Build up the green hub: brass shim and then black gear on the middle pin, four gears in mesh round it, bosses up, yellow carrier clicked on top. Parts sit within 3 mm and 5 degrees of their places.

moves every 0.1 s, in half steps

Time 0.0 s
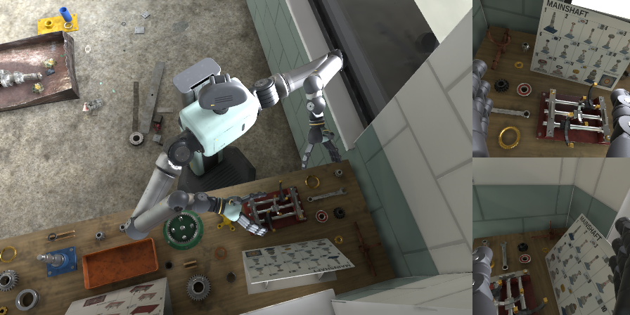C568 R538808317598518490493483402126t500425645i523574647m500574647r477574647e415844308 L600815370516554418405486472126t500576645i523426647m500426647r477426647e624801488

R498498501 L498498501
R498496501 L498496501
R498490501e502492499 L498490501e500492500
R498480504e500482500 L497480503e500482500
R498472504e501474502 L497472503e502472499
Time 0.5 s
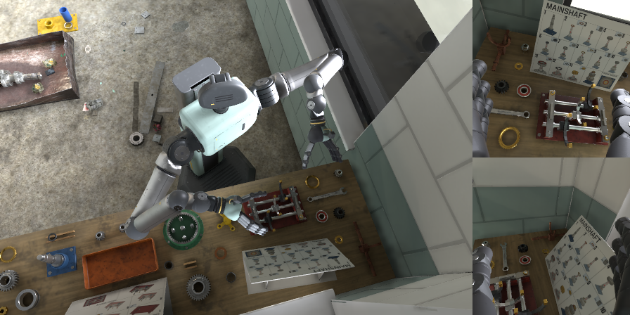C568 R538805317598518490494483402126t500425645i523574647m500574647r477574647e415842308 L600812370516554418405486473126t500576645i523426647m500426647r477426647e624799488

R497464503e501468502 L500466503e502466499
R498456501e502460499 L500456503e500458500
R498450501e505452496 L498448501e500454497
R498448501e505452496 L498448501e500456494
R498452501e503456497 L498452501e502458496
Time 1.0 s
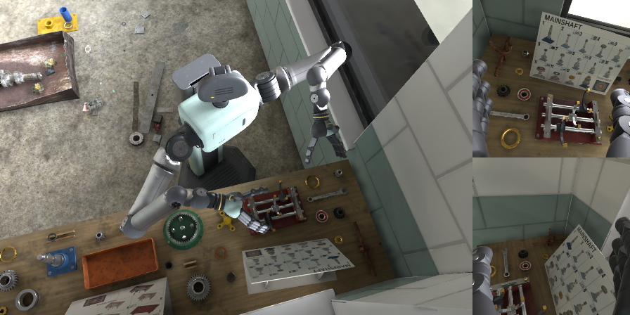C568 R538792316598518490494483402126t500425645i523574647m500574647r477574647e416830307 L600800370516555418405486472126t500576645i523426647m500426647r477426647e624788488

R498456501e502458499 L497456503e502458499
R498460504e502462499 L497460503e500460500
R498460504e502464499 L498460501e500462500
R498462501e500466500 L498462501e502464499
R498458501e500462500 L498458501e502460499
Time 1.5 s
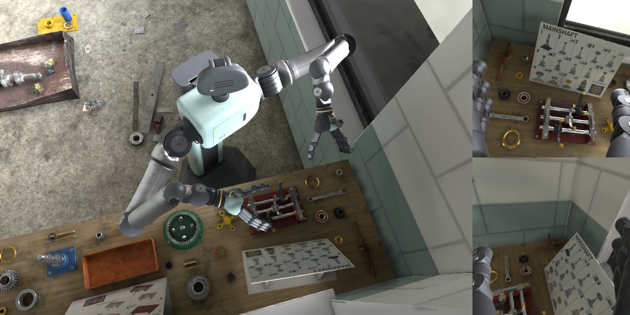C568 R538782317598518490494483402126t500425645i523574647m500574647r477574647e416819307 L600790370516555418405486473126t500576645i523426647m500426647r477426647e624777488

R498460501e501462502 L498458501e500460500
R498460501e500464500 L498460504e500462500
R497462503e501464502 L498462504e502464499
R497456503e500460500 L498458501e502458499
R500456503e502458499 L498456501e500458497
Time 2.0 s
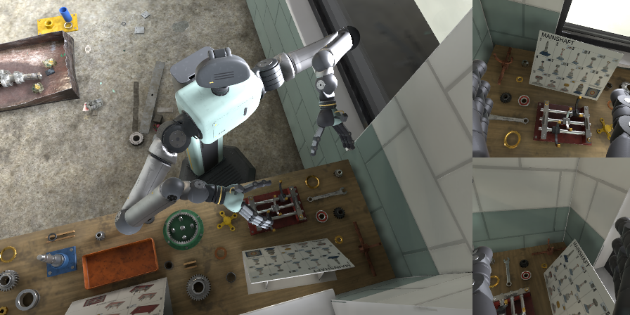C568 R538770317598518490494483402126t500425645i523574647m500574647r477574647e416808307 L600778370516555418405486472126t500576645i523426647m500426647r477426647e624766488

R500458503e502460499 L497458503e502460499
R498458501e503462500 L497458503e500458500
R497456503e500460500 L498456501e500456500
R497458503e500460500 L498456501e502460499
R497458503e502460499 L497458503e500462497
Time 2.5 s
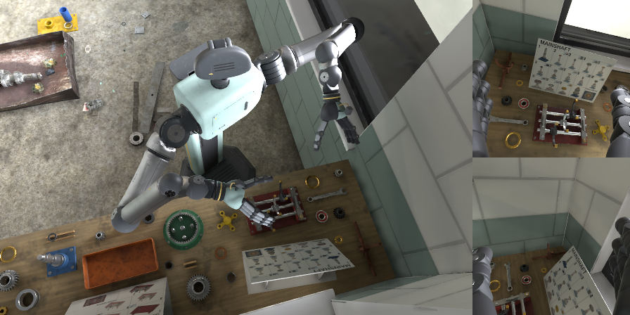C568 R538760317598518490494483402126t500425645i523574647m500574647r477574647e416796307 L600767370516554418405486472126t500576645i523426647m500426647r477426647e624754488

R498462501e503464500 L500462503e502464499
R498462501e501464502 L500460503e502462499
R500456503e503460500 L498458501e500458500
R498456504e502458499 L497458503e500458500
R497460503e500462500 L497460503e502460499
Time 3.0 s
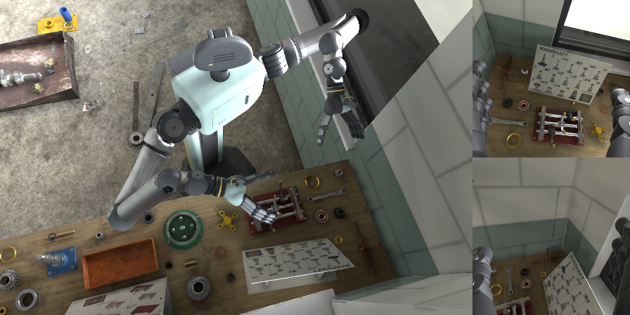C568 R538748317598518490493483402126t500425645i523574647m500574647r477574647e416785307 L600755370516555418405486472126t500576645i523426647m500426647r477426647e624743488

R497462503e501464502 L497460503e502460499
R498464501e500466503 L498464501e501462502
R498470501e498472504 L498472501e501468502
R497482503e498482501 L498482504e501478502
R498490504e500492500 L498490504
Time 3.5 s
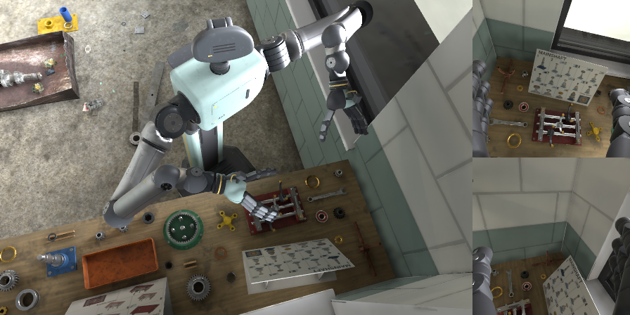C568 R538741317598518490494483402126t500425645i523574647m500574647r477574647e415777308 L600748370516554418405486472126t500576645i523426647m500426647r477426647e624734488

hold
R498496501
hold
L498496501
hold
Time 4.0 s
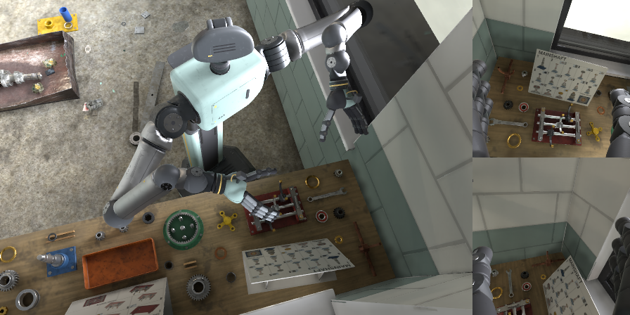C568 R538741316598518490494483402126t500425645i523574647m500574647r477574647e415777308 L600748370516555418405486472126t500576645i523426647m500426647r477426647e624734488

Ri500503499r500503499
Ri500512495r500512495
Ri500518491r500518491
Ri500518490r500518490
Ri500518487r500518487
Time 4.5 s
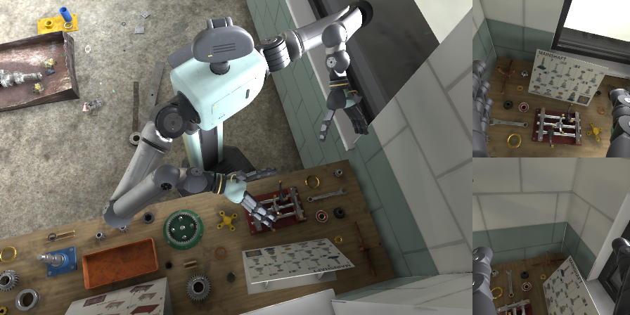C568 R538741317598518490494483402126t500425645i523592638m500574647r477592638e415777308 L600748370516554418405486472126t500576645i523426647m500426647r477426647e624734488

Ri500513490r500513490
hold
Ri500504496r500504496
Ri500502498r500502498
Ri500502498r500502498 Li500497499r500497499
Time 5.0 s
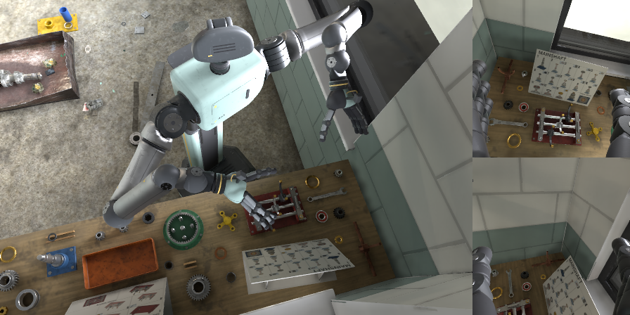C568 R538741316598518490493483402126t500424645i523600632m500574647r477600632e415777308 L600748370516555418405486472126t500576645i523426647m500426647r477426647e624734488

Ri500504496r500504496 Li500489495r500489495
Ri500504496r500504496 Li500480489r500480489
Li500481489r500481489
Li500484489r500484489
Li500488491r500488491
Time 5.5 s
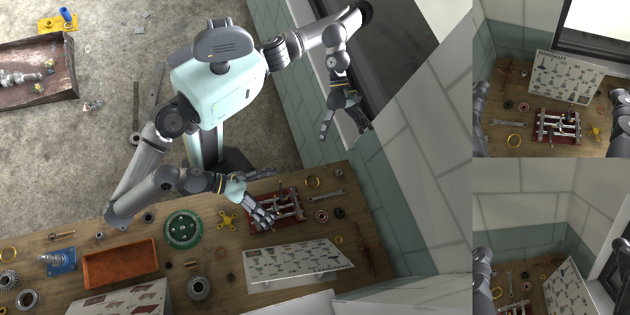C568 R538741316598518490494483402126t500424645i523600631m500574647r477600631e415777308 L600748370516555418405486472126t500576645i523403634m500426647r477403634e624734488

hold
hold
R497498503526504497500t500501500i500502498r500502498 L497498503495486522500t500499500m500501500
R497498503556510495500t500504500m500496500 L497498503490470545500t500496500m500504500
R498498501580516493500t500507500m500493500 L500500503487456566500t500492500m500508500
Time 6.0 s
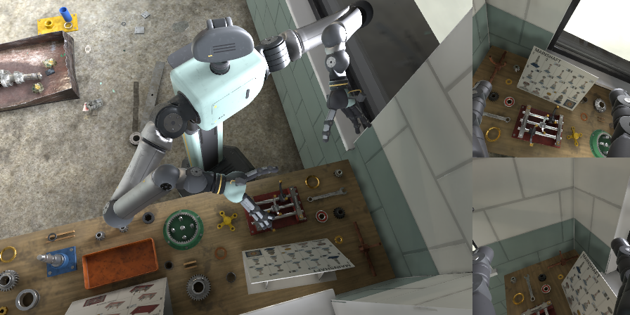C568 R538740317598518491489511401126t500427645i523600632m500571647r477600632e415777308 L600748370516554418416464460126t500573645i523397629m500429647r477397629e624734488

R500498503594518491500t500510500m500490500 L498498501483448579500t500490500m500510500
R500498503602520490500t500511500i500503497m500490500r500503497 L498498501483444585500t500489500m500510500
R497498503603520489500t500509500m500489500 L497498503483444585500t500491500m500510500
R497500503606520489500t500508499m500489499 L497498503481444586500t500492500m500511500
R497500503604518491500t500506499m500489499e513510497 L497498503481444586500t500494500m500511500e498498504
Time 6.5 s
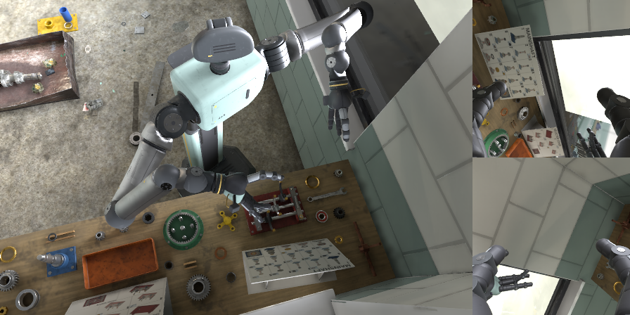C568 R538741316598518490480588457096t500441645i523599633m500554647r477599633e416778308 L600748370516554417496417445097t500560646i523397629m500445647r477397629e625735488

R498498501602518490500t500506500m500489500 L500498503483444585500t500494500m500511500
R500498503604520491500t500506500m500489500 L500498503484444587500t500494499m500511500
R500498503604520491500t500508500m500489500 L498498501484444587500t500493499m500504500
R497498503603520489500t500509500m500489500 L498498501481444586500t500492499m500505500
R497498503603520489500t500509500m500489500 L497500503483444585500t500491500
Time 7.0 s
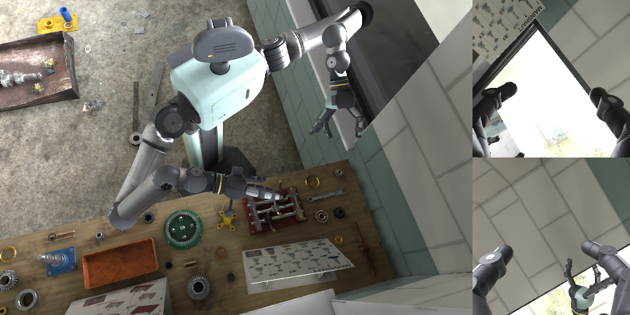C568 R538741316598517490490584553071t500450645i523599633m500539646r477599633e418780307 L600748370516554417580445479077t500551645i523397629m500456647r477397629e624735488

R497498503602518490500t500509500m500495500 L497498503483444585500t500500501m500505499
R497498503603518492500t500509500m500495500 L497498503483444585500t500489500i500503502m500522497r500503502e498496501
R498500501604520491500t500509500 L497498503484446584500t500501500i500501500m500501500r500501500
R498498501602520490500t500509499 L500498503487454571500t500497499i500499499m500495500r500499499
R497498503603520489500t500500499e512508498 L500500503488464554500t500499500i500498499m500495501r500498499
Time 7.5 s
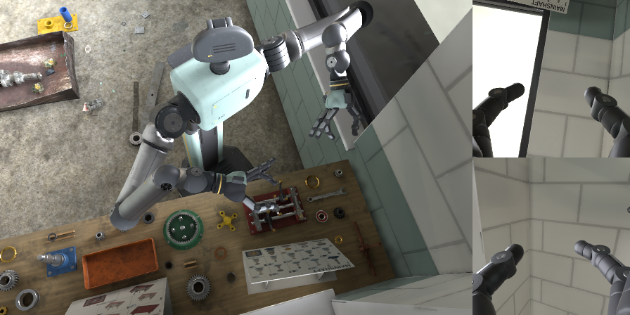C568 R538740316598518490510502600054t500461645i523599633m500533647r477599633e419780307 L600748370516555418595514528067t500546645i523398629m500461646r477398629e624735488

R498498504604520491500t500508499i500502498m500485497r500502498 L498498501492480530500i500499499m500495500r500499499
R500500503602518490500t500501500i500504496m500499500r500504496 L497498503498494510500t500498500
R498498501586516491500t500505500i500504496r500504496 Li500500499r500500499
R497500503566512494500i500503498r500503498 L497498503500500500500i500496496m500498500r500496496
R497498503537506498500 Li500496496r500496496
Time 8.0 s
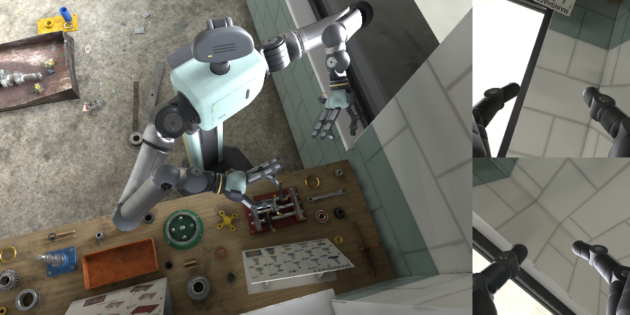C568 R538740317598518490520431570048t500465645i523599632m500531646r477599632e421781307 L600748370516554418591523533068t500544645i523401632m500459646r477401632e624735488

Ri500504496m500502500r500504496
Li500496496r500496496
Li500496496r500496496
hold
hold
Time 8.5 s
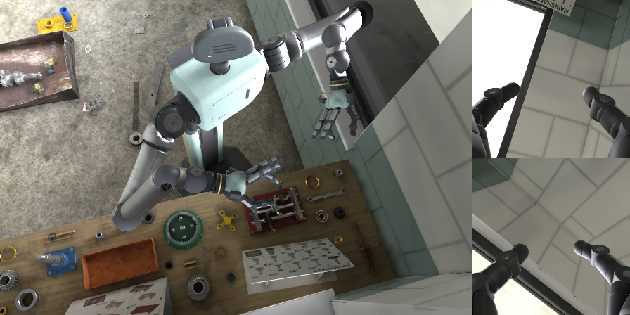C568 R538740316598518491520430568048t500466645i523602629m500532646r477602629e421781306 L600748370516554418592523533068t500544645i523401632m500458646r477401632e624735488

R495498504 L497498503
L495498504r500496496
hold
R498498504
hold
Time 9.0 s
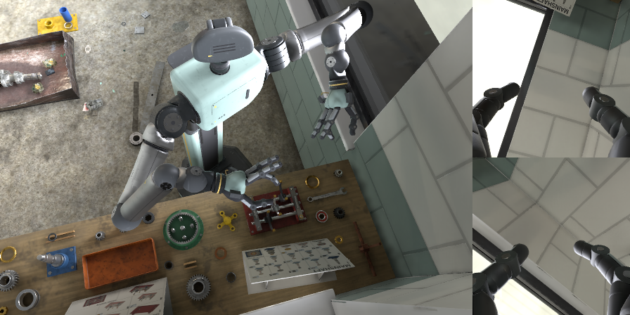C568 R538740317598518491520430568048t500466645i523602629m500532646r477602629e421781306 L600748371516554418592523533068t500544645i523401632m500458646r477401633e624735488

L500498503r500496496
R498498501502500499500
R501498504503500497500
R507500505508500494500 Lr500496496
R514500507512500490500
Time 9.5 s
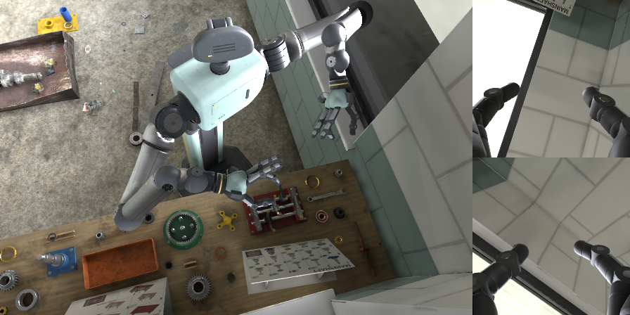C568 R539740317598516491518427566048t500466645i523602629m500532646r477602629e422783307 L600748371516554418592523533068t500544645i523401632m500458646r477402633e624735488

R519498507517498486500
R522500508523498484500e517544514 Lr500496496
R525500505530502480500e515552518
R524502504535504476500e519562526
R522504498542504472500e520574536
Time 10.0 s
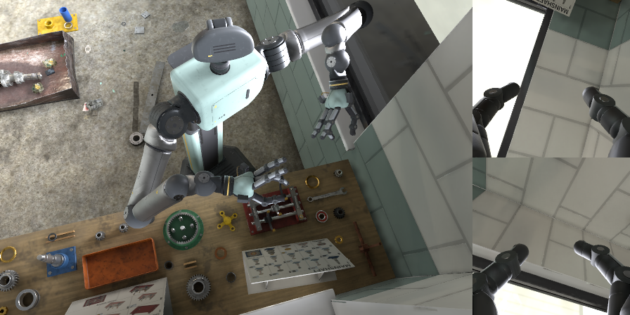C568 R546741318600499492502410543048t500466645i523602629m500532646r477602629e427795311 L600748371516554418592523533068t500544645i523401632m500458646r477402633e624735488

R518508487549508472500e520580546 Lr500496496
R512514474554512471500e519582557
R505524465559516471500e517586570
R496536454564518470500e514584579 Lr500494494
R486550446569522471500e509582592
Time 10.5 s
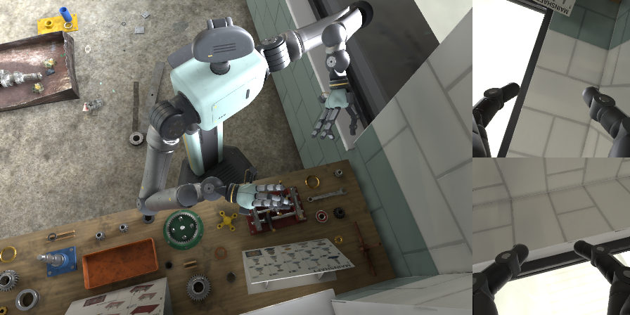C568 R548747307594481473478403489048t500466645i523602629m500532646r477602629e431817327 L600748371516554418592523533068t500544645i523401632m500458646r477402633e624735488

R477568438572528474500e507576601
R466584437574532477500e505566608 Lr500496496
R456604441576534478500e503560615
R447620446574534482500e500550618
R440632456574536485500e500538618
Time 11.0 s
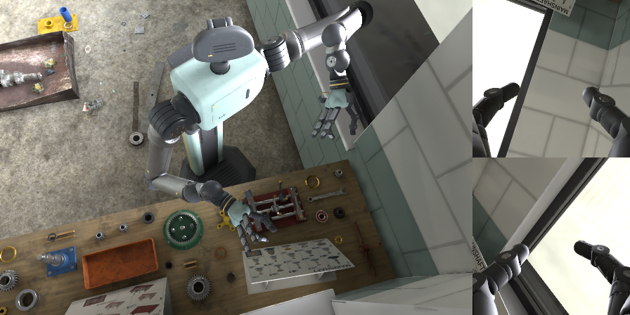C568 R536776290578496437449437441048t500466645i523602629m500532646r477602629e430834357 L600748371516554417592523533068t500544645i523401632m500458646r477401633e624735488

R433638470571538488500e498526616
R427642485569538489500e500518615 Lr500496496
R426636499563536491500e501510607
R428630511557534494500e501502598
R433616520551532496500e504498586
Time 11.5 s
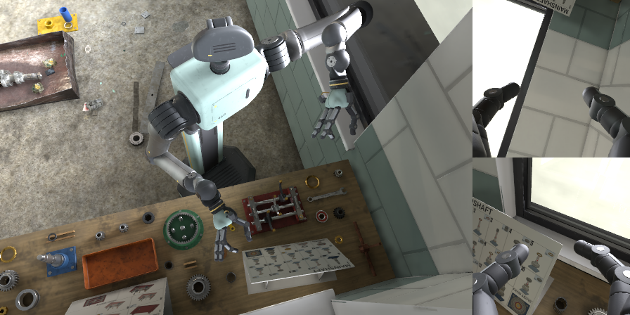C568 R517814289555533423424482438048t500466645i523602629m500532646r477602629e428837386 L600748371516554417592523533068t500544645i523401632m500458646r477402633e624735488

R440600525544528497500e506494573 Lr500496496
R449580527537522498500
R457562523530518498500
R470542517520512499500
R481524511510508499500 Lr500496496
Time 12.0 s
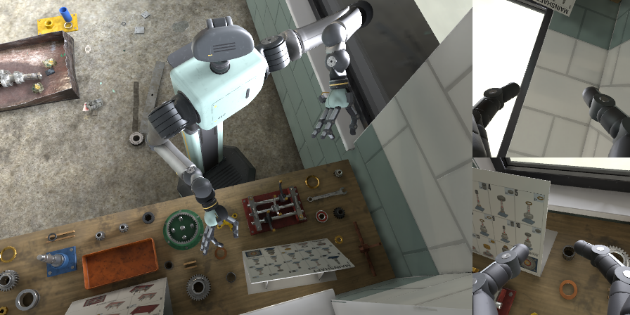C568 R506833295543553427414500449048t500466645i523602629m500532646r477602629e427835401 L600748371516554417592523533068t500544645i523401632m500458646r477402633e624735488

R490510503
hold
R497498500501500502500
Lr500496496
hold
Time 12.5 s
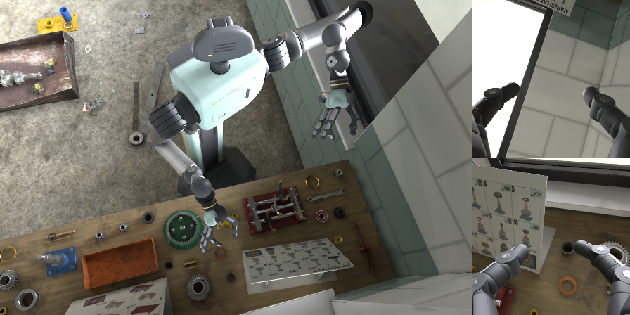C568 R505834295542554427413500450048t500466645i523602629m500532646r477602629e428835403 L600748371516554417592523533068t500544645i523401632m500458646r477402634e624735488

L496498501
L494498500
L493500495r500496496
L491500492498502501500
L488502489
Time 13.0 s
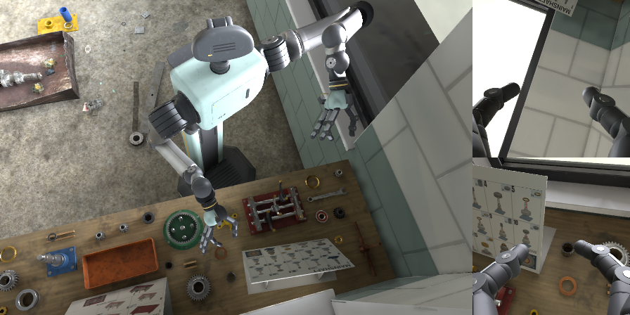C568 R505834295542554427413500450048t500466645i523602629m500532646r477602629e428835402 L599748369515554417592524532068t500544645i523401632m500458646r477403634e625734487

L490502488498502501500
L487502485497504503500r500496497e507508486
L485504482495504504500e508512485
L480506480495504504500e509510482
L479506478495506504500r500496496e509512479
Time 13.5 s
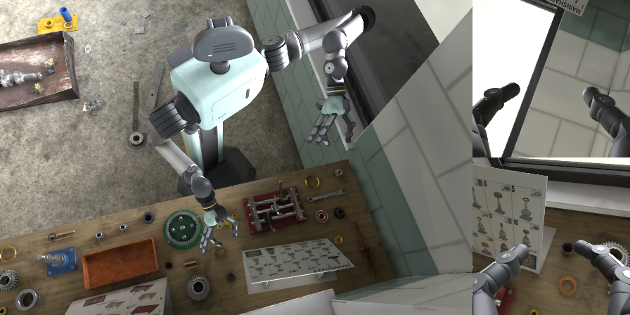C568 R505834295542554427414500450048t500466645i523602629m500532646r477602629e428835402 L596750365511552415592528529068t500544645i523401632m500458646r477401632e626736483

L478506477495506507500e509512482
L475506474494506508500r500496497e509514479
L474508472494506508500r500498498e509516474
L473508471492506509500r500496496e509520474
L470508470491504511500r500498498e511524473
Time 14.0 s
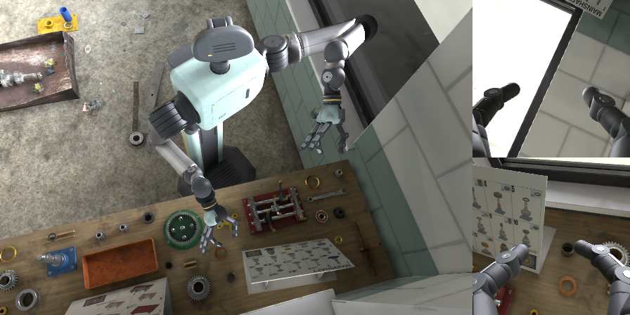C568 R505834295542554427414500450048t500466645i523602629m500532646r477602629e428835403 L589752356501547412590537521068t500544645i523401632m500458646r477398630e629740477

L470508470492504512500e512528471
L469508469492506515500e510530471
L467506470490506516500e508536470
L468506472489504517500e507540471
L471508472488502520500e507546474
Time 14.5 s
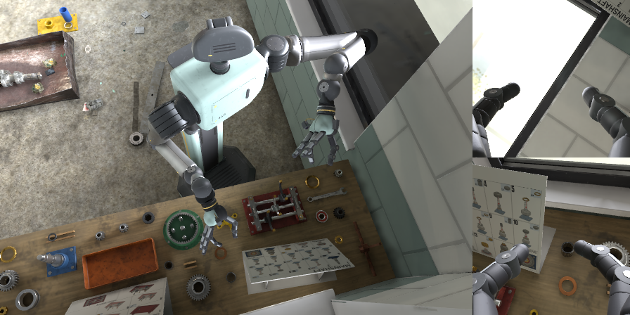C568 R505834295542554427414500450048t500466645i523602629m500532646r477602629e428835403 L581754348491539408584552514068t500544645i523401632m500458646r477397629e632749469

L473506473488500523500e505552475
L473504473488500523500e504554473
L478506474488498526500e499558477
L482506476489496527500e499562480
L488504479488496529500i500496496e491570484
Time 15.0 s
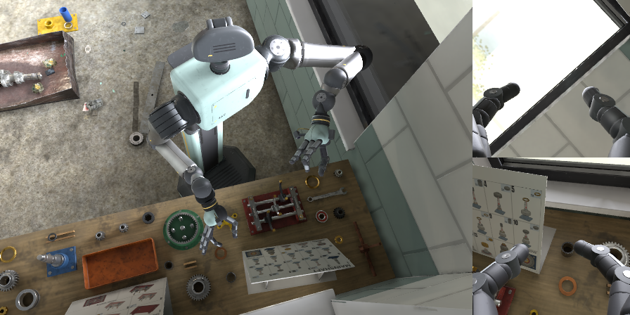C568 R505834295542554427414500450048t500466645i523602629m500532646r477602629e428835403 L575756340485526405569572509068t500544645i523401632m500458646r477397629e632763462

L490504479487494532500e488574486
L493506480488492536500e485574489
L496506483489490540500e480578488
L497508484489488543500i500496496e475582489
L500510484490488547500e468586490
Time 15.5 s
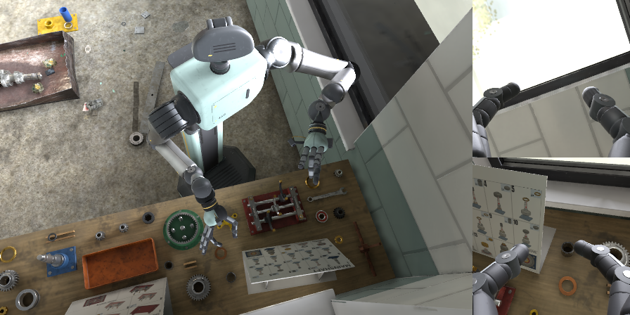C568 R505834295542555427414500450048t500466645i523602629m500532646r477602629e428835403 L575758335487511401536593506068t500544645i523401633m500458646r477397629e627784458

L506512485490488550500e461588494
L511516488491486555500i500496496e455588499
L519522492494482558500e449588501
L527528495494480558500e440586506
L536536499495478559500i500496496e433586514
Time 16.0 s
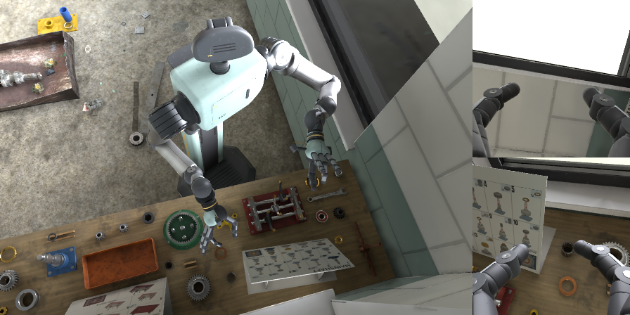C568 R505834295542554427414500450048t500466645i523602629m500532646r477602629e428835403 L580763332498502400488599502068t500544645i523402633m500458646r477397629e615807458

L544546505496476558500e429580518
L549556511499474558500e423574523
L551564517501472557500e420566526
L553572523502470556500i500496496e417560528
L553580532502468553500e415554532
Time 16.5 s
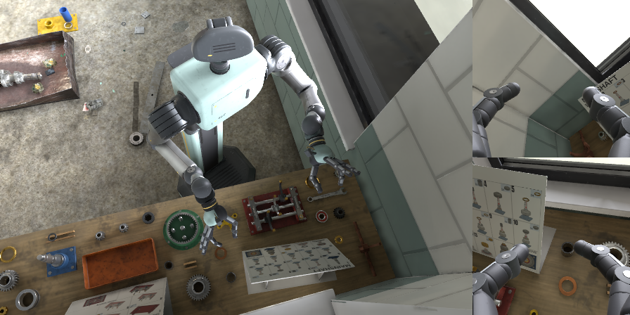C568 R505834295542554427414500450048t500466645i523602629m500532646r477602629e428835403 L597782336523508403434575491068t500544645i523402633m500458646r477397629e594826465

L551588539504468551500e413546534
L547594544506468550500e412538535
L544598552506466547500i500496496e413530536
L539600559507466546500e416524537
L531600562509468542500e419518531
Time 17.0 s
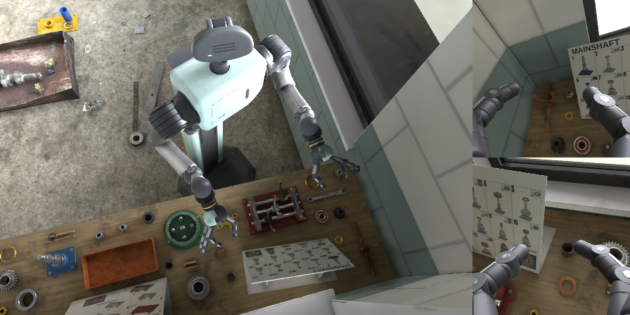C568 R505834295542554427414500450048t500466645i523602629m500532646r477602629e428835402 L609810350543530415413539470068t500544645i523402634m500458646r477397629e571835476

L524598566509468539500e422512531
L519596570511468538500i500496496e425506532
L514592572511468535500
L506586573510470531500
L502580574510472528500
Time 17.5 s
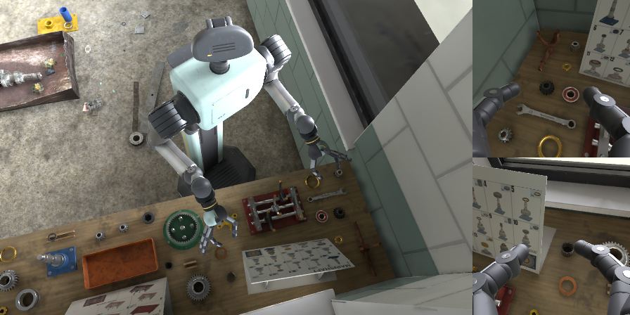C568 R505834295542554427414500450048t500466645i523602629m500532646r477602629e428835402 L614834367551551431415516449068t500544645i523403634m500458646r477397629e551836486

L499572571509474526500i500496497
L497566568509476524500
L494558565510478521500
L492552559508480519500i500496496e458492515
L493542550507484515500e462492511
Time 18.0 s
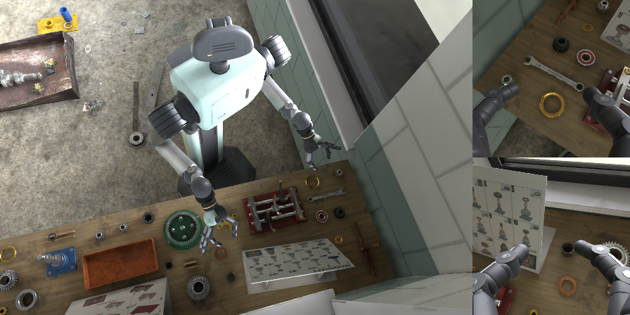C568 R505834295542554427414500450048t500466645i523602629m500532646r477602629e428835402 L612853387551568448427502432068t500544645i523400632m500458646r477397629e538833492

L492536546507486512500i500496497
L492528538506488510500i500497498
L493520526504492507500i500496497
L495514519502494506500i500499499
L498506510
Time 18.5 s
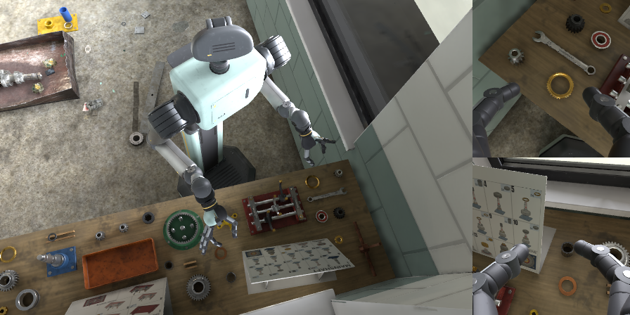C568 R505834295542554427414500450048t500466645i523602629m500532646r477602629e428835402 L611860395550574455433500426068t500544645i523398629m500458646r477397629e532831494

L498500504
hold
hold
hold
hold
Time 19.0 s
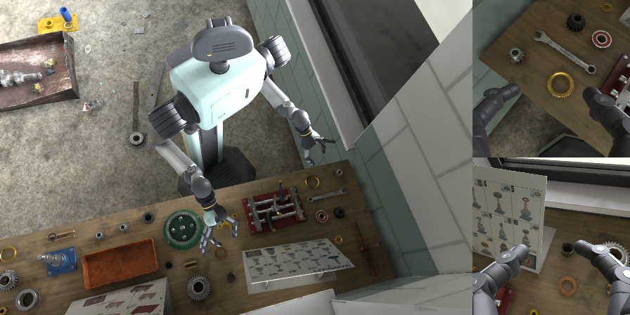C568 R505834295542554427414500450048t500466645i523602629m500532646r477602629e428835402 L611860395549574455433500426068t500544645i523398629m500458646r477397629e532831495

L500500500
hold
hold
hold
B500501503
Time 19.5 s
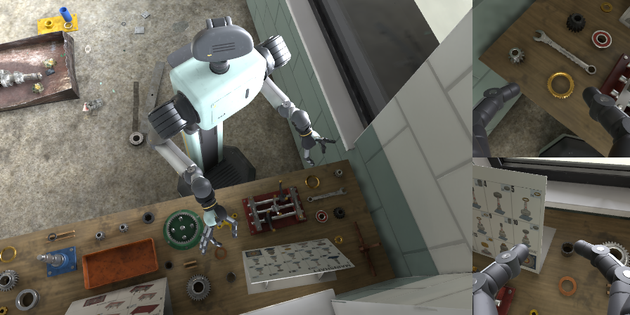C568 R505834295542554427414500450048t500466645i523602629m500532646r477602629e428835402 L611860395550574455433500426068t500544645i523398629m500458646r477397629e532831495

B501502510
B503503520
B504505530
B505507538
B506508546
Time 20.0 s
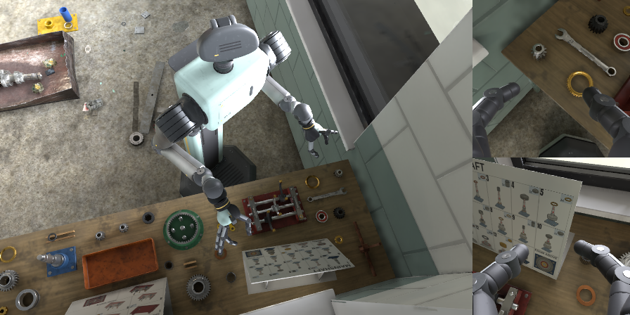C568 R523834298550554432419500441048t500466645i523602629m500532646r477602629e434835397 L617860408554574461441500419068t500544645i523398629m500458646r477397629e529831498

L501500502 B506510554
B507511561
B508512566
B508513572
B509514576
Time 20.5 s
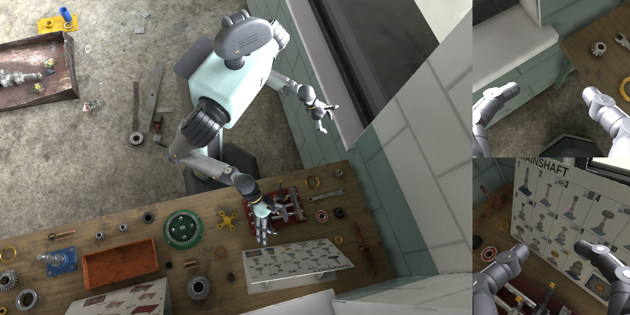C568 R563834311565554447436500423048t500466645i523602629m500532646r477602629e451835387 L627860442562574475463500407068t500544645i523398629m500458646r477397629e520831507

B509514578
B509515581
B509515581
B510515581
B509514578
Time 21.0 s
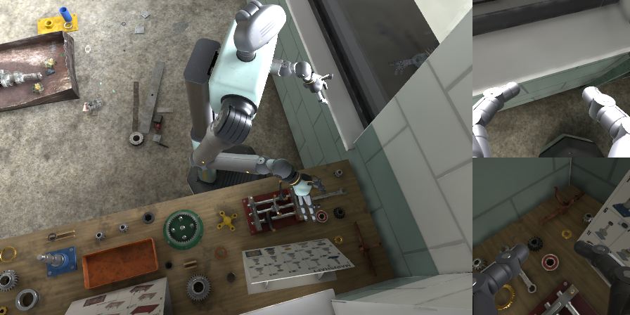C568 R606834342578554469463500407048t500466645i523602629m500532646r477602629e476835379 L628860485567574495493500400068t500544645i523398629m500458646r477397629e506831515

B509513575
B508513571
B508512567
B507511560
B507510555
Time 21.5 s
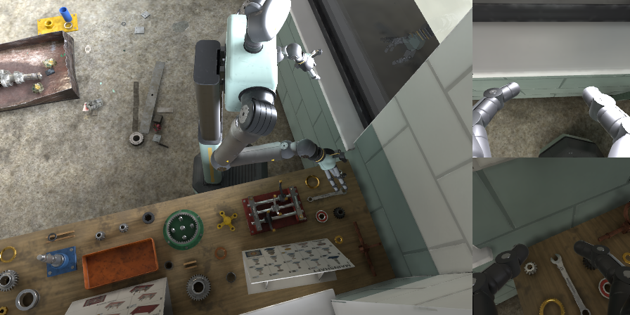C568 R633834375583555489487500401048t500466645i523602629m500532646r477602629e499835379 L618860520566574512518500402068t500544645i523398629m500458646r477397629e492831518

B506509547
B504506538
B503505529
B503503520
B502502511
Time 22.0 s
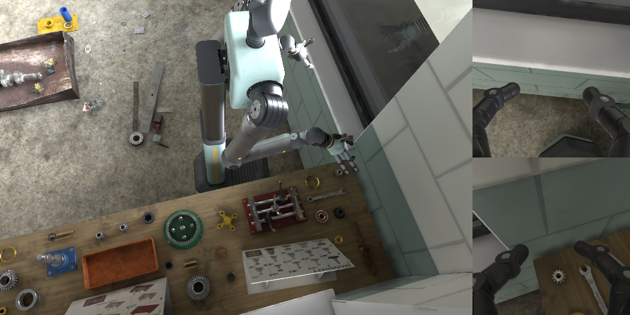C568 R642833393584554499499500400048t500466645i523602629m500532646r477602629e510835382 L610860535564574519529500404068t500544645i523398629m500458646r477397629e485831518

hold
hold
hold
hold
hold
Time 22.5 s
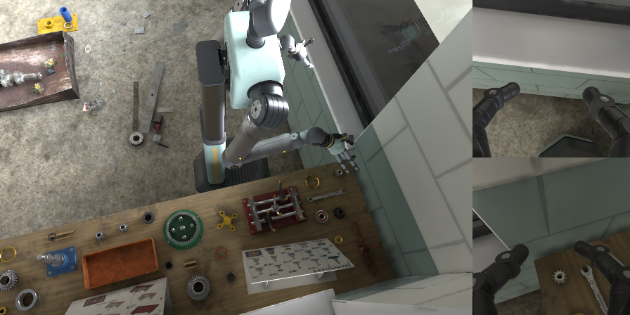C568 R642834393584554499499500400048t500466645i523602629m500532646r477602629e511835382 L610860535564574520530500404068t500544645i523398629m500458646r477397629e484831518

hold
R499508483503508503500
R499520462505518503500
R500532440508526506500
R498542420511532509500
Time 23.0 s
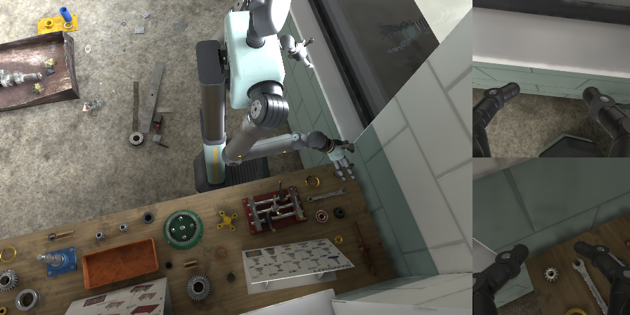C568 R642839384581558490485504401048t500466645i523602629m500532646r477602629e511836385 L610860535564574520530500404068t500544645i523398629m500458646r477397629e484831518

R497544409512532511500
R496546402512530511500
R497544400512530511500e518506500
R498542405512532511500e529510504
R498540410512532511500e534510500
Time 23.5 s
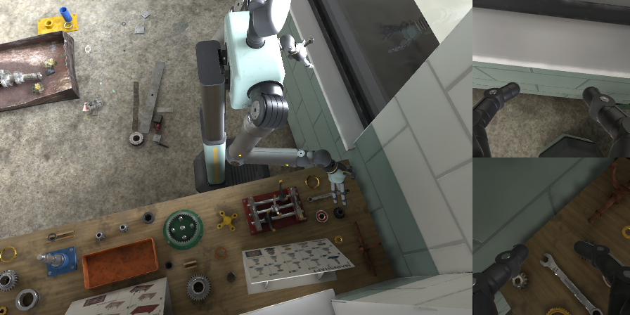C568 R642852357569568475455512411048t500466645i523602629m500532646r477602629e515837387 L610860535564574520530500404068t500544645i523398629m500458646r477397629e484831518

R499538418512534511500e535508489
R498536423509534511500e534504466
R499536428508534509500e532500445
R500534435508534509500e531496427
R501530442508536509500e534492419
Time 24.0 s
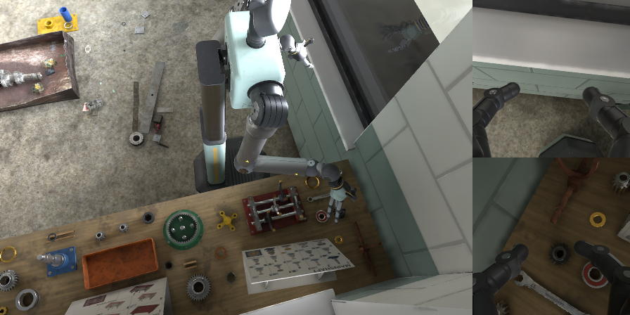C568 R641862337552576462429515432048t500466645i523602629m500532646r477602629e524838378 L610860535564574520530500404068t500544645i523398629m500458646r477397629e484831518

R502530446506536508500e540486417
R503530451505536509500e542482423
R502528456505534509500e547480432
R502526459506534508500e549480440
R503524463506536508500
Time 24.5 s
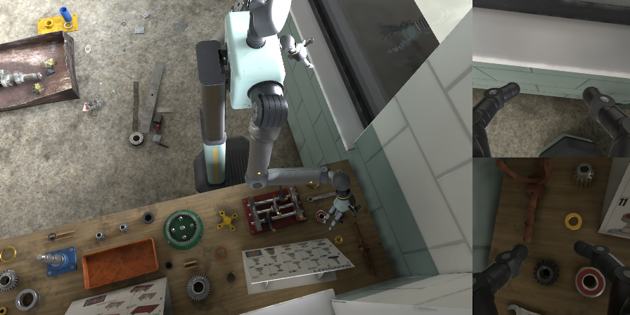C568 R642871324532582453409512460048t500466645i523602629m500532646r477602629e536834360 L610860535564574520530500404068t500544645i523398629m500458646r477397629e484831518

R503524466505536509500
R503524469505534509500
R504522471505534509500
R504522473505536509500
R504522476504536507500
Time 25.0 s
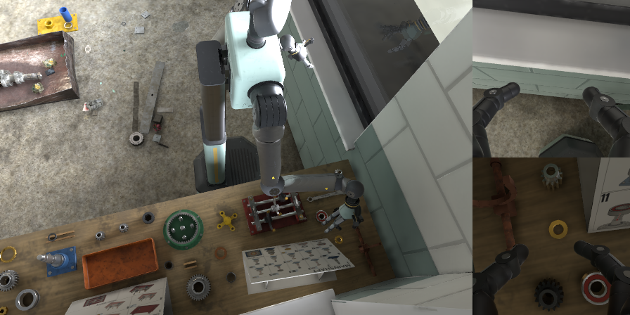C568 R643877317511586450401506490048t500466645i523602629m500532646r477602629e552829351 L610860535564574520530500404068t500544645i523398629m500458646r477397629e484831518

R503524479504536507500
R504524483504534507500
R504524486504530505500
R502522490503522503500
R500512497501512502500
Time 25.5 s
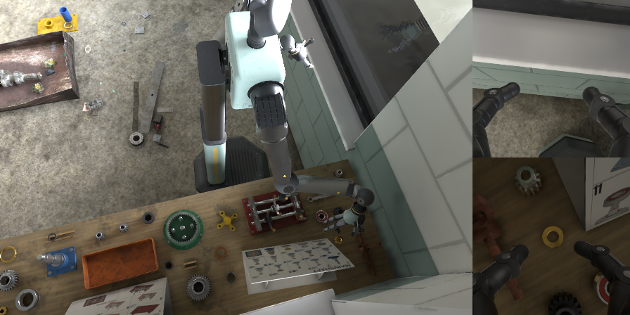C568 R644885312491587453402500520048t500466645i523602629m500532646r477602629e565827353 L610860535564574520530500404068t500544645i523398629m500458646r477397629e484831518

hold
R497496503500500500500
hold
R499500498
R498516491500504500500
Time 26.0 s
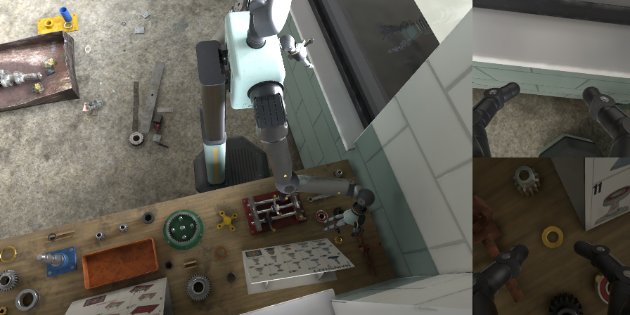C568 R644886311490588453402500521048t500466645i523602629m500532646r477602629e566827353 L610860535564574520530500404068t500544645i523398629m500458646r477397629e484831518

R496536485500506500500
R496554483500508500500
R494564484500508500500
R496550493
R497530500
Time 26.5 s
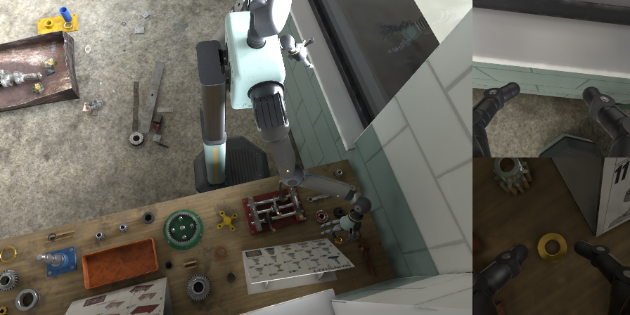C568 R643899308487588454404499527048t500466645i523602629m500532646r477602629e572829362 L610860535564574520530500404068t500544645i523398629m500458646r477397629e484831518

R497512500
hold
hold
hold
hold
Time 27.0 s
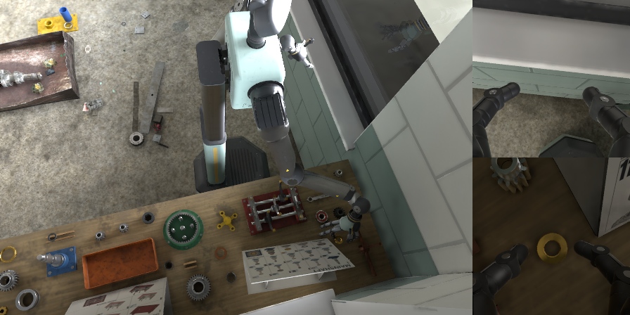C568 R643901308487588454404500526048t500466645i523602629m500532646r477602629e573829363 L610860535564574520530500404068t500544645i523398629m500458646r477397629e484831518

hold
R500496503
hold
hold
hold
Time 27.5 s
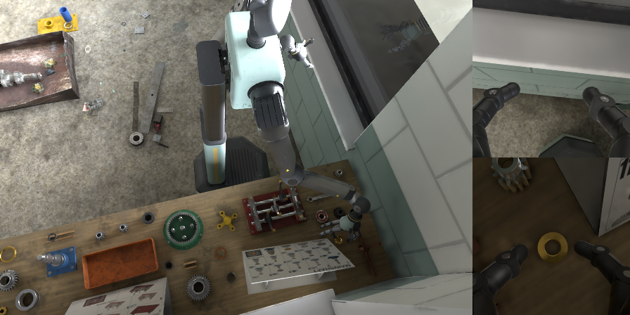C568 R644901308487588454404500526048t500466645i523602629m500532646r477602629e573829363 L610860535564574520530500404068t500544645i523398629m500458646r477397629e484831518

R498510504500502500500t500503500m500497500
R500520506t500507500m500493500
R500520506499502498500t500510500m500490500
R500514503t500512500m500489500e503500503
R497508503t500506500m500496500
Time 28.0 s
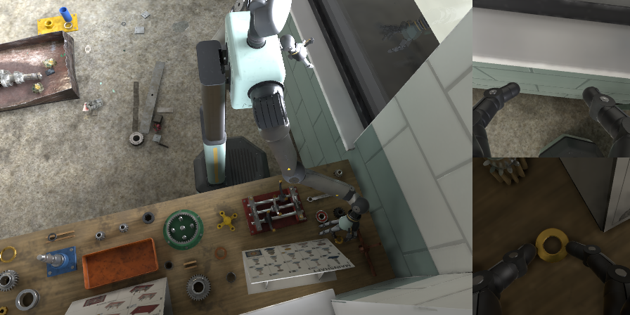C568 R644905309487587453404500528029t500476645i523602629m500522646r477602629e574829365 L610860535564574520530500404068t500544645i523398629m500458646r477397629e484831518

Rt500508498i500498502m500487496r500498502
Rt500519493i500496504m500471487r500496504
Rt500529486i500494505m500458475r500494505
Rt500530485i500494505m500458474r500494505
Ri500494505r500494505
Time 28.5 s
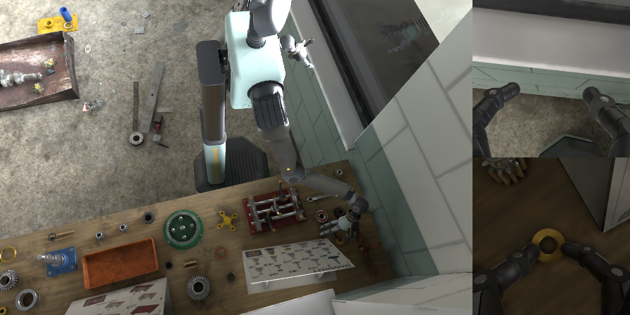C568 R644905309487587453404500528021t500479644i523596634m500517645r477596634e574829365 L610860535564574520530500404068t500544645i523398629m500458646r477397629e484831518

Ri500494505r500494505
Ri500493505r500493505
Rm500458473
R498498501
R498488501i500496502r500495503
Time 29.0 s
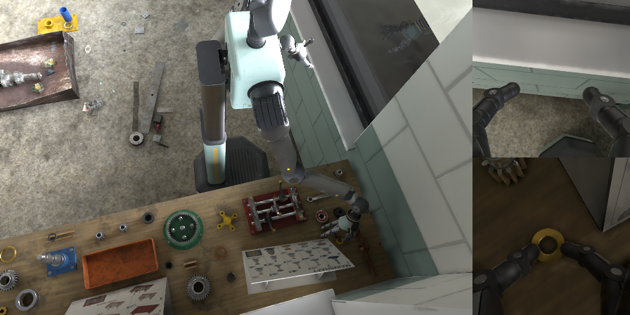C568 R644905309486587453404500528021t500479644i523589640m500517645r477590639e574829365 L610860535564574520530500404068t500544645i523398629m500458646r477397629e484831518

R498474501500498500500i500496503r500494503
R497454513499488498500t500528486i500495503m500461476r500494503
R496440529499476496500t500522490i500495503m500468483r500493504
R493446542499468496500t500517494i500498501m500476489r500493504
R496456548500466497500t500518493i500499500m500474488r500494503
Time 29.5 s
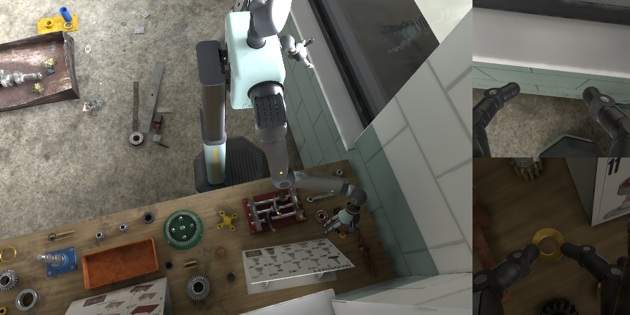C568 R644893315498587451400503509021t500479644i523583643m500517645r477580644e563831360 L610860535564574520530500404068t500544645i523398629m500458646r477397629e484831518

R500462550499466498500t500521491m500470484r500498501
R502466553497466497500t500524489m500465481
R504470554497466497500t500523489i500498501m500467481r500499500
R504470554499466498500t500517493i500495502m500474488
R505470556499466498500t500513495i500496502m500481492r500498501
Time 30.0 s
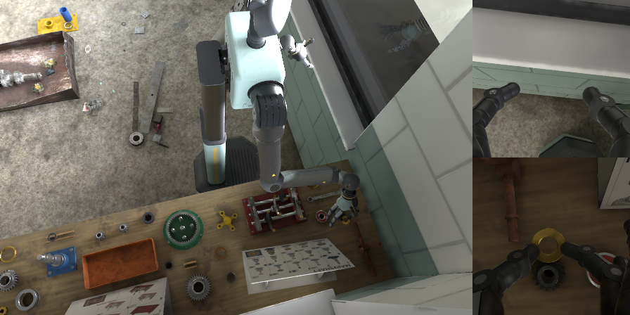C568 R645884330516586452403504476021t500479644i523580645m500517646r477577645e551832356 L610860535564574520530500404068t500544645i523398629m500458646r477397629e484831518

R506470560499466498500r500498500
R509472563499464498500i500498501r500499500
R511472566497464497500
R513474568497466497500t500511497i500499500m500488496r500501500
R514472569497466500500t500494504i500525484m500514507r500526484
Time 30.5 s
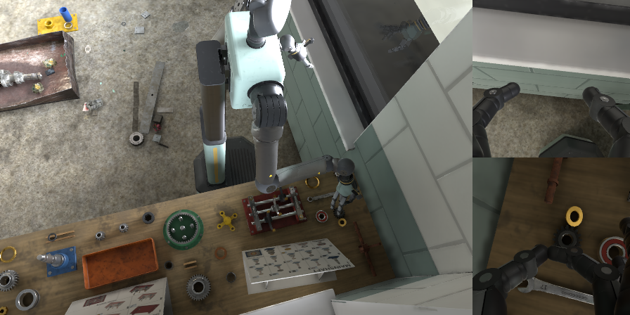C568 R649877348532585458416505446000t500489641i523578645m500503640r477577645e546832355 L610860535564574520530500404068t500544645i523398629m500458646r477397629e484831518

R513476562497470500500
R507486533499484498500
Rr500508493
R498498501
hold
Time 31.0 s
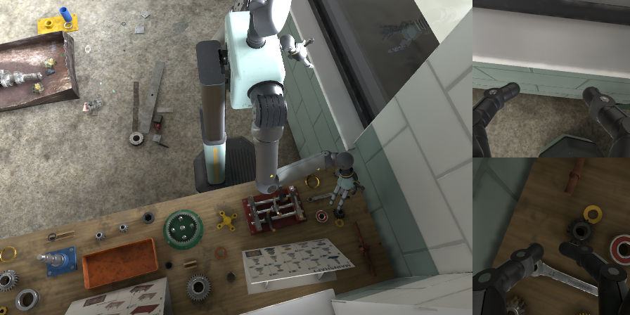C568 R651875354537584461422504437016t500483645i523602630m500516646r477602630e547831354 L610860535564574520530500404068t500544645i523398629m500458646r477397629e484831518

hold
R496504495500508500500t500496500m500504500
R494512490500516500500t500492500m500507500
R494518484501524502500t500489500m500510500
R495520481500530503500t500488500m500511500
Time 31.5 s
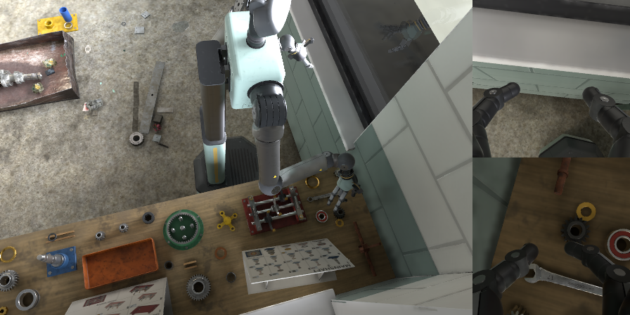C568 R650878352530585456414504449031t500475645i523602630m500524646r477602629e550830352 L610860535564574520530500404068t500544645i523398629m500458646r477397629e484831518

R493518480500532503500t500488500m500512500
R492516478500532503500t500488500m500512500
R492516481501530502500t500487500m500512500
R495514481501530502500m500510500
R493516482500532503500t500493500
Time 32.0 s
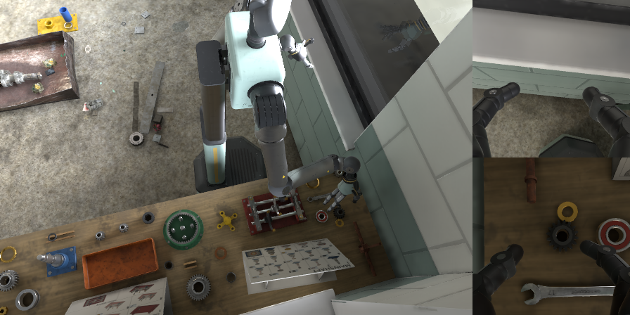C568 R648883346515585450403503476063t500459645i523602630m500540647r477602629e559827350 L610860535564574520530500404068t500544645i523398629m500458646r477397629e484831518

R493518482500532503500
R495520481501532502500
R494522484501530502500
R496532485500530503500
R495542488500528503500
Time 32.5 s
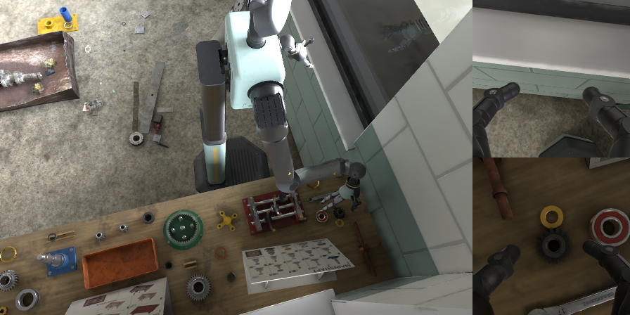C568 R647891341497586449400500506067t500457645i523602630m500542647r477602629e567827354 L610860535564574520530500404068t500544645i523398629m500458646r477397629e484831518

R496540493500518500500
R496532498
R496516501500500500500
hold
R500498500
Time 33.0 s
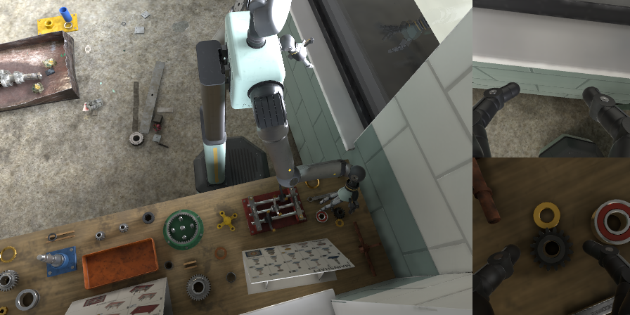C568 R646897340494586449401500511067t500457645i523602630m500542647r477602629e569830361 L610860535564574520530500404068t500544645i523398629m500458646r477397629e484831518

hold
R498502501t500502500m500498500
R500520500t500505500m500495500
R501538502t500509500m500491500
R501534504t500511500m500489500
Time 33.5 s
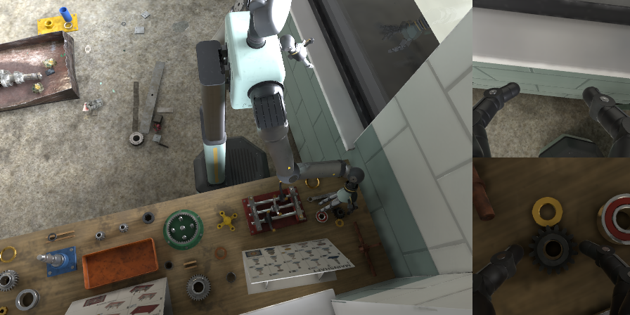C568 R647903341494586449401500511057t500462645i523602630m500536647r477602629e569831366 L610860535564574520530500404068t500544645i523398629m500458646r477397629e484831518

R500520503t500504500m500494500r500500501
Rt500513497i500497502m500479495r500498502
R497502500t500524493i500495504m500462486r500495504
Rt500533488i500494505m500452477r500494505
Ri500494505m500455479r500494505
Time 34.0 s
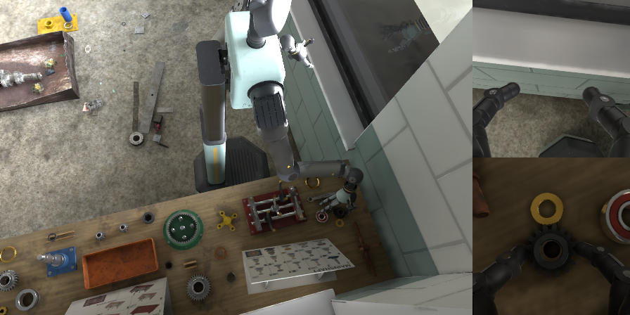C568 R647905340494586449401500511047t500467644i523598633m500531646r477599632e569832368 L610860535564574520530500404068t500544645i523398629m500458646r477397629e484831518

Rt500534487i500494505m500454478r500494505
Rt500532489i500493505m500455480r500493505
Rt500531489i500493504m500456480r500493504
Rt500530490i500494504m500457481r500493504
Rt500529490i500493504m500457482r500493504
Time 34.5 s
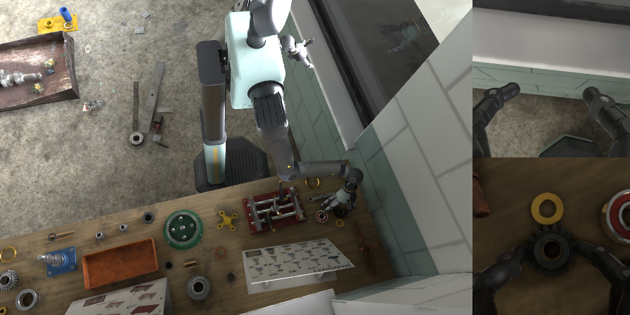C568 R647905340494586449401500511046t500467644i523588640m500531646r477588640e569832368 L610860535564574520530500404068t500544645i523398629m500458646r477397629e484831518

R498496501i500493504m500458482r500493504
R498486501i500495503r500493504
R498472501499498498500i500496502r500493503
R501452507499488498500
R501438517500478500500
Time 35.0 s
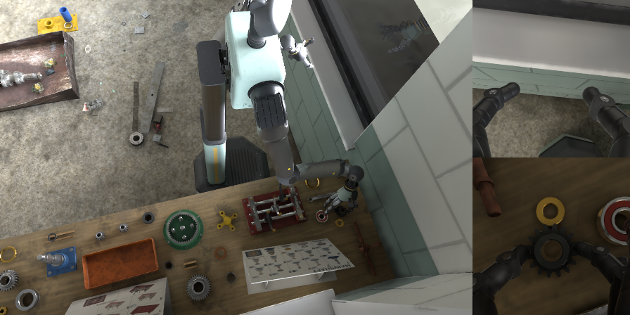C568 R647898342498586448400500505046t500468644i523581644m500531646r477579644e568831363 L610860535564574520530500404068t500544645i523398629m500458646r477397629e484831518

R503440526500472500500
R503452529499468498500t500528491i500498500m500458483r500499501
R503462529499468498500
R504464530500466500500
R504466530500466500500
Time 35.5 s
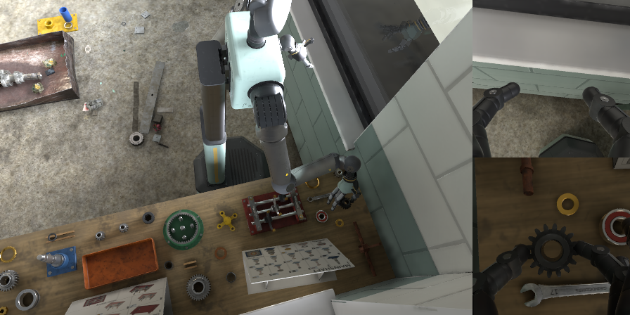C568 R649886349514585450403501474046t500468644i523578644m500532646r477578645e563828353 L610860535564574520530500404068t500544645i523398629m500458646r477397629e484831518

R504464530499466498500
R506466532497468500500
R506466532497468500500
R505466535500466500500
R505466535500466500500
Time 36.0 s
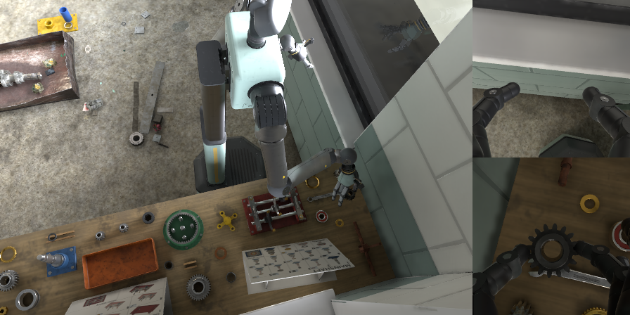C568 R652878358530585456417500445046t500468644i523578644m500532646r477578645e558827349 L610860535564574520530500404068t500544645i523398629m500458646r477397629e484831518

R507464533499466498500
R505464535499468498500
R505464535500468500500
R507464536500466500500
R507462536499466498500
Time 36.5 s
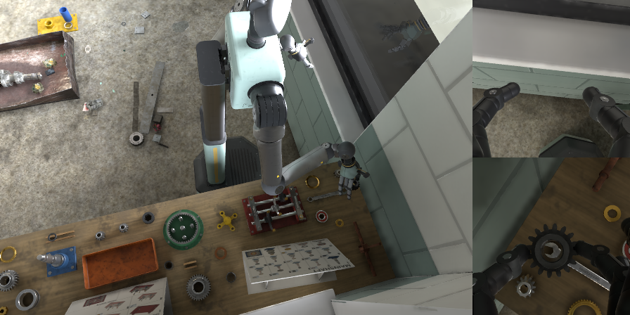C568 R654869368542584467438500421046t500468644i523578644m500532646r477578645e552830352 L610860535564574520530500404068t500544645i523398629m500458646r477397629e484831518

R505462535499468498500
R506464529499472498500
R504474520499480498500
R501484510502490499500
hold
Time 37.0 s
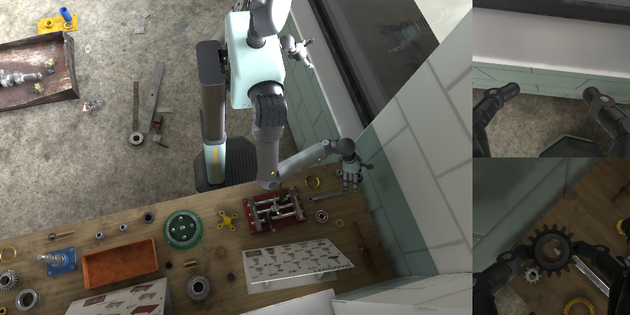C568 R656862373548584475454500411046t500468644i523578644m500532646r477578645e548834359 L610860535564574520530500404068t500544645i523398629m500458646r477397629e484831518

hold
R497496500499500498500
hold
hold
hold
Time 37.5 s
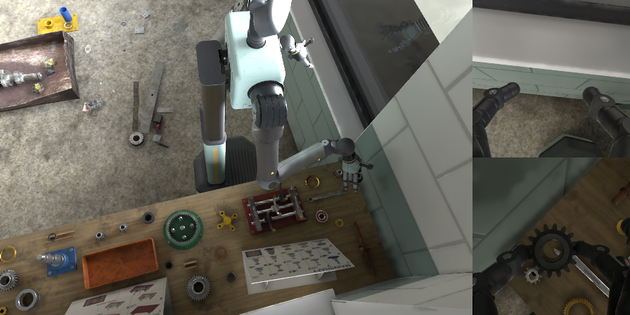C568 R656862373549584475454500411046t500468644i523578644m500532646r477578645e548834359 L610860535564574520530500404068t500544645i523398629m500458646r477397629e484831518

B500500497
B499499491
B497498484
B496498478
B496497472
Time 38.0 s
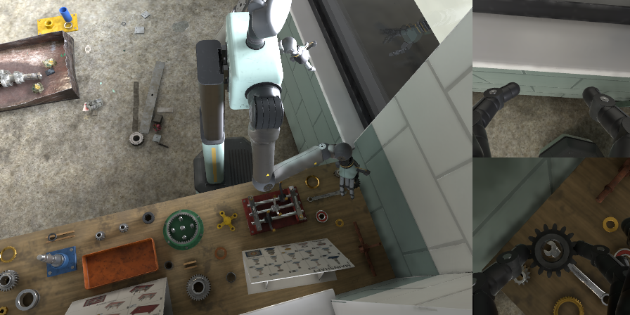C568 R651862365547584472449500414046t500468644i523578644m500532646r477577645e543834357 L614860529565574516524500403068t500544645i523398629m500458646r477397629e486831519

B495497465
B494496459
R498498501 B494496454
B493495448
B492495443
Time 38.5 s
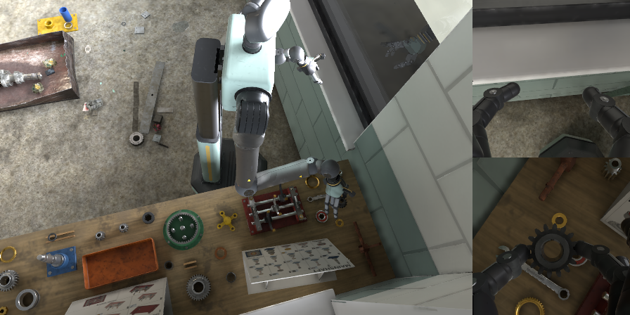C568 R631862340542584465435500424046t500468644i523578644m500532646r477577645e525834351 L623860508567574505507500400068t500544645i523398629m500458646r477397629e495831520

B491494439
B490494435
B489494430
B489494426
B489493425
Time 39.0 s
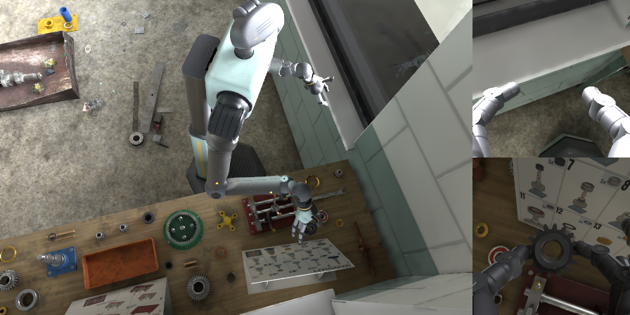C568 R593862310531584455418500443046t500468644i523578644m500532646r477577645e494834348 L629860474566574487481500402068t500544645i523398629m500458646r477397629e508831519

B489493422
B488493419
B488493418
B488492417
B488493417
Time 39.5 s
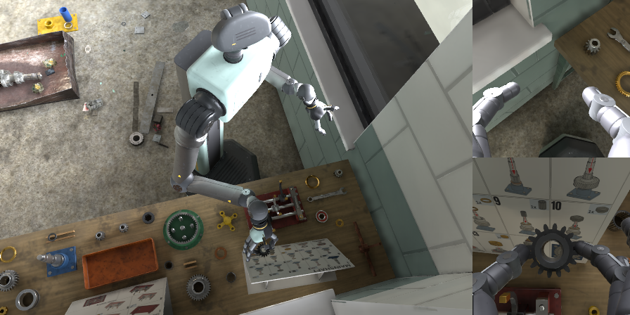C568 R540862288516584448404500472046t500468644i523578644m500532646r477577645e458834355 L625860433558574468452500412068t500544645i523398629m500458646r477397629e524831513

B487493417
B487493415
B488493418
B488493420
B489493422
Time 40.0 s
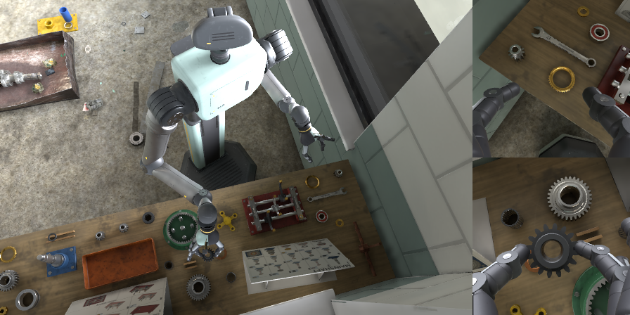C568 R481862284499584445400500503046t500468644i523578644m500532646r477577645e425834374 L607860395545574451427500432068t500544645i523398629m500458646r477397629e537831503

B489493424
B489493425
B490494429
B490494434
B491494438
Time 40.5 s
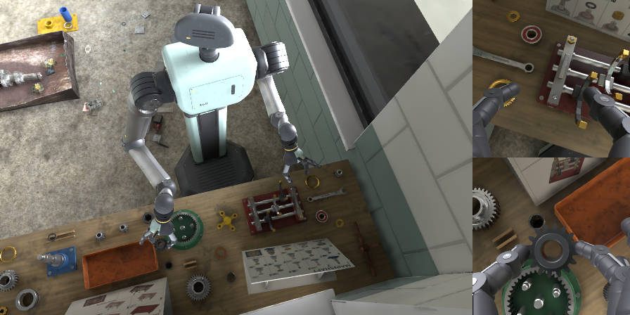C568 R433862295484584448404500530046t500468644i523578644m500532646r477577645e402834397 L584860368531574441411500454068t500544645i523398629m500458646r477397629e545831491

B492495442
Rt500527492i500499501m500459483 B492495446
B493495453
B494496458
B495497464
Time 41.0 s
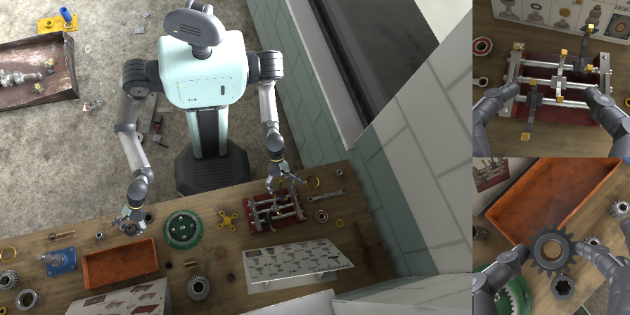C568 R402862310475584451412500547046t500468644i523578645m500532646r477577645e390834417 L564860354519574436404500471068t500544645i523398629m500458646r477397629e549831481

B495497469
B496498476
B498499483
B499499489
hold
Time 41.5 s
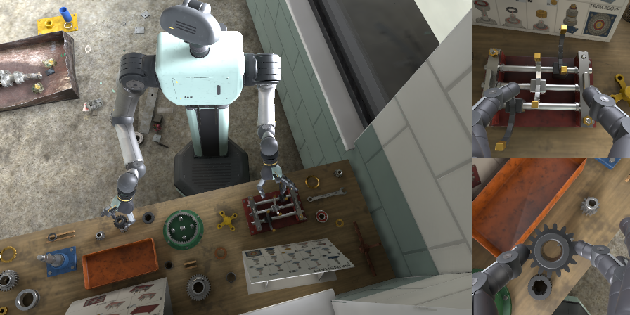C568 R391862317471584453415500553046t500468644i523577645m500532646r477577645e386834426 L556860350514574435402500478068t500544645i523398629m500458646r477397629e550831477

Rt500526492m500460483
hold
hold
L526504497501494502500t500499500m500501500
L554510486503488500500t500495500m500505500
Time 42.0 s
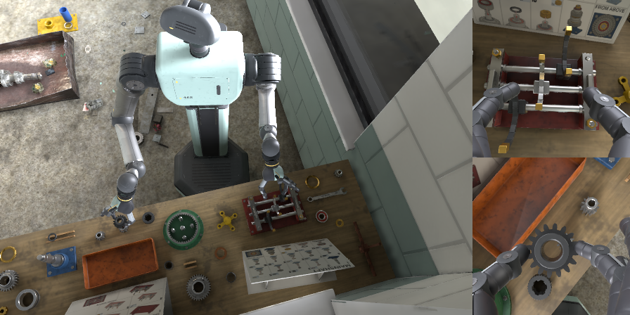C568 R391862318471584453415500553046t500468644i523577645m500532646r477577645e386834426 L560861349516575436403500475067t500544645i523398629m500459646r477397629e549832476

L577512477503484500500t500492500e484522456
L595512473504482502500t500495500m500505500e475528440
L603510471506478500500t500495500m500505500e481528427
L600508473506478500500t500495500m500505500e495522426
L602508472506478500500t500496499m500505499r500501501e512518424
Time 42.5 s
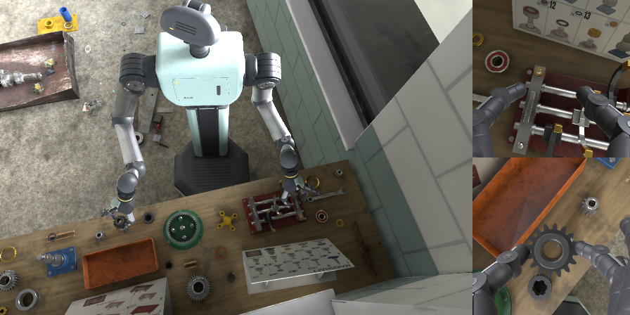C568 R391862317471584453415500553046t500468644i523577645m500532646r477577645e386834426 L586864341527578443409501458052t500536645i523398629m500466646r477397629e544838459

L602510472504478502500t500486497i500503503m500520495r500505504e529512429
L603514471504478502500t500499500i500500499m500501500r500500501
L605516472504480502500i500499499
L600520473504480502500t500504501
L599526475505480503500m500496501
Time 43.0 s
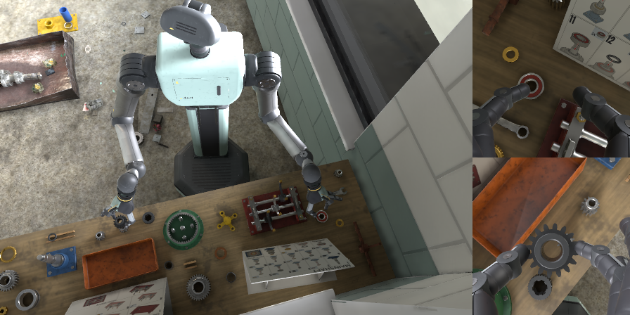C568 R391862317471584453415500553046t500468644i523577645m500532646r477577645e386834426 L614870332535581453419501441046t500533645i523397629m500469646r477398630e553840440

L596530477505480503500e564486449
L593536477504480502500e564482452
L593542477503482503500e556478448
L587548479502482506500
L567546486503486503500
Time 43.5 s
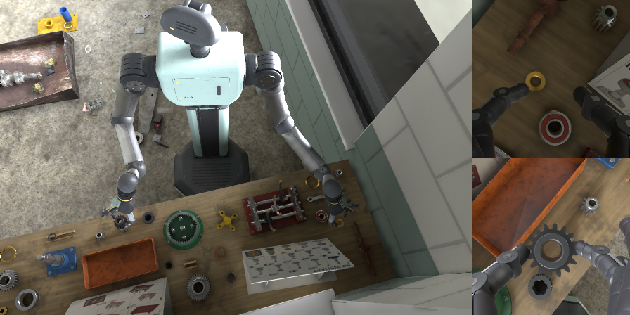C568 R391862317471584453415500553046t500468644i523577645m500532646r477577645e386834427 L639882325538585463431500428047t500533645i523397629m500468646r477398629e567835425

L545542491501490502500
L523524496
hold
hold
L497498503500500500500
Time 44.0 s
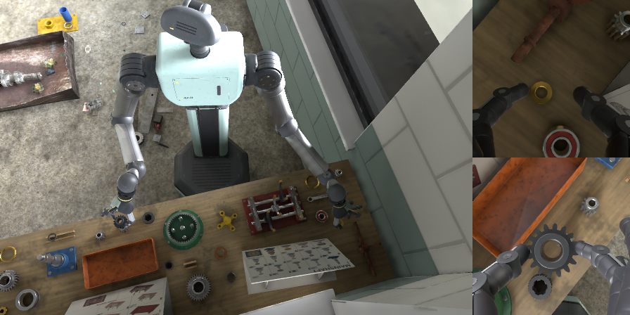C568 R391862318471584453415500553046t500468644i523577645m500532646r477577645e386834427 L643886324539585464433500426047t500533645i523397629m500468646r477398629e571833421

L500502503
L504516507
L506532513
L507550518
L506560516500500500500
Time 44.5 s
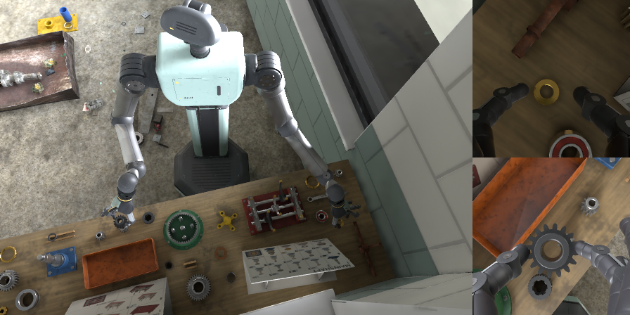C568 R391862317471584453415500553046t500468644i523577645m500532646r477577645e386834427 L644896327539585465433500426047t500533645i523397629m500468646r477398629e571833421

L502548512
L500528506
L498512501
hold
hold
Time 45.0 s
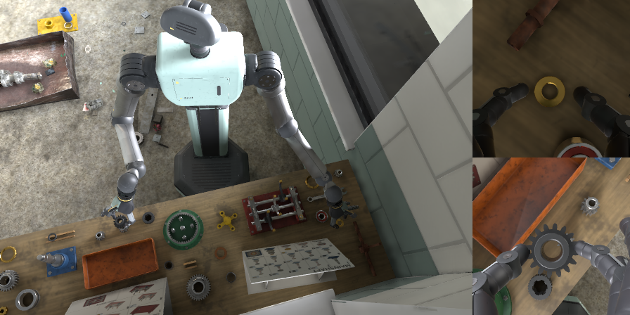C568 R391862317471584453415500553046t500468644i523577645m500532646r477577645e386834427 L645901327539585465433500426047t500533645i523397629m500468646r477398629e571833420

hold
L500510506t500497500m500503500e507498502
L496524508t500493500m500507500
L498524507t500490500m500510500
L497516503t500488500m500511500
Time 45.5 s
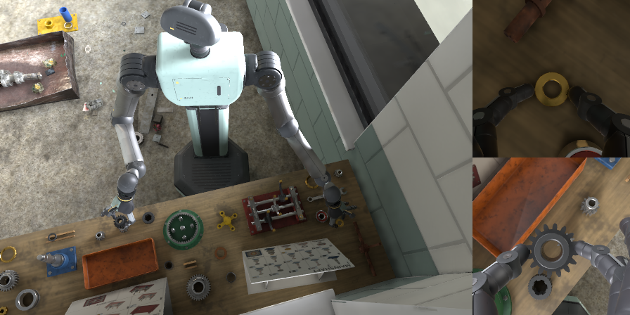C568 R391862317471584453415500553046t500468644i523577645m500532646r477577645e386834427 L644906328539585464433500426034t500527645i523397629m500475646r477398629e571833421

L498506501t500497499i500501501m500505499
Lt500486496i500504504m500520493r500503503
Lt500475489i500506505m500535482r500505505
Lt500468484i500506505m500543473r500506505
Li500506505m500541474r500506505
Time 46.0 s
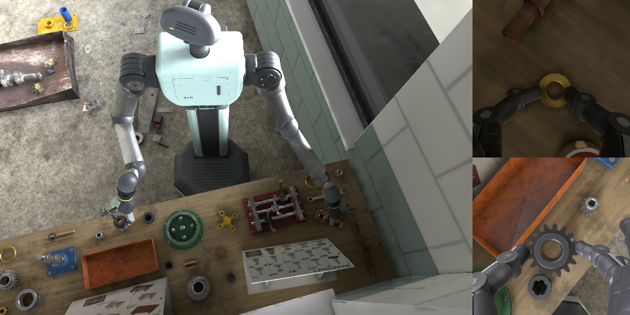C568 R391862317471584453415500553046t500468644i523577645m500532646r477577645e386834426 L644906328539585464433500426021t500522644i523403634m500483645r477403634e571833420

Li500506505r500508506
Li500506505r500505504
Li500506504
hold
Li500503502r500504503
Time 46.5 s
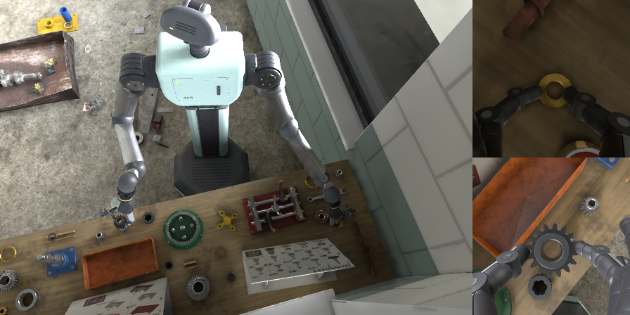C568 R391862317471584453415500553046t500468644i523577645m500532646r477577645e386834426 L644906328539585465433500426021t500522644i523411640m500483645r477407637e571833420

L500502503i500504503
L500492503
L496476501i500502501
L478446492499506498500i500499499
L456422485499512498500t500474489m500535480r500502501
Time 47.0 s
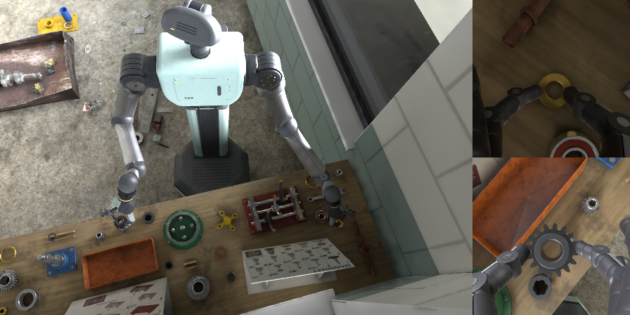C568 R392862317471584453415500553046t500468644i523577645m500532646r477577645e386834426 L641898327539585463431500428021t500521644i523416643m500483645r477411640e570834422

L438414482500514500500t500480492i500497498m500527486r500502501
L430418478500516500500t500479491m500530484e481510511
L424426475500518500500t500476489i500496497m500534481r500502501
L423432476500518500500t500473487m500538477r500503502
L418436477500518500500t500470485i500495497m500541473
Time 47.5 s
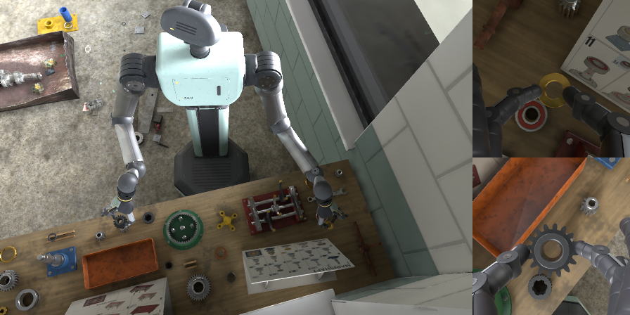C568 R391862317471584453415500553046t500468644i523577645m500532646r477577645e386834426 L623879321533585458421501438021t500521644i523417643m500483645r477414642e563837425

L412438480500520500500
L411442481500520500500r500500499
L408444481499520498500r500499499
L408450483500520500500r500500499
L406456485500522500500r500503502
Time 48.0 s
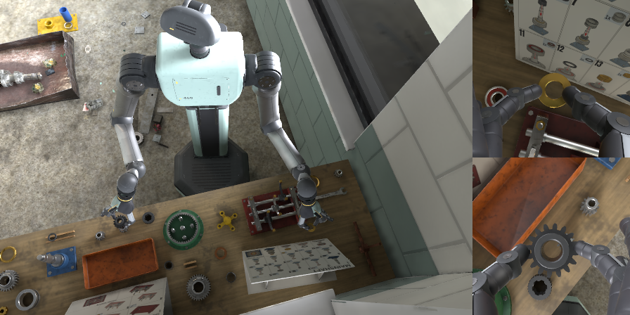C568 R391862317471584453415500553046t500468644i523577645m500532646r477577645e386834426 L596863315525584452410501456021t500521644i523412640m500483645r477416642e554839425

L403460484500522500500
L400462487500522500500t500472487m500539476r500505502
L402466489498522501500t500477490i500501500m500532482r500502501
L400470490498522501500t500478491m500531484r500501500
L397474492500522500500t500481493m500527487r500503501
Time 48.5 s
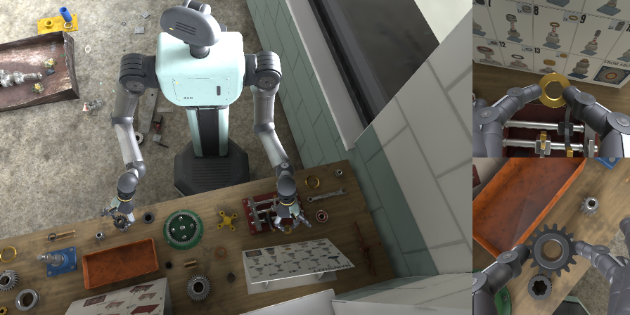C568 R391862317471584453415500553046t500468644i523577645m500532646r477577645e386834426 L568853311515584447403502476021t500521644i523413641m500482646r477420644e546840423

L397480492501522502500t500487496i500504502m500519492r500503501
L397484495501522502500i500506503r500503501
L395488496500522500500
L397494498500522500500i500504502
L393496501500524503500i500504502m500518492e475498489
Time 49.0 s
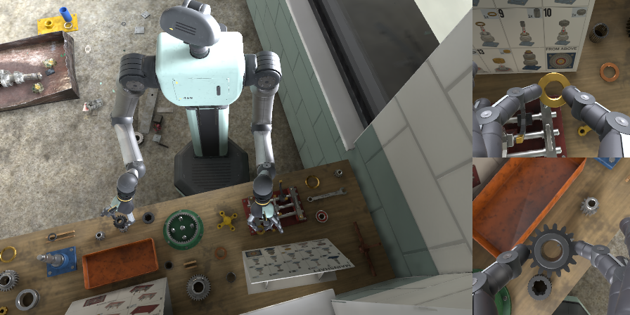C568 R391862317471584453415500553046t500468644i523577645m500532646r477577645e386834426 L538851310504584446400502496021t500521644i523419644m500482646r477423646e543840422

L395500502500524503500t500485494m500522490r500499500e474498488
L395506502500522500500t500486495m500520491e485498489
L396510504500522500500t500487495e494498487
L396514506501522502500t500488495i500501500m500518492r500501500
L397516508500522503500t500487495m500519492
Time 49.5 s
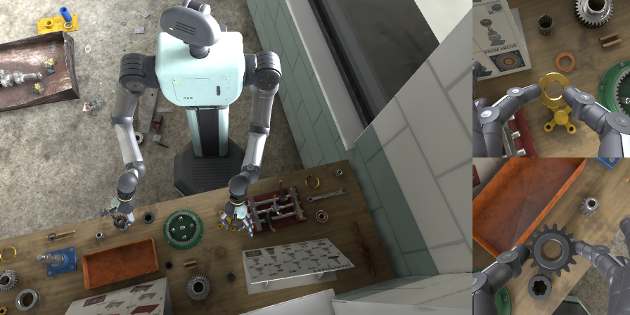C568 R391862317471584453415500553046t500468644i523577645m500532646r477577645e386834426 L509853310492585447401502517021t500521644i523422645m500482646r477423646e541839419

L396522509500522503500t500488495i500501500m500518492
L398526510501520502500t500487495m500520491r500499500
L402530511501520502500
L404534513501520502500t500484494m500524489
L405536514498520501500t500481492m500528486
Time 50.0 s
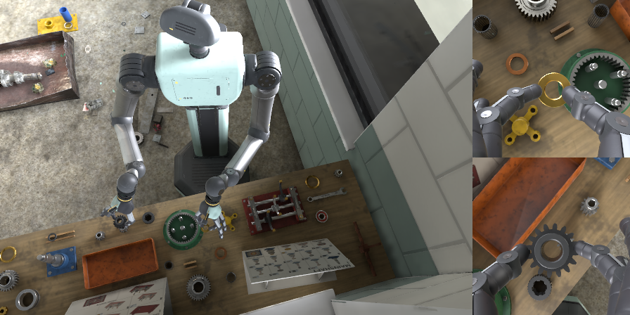C568 R391862317471584453415500553046t500468644i523577645m500532646r477577645e386834426 L480862313482585450407501536021t500521644i523423645m500482646r477422645e540838414

L406542519498520501500t500478490m500532483
L410546518501518502500t500475488m500535479e488490473
L412552519501518502500t500473486m500538476e483490473
L419556518501516502500e482492476
L445552515500512503500
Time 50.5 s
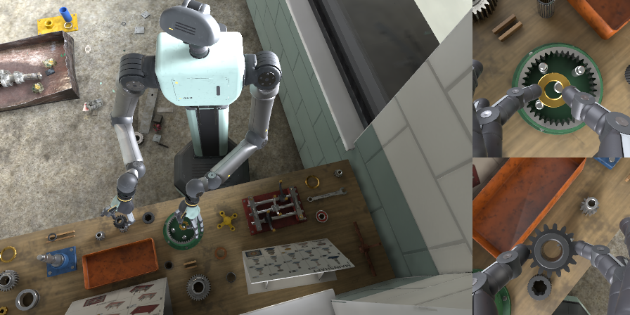C568 R391863317471584453415500553046t500468644i523577645m500532646r477577645e386834427 L456877318474585454413501550021t500521644i523423645m500482646r477422646e537835406

L474542509500506503500m500539476
L494522505
Lt500475488m500536479
L503498503t500480491i500502501m500529485r500501500
Lt500486495i500504502m500520491r500502501
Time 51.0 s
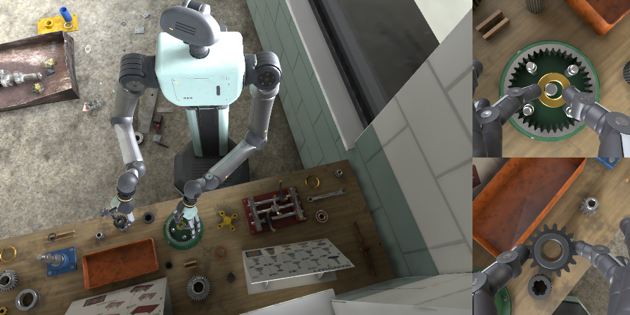C568 R391862317471584453415500553046t500468644i523577645m500532646r477577645e386834426 L454881318473585455414500551021t500521644i523424646m500482646r477423646e537835406

Lt500488496i500502501m500518493r500502500
Li500499500r500501500
Li500498499r500500499
hold
hold
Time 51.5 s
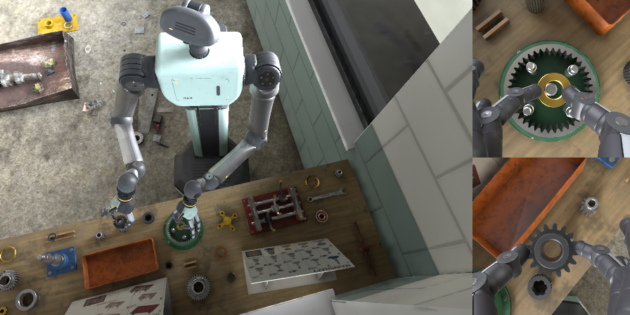C568 R391862317471584453415500553046t500468644i523577645m500532646r477577645e386834426 L454881318473585455414500551021t500521644i523424646m500482646r477424645e537835406

L503508503
L504520502t500489496i500499499m500516493r500498500
L504524502
L503524503
L503524503
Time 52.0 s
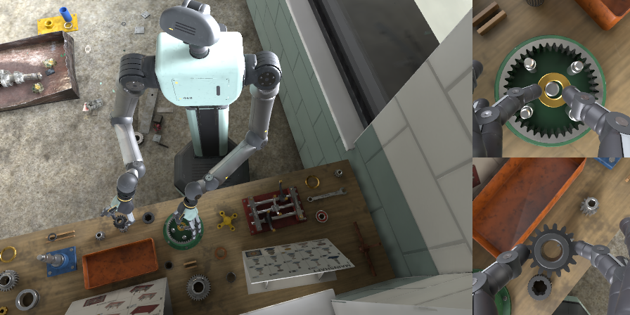C568 R391862317471584453415500553046t500468644i523577645m500532646r477577645e386834426 L455887318473585455414500551021t500521644i523423645m500482646r477422645e537835406

L503524500
L501524502
L501520504
L503510503
hold
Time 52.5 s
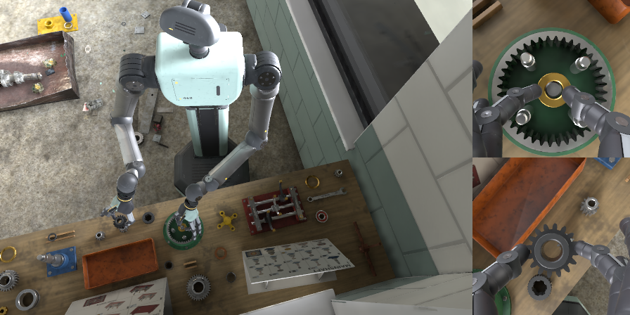C568 R391862317471584453415500553046t500468644i523577645m500532646r477577645e386834426 L455892318473585455414500551021t500521644i523423645m500482646r477422645e537835406

hold
hold
Li500488494r500487493
Li500482490r500482489
Li500483490r500482489
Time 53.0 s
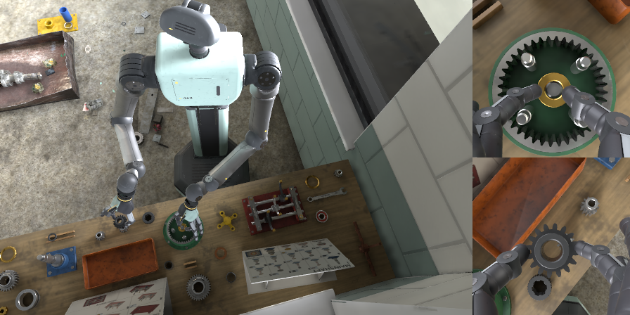C568 R391862317471584453415500553046t500468644i523577645m500532646r477577645e386834426 L455892318473585455414500551021t500521644i523410638m500482646r477409638e537835406

Li500487492r500488492
hold
hold
Lr500499499
hold
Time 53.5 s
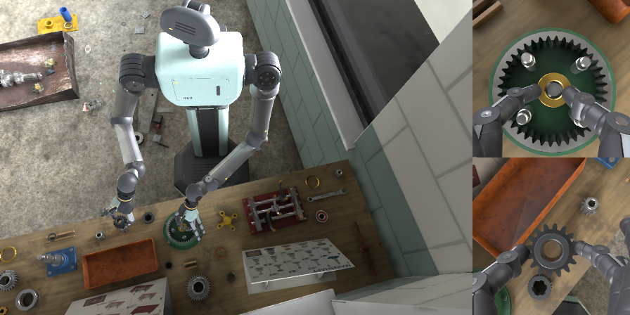C568 R391862317471584453415500553046t500468644i523577645m500532646r477577645e386834426 L455892318473585455414500551021t500521644i523401632m500482646r477401632e537835406

hold
L501506502
L501516502e501496492
L500524503
L503526503
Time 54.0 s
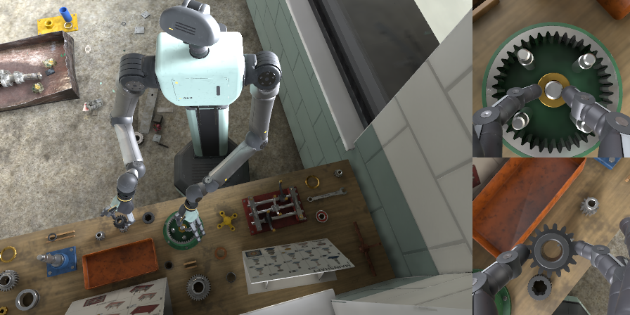C568 R391862317471584453415500553046t500468644i523577645m500532646r477577645e386834426 L455897318473585455414500551021t500521644i523401632m500482646r477402633e537835405

L503524503
L503522503r500496496
L504518505
hold
Lm500518493r500495496
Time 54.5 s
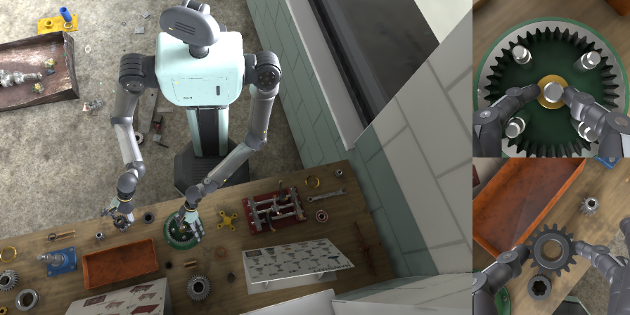C568 R391863317471584453415500553046t500468644i523577645m500532646r477577645e386834426 L454899318473585455414500551021t500520644i523401632m500481646r477402634e536835404

hold
Lt500493498m500514495r500496497
Lt500498499m500505498r500501501
Lt500501500m500499500r500503503
hold
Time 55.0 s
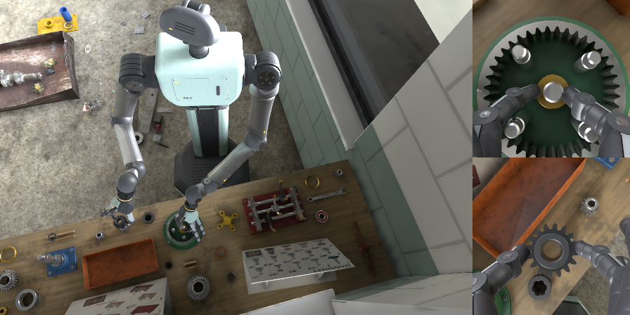C568 R391862317471584453415500553046t500468644i523577645m500532646r477577645e386834426 L454899318473585455414500551022t500521644i523401632m500481646r477401632e536835404

Lt500501500m500498500
Lt500501500m500498500
L507502505t500504500m500496500
Lt500505500
Lm500497500
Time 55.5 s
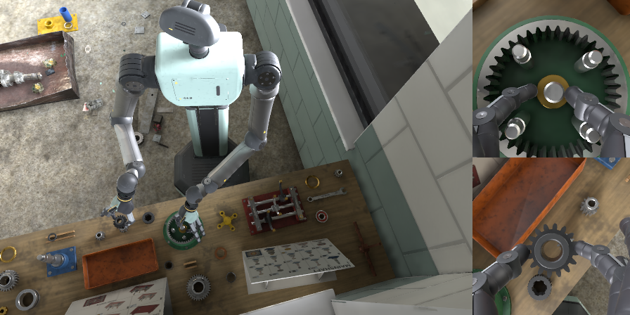C568 R391862317471584453415500553046t500468644i523577645m500532646r477577645e386834426 L454900318473585455414500551030t500525644i523401632m500477646r477402633e536835404

Lt500503500
Lt500502500
hold
hold
hold
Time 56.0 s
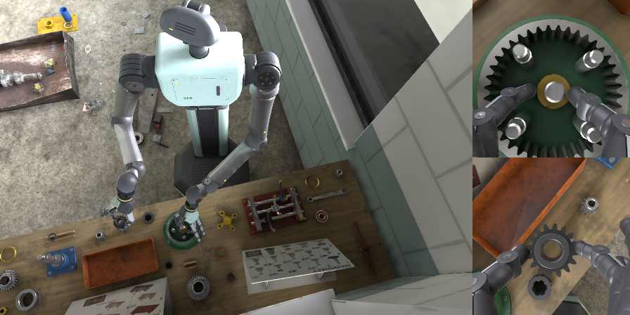C568 R391862317471584453415500553046t500468644i523577645m500532646r477577645e386834426 L454900318473585455414500551033t500527644i523401632m500476646r477402633e536835404

Lt500499500
hold
L504496505
L504482505
L504466505t500499500
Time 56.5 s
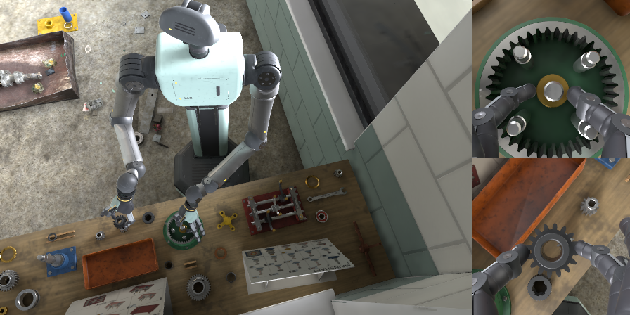C568 R391863317471584453415500553046t500468644i523577645m500532646r477577645e386834427 L454899318473585455414500551033t500526644i523401632m500476646r477402633e536835405

L507446505
L511434504500498500500e508502504
L536430506501492502500t500500501i500498498m500499500r500498498e518506516
L567434509503488503500t500501501r500497497e527512535
L588444515503484503500t500502501i500497498m500498501r500496496e530514548
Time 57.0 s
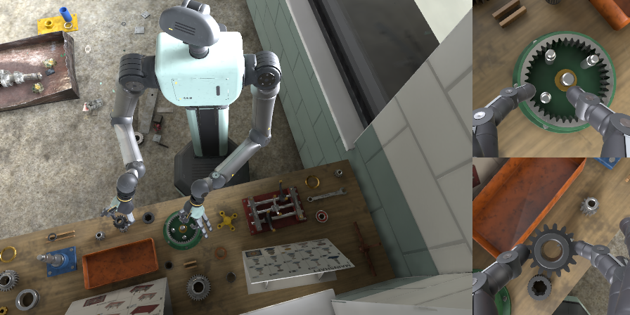C568 R391863317471584453415500553046t500468644i523577645m500532646r477577645e386834426 L462882319474585454412498547033t500526644i523400631m500475646r477401632e541836410

L594454518503482503500i500498498e528514552
L596460518500482503500e528512552
L598466517498480501500i500499499e528510552
L598470517498480501500i500496497e528506552
L600474520498480501500r500499500e531502552
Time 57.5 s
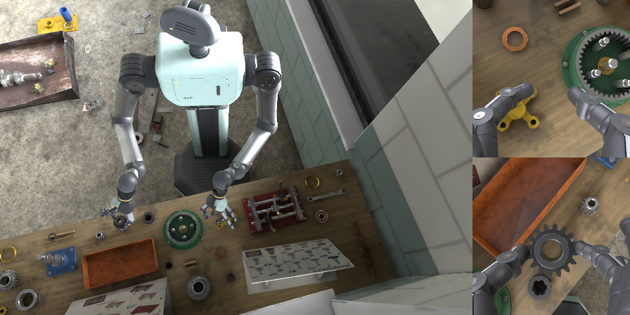C568 R391862317471584453415500553046t500468644i523577645m500532646r477577645e386834427 L491871324481584450404496528036t500527645i523398630m500474647r477398629e550840425

L599478521496480501500i500498498e537500550
L600482520494480500500e541496549
L603484520493478498500e548492548
L603484523493478498500e555486547
L600486523492478496500e564480545
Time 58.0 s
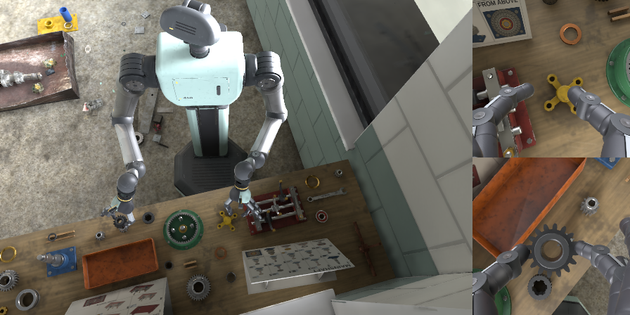C568 R391862317471584453415500553046t500468644i523577645m500532646r477577645e386834426 L519866329493582443400497509036t500527645i523397629m500474647r477397629e561838440

L600488523490478498500e572474542
L601490525490478498500
L600490523490478498500
L602488522492478496500
L596486521492480496500e551464539
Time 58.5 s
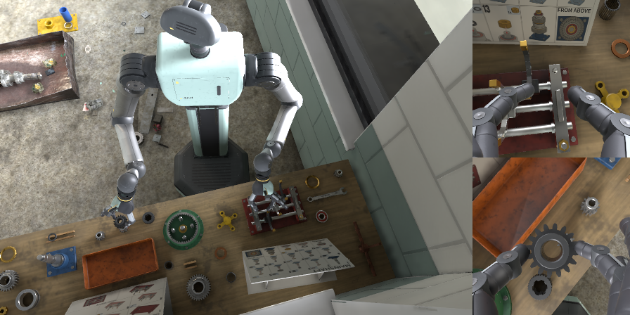C568 R391862317471584453415500553046t500468644i523577645m500532646r477577645e386834426 L547864334507577436401499489036t500527645i523397629m500474647r477397629e578830453

L581486518493482498500
L564486514494486500500
L533492509497492500500
L511496504
hold
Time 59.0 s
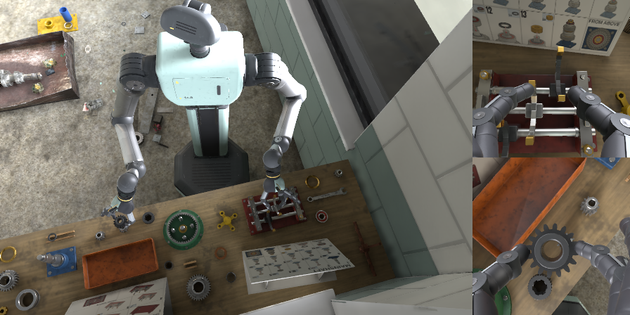C568 R391862317471584453415500553046t500468644i523577645m500532646r477577645e386834426 L558862337513574434402499480036t500527645i523397629m500474647r477397629e582826459

hold
hold
hold
R503496503
R508500501
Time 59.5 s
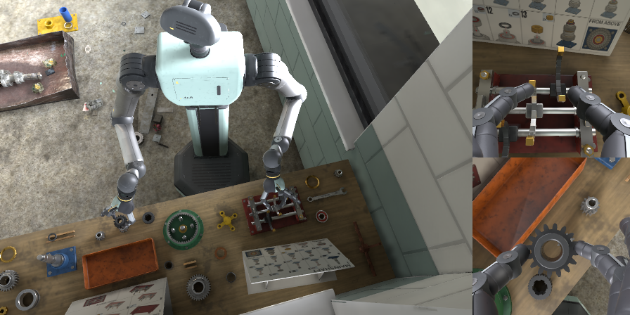C568 R392862317471584453415500553046t500468644i523577645m500532646r477577645e386834426 L558862337513574434402499480036t500527645i523397629m500474647r477397629e582826459

R520504496
R535510495
R546514493500498500500
R559518492502498499500
R569520492
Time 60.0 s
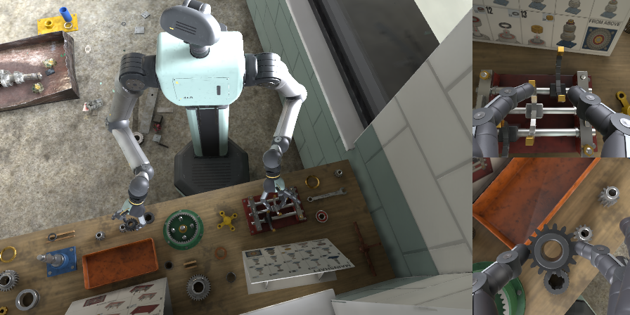C568 R404867315472584454415500552046t500468644i523577645m500532646r477577645e383832420 L558862337513574435402500480036t500527645i523397629m500474647r477397629e582826459

R579524494502498499500
R590528495e504490449
R595530498502498499500e513492447
R601532502503498497500e527496446
R609534508e541502450
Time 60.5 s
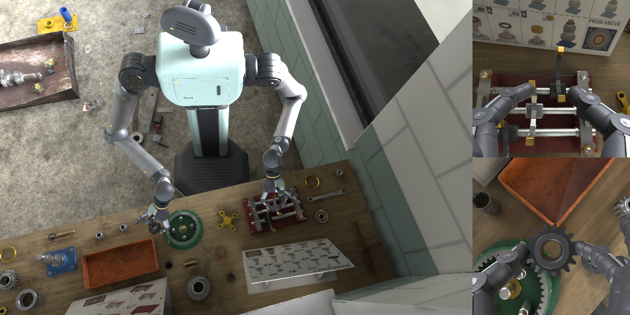C568 R429876313473585455414500551046t500468644i523577645m500532646r477577645e384829405 L558862337513574435402500480036t500527645i523397629m500474647r477397629e582826459

R611538514503500497500e550504453
R606542518504500499500e556506464
R590540521
R566534523503500497500
R534520516
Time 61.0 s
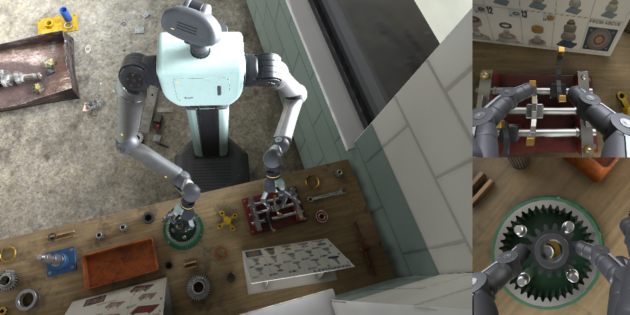C568 R453887318473586458414499552046t500468644i523577645m500532646r477577645e397829395 L559862337513575435402499480036t500527645i523397629m500474647r477397629e582826459

R512506508
hold
hold
L498498501
hold
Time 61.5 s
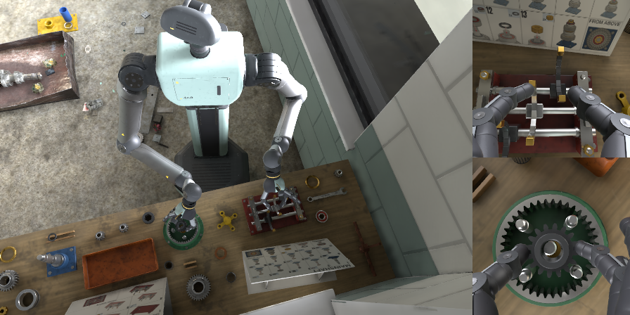C568 R454888318474587458414499552046t500468644i523577645m500532646r477577645e398830395 L558862337513574435402499480036t500527645i523397629m500474647r477397629e582826459

hold
hold
R497498503
hold
R497496503
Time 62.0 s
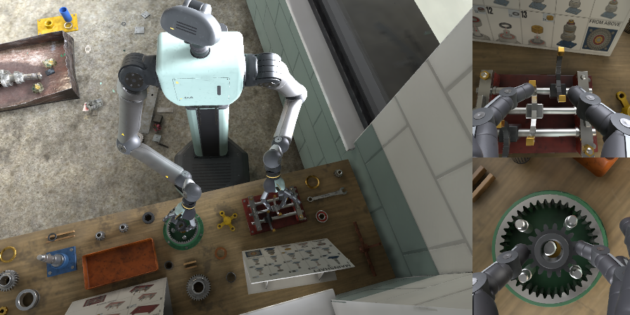C568 R454888318474587458414499552046t500468644i523577645m500532646r477577645e398830395 L558862337513574434402499480036t500527645i523397629m500474647r477397629e582826459

hold
hold
Ri500510495m500459482r500510495
Ri500518489r500518489
Ri500518489r500518489
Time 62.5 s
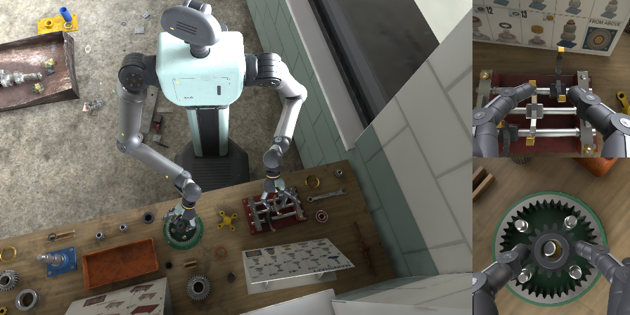C568 R453888318474587458414499552046t500468644i523589639m500532646r477589639e398830395 L558862337513574434402499480036t500527645i523397629m500474647r477397629e582826459

Ri500514491r500514491
hold
hold
hold
Ri500501499r500500499
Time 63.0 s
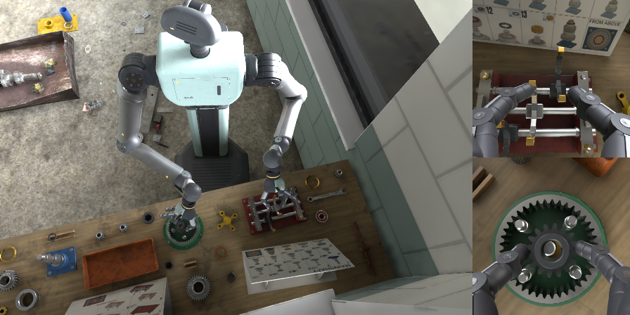C568 R453888318474587458414499552046t500468644i523599632m500532646r477600632e398830395 L558862337513574434402499480036t500527645i523397629m500474647r477397629e582826459

hold
hold
R501504502
R504512499497500500500
R506518498
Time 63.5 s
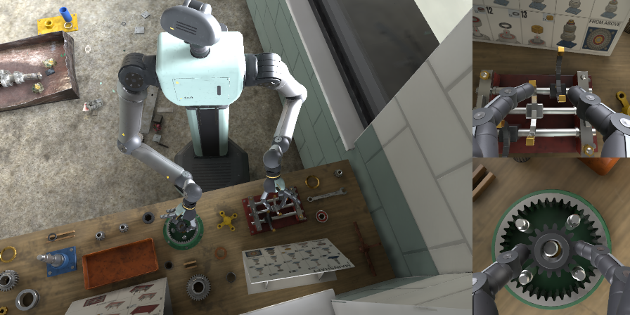C568 R454890318474586457414500552046t500468644i523598633m500532646r477595635e399830395 L558862337513574434402499480036t500527645i523397629m500474647r477397629e582826459

R503522497
R501526502e522510510
R500526503
R500522503
R500516503
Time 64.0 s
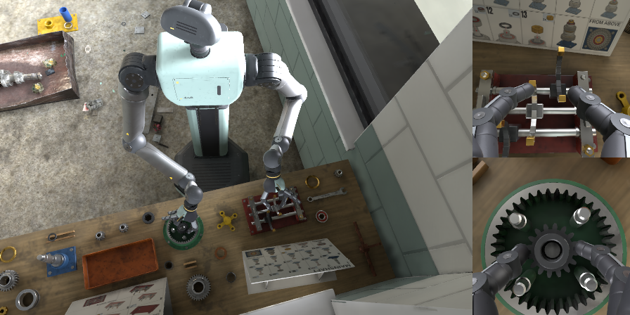C568 R455897317474586457414500552046t500468644i523598633m500532646r477595635e403832398 L558862337513574434402499480036t500527645i523397629m500474647r477397629e582826459

R497508503
hold
hold
hold
R500498503t500514497m500478494r500504497 L521502516502492499500t500504500m500497500
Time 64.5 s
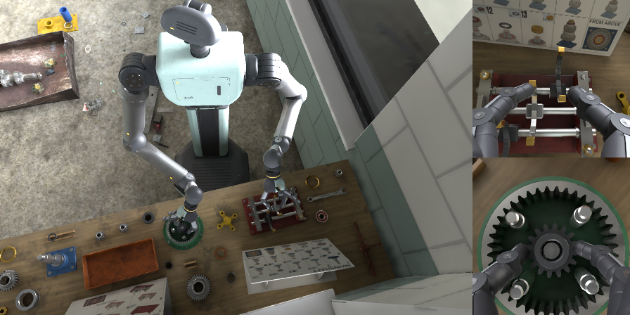C568 R454898317474586457414500552046t500468644i523598633m500532646r477595635e404833398 L559862337513575435402499479036t500527645i523397629m500474647r477397629e582826459

Rt500501500i500501500m500499500r500501500 L547506531502482499500t500505500m500496500
Rt500499500m500501500 L567510543502474499500t500504500e526474528
Rr500499501 L581510550503468497500e532468526
R498498501t500499500i500499501m500499500 L588510552505464496500e531468521
Ri500501500m500499500 L586508550507464496500e528470515
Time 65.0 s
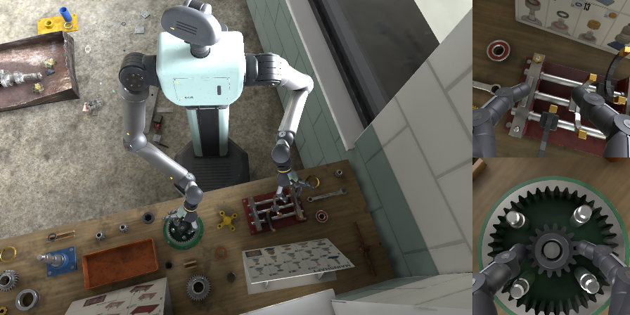C568 R455898317473586457414500552052t500465645i523599633m500535647r477596635e404833398 L580865349532576444412502453044t500531645i523397629m500470647r477397629e588819467

Rt500495500m500503500 L588508552507464496500e521474516
Rt500493500i500502498m500506500r500503497 L591508552505464496500e511480519
Rt500493500i500503497m500506500r500505496 L589510553505464496500e492494522
R497496503t500496500m500503500 L591510552506464498500e477506522
R497482503r500506494 L591512552504466499500e461516522
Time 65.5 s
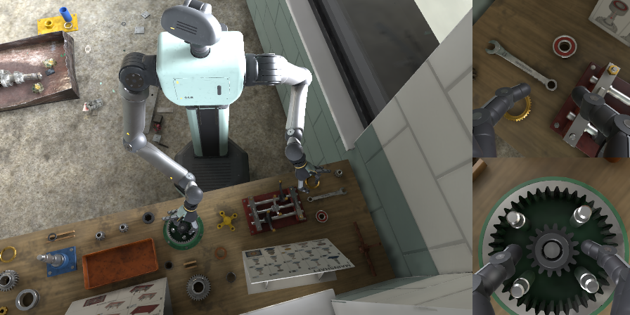C568 R454897317474586457414500552064t500459645i523598633m500540647r477599632e404833398 L606868363549578462432507427044t500531645i523397629m500470647r477397629e587817474

R494466502r500504496 L591512552502468499500e450524518
R480444507496494501500m500499500r500503497 L592514553501468502500e441532510
R459432513494484502500r500504496 L589514550500470503500
R433440520490476503500r500504496 L589516550498470504500
R415456527488472502500 L589518553498472504500
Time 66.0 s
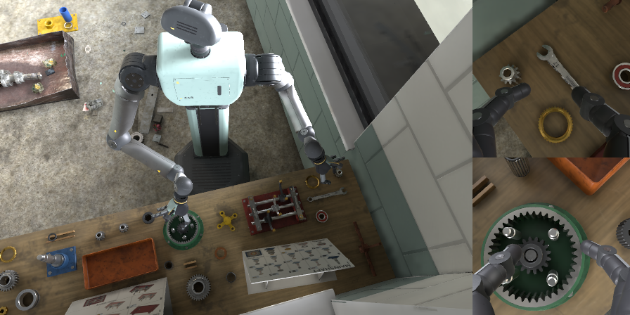C568 R444883320478583448408501540063t500459645i523598633m500540647r477599632e388828398 L631874377555580477455505411044t500531645i523397629m500470647r477397629e568827476

R405464530488472502500 L589522553498474507500
R404466531488472505500e410476604 L586528550496476508500e469530453
R407468529488472505500r500504496e422472615 L570532540495482507500
R408468527488474505500 L553530532495486504500
R421472524490478503500 L527518517
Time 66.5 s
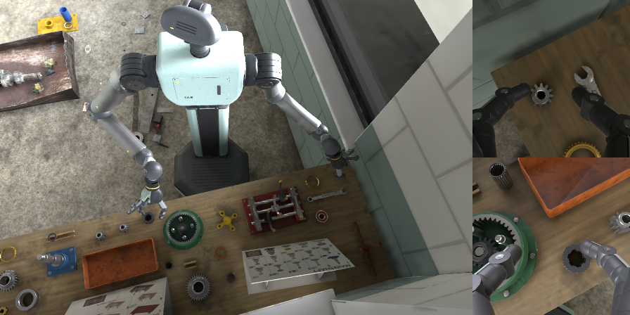C568 R419874328490576436401500515063t500459645i523598633m500539647r477598633e365821427 L650882388553583484472500404044t500531645i523397629m500470647r477397629e559834465

R437474519491484502500r500504496 L508504506500498500500
R466486510494492500500
R488496502
R497500500500500500500
Rr500504496
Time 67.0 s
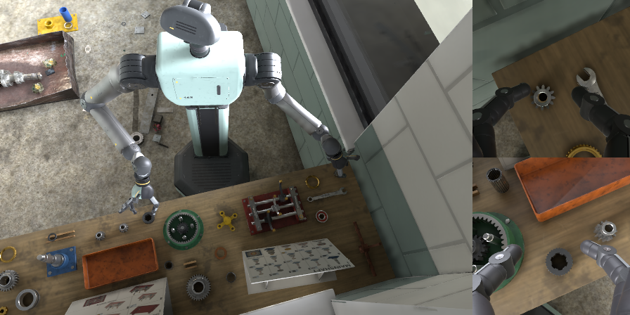C568 R413871329494574433400500509063t500459645i523598633m500539647r477598633e359815436 L650882388554583484472500404044t500531645i523397629m500470647r477397629e560834464

hold
hold
hold
Rr500504496 L498498501
hold
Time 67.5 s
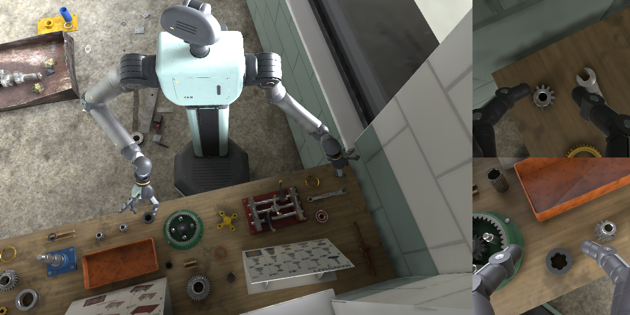C568 R413871329494574433400500509063t500459645i523598633m500539647r477598633e359815436 L650882388554583484472500404044t500531645i523397629m500470647r477397629e560834465

R501498502
hold
Rr500504496 L498498501
hold
L497500503500494500500
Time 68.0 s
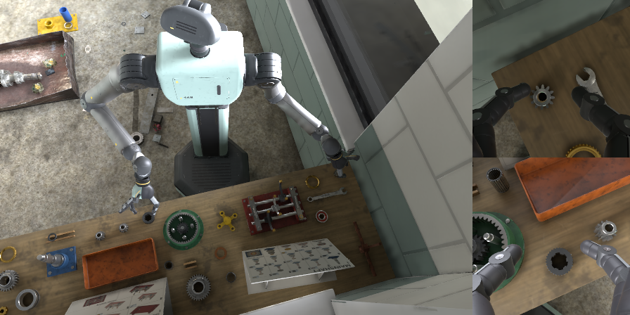C568 R413871329494574433400500509063t500459645i523598633m500539647r477597634e359816436 L650882388554583484472500404044t500531645i523397629m500470647r477397629e560834465

L495504504500486500500
L494508505502478499500
Rr500504497 L492510506502470499500
L495524512500466500500
L500546513498466501500
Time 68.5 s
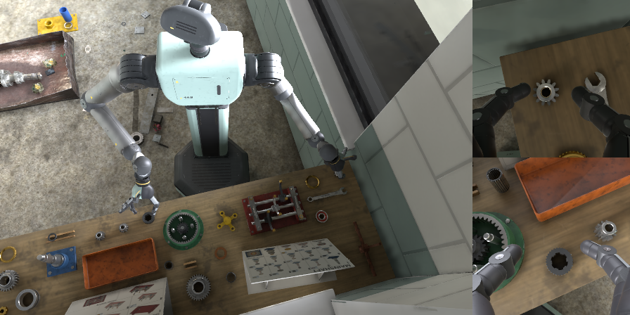C568 R413871329494574433400500509063t500459645i523598633m500539647r477599632e359816436 L649887390556583499497501400044t500531645i523397629m500470647r477397629e568831467

Rr500504496 L501556510498472501500
L501548504
Rr500504497 L500532503
Rr500503498
Rr500504497
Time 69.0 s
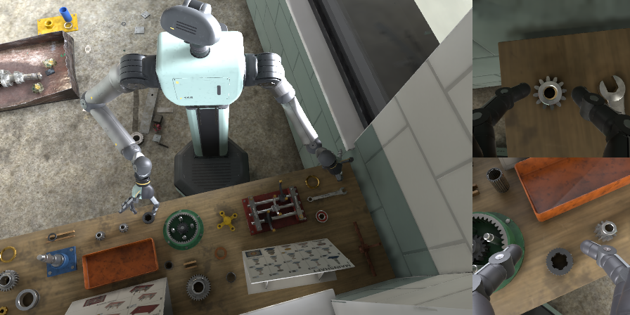C568 R413871329494574433400500509063t500459645i523598633m500539647r477602630e359816436 L649896391556583504506500400044t500531645i523397629m500470647r477397629e570831463

Rr500501499
hold
L500506500498498501500t500496500m500504500
L500520503t500493500m500508500e502500496
L498526504t500490500m500511500
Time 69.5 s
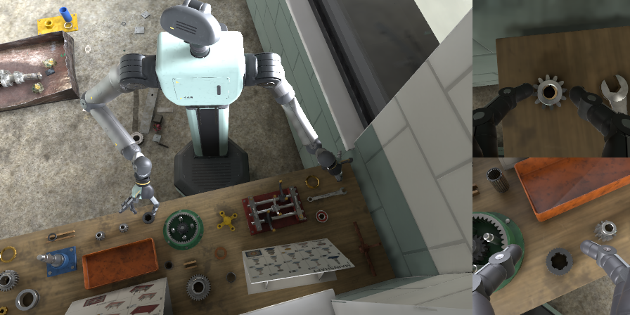C568 R413871329494574433400500509063t500459645i523598633m500539647r477602629e359816436 L649899391555583504507500400035t500528645i523397629m500475647r477397629e570831463

L500522503t500497500i500501501m500505499
L498512501t500486496i500504504m500520493r500503502
L500504503t500498500i500501500m500501500r500500499
Li500500499r500499499
Lt500487496i500501501m500518494r500501501
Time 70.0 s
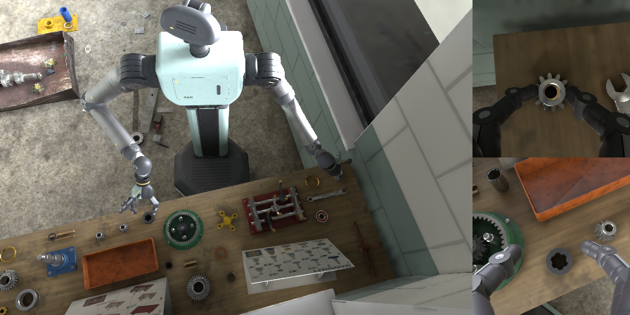C568 R413871329494574433400500509063t500459645i523598633m500539647r477602629e359815436 L649901391555583503507500400026t500523645i523399630m500480646r477398629e570832462

Lt500475489i500504503m500535481r500503503
Lt500470485i500506505m500543473r500506505
Lt500473487i500506505m500539477r500506505
Li500506505m500538478r500506505
Lt500474488i500507505m500537480r500506505
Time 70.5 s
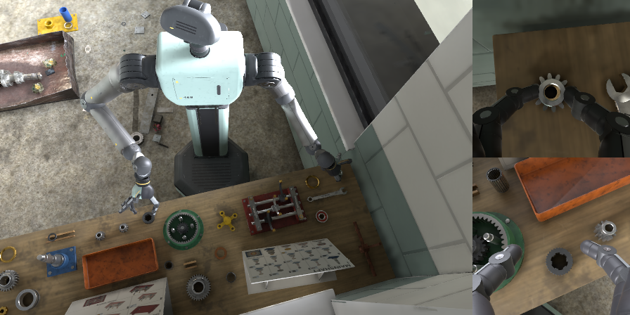C568 R413871329494574433400500509063t500459645i523598633m500539647r477602629e359815436 L649901391555583504507500400021t500521644i523406636m500482645r477405636e570832462

R488498502500502500500 L500494503i500507504r500507505
R469498500500508500500 L500482503i500507504r500507504
R448500500500514500500e488486507 L486458496499506498500t500475488i500507504m500536480r500505503
R429498497500520500500e490488513 L464434486500516500500t500475489i500507504m500536481r500506503
R425498498498520501500e506504526 L442422478500524500500t500476489i500507504r500507504
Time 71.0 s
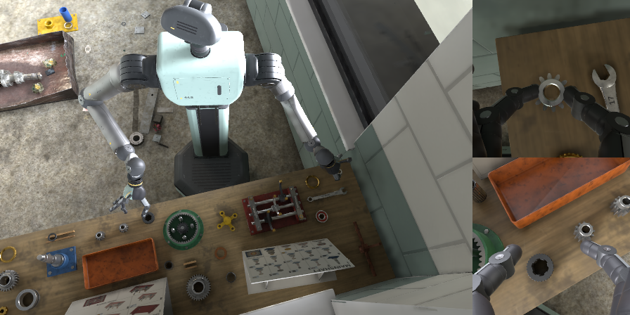C568 R400871328486574435402500521063t500459645i523598633m500539647r477602629e357813439 L644891389555583499499500400021t500521644i523417643m500482645r477414641e569830466

R436500499500516500500e515512527 L430424473500528500500i500506503
R457498499500512500500e510506515 L422432469500530500500m500535481r500505503
R482498500 L421436467500532500500i500503501r500503501
L419444466500532500500
L416450466500532500500
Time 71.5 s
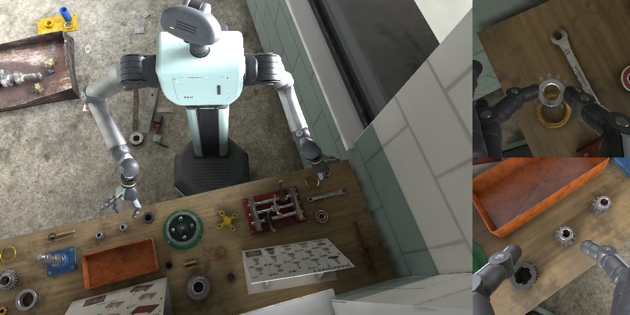C568 R393871328482574436404500528063t500459645i523598633m500539647r477602629e359815443 L624875381553583485473500404021t500521644i523422645m500482646r477421645e568826476

L414452463500534500500r500501500
L411456465500534500500
L411460465500534500500
L408464465500534500500
L408468462500534500500e534490487
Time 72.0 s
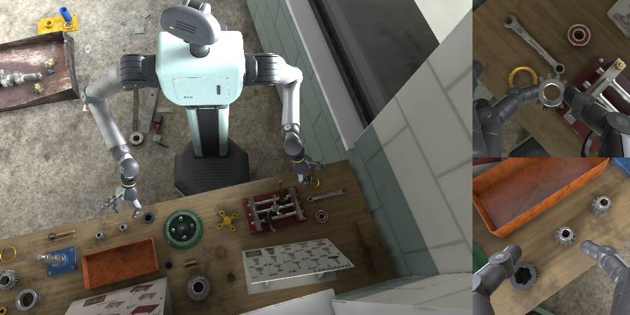C568 R393871328482574436404500528063t500459645i523598633m500539647r477602629e359815443 L600864370546583469444501417021t500521644i523423645m500482646r477422645e578821478

L405470462500534500500e529496478
L404474463501534502500e530500467
L403478462500534503500e528502458
L404482463498534501500e520508455
L404482463498534501500e512514448
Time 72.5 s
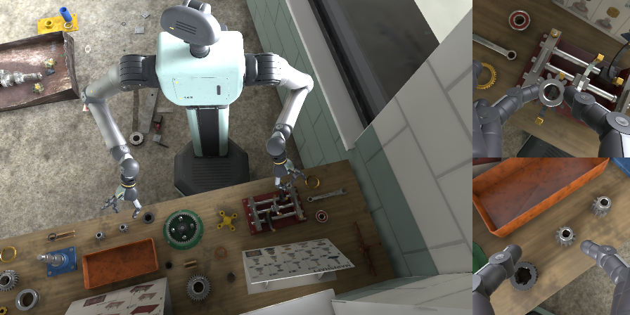C568 R393871328481574436404500528063t500459645i523598633m500539647r477602629e359815443 L571857359533583455419501442021t500521644i523423645m500482646r477422645e589819468

L404488463500532500500e499522443
L401490463500532500500e488528442
L400494461500534503500e478532443
L400498464500534503500e469536445
L400500464498532501500e464536444
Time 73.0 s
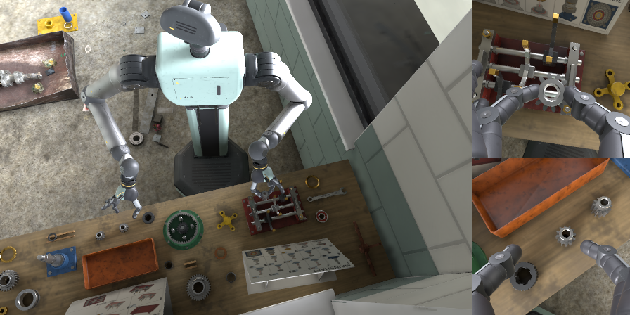C568 R393871328482574436404500528063t500459645i523598633m500539647r477602629e359815443 L544856348518583448405501469021t500521644i523423645m500482646r477422645e587825451

L402502464498532501500e458534444
L401506463501532502500e452532446
L402510464501530502500e449530449
L402512464498530501500e448526450
L404514466498530501500e449524454
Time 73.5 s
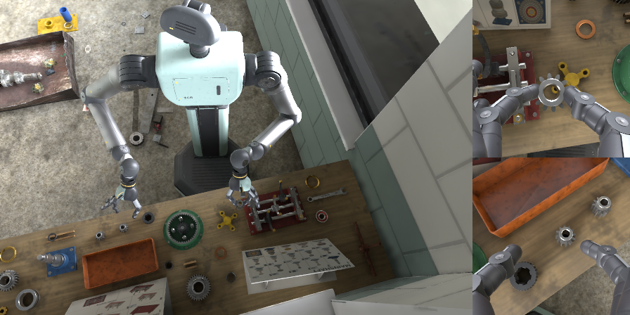C568 R393871328482574436404500528063t500459645i523598633m500539647r477602629e359815443 L516859337502583445400501498021t500521644i523423645m500482646r477422645e576832435

L404518466500530503500
L405522468500530503500
L406524469498528501500
L408528468500528500500
L409532466500528500500e449504452
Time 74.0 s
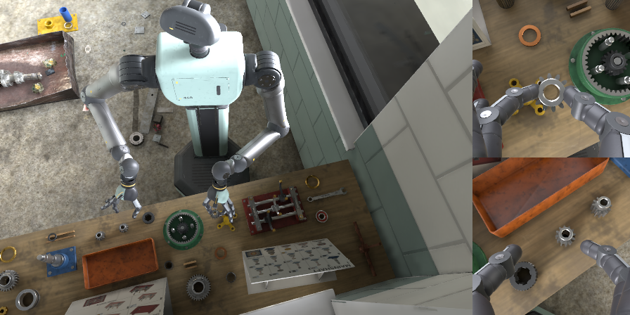C568 R393871328482574436404500528063t500459645i523598633m500539647r477602629e359815443 L490866328487584446403501525021t500521644i523423645m500482646r477422645e562836421

L412534470500526503500e455498449
L412538470500524503500e456496448
L416544471500524503500
L431546477498520501500
L461544488500512500500
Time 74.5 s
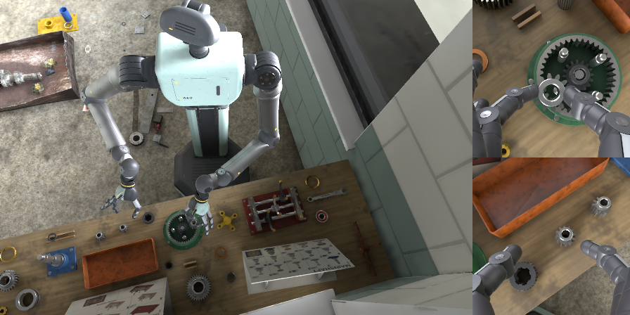C568 R393871328482574436404500528063t500459645i523598633m500539647r477602629e359815443 L467878320476583450410501545021t500521644i523423645m500482646r477422645e551835408

L486532496
hold
L503500503
hold
hold
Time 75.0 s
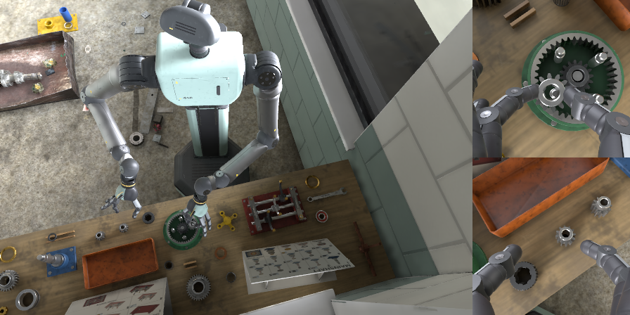C568 R393871328482574436404500528063t500459645i523598633m500539647r477602629e359815443 L466881320475583450411501545021t500521644i523423645m500482646r477422645e550835406

hold
hold
R504498502 L503498503
hold
hold
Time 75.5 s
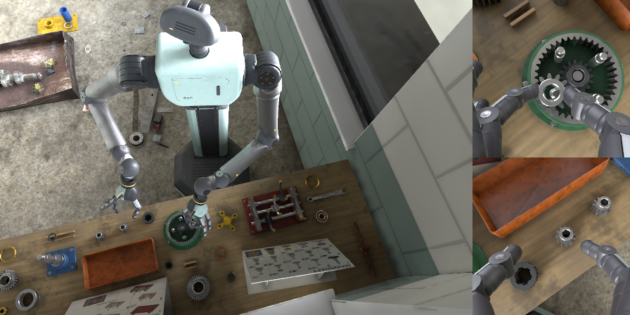C568 R393871328482574436404500528063t500459645i523598633m500539647r477602629e359815443 L466881320475583451411501545021t500521644i523423645m500482646r477422645e550835406

hold
L500504506
L496510508
L496518508497498500500
L497524505
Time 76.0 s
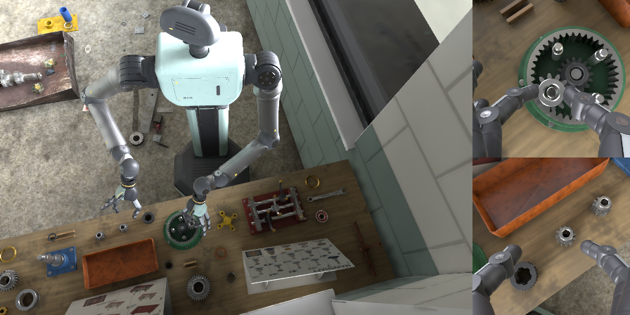C568 R393871328482574436404500528063t500459645i523598633m500539647r477602629e359815443 L465885321476583450411501545021t500521644i523423645m500482646r477422645e550834406

L498528504
L500526503
L503526503e499496493
L501526502e499496493
L503524503e496498495
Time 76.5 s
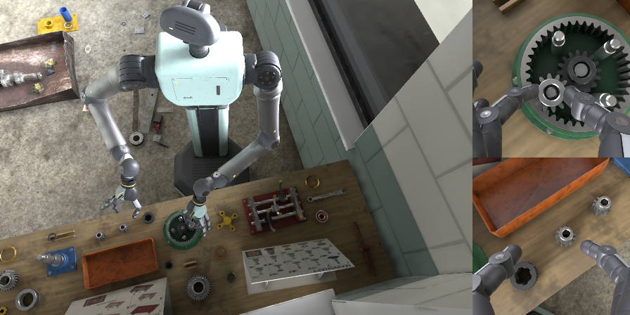C568 R393871328482574436404500528063t500459645i523598633m500539647r477602629e359815443 L465893321476583449410501544021t500521644i523423645m500482646r477422645e550834405

L503518503e496500498
L503508503e497500497
hold
hold
R482504491503504500500t500502500i500505496m500498500e521520503 L501498502t500482493m500528487
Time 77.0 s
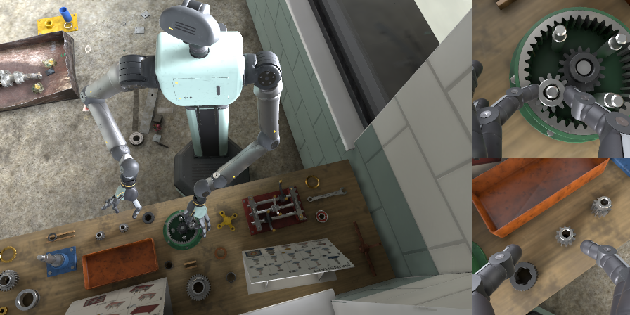C568 R393872328481575436404500528063t500459645i523598633m500539647r477602629e359815443 L465895321476583449410501544021t500521644i523423645m500482646r477422645e550834404

R459512479504508499500t500505500m500495500e545540510 Lt500494498m500510497
R440518469504514499500e566556507 Lt500501500m500500501
R429522465506516498500t500505500m500495500 Lm500499500
R422524463507516496500t500505500m500495500
R420522460506518498500t500505500m500495500e536528456 Lt500500499m500499500
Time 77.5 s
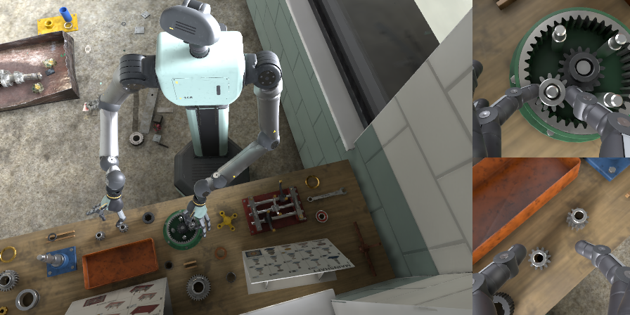C568 R376877320476578442408500539052t500464645i523601630m500534647r477602629e373826441 L465895321476583449410501544025t500523645i523423645m500481646r477422645e550834404

R420524460506520498500t500501500m500499500e539528449 Lt500502499m500496500
R428528464507518496500t500507499i500500499m500488498r500498502e525518443 L501496502t500504499m500494500
R444530474506514498500t500501500i500501499m500499500r500500499 L503484500t500504500m500494500
R461530481504512499500t500504500m500495499r500499500 L505468503t500502500
R481518493t500500501i500504496m500504501r500501499 L521446506503496500500t500501501i500490495r500490495
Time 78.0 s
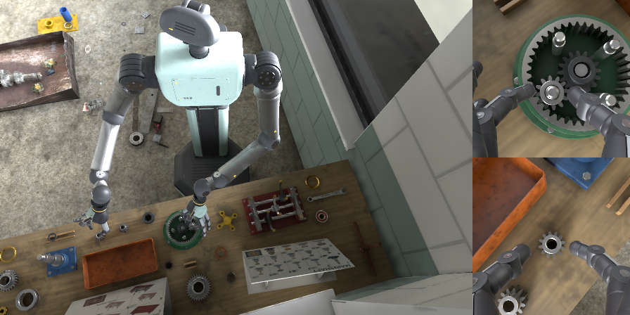C568 R357887310470582452415500553041t500469645i523600632m500527646r477599632e378830429 L465890321476583450410501544034t500527644i523422645m500475646r477422645e551834405

Rr500504496 L542432509505492503500i500483491m500499501r500486492
Rr500504496 L564436511505488503500t500501501i500482489r500486492e518512540
Ri500502498r500504496 L580448514505486503500i500487491r500487492e516512547
Rr500502498 L588452515504484502500i500490492r500490493
L591460515504482502500r500492493
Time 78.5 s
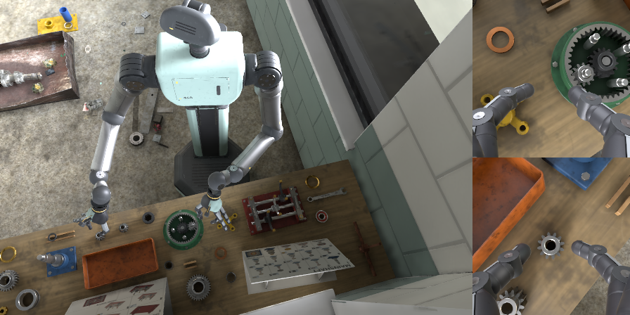C568 R357887311470582452415500553044t500468645i523599632m500530647r477599632e378830428 L485875324480585451405497532036t500528645i523401632m500474647r477402633e555837417

L591468515501482502500
L594472518498482501500i500498498r500498498
L595474520497482500500r500495496e521502550
L595478520497480500500i500499499
L595482517494480500500
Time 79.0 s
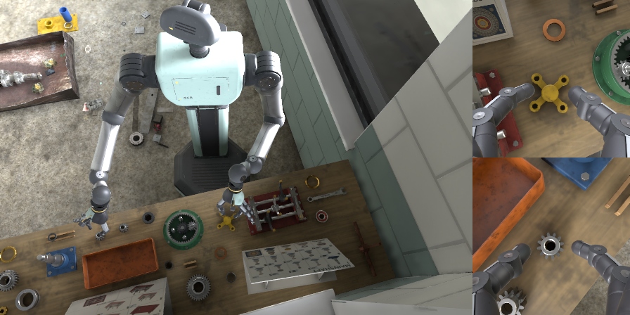C568 R357887311470582451415500553044t500468645i523599632m500530647r477599632e378830428 L511868328488584446401496515036t500528645i523398629m500474647r477400631e558839433

L595486520493480498500
L595486520492480496500r500498498e573476538
L598488520490478498500e589464535
L598490520489478496500e596454534
L596492521489480496500r500498498e595448535
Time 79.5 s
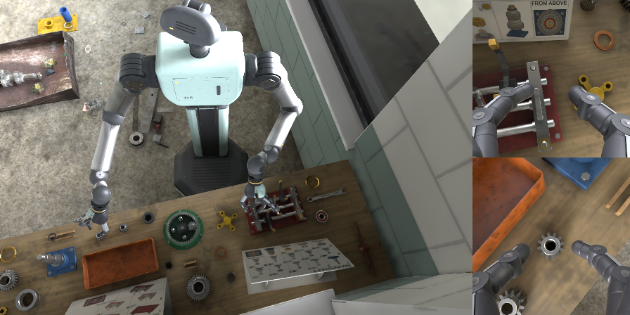C568 R357887311470582451415500553044t500468645i523599632m500530647r477599632e378830428 L537865333501579439400499496036t500528645i523398629m500474647r477399631e578831445

L596490521489480496500e584446534
L594486518490480498500r500497497e568450534
L578486515492482499500e544462531
L561486514494486500500
L530490508
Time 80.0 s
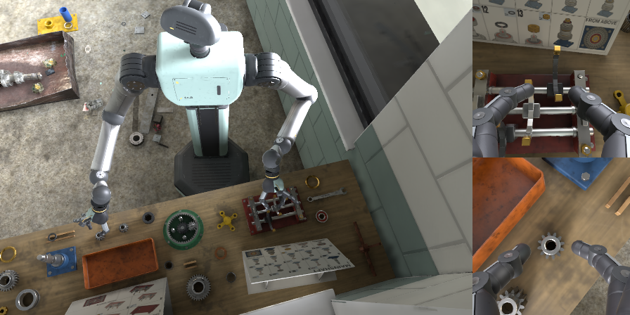C568 R358886311470582451415500553044t500468645i523599632m500530647r477599632e378830428 L558862337512574434402499481036t500528645i523398629m500474647r477399631e593820454

L511496504499498498500
hold
hold
R502504499500510500500
R500512494500518500500
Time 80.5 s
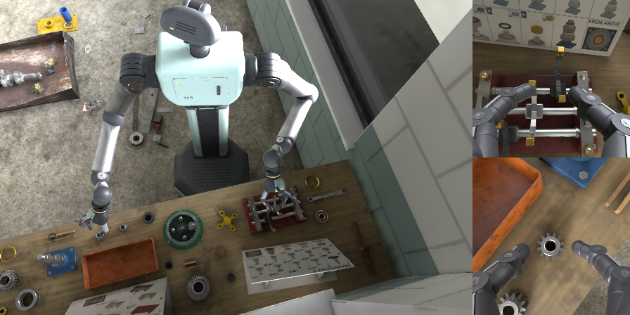C568 R358888310468582453418500557044t500468645i523599632m500530647r477599632e378830427 L558862337513574434402499480036t500528645i523398629m500474647r477399631e593819455

R502520490500524500500
R502526490500530500500
R503530495500520500500
R500530500500508500500
R500518503
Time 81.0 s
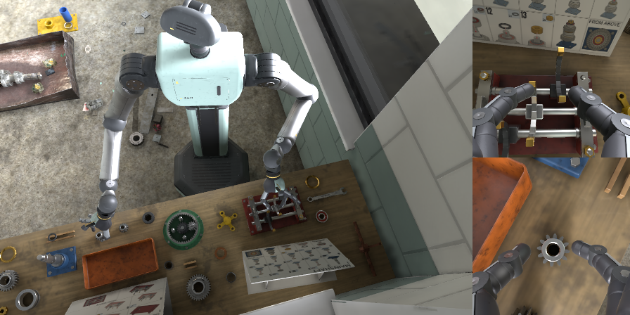C568 R358895308461582460428500570044t500468645i523599632m500530647r477599632e380830421 L558862337513574434402499480036t500528645i523398629m500474647r477399631e593819455

hold
hold
hold
R500510503t500503500m500498500r500504497e495496497
R500522503500498500500t500506500m500494500
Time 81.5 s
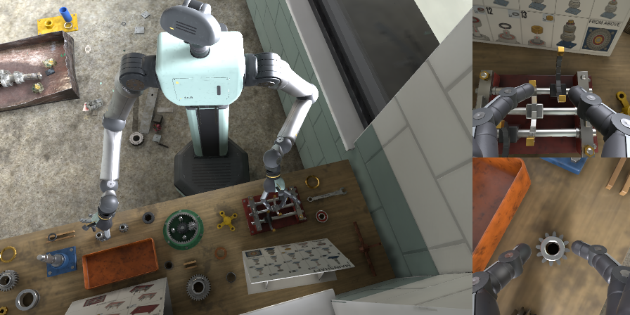C568 R358897309461582459428500570042t500469645i523599632m500529647r477600631e379830421 L558862337513574434402499480036t500528645i523398629m500474647r477399631e593819455

R500522503t500509500m500491500
R500514503t500506500
R501506502t500506500m500494500
Rt500502499m500498499
Rt500509497i500502498m500487496r500498502
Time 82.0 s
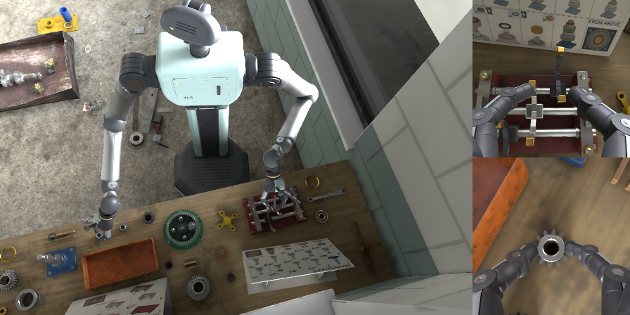C568 R358900309461582459428500569026t500477645i523599632m500521647r477603629e380830420 L558862337513574434402499480036t500528645i523398629m500474647r477399631e593819455

Rt500517493i500499501m500474489r500495504
Rt500525489i500496503m500464481r500494505
Rt500525489i500494504m500464481r500494505
Ri500494504m500465481r500494505
R500496503t500523490i500493504m500466482r500494505
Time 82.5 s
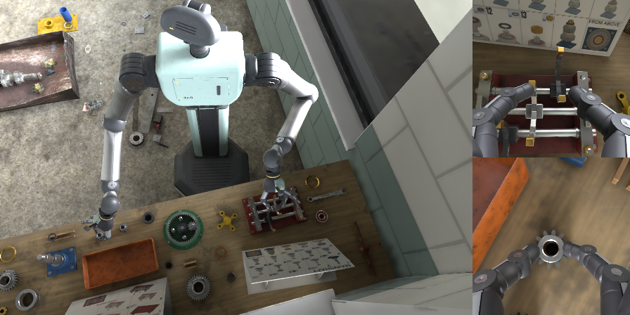C568 R358900309461582459428500569021t500480644i523593637m500519646r477596635e380830420 L558862337513574434402499480036t500528645i523398629m500474647r477399631e593819455

R500486503i500493504m500467483r500493505
R503470503t500522491i500493504m500468484
R515446508501494502500t500521491i500493504
R531426518503486500500i500493504r500498501
R550426531504476499500i500493503m500469484r500497501e505506543
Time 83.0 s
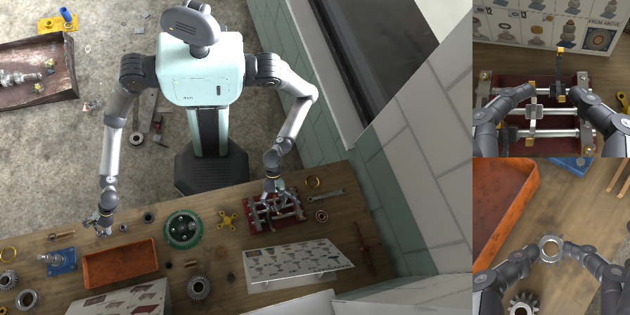C568 R362888311464583457423499564022t500479644i523582643m500519646r477588640e380830425 L558862337513574434402499480036t500528645i523398629m500474647r477399631e593819455

R566440541504472499500e511508548
R577454545502470499500i500497501m500469485r500496502e515508552
R581468547499468498500r500494503e515506555
R584478547497468500500e508502556
R583482546497470500500r500495502e501496551
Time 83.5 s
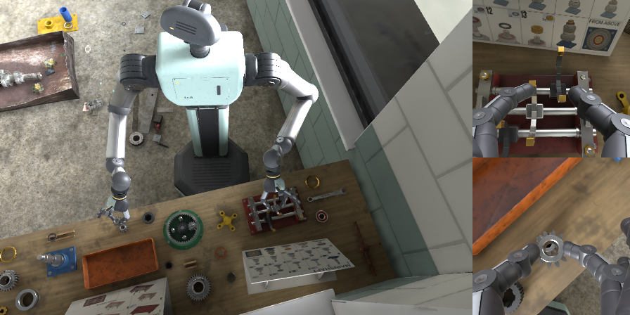C568 R384879323478583449408499539022t500480644i523578645m500519646r477581644e382832440 L558862337513574434402499481036t500528645i523398629m500474647r477399631e593819455

R570482540497476500500r500496502
R553482532497482500500
R528488518499490498500
hold
hold
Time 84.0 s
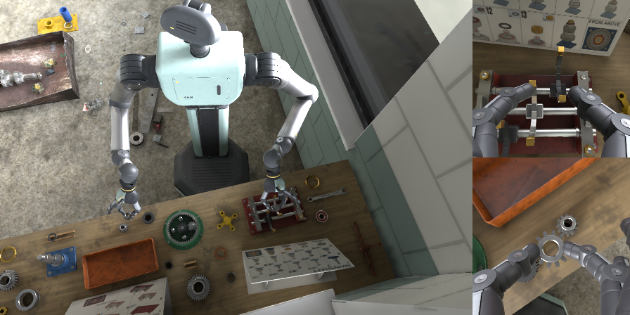C568 R394876328484582445404500528022t500480644i523578645m500519646r477578645e382830447 L558862337513574434402499481036t500528645i523398629m500474647r477399631e593819455

hold
hold
hold
R500498503
hold
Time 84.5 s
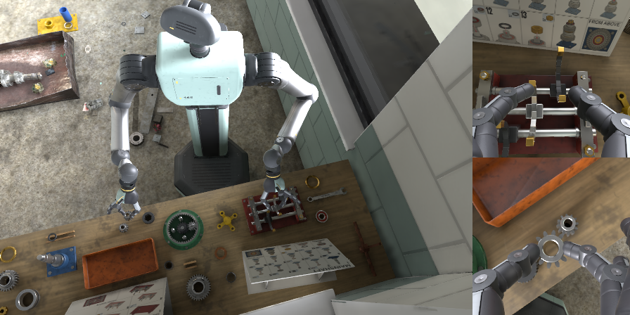C568 R394876328484582446404500528022t500480644i523578645m500519646r477578645e382831447 L558862337513574434402499480036t500528645i523398629m500474647r477399631e593819455

hold
B501503499
B506512497
B512524494
B517535491
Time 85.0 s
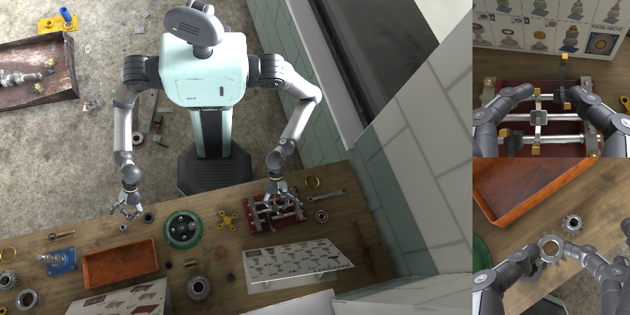C568 R398876327484582446404501529022t500480644i523578645m500519646r477578645e388831445 L563861333512574434402500482036t500528645i523398629m500474647r477399631e599819451

B521544489
B525552488
B526554487
B526554487
B524549488
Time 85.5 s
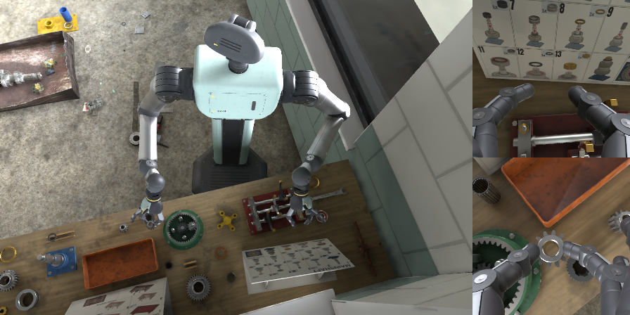C568 R420876318481582447406500533022t500480644i523578645m500519646r477578645e415831437 L585862318509574433401499486036t500528645i523398629m500474647r477399631e626819434

B521543490
B517535491
B511523494
B505511497
hold
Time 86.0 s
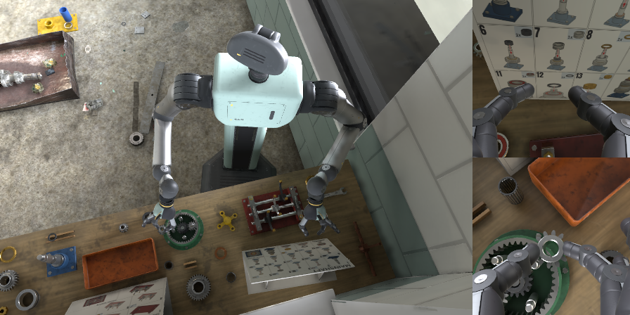C568 R434876313479582447407500536022t500480644i523578645m500519646r477578645e431831432 L598862308507574433401499489036t500528645i523398629m500474647r477399631e643819423

hold
hold
hold
hold
hold
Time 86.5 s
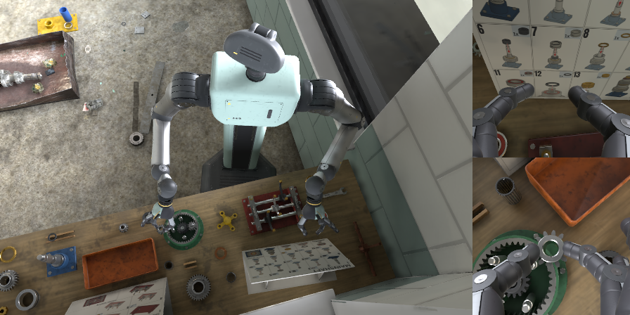C568 R433876313480582447407500536022t500480644i523578645m500519646r477578645e431831432 L598862308507574433401499489036t500528645i523398629m500474647r477399631e642819423

hold
hold
hold
R515484518500492497500
R534472537500482497500
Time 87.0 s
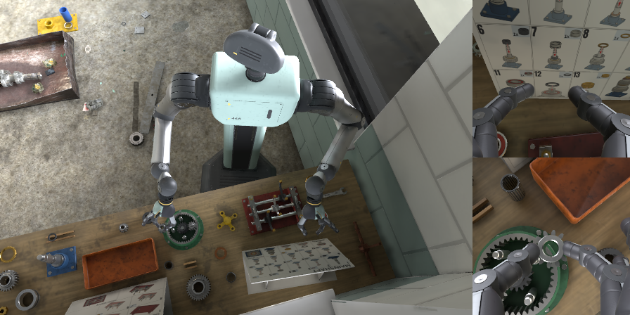C568 R435874315483583446405501532022t500480644i523578645m500519646r477578645e434831434 L597862308507574433401499489036t500528645i523398629m500474647r477399631e642819423

R549462553500474497500e564516533
R557464559502470496500e572518526
R552498553500474500500e555500547
R544534536498480504500e530484566
R534552529497484503500e505478559
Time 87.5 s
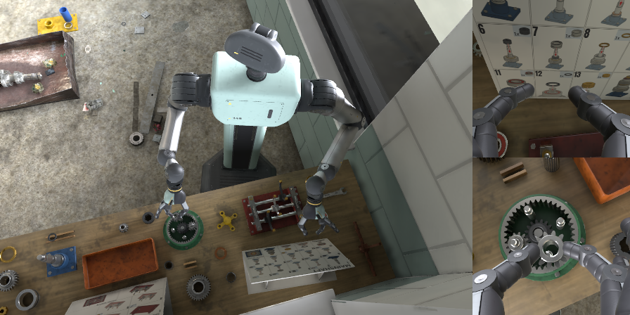C568 R449874328495583444400501509022t500480644i523578645m500519646r477578645e447832447 L598862308507574433401499489036t500528645i523398629m500474647r477399631e642819423

R520550517497492503500
R506542508
R501522504
hold
hold
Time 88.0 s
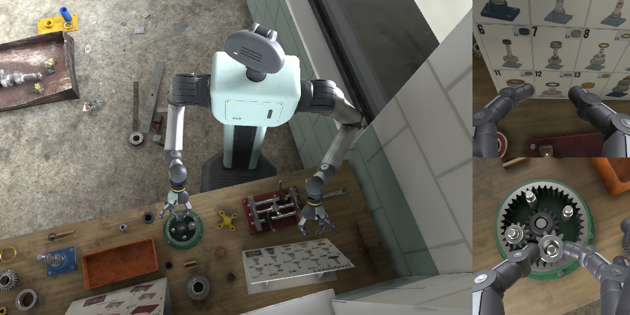C568 R450882329496582443400500507022t500480644i523578645m500519646r477578645e446830452 L598862308507574433401499489036t500528645i523398629m500474647r477399631e642820423

hold
hold
R498506501497498500500
R498514501
R500520503
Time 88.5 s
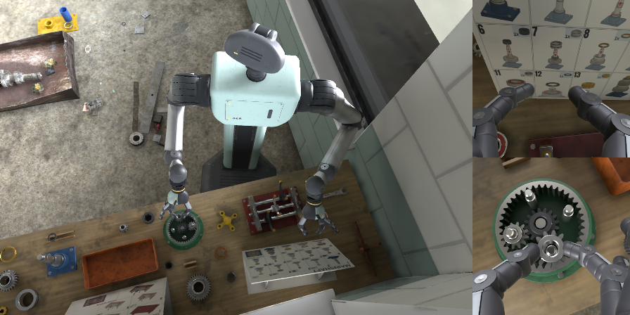C568 R450884329496581442400500507022t500480644i523578645m500519646r477578645e446829452 L598862308507574433401499489036t500528645i523398629m500474647r477399631e642820423

R501524504
R501526502
R500528503t500520492
R498526501
R500526503
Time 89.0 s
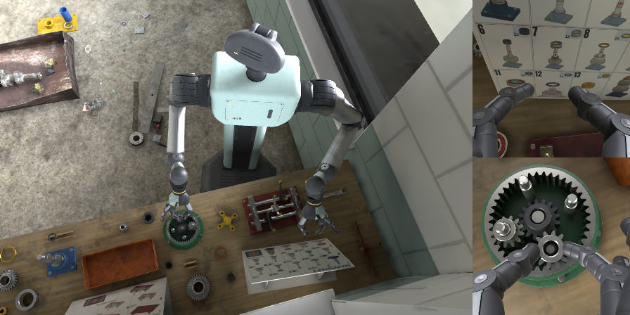C568 R450892329496581442400500506022t500479644i523578645m500519646r477578645e447830452 L598862308507574433401499489036t500528645i523398629m500474647r477399631e642820423

R500524503
R500516503
R498508501
hold
hold
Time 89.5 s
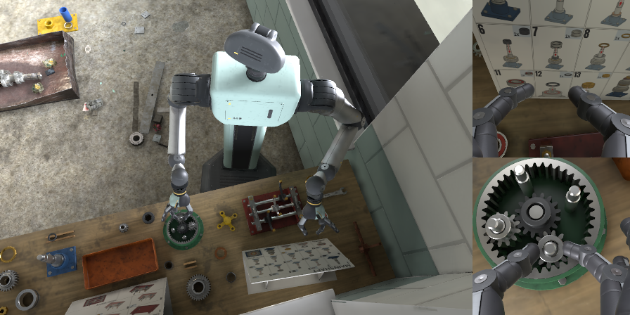C568 R450895329496581442400500506022t500479644i523578645m500519646r477578645e448830451 L598862308507574433401499489036t500528645i523398629m500474647r477399631e642820423

hold
hold
hold
Le476516515
Le448532528
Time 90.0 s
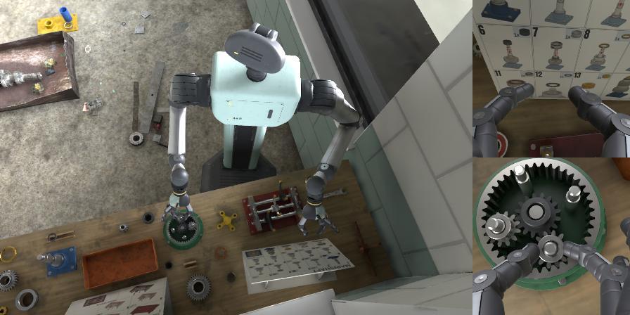C568 R450895329496581442400500506022t500479644i523578645m500519646r477578645e448830451 L598862308507574433401499489036t500528645i523398629m500474647r477399631e640821424

Le438538531
Le437536527
Le432534525
Le431528524
Rt500520492m500470486 Le429526521
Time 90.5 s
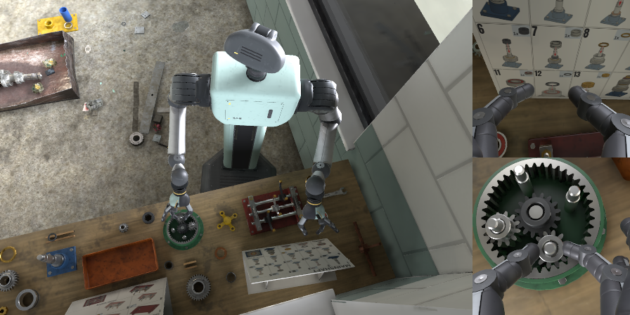C568 R450895329496581442400500506022t500479644i523578645m500518646r477578645e448830451 L598862308507574433401499489036t500528645i523398629m500474647r477399631e621831432

Le429524515
Rm500471486 Le427522512
L500498503e450512508
hold
hold
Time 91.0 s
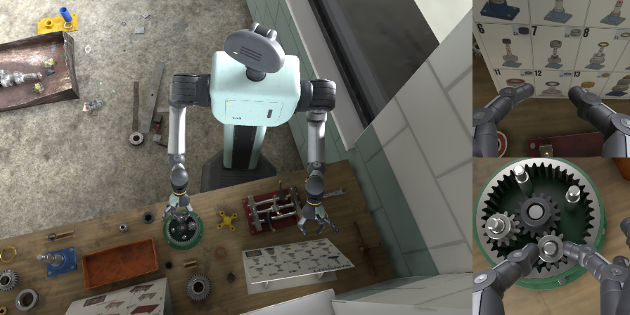C568 R450895329496581442400500506022t500479644i523578645m500518646r477578645e448830451 L597862308507574433401499489036t500528645i523398629m500474647r477399631e606835435

L501500502
hold
Rt500519493m500472487 Lm500499500
Rt500509497m500486495 L515498496503502497500t500504500m500496500
Rt500500499m500500501 L538500486509506495500
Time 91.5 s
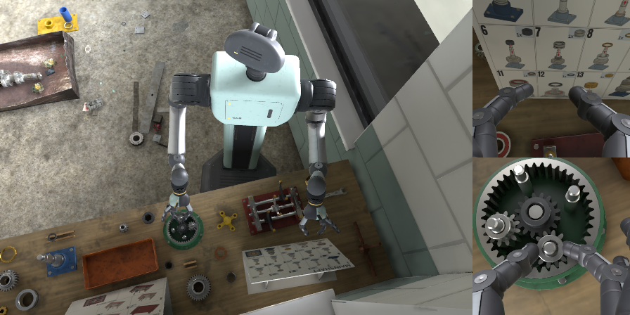C568 R450895329496581442400500506023t500478645i523578645m500519646r477578645e448830451 L600862307507575434401501490039t500529645i523398629m500472647r477399631e606835434

Rt500499500m500501500 L563498481515506493500
R500500500 L584498482518502490500
Rm500501499 L592496483518498487500
Rt500499500i500502499m500502500r500502499 L595494483520496486500
Rt500496500i500505498m500506500r500505498 L597494479520498486500
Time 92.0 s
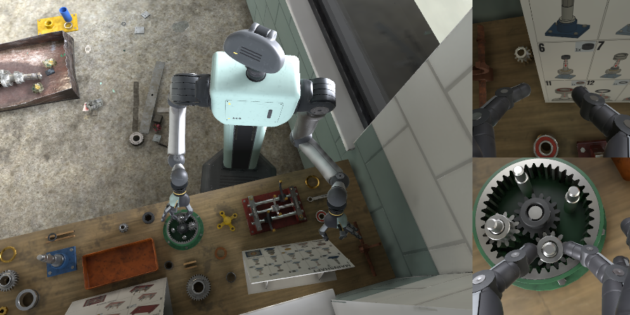C568 R450895329496581442400500506028t500476645i523579644m500521646r477578645e448830451 L624862302515583447401513491044t500532645i523398629m500470647r477399631e589841411

Rt500494500i500512494r500514492 L597494476520504486500
R500488503i500514492r500518489 L593496474521510488500
R500472503t500498500i500513492r500516489e490496503 L585498471522516492500
R502450496497500500500i500512492r500512491 L572500471522522495500
R501430483496504501500i500509493r500507494 L558504472520526499500
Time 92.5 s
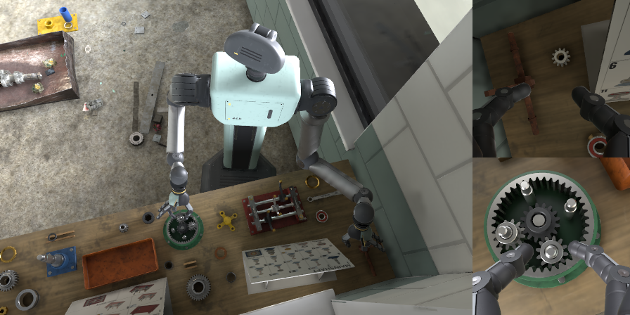C568 R450887328496581441400500507037t500471645i523598633m500526646r477599632e446829452 L646862293515591462403521510044t500532645i523398629m500470647r477399631e593837384

R505426462493508501500i500507495 L546506474518528500500
R507434437487512500500r500503498e504520455 L536506475517528501500e539464431
R506446432487512500500i500504497 L529508476515528503500e542462438
R504456442488510502500i500502498 L523510475515528506500e543462448
R503472466493506501500 L518510477514528507500e543462458
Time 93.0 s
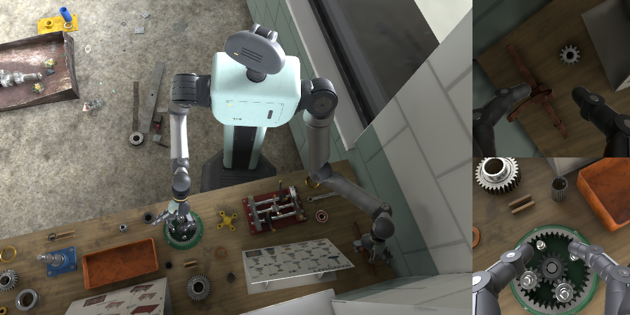C568 R452873313490575435401500516037t500471645i523603629m500526646r477603629e447834441 L654865287504596473408514536044t500532645i523398629m500470647r477399631e603827366

R499486490 L515508480514530507500
Ri500502498 L511510483512530505500
Ri500503497 L509514482512530505500
L504516483511526507500
L503518485508522506500
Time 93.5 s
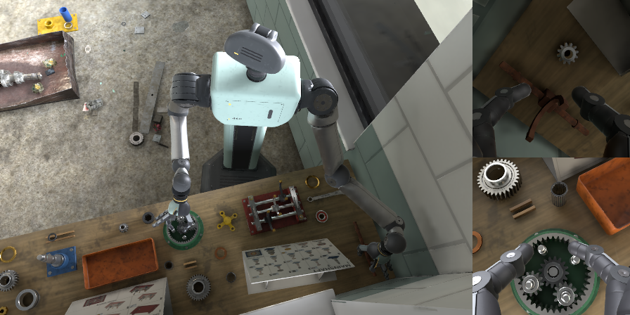C568 R452871312489574434401500517037t500471645i523600631m500526646r477603629e447834440 L657870281491599486422502563044t500532645i523398629m500470647r477399631e616816358

L501514492505512503500
L500504500501504502500
hold
hold
hold
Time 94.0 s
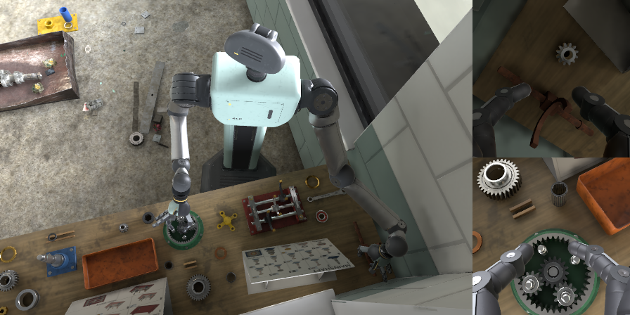C568 R452871312489574434401500517037t500471645i523600631m500526646r477603629e447834440 L658872280490599488425500566044t500532645i523398629m500470647r477399631e620814357

hold
hold
R499500498 L497496503
hold
hold
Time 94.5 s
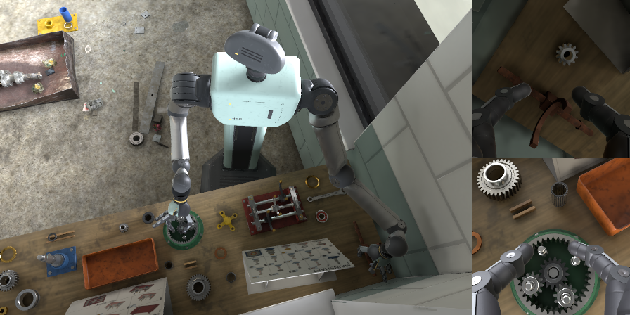C568 R452871311489574434401500517037t500471645i523600631m500526646r477603629e447834440 L657872280490599488425500566044t500532645i523398629m500470647r477399631e620814357

L497500503
L493514501
L490530501
L487544500498498501500
L483554501
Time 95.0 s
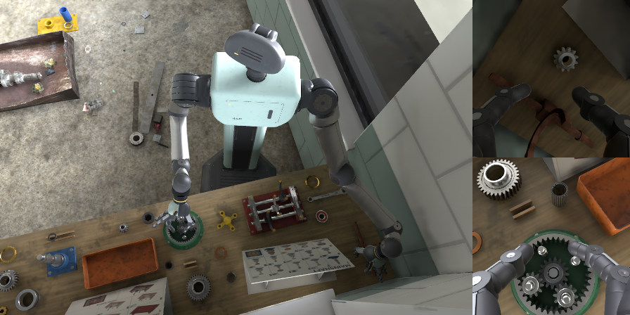C568 R452871311489574434401500517037t500471645i523600631m500526646r477603629e447834440 L656878280489599488424500565044t500532645i523398629m500470647r477399631e621815359

L481552503497498500500
L480546504
L478540502
L478538502
L481530503
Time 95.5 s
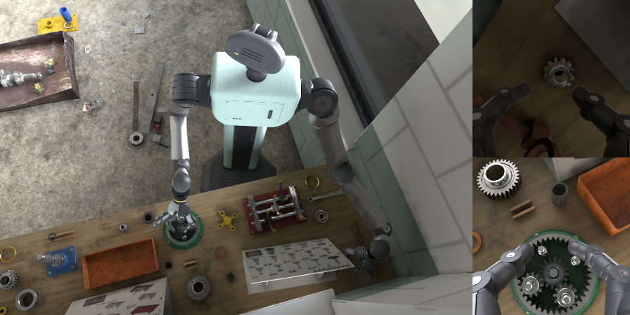C568 R452871311489574434401500517037t500471645i523600631m500526646r477603629e447834440 L650892280489599487424500565044t500532645i523398629m500470647r477399631e621818363

L486522502
L491512502
hold
hold
hold
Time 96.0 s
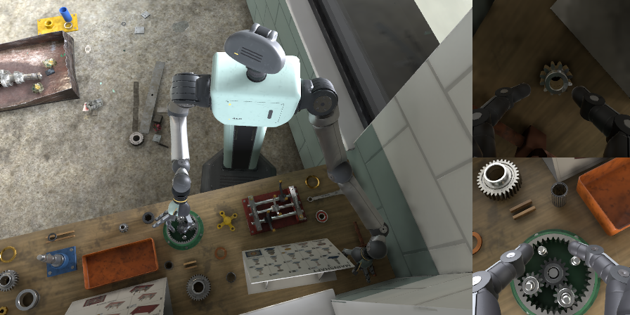C568 R452871311489574434401500517037t500471645i523600631m500526646r477603629e447834440 L649895280489599487424500565044t500532645i523398629m500470647r477399631e620819363

L490512503500498503500t500497500m500504500r500498498
L485526504t500493500m500507500
L490524503t500490500m500510500
L494514502t500497500m500502500
L497506503t500491498i500502502m500514496r500499499
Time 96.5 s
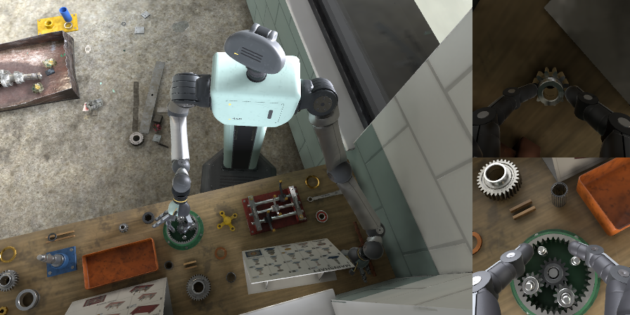C568 R452871311489574434401500517037t500471645i523600631m500526646r477603629e447834440 L647900280488598487423499564030t500525645i523398629m500477647r477400632e620819364

Lt500499500i500499500m500501500r500497497
Lt500496500m500499500r500497497
Lt500492498i500501501m500511497r500497498
L498498501t500480492i500504503m500529487r500501500
Lt500470485i500506505m500544473r500504503
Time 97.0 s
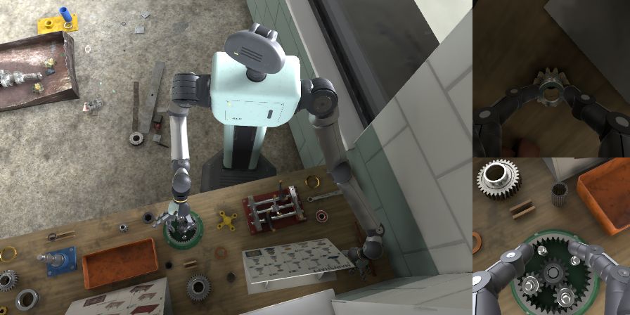C568 R452871311489574434401500517037t500471645i523600631m500526646r477603629e447834440 L647901280488598487423499564022t500521644i523401633m500481645r477401632e620819364

Li500507506m500542474r500506505
L498494501i500506504m500541476r500506505
L500484503t500473487i500504503m500539477r500507505
L504470502t500474488i500503502m500538479r500506504
L514450501i500505503r500506504
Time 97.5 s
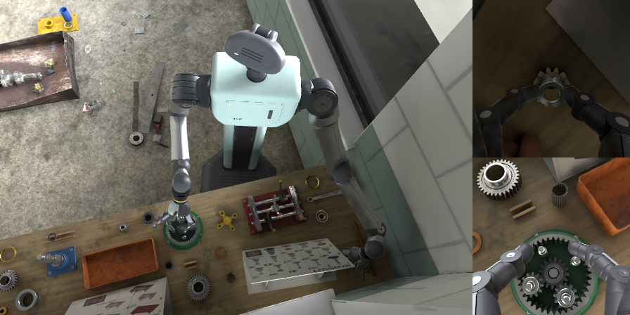C568 R452871311489574434401500517037t500471645i523600631m500526646r477603629e447834440 L647897280488598487423499564021t500521644i523409639m500482645r477410639e620819364

L527434501t500475488i500503502m500537479r500506504
L534426500500496500500t500475489i500503502
L531424500502490499500t500476489i500503502m500537480e507480481
L524420498503480497500i500502501m500536480
L519418497503470497500
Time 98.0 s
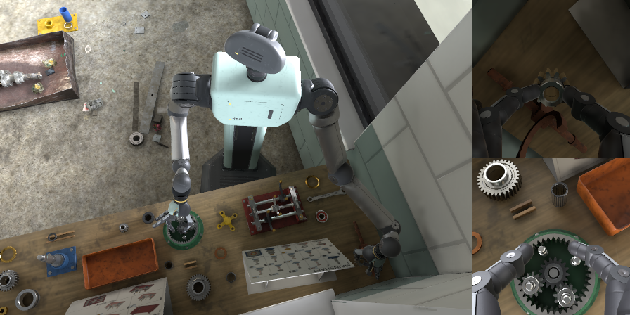C568 R452871311489574434401500517037t500471645i523600631m500526646r477603629e447834440 L656877279491599486416500555021t500521644i523414642m500482646r477415643e620816360

L511426501502466499500i500501500
L505440506500466500500i500502501
L499456514493468498500
L494472521486470499500i500504502
L489484527483470499500
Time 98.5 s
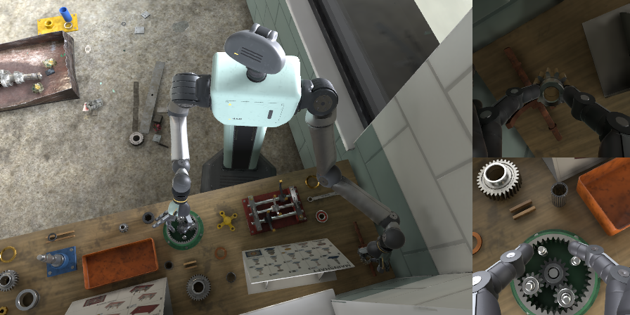C568 R452871311489574434401500517037t500471645i523600631m500526646r477603629e447834440 L657865282497597477404503526021t500521644i523417643m500482646r477415643e609821360

L489488527483470499500
L486490527482470500500
L486490527482470500500i500502501
L486490527483470499500
L489490527483470499500
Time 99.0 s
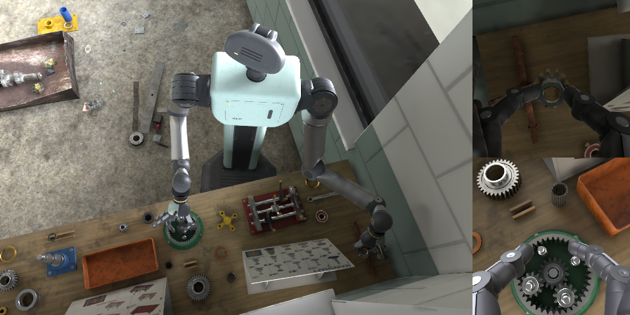C568 R452871311489574434401500517037t500471645i523600631m500526646r477603629e447834440 L654862288507592462400506496021t500521644i523420645m500482646r477415643e597830370

L489490527480470498500
L488490526480470498500
L486490527482470500500
L488490526482470500500
L485490526480470498500
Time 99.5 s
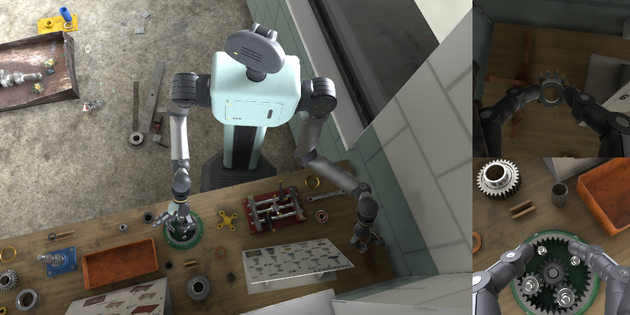C568 R452871311489574434401500517037t500471645i523600631m500526646r477603629e447834440 L651860295520584450406503467021t500521644i523420645m500482646r477415643e592838389

R500498503 L476490528480472498500e535516607
L453490531486482499500
L430492532492494499500
L409494532496504501500
L401496531501510502500
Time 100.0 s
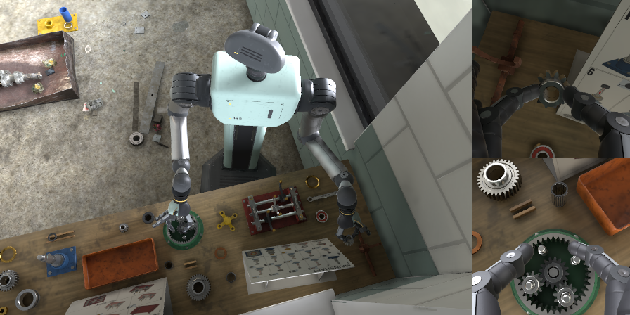C568 R452871312489574434401500517037t500471645i523600631m500526646r477603629e447835440 L634858303525579445409500459021t500521644i523420645m500482646r477415643e597840415

L399496530501512502500
L399496530501512502500
L402496530501512502500
L404496528501512502500
L417496525501510502500
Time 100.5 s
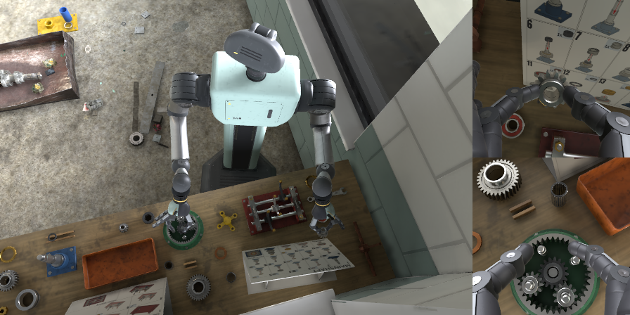C568 R452871312489574434401500517037t500471645i523600631m500526646r477603629e447835440 L607858311518581444405499468021t500521644i523420645m500482646r477415643e611835428

L436498520503508500500
L462498511
hold
hold
hold
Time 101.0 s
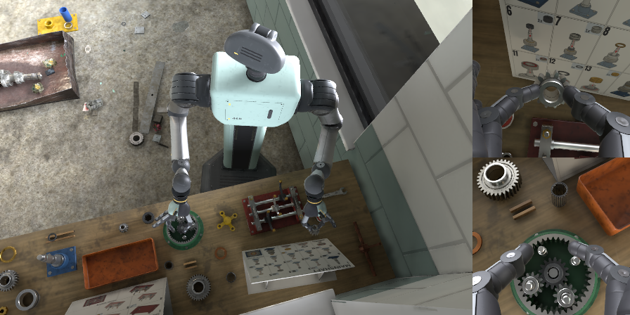C568 R452871311489574434401500517037t500471645i523600631m500526646r477603629e447835439 L600858313517581444404500471021t500521644i523420645m500482646r477415643e622831427

hold
B501495502
B503486506
B506475511
L490494501499500498500 B508466515
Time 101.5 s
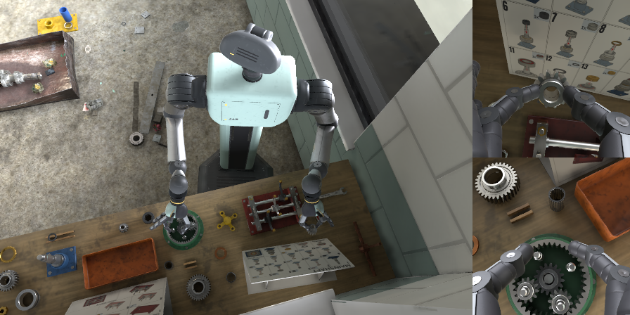C568 R448871308490574434401500515037t500471645i523600631m500526646r477603629e441835437 L596858313518581444405499468021t500521644i523420645m500482646r477415643e616832428

B510457519
B512450522
B514445524
L498500501 B515440526
B515437528
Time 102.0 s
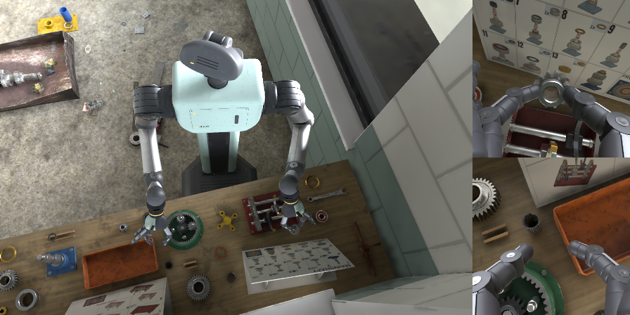C568 R429871294496574433400500506037t500471645i523600631m500526646r477603629e413835423 L576858313523581446408499460021t500521644i523420645m500482646r477415643e589831428

B516435529
B516436528
B516436528
B514441526
B513445525
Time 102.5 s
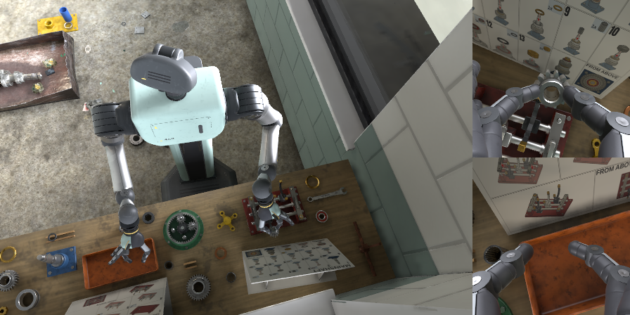C568 R409872276504574433400500495037t500471645i523600631m500526646r477603629e379835402 L553858310529581449413500451021t500521644i523420645m500482646r477415643e554831427

B511452521
R504496505498502501500 B510459518
B508468514
B506477510
B503486506
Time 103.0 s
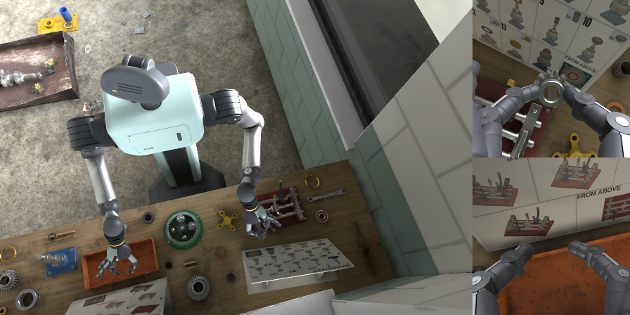C568 R399872266507574433400500490037t500471645i523600631m500526646r477603629e360834388 L541858307532581451416500446021t500521644i523420645m500482646r477415643e533831424

hold
hold
hold
hold
hold
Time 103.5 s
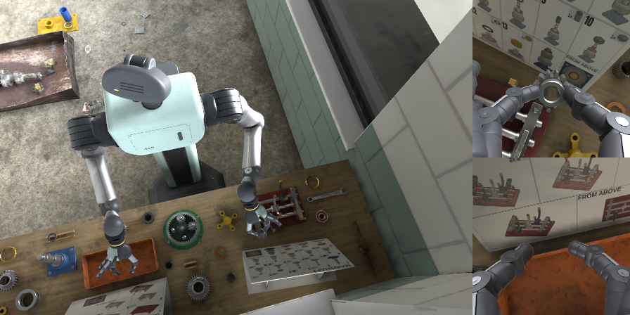C568 R399871266506574433400500490037t500471645i523600631m500526646r477603629e359834387 L542858308532581451416500446021t500521644i523420645m500482646r477415643e533831424

hold
hold
hold
hold
L476504502503504500500
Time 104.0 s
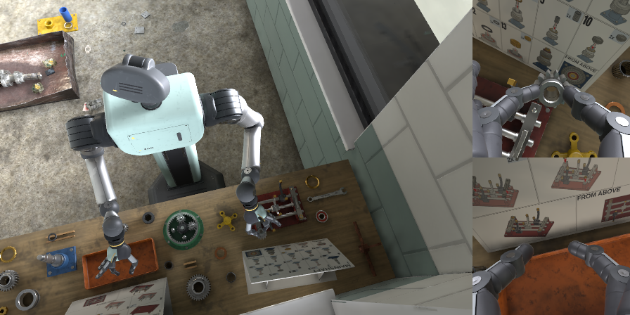C568 R399871266507574433400500490037t500471645i523600631m500526646r477603629e359834387 L541858308531581451416500446021t500521644i523420645m500482646r477415643e532831424

L446510501507510502500
L423512499510514502500
L407514497513518503500
L399516498514520504500
L397516498512518505500
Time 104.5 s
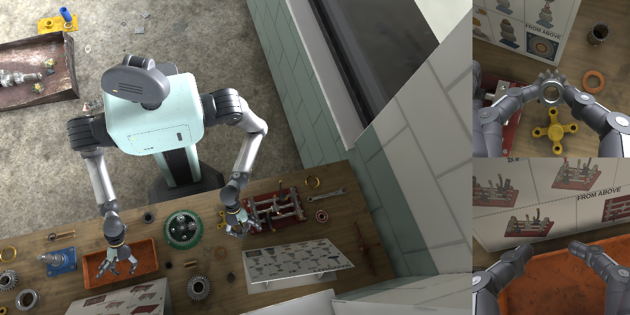C568 R399871266507574433400500490037t500471645i523600631m500526646r477603629e359834387 L518863307522587456409502459021t500521644i523420645m500482646r477415643e536832416

L399514498514518504500e468522456
L399514498514520504500e454526458
L398516500514520504500e445526460
L398516500514520504500
L401514497515520506500
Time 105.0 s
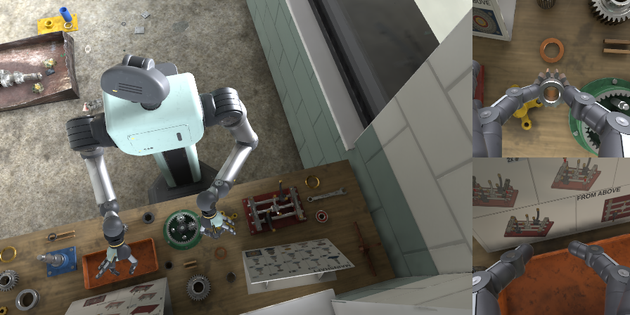C568 R399871266507574433400500490037t500471645i523600631m500526646r477603629e359834387 L490868307512593465403504477021t500521644i523420645m500482646r477415643e526837404

L399516498515520506500
L402518499515522506500
L403520500515522506500
L405526499515522506500
L412532498517522504500
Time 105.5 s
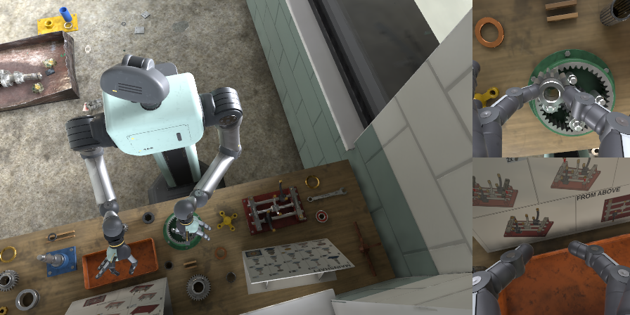C568 R399871266507574433400500490037t500471645i523600631m500526646r477603629e359834387 L463874306502597478400502498021t500521644i523420645m500482646r477415643e508841394

L442536499511514504500
L473534502504506502500
L493522504
L501506504
hold
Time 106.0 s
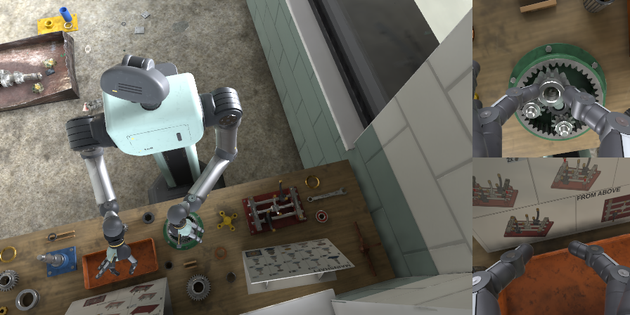C568 R399871266507574433400500490037t500471645i523600631m500526646r477603629e359834387 L457881306500598481400501503021t500521644i523420645m500482646r477415643e504841391

hold
hold
hold
hold
L504498502
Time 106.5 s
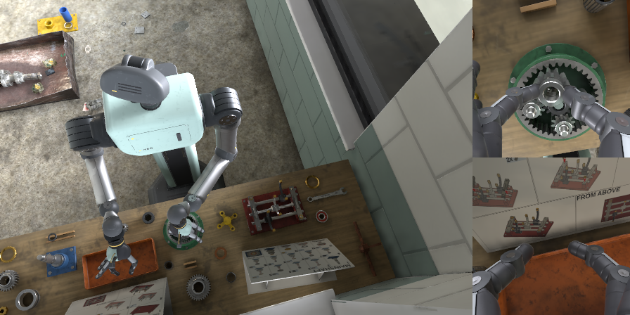C568 R399871266507574433400500490037t500471645i523600631m500526646r477603629e359834387 L457881306500598481400501503021t500521644i523420645m500482646r477415643e504841391

hold
hold
hold
L497504503500502500500
L495512504
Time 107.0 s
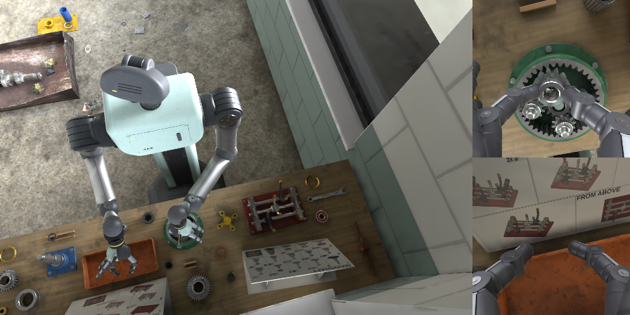C568 R399871266507574433400500490037t500471645i523600631m500526646r477603629e359834388 L456882306500598481400501504021t500521644i523420645m500482646r477415643e504841391

L495520504
L498526504
L500528503
L501528502
L501528502
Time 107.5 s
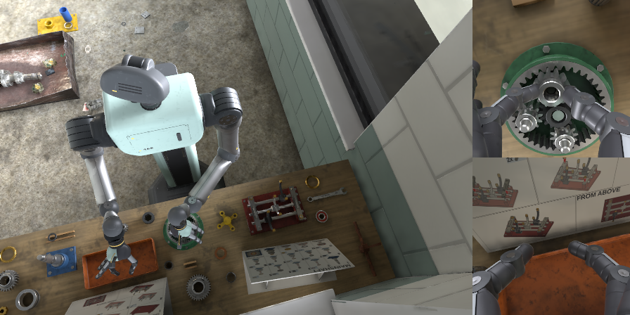C568 R399871266507574433400500490037t500471645i523600631m500526646r477603629e359834387 L456890306500598481400501504021t500521644i523420645m500482646r477415643e506841391

L500526503501502502500
L500524503
L500518503
hold
L500500503
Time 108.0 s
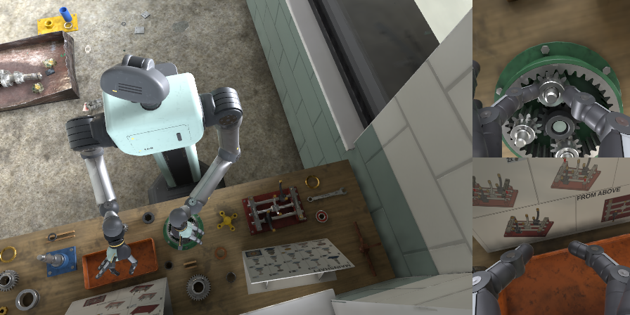C568 R399871266507574433400500490037t500471645i523600631m500526646r477603629e359834387 L456895306500598482400501504021t500521644i523420645m500482646r477415643e507841391

hold
hold
R492504525503500500500t500497500m500504500 L501500502t500488496m500520492
R484512553506500500500 Lt500501500m500501500
R478516576506502500500e479472562 L500498503m500499500
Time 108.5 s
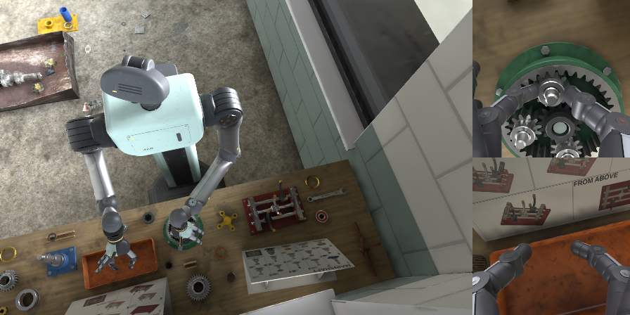C568 R397873273506576435400500490042t500469645i523600631m500529646r477603629e358833392 L456895306500598482400500505024t500522644i523420645m500480646r477415643e507841391

R472518588508502501500e474462572
R471518593508500501500e474456574 Lt500500499
R470520595508502501500e475452576 Lt500501500m500500499
R469518594510502502500 Lt500504500m500497500
R469520594511502501500 L501494502t500505500m500497500
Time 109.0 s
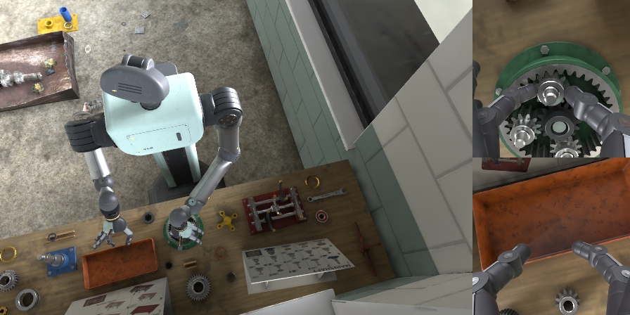C568 R388879298505581442400500492044t500469645i523600631m500530646r477603629e351820413 L456895306500598482400500505029t500524644i523420645m500477646r477415643e507841391

R471522593511502501500 L501480502t500503500
R471526590511502501500 L505464503499498498500i500489494m500498500r500491494
R478530573508500501500 L528446502493494498500t500501500i500484490m500498500r500487491
R487530550506500500500 L557438499487490497500t500501501i500483489r500487491
R493518526 L582444499482486497500i500487490e556494529
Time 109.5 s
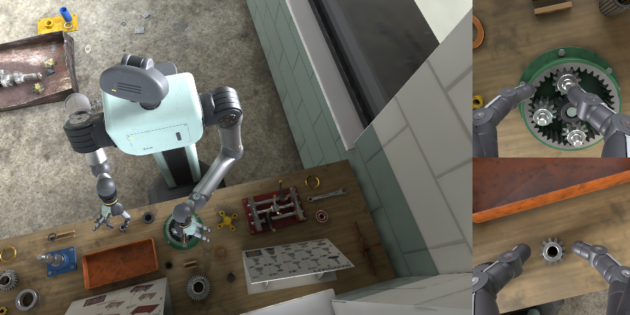C568 R382887317504586448400500493044t500469645i523600631m500530646r477603629e349807426 L464882306502597475400502499035t500527644i523405635m500475646r477403634e510841393

R501506510 L595458498479484497500t500501501i500491493r500494495
L602468498479484497500
L604470496479484497500m500499501
R500498500 L604472496479484497500i500499499r500497498
L602474498481486495500
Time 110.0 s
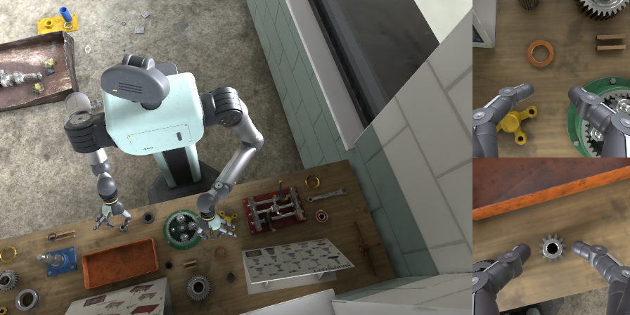C568 R382887318504586448400500493044t500469645i523600631m500530646r477603629e349807427 L492874304510590458401503483037t500528645i523398630m500473647r477399630e532835403

L604476496481486495500
L604476496482486497500
L604474496482486497500i500498498e565456537
L602474498482486497500e566450536
L604472496481486495500e543460545
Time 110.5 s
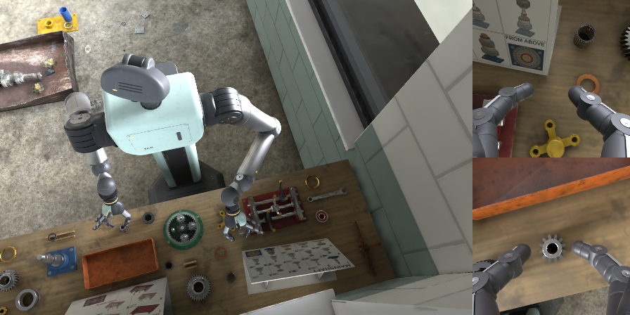C568 R382887318504586448400500493044t500469645i523600631m500530646r477603629e349806427 L521867303519581445405502470037t500528645i523399631m500473647r477399630e550824413

L600472497482486497500e523472549
L585474499485488497500
L566478497487492497500
L537488498493494498500
hold
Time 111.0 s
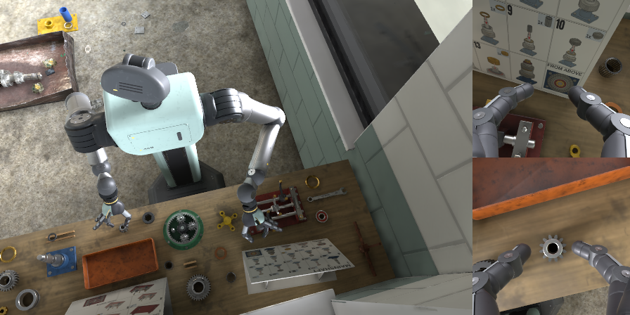C568 R382887318504586448400500493044t500469645i523600631m500530646r477603629e349807427 L538862302525574438407499462037t500528645i523399631m500473647r477399630e554819423

hold
hold
hold
hold
hold
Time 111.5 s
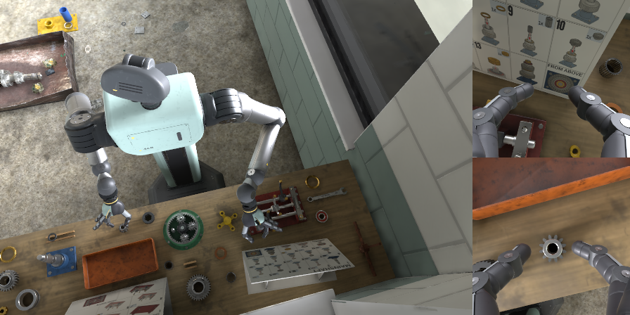C568 R382887318504586448400500493044t500469645i523600631m500530646r477603629e349807427 L538862302525574438408500462037t500528645i523399631m500473647r477399630e554818422

hold
R500512500500510500500e520512502
R501526502501520502500e542524504
R504536502501516502500e540524501
R501540502e525518495
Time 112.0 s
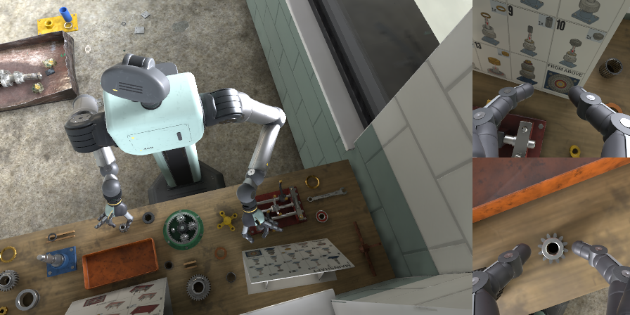C568 R383893318498586449400500503044t500469645i523600631m500530646r477603629e355810427 L539862302525574438408500462037t500528645i523399631m500473647r477399630e554818422

R498526501500502500500
hold
R500500500
hold
hold
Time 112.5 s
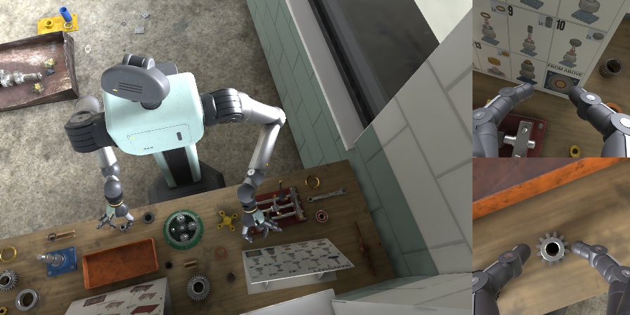C568 R382895318498586449400500503044t500469645i523600631m500530646r477603629e357812426 L538862302525574438408500462037t500528645i523399631m500473647r477399630e554818422

hold
R498512501t500504500i500502498m500497500
R498524504t500507500m500493500
R500524503500500497500t500510500m500490500
R498516501t500505500i500503497m500496500
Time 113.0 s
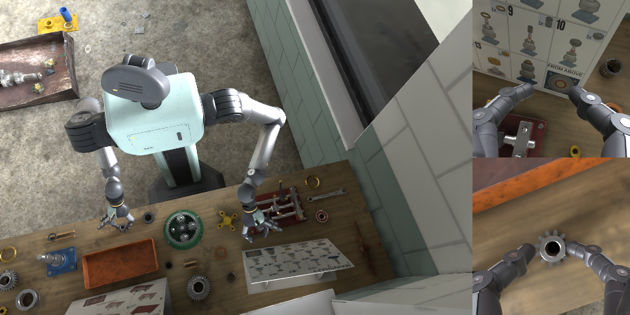C568 R383900318499586449400501503030t500475645i523599632m500523646r477603629e357813426 L538862302525574438408500462037t500528645i523399631m500473647r477399630e554818422

R498510501500500500500t500509497i500502498m500487496r500498501
Rt500520493i500499500m500471488r500496504
Rt500530486i500497503m500458476r500494505
Rt500531484i500495504m500458474r500494505
R498498501i500495503m500458474r500494505
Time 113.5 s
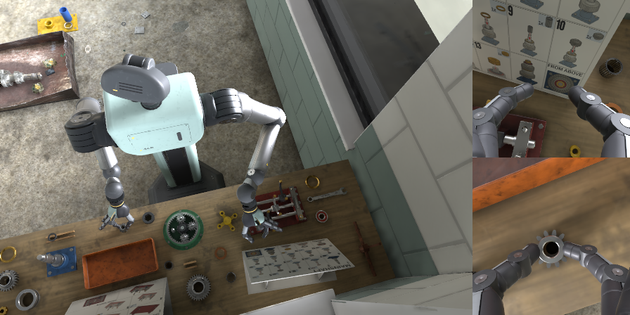C568 R383901318499586449400500503021t500480644i523594636m500519645r477596634e357813425 L538862302525574438408500462037t500528645i523399631m500473647r477399630e554818422

Rt500529485i500495503m500459475r500494505
Ri500495503m500459476r500493505
R500496500t500528486i500493504
R500486500
R503474500500498500500i500493504r500497502
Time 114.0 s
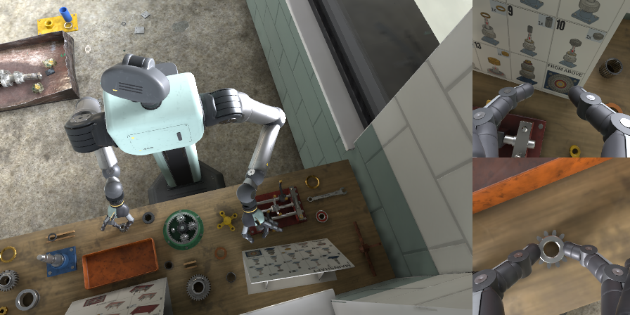C568 R383899318499586449400500503021t500480644i523585642m500519645r477589640e357813426 L538862302525574438408500462037t500528645i523399631m500473647r477399630e554818422

R518456500500488500500i500494503r500496502
R540444501500478500500
R556448498500472500500
R563460497500468500500t500527487i500497501m500460477r500497502e475502482
R564470496500466500500r500496502e472508476
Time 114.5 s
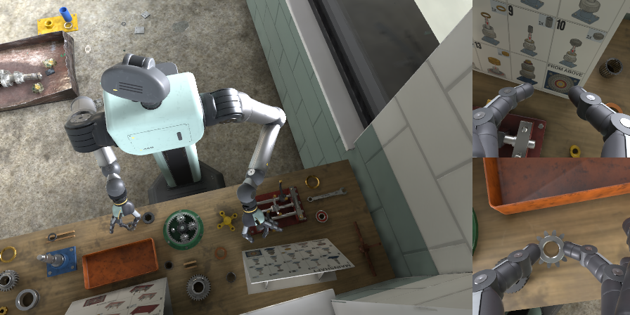C568 R396887318510586450402500480021t500480644i523579645m500519645r477584643e353811425 L539862302525574438408500462037t500528645i523399631m500473647r477399630e555818422

R563474494499464498500
R561478495499466498500r500499500
R563478497500466500500r500499500
R564478499500466500500r500498501
R563480497502466499500
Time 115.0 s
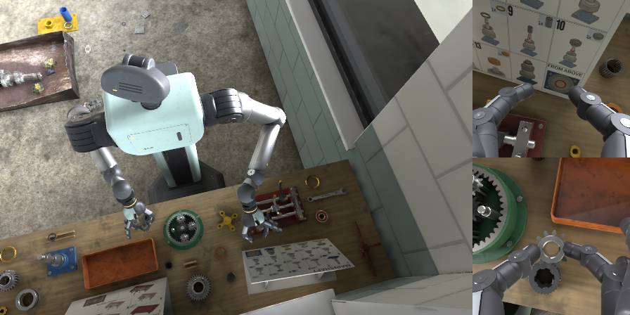C568 R414881316526586456414500449021t500480644i523578645m500519645r477580644e349816417 L538862302525574438408500462037t500528645i523399631m500473647r477399630e554818422

R566484497502466499500r500497501
R564486496499466498500
R566486497499466498500
R563488497502466499500
R563494497502466499500 L498498501
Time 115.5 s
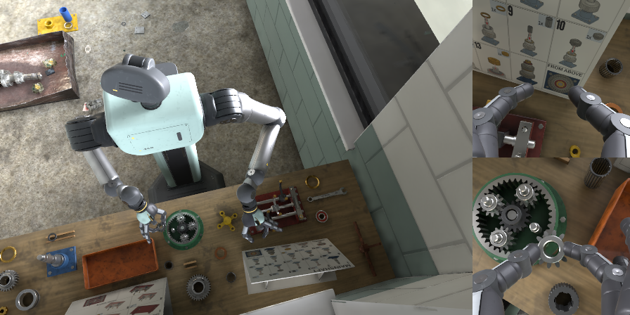C568 R432878315539586466434500424021t500480644i523578645m500519645r477577645e350826402 L538862302525574438408500462037t500528645i523399631m500473647r477399630e554818422

R560502497500468500500
R541518499500478500500
R523528502502488499500
R508520504
hold
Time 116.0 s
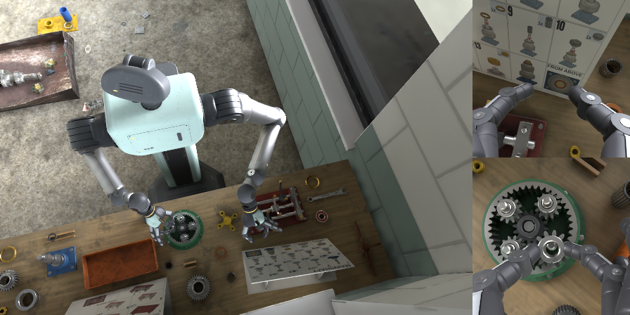C568 R441882314543586473446500416021t500480644i523578645m500519645r477577645e355831392 L538862302525574438408500462037t500528645i523399631m500473647r477399630e554818422

hold
hold
R502504499497500500500
R506510498496498498500
R503518500
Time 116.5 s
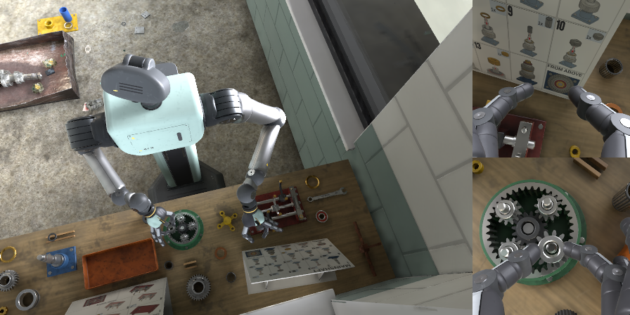C568 R442884314544585472446500416021t500480644i523578645m500519645r477577645e354831393 L538862302525574438408500462037t500528645i523399631m500473647r477399630e554818422

R500522500
R498526501
R498524501
R497526503e492498496
R498526501
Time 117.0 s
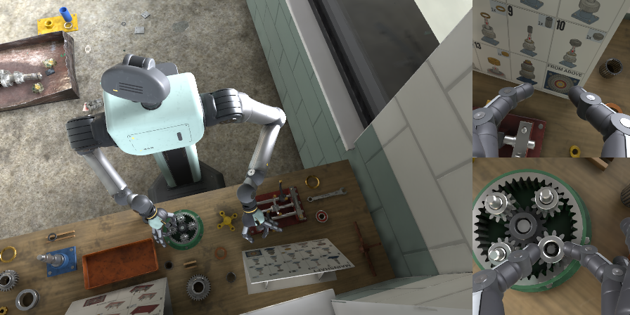C568 R442892314544585472447499415021t500480644i523578645m500519645r477577645e353831392 L538862302525574438408500462037t500528645i523399631m500473647r477399630e554818422

R497522500
R498514501
R498508501
R498502501
hold
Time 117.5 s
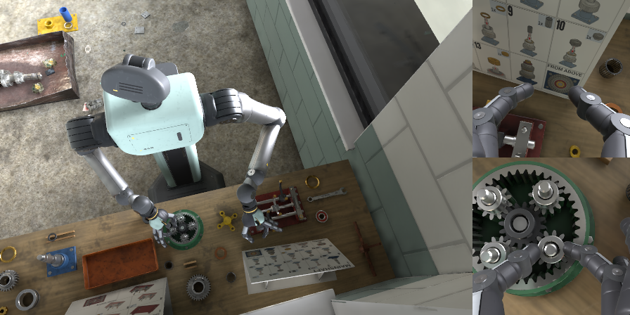C568 R442895314544585472446499416021t500480644i523578645m500519645r477577645e353831392 L538862302525574438408500462037t500528645i523399631m500473647r477399630e554818422

hold
Rt500514495m500478491 L522498508500494500500
Rt500499500m500499500 L551498514500486500500e485502523
Rm500501500 L576498522500480500500e470510530
L590496526499476498500e455520530
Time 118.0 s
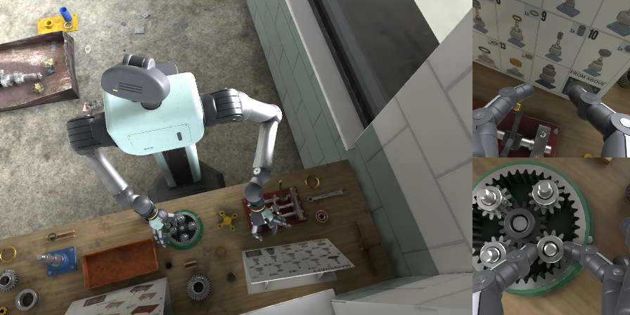C568 R442895314544585472446499416024t500478644i523578645m500520645r477577645e353831392 L549862304530574441411499454037t500528645i523399631m500473647r477399630e551819426

Rt500500499m500501500 L596496527499474498500e450526524
Rm500501500 L597496528500474500500e465518511
R499500498t500497499m500504500 L598496527502474499500e466520500
R500498500 L594496525502474499500e461526491
R498484501m500505501 L579496523500478500500
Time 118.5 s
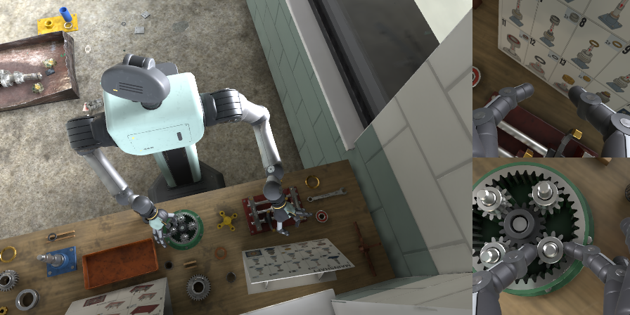C568 R442894314544585471446499416030t500475643i523578645m500523645r477577645e353831392 L578862312545574451426499432037t500528645i523399631m500473647r477399630e538826429

R501468502t500499500 L564494517499484498500
R522454505500498500500t500499501i500511494r500511494 L532496510500490497500
R549448511500494500500t500498501i500514492r500517491 L509498505
R572458518500490500500t500498501i500514492m500501500r500517490
R586476519500488500500i500512492m500501501r500513491
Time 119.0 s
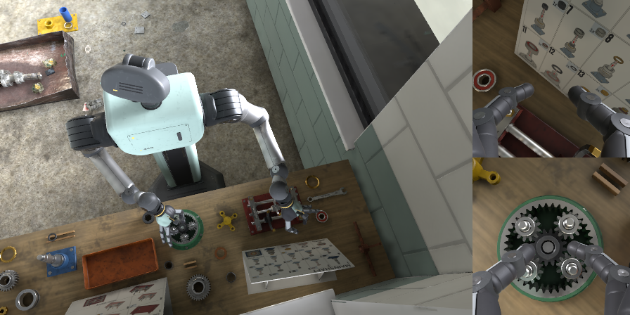C568 R454883316545585474451499413034t500473644i523591637m500525646r477593636e359834391 L585861314548574453431500428037t500528645i523399631m500473647r477399630e538827427

R592488519500488500500i500509494r500510492e542522457
R595492520500488500500i500508494e540522448
R593494521499488498500i500506495e546520449
R593496521500488497500r500502498e553518451
R595500522502488499500i500503498
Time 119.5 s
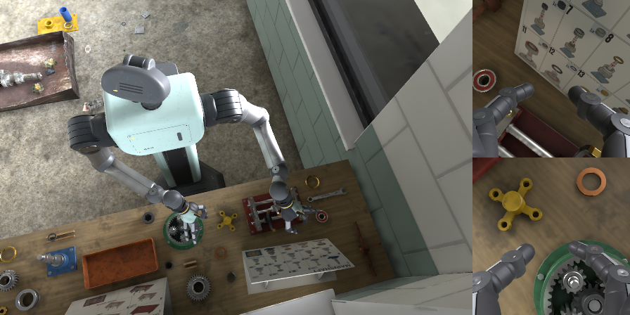C568 R481882321548585479461500408036t500473644i523601630m500526647r477602630e372839377 L585862313548574454431500428037t500528645i523399631m500473647r477399630e538827428

R593502521500488500500
R593504521499486498500
R590508521500486497500
R572514518502490499500
R550518513500494500500
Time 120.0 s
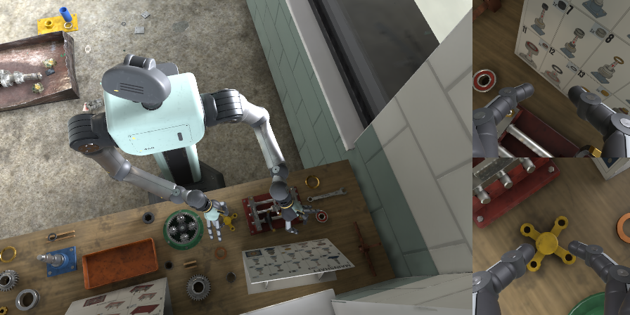C568 R504885326550585485471500404036t500473644i523603629m500526647r477602629e389841368 L585862314548574453431500428037t500528645i523399631m500473647r477399630e538827428

R525512508499496498500
R505502503
hold
hold
hold
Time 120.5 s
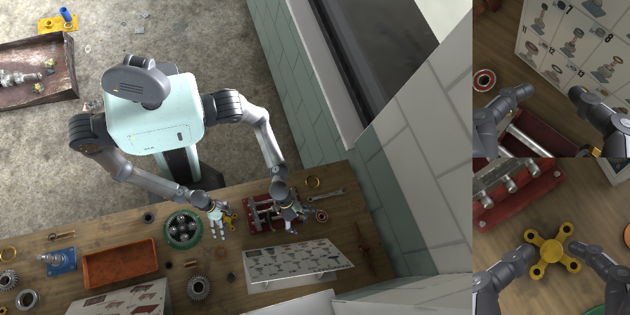C568 R506886327551585485473500404036t500473644i523603629m500526647r477602629e392841367 L585861314548574453431500428037t500528645i523399631m500473647r477399630e538827428

hold
R496528501500494500500t500496501m500504500e499500498
R493556504500488500500t500492501m500507500
R493558504500490500500t500490501m500510500
R497544503t500492500m500507500
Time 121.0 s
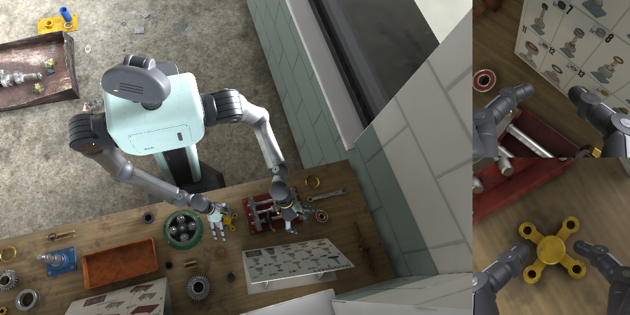C568 R506897327551585488478500402050t500466645i523603629m500533647r477602629e392841367 L585861313548574453431500428037t500528645i523399631m500473647r477399630e538827428

R497526503
hold
hold
hold
hold
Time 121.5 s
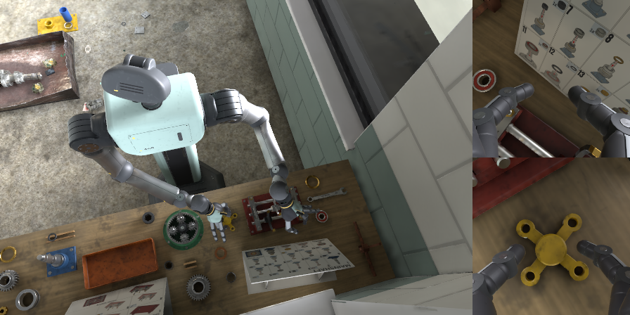C568 R506899327552585488478500402056t500462645i523603629m500535647r477602629e392841367 L585861314548574453431500428037t500528645i523399631m500473647r477399630e538827428

hold
R500512500500498500500t500504500m500496500
R501526502t500507500m500493500
R498524501t500510500m500490500
R498516501t500512500m500488500
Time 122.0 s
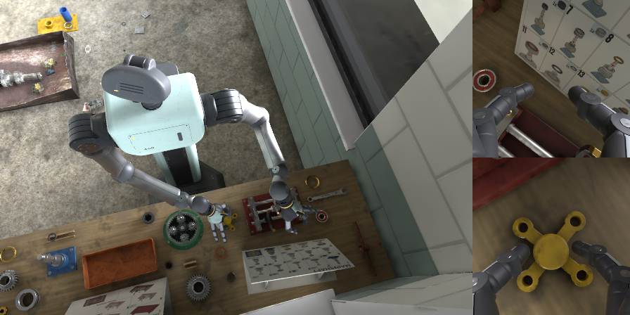C568 R506903327552585489479500402042t500469645i523603629m500528647r477602629e393841366 L585862313548574453431500428037t500528645i523399631m500473647r477399630e538827428

Rt500504499m500495499
Rt500514496i500498502m500479493r500497502
Rt500525490i500495504m500464482r500496504
Rt500533485i500493506m500454473r500494505
R497498503502500499500i500494505r500494505
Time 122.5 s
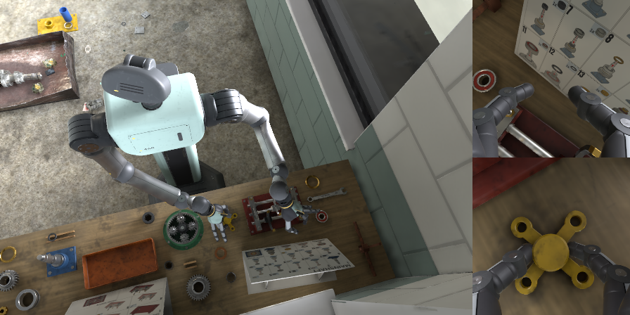C568 R506904327552585489479500402031t500474644i523598633m500523646r477598633e393841366 L585862313548574453431500428037t500528645i523399631m500473647r477399630e538827428

Rt500532485i500494505r500494505
Ri500494505r500493505
R497496500i500494505r500493504
R497486500r500493504
R494472500r500493504
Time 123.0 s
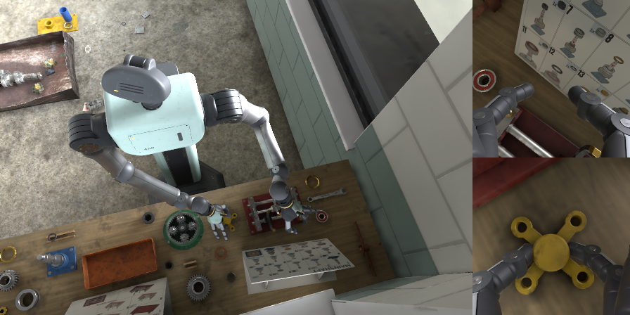C568 R506903327552585489479500402030t500475644i523589640m500523646r477588640e393841366 L585862313548574453431500428037t500528645i523399631m500473647r477399630e538827428

R482446497500504500500t500531486r500493504e483500504
R464424494500508500500r500493504
R445422491500510500500i500501499r500493504
R430432488501512502500
R423442486501514502500
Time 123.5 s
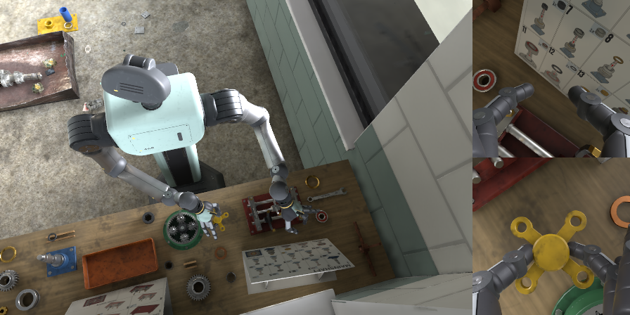C568 R493885325550585485471501404030t500475644i523585642m500523646r477579645e384841372 L585861314548574453431500428037t500528645i523399631m500473647r477399630e538827428

R419450484500516500500
R412456482500518500500e451492541
R408466483500518500500e453488547
R405478483500518500500e456484553
R406490482500520500500
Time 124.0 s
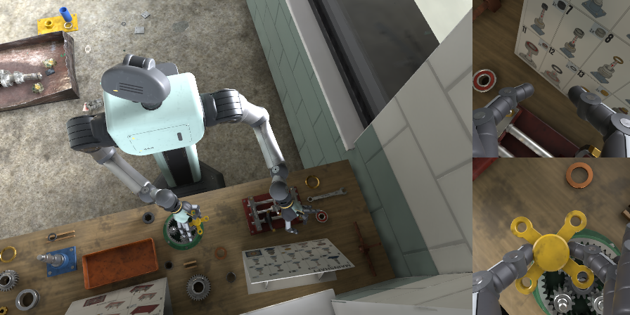C568 R468877320547585477455501411030t500475644i523584643m500523646r477578645e372838385 L585861313548574453431500428037t500528645i523399631m500473647r477399630e538827428

R405508480500520500500
R413524484499518498500
R441534492
R473534496498504501500e468492493
R490522498e481498490
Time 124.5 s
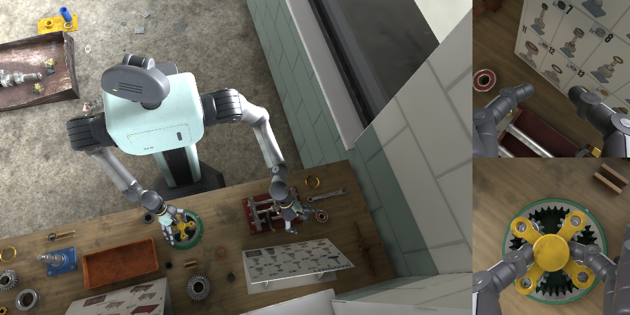C568 R453884317545585472446501416030t500475644i523584643m500523646r477578645e361833393 L585861314548574453431500428037t500528645i523399631m500473647r477399630e538827428

R497504500500502500500e493500495
Re498500501
hold
hold
R497498503
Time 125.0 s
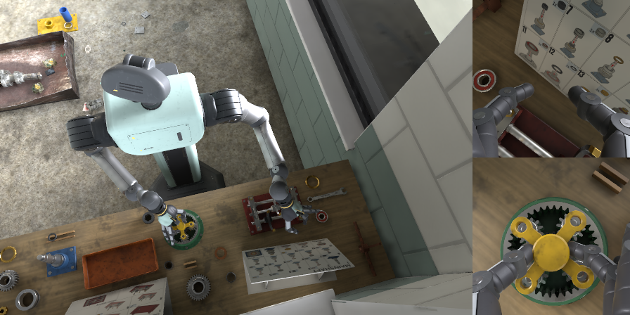C568 R453884316544585472445501416030t500475644i523584643m500523646r477578645e360833392 L585861313548574453431500428037t500528645i523399631m500473647r477399630e538827428

R497498503
hold
hold
R500504503498500501500
R500512503
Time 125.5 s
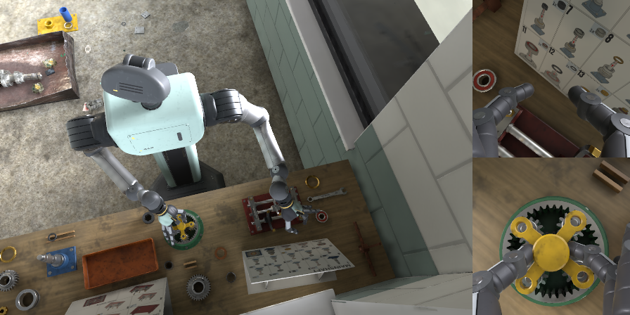C568 R453886317544585471445500416030t500475644i523584643m500523646r477578645e360833392 L585861313548574453431500428037t500528645i523399631m500473647r477399630e538827428

R498512501498498501500
R498508501500498503500
R498510501501500504500
R498512501504500507500
R498512501506500508500
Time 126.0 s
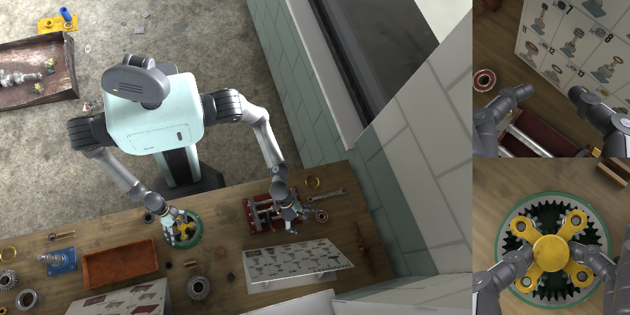C568 R453889316541587473446499416030t500475644i523584643m500523646r477578645e360834390 L585861314548574453431500428037t500528645i523399631m500473647r477399630e538827428

R498516501506500508500
R498518501505500509500
R497522503505500509500 L497498500
R496520501
hold
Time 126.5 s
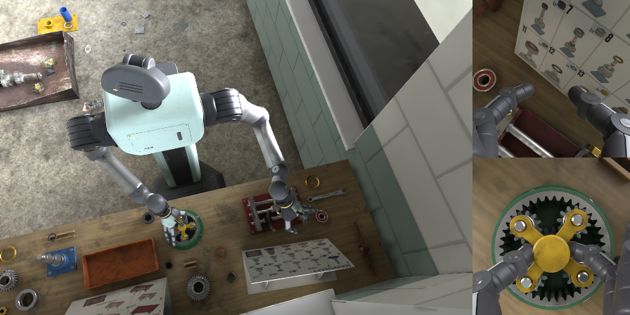C568 R454891316536590476446499416030t500475644i523584643m500523646r477578645e363836388 L584861314548574453431500428037t500528645i523399631m500473647r477399630e538827428

hold
R496508501
R496502501
R496496501
R497492503
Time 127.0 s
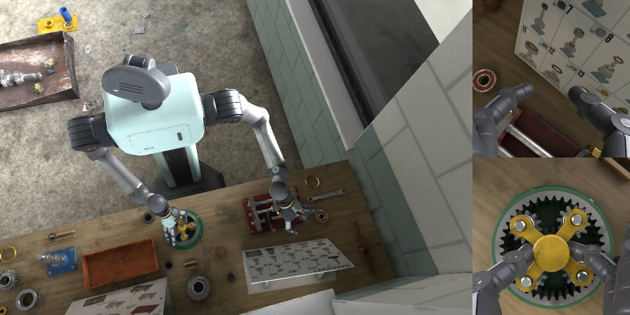C568 R453890316536590476446499416030t500475644i523584643m500523646r477578645e364836388 L585862313548574454431500428037t500528645i523399631m500473647r477399630e538827428

R497490503
hold
hold
R498496501t500517494i500502499m500474490
R498500501t500501500i500501500m500499500
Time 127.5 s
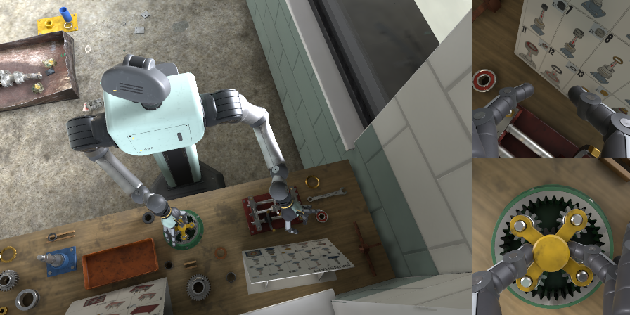C568 R453890316536590476446499416031t500474644i523585643m500523646r477578645e364836388 L585861313548574453431500428037t500528645i523399631m500473647r477399630e538827428

Rt500499500m500501500
hold
Rt500500499i500499500
Rt500499500i500501500m500501500r500502499
Rt500495500i500503498m500505500r500506497
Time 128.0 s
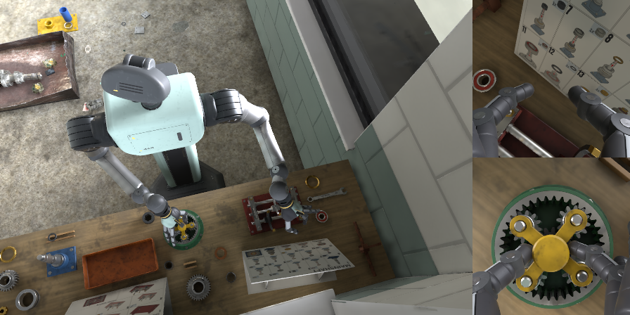C568 R453890316536590476446499416036t500472644i523585642m500526646r477579645e364836388 L585861313548574453431500428037t500528645i523399631m500473647r477399630e538827428

Rt500490500i500511493m500511500r500514492
Rt500487500i500511492m500513500r500514492
R497498503t500487500i500510493m500512500r500513491
R497484503t500487500i500505496m500511500r500511491
R498466501t500492500i500505496m500508500r500509492
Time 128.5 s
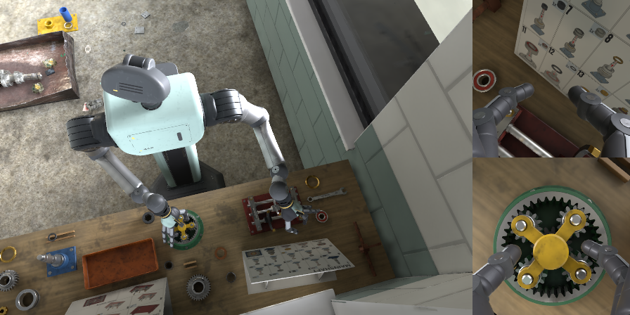C568 R453889316536590476446499416065t500458644i523595635m500540646r477595635e364836389 L585861313548574453431500428037t500528645i523399631m500473647r477399630e538827427

R496444501496502498500i500504497r500507494
R493430501492502494500i500504497r500503498
R486438499486504486500i500504496e436482489
R476450494479504478500i500504496r500501500e400470477
R465456483480500473500e415464501
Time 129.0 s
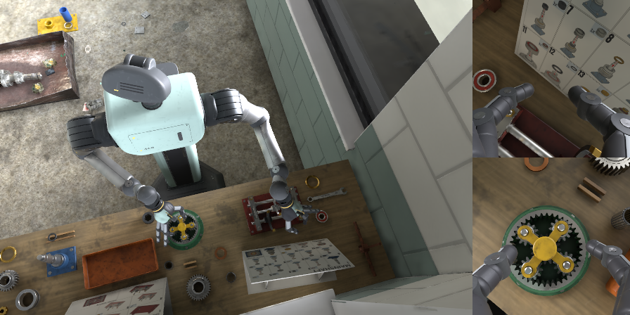C568 R450872315545582464444495418074t500453644i523598633m500545646r477602629e353832388 L585862313548574453431500428037t500528645i523399631m500473647r477399630e538827428

R464460478486496470500e439464515
R469464482491494474500e445468499
R476470487495496478500e451474489
R485482492497498487500e470484492
Re489494496
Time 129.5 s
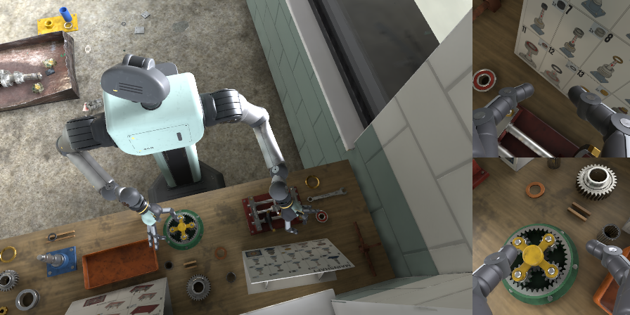C568 R444864310561569461446500416074t500453644i523598633m500545646r477603629e340824389 L584861313548574453431500428037t500528645i523399631m500473647r477399630e538827427

R498498501
hold
hold
hold
hold
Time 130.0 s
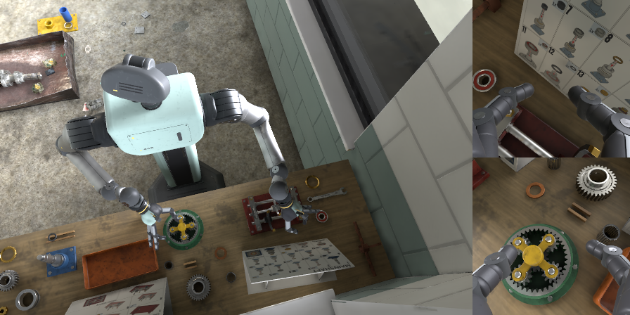C568 R444864310561569461446500416074t500453644i523598633m500545646r477603629e339824389 L584861313548574453431500428037t500528645i523399631m500473647r477399630e538827427

hold
hold
hold
hold
hold
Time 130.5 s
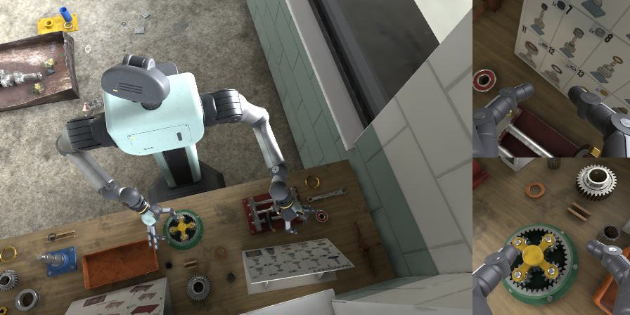C568 R444864310561569461446500416074t500453644i523598633m500545646r477603629e339824389 L584861313548574453431500428037t500528645i523399631m500473647r477399630e538827427

hold
hold
hold
hold
hold
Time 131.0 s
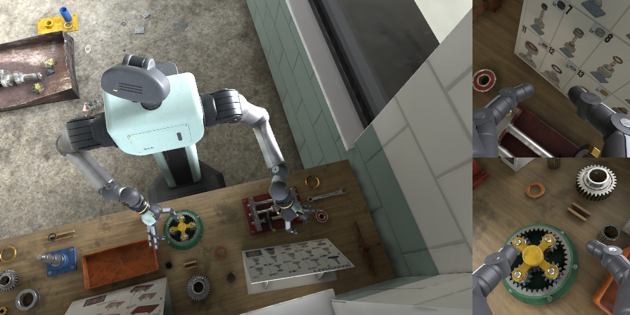C568 R444864310561569461446500416074t500453644i523598633m500545646r477603629e339824389 L584861313548574453431500428037t500528645i523399631m500473647r477399630e538827427

done
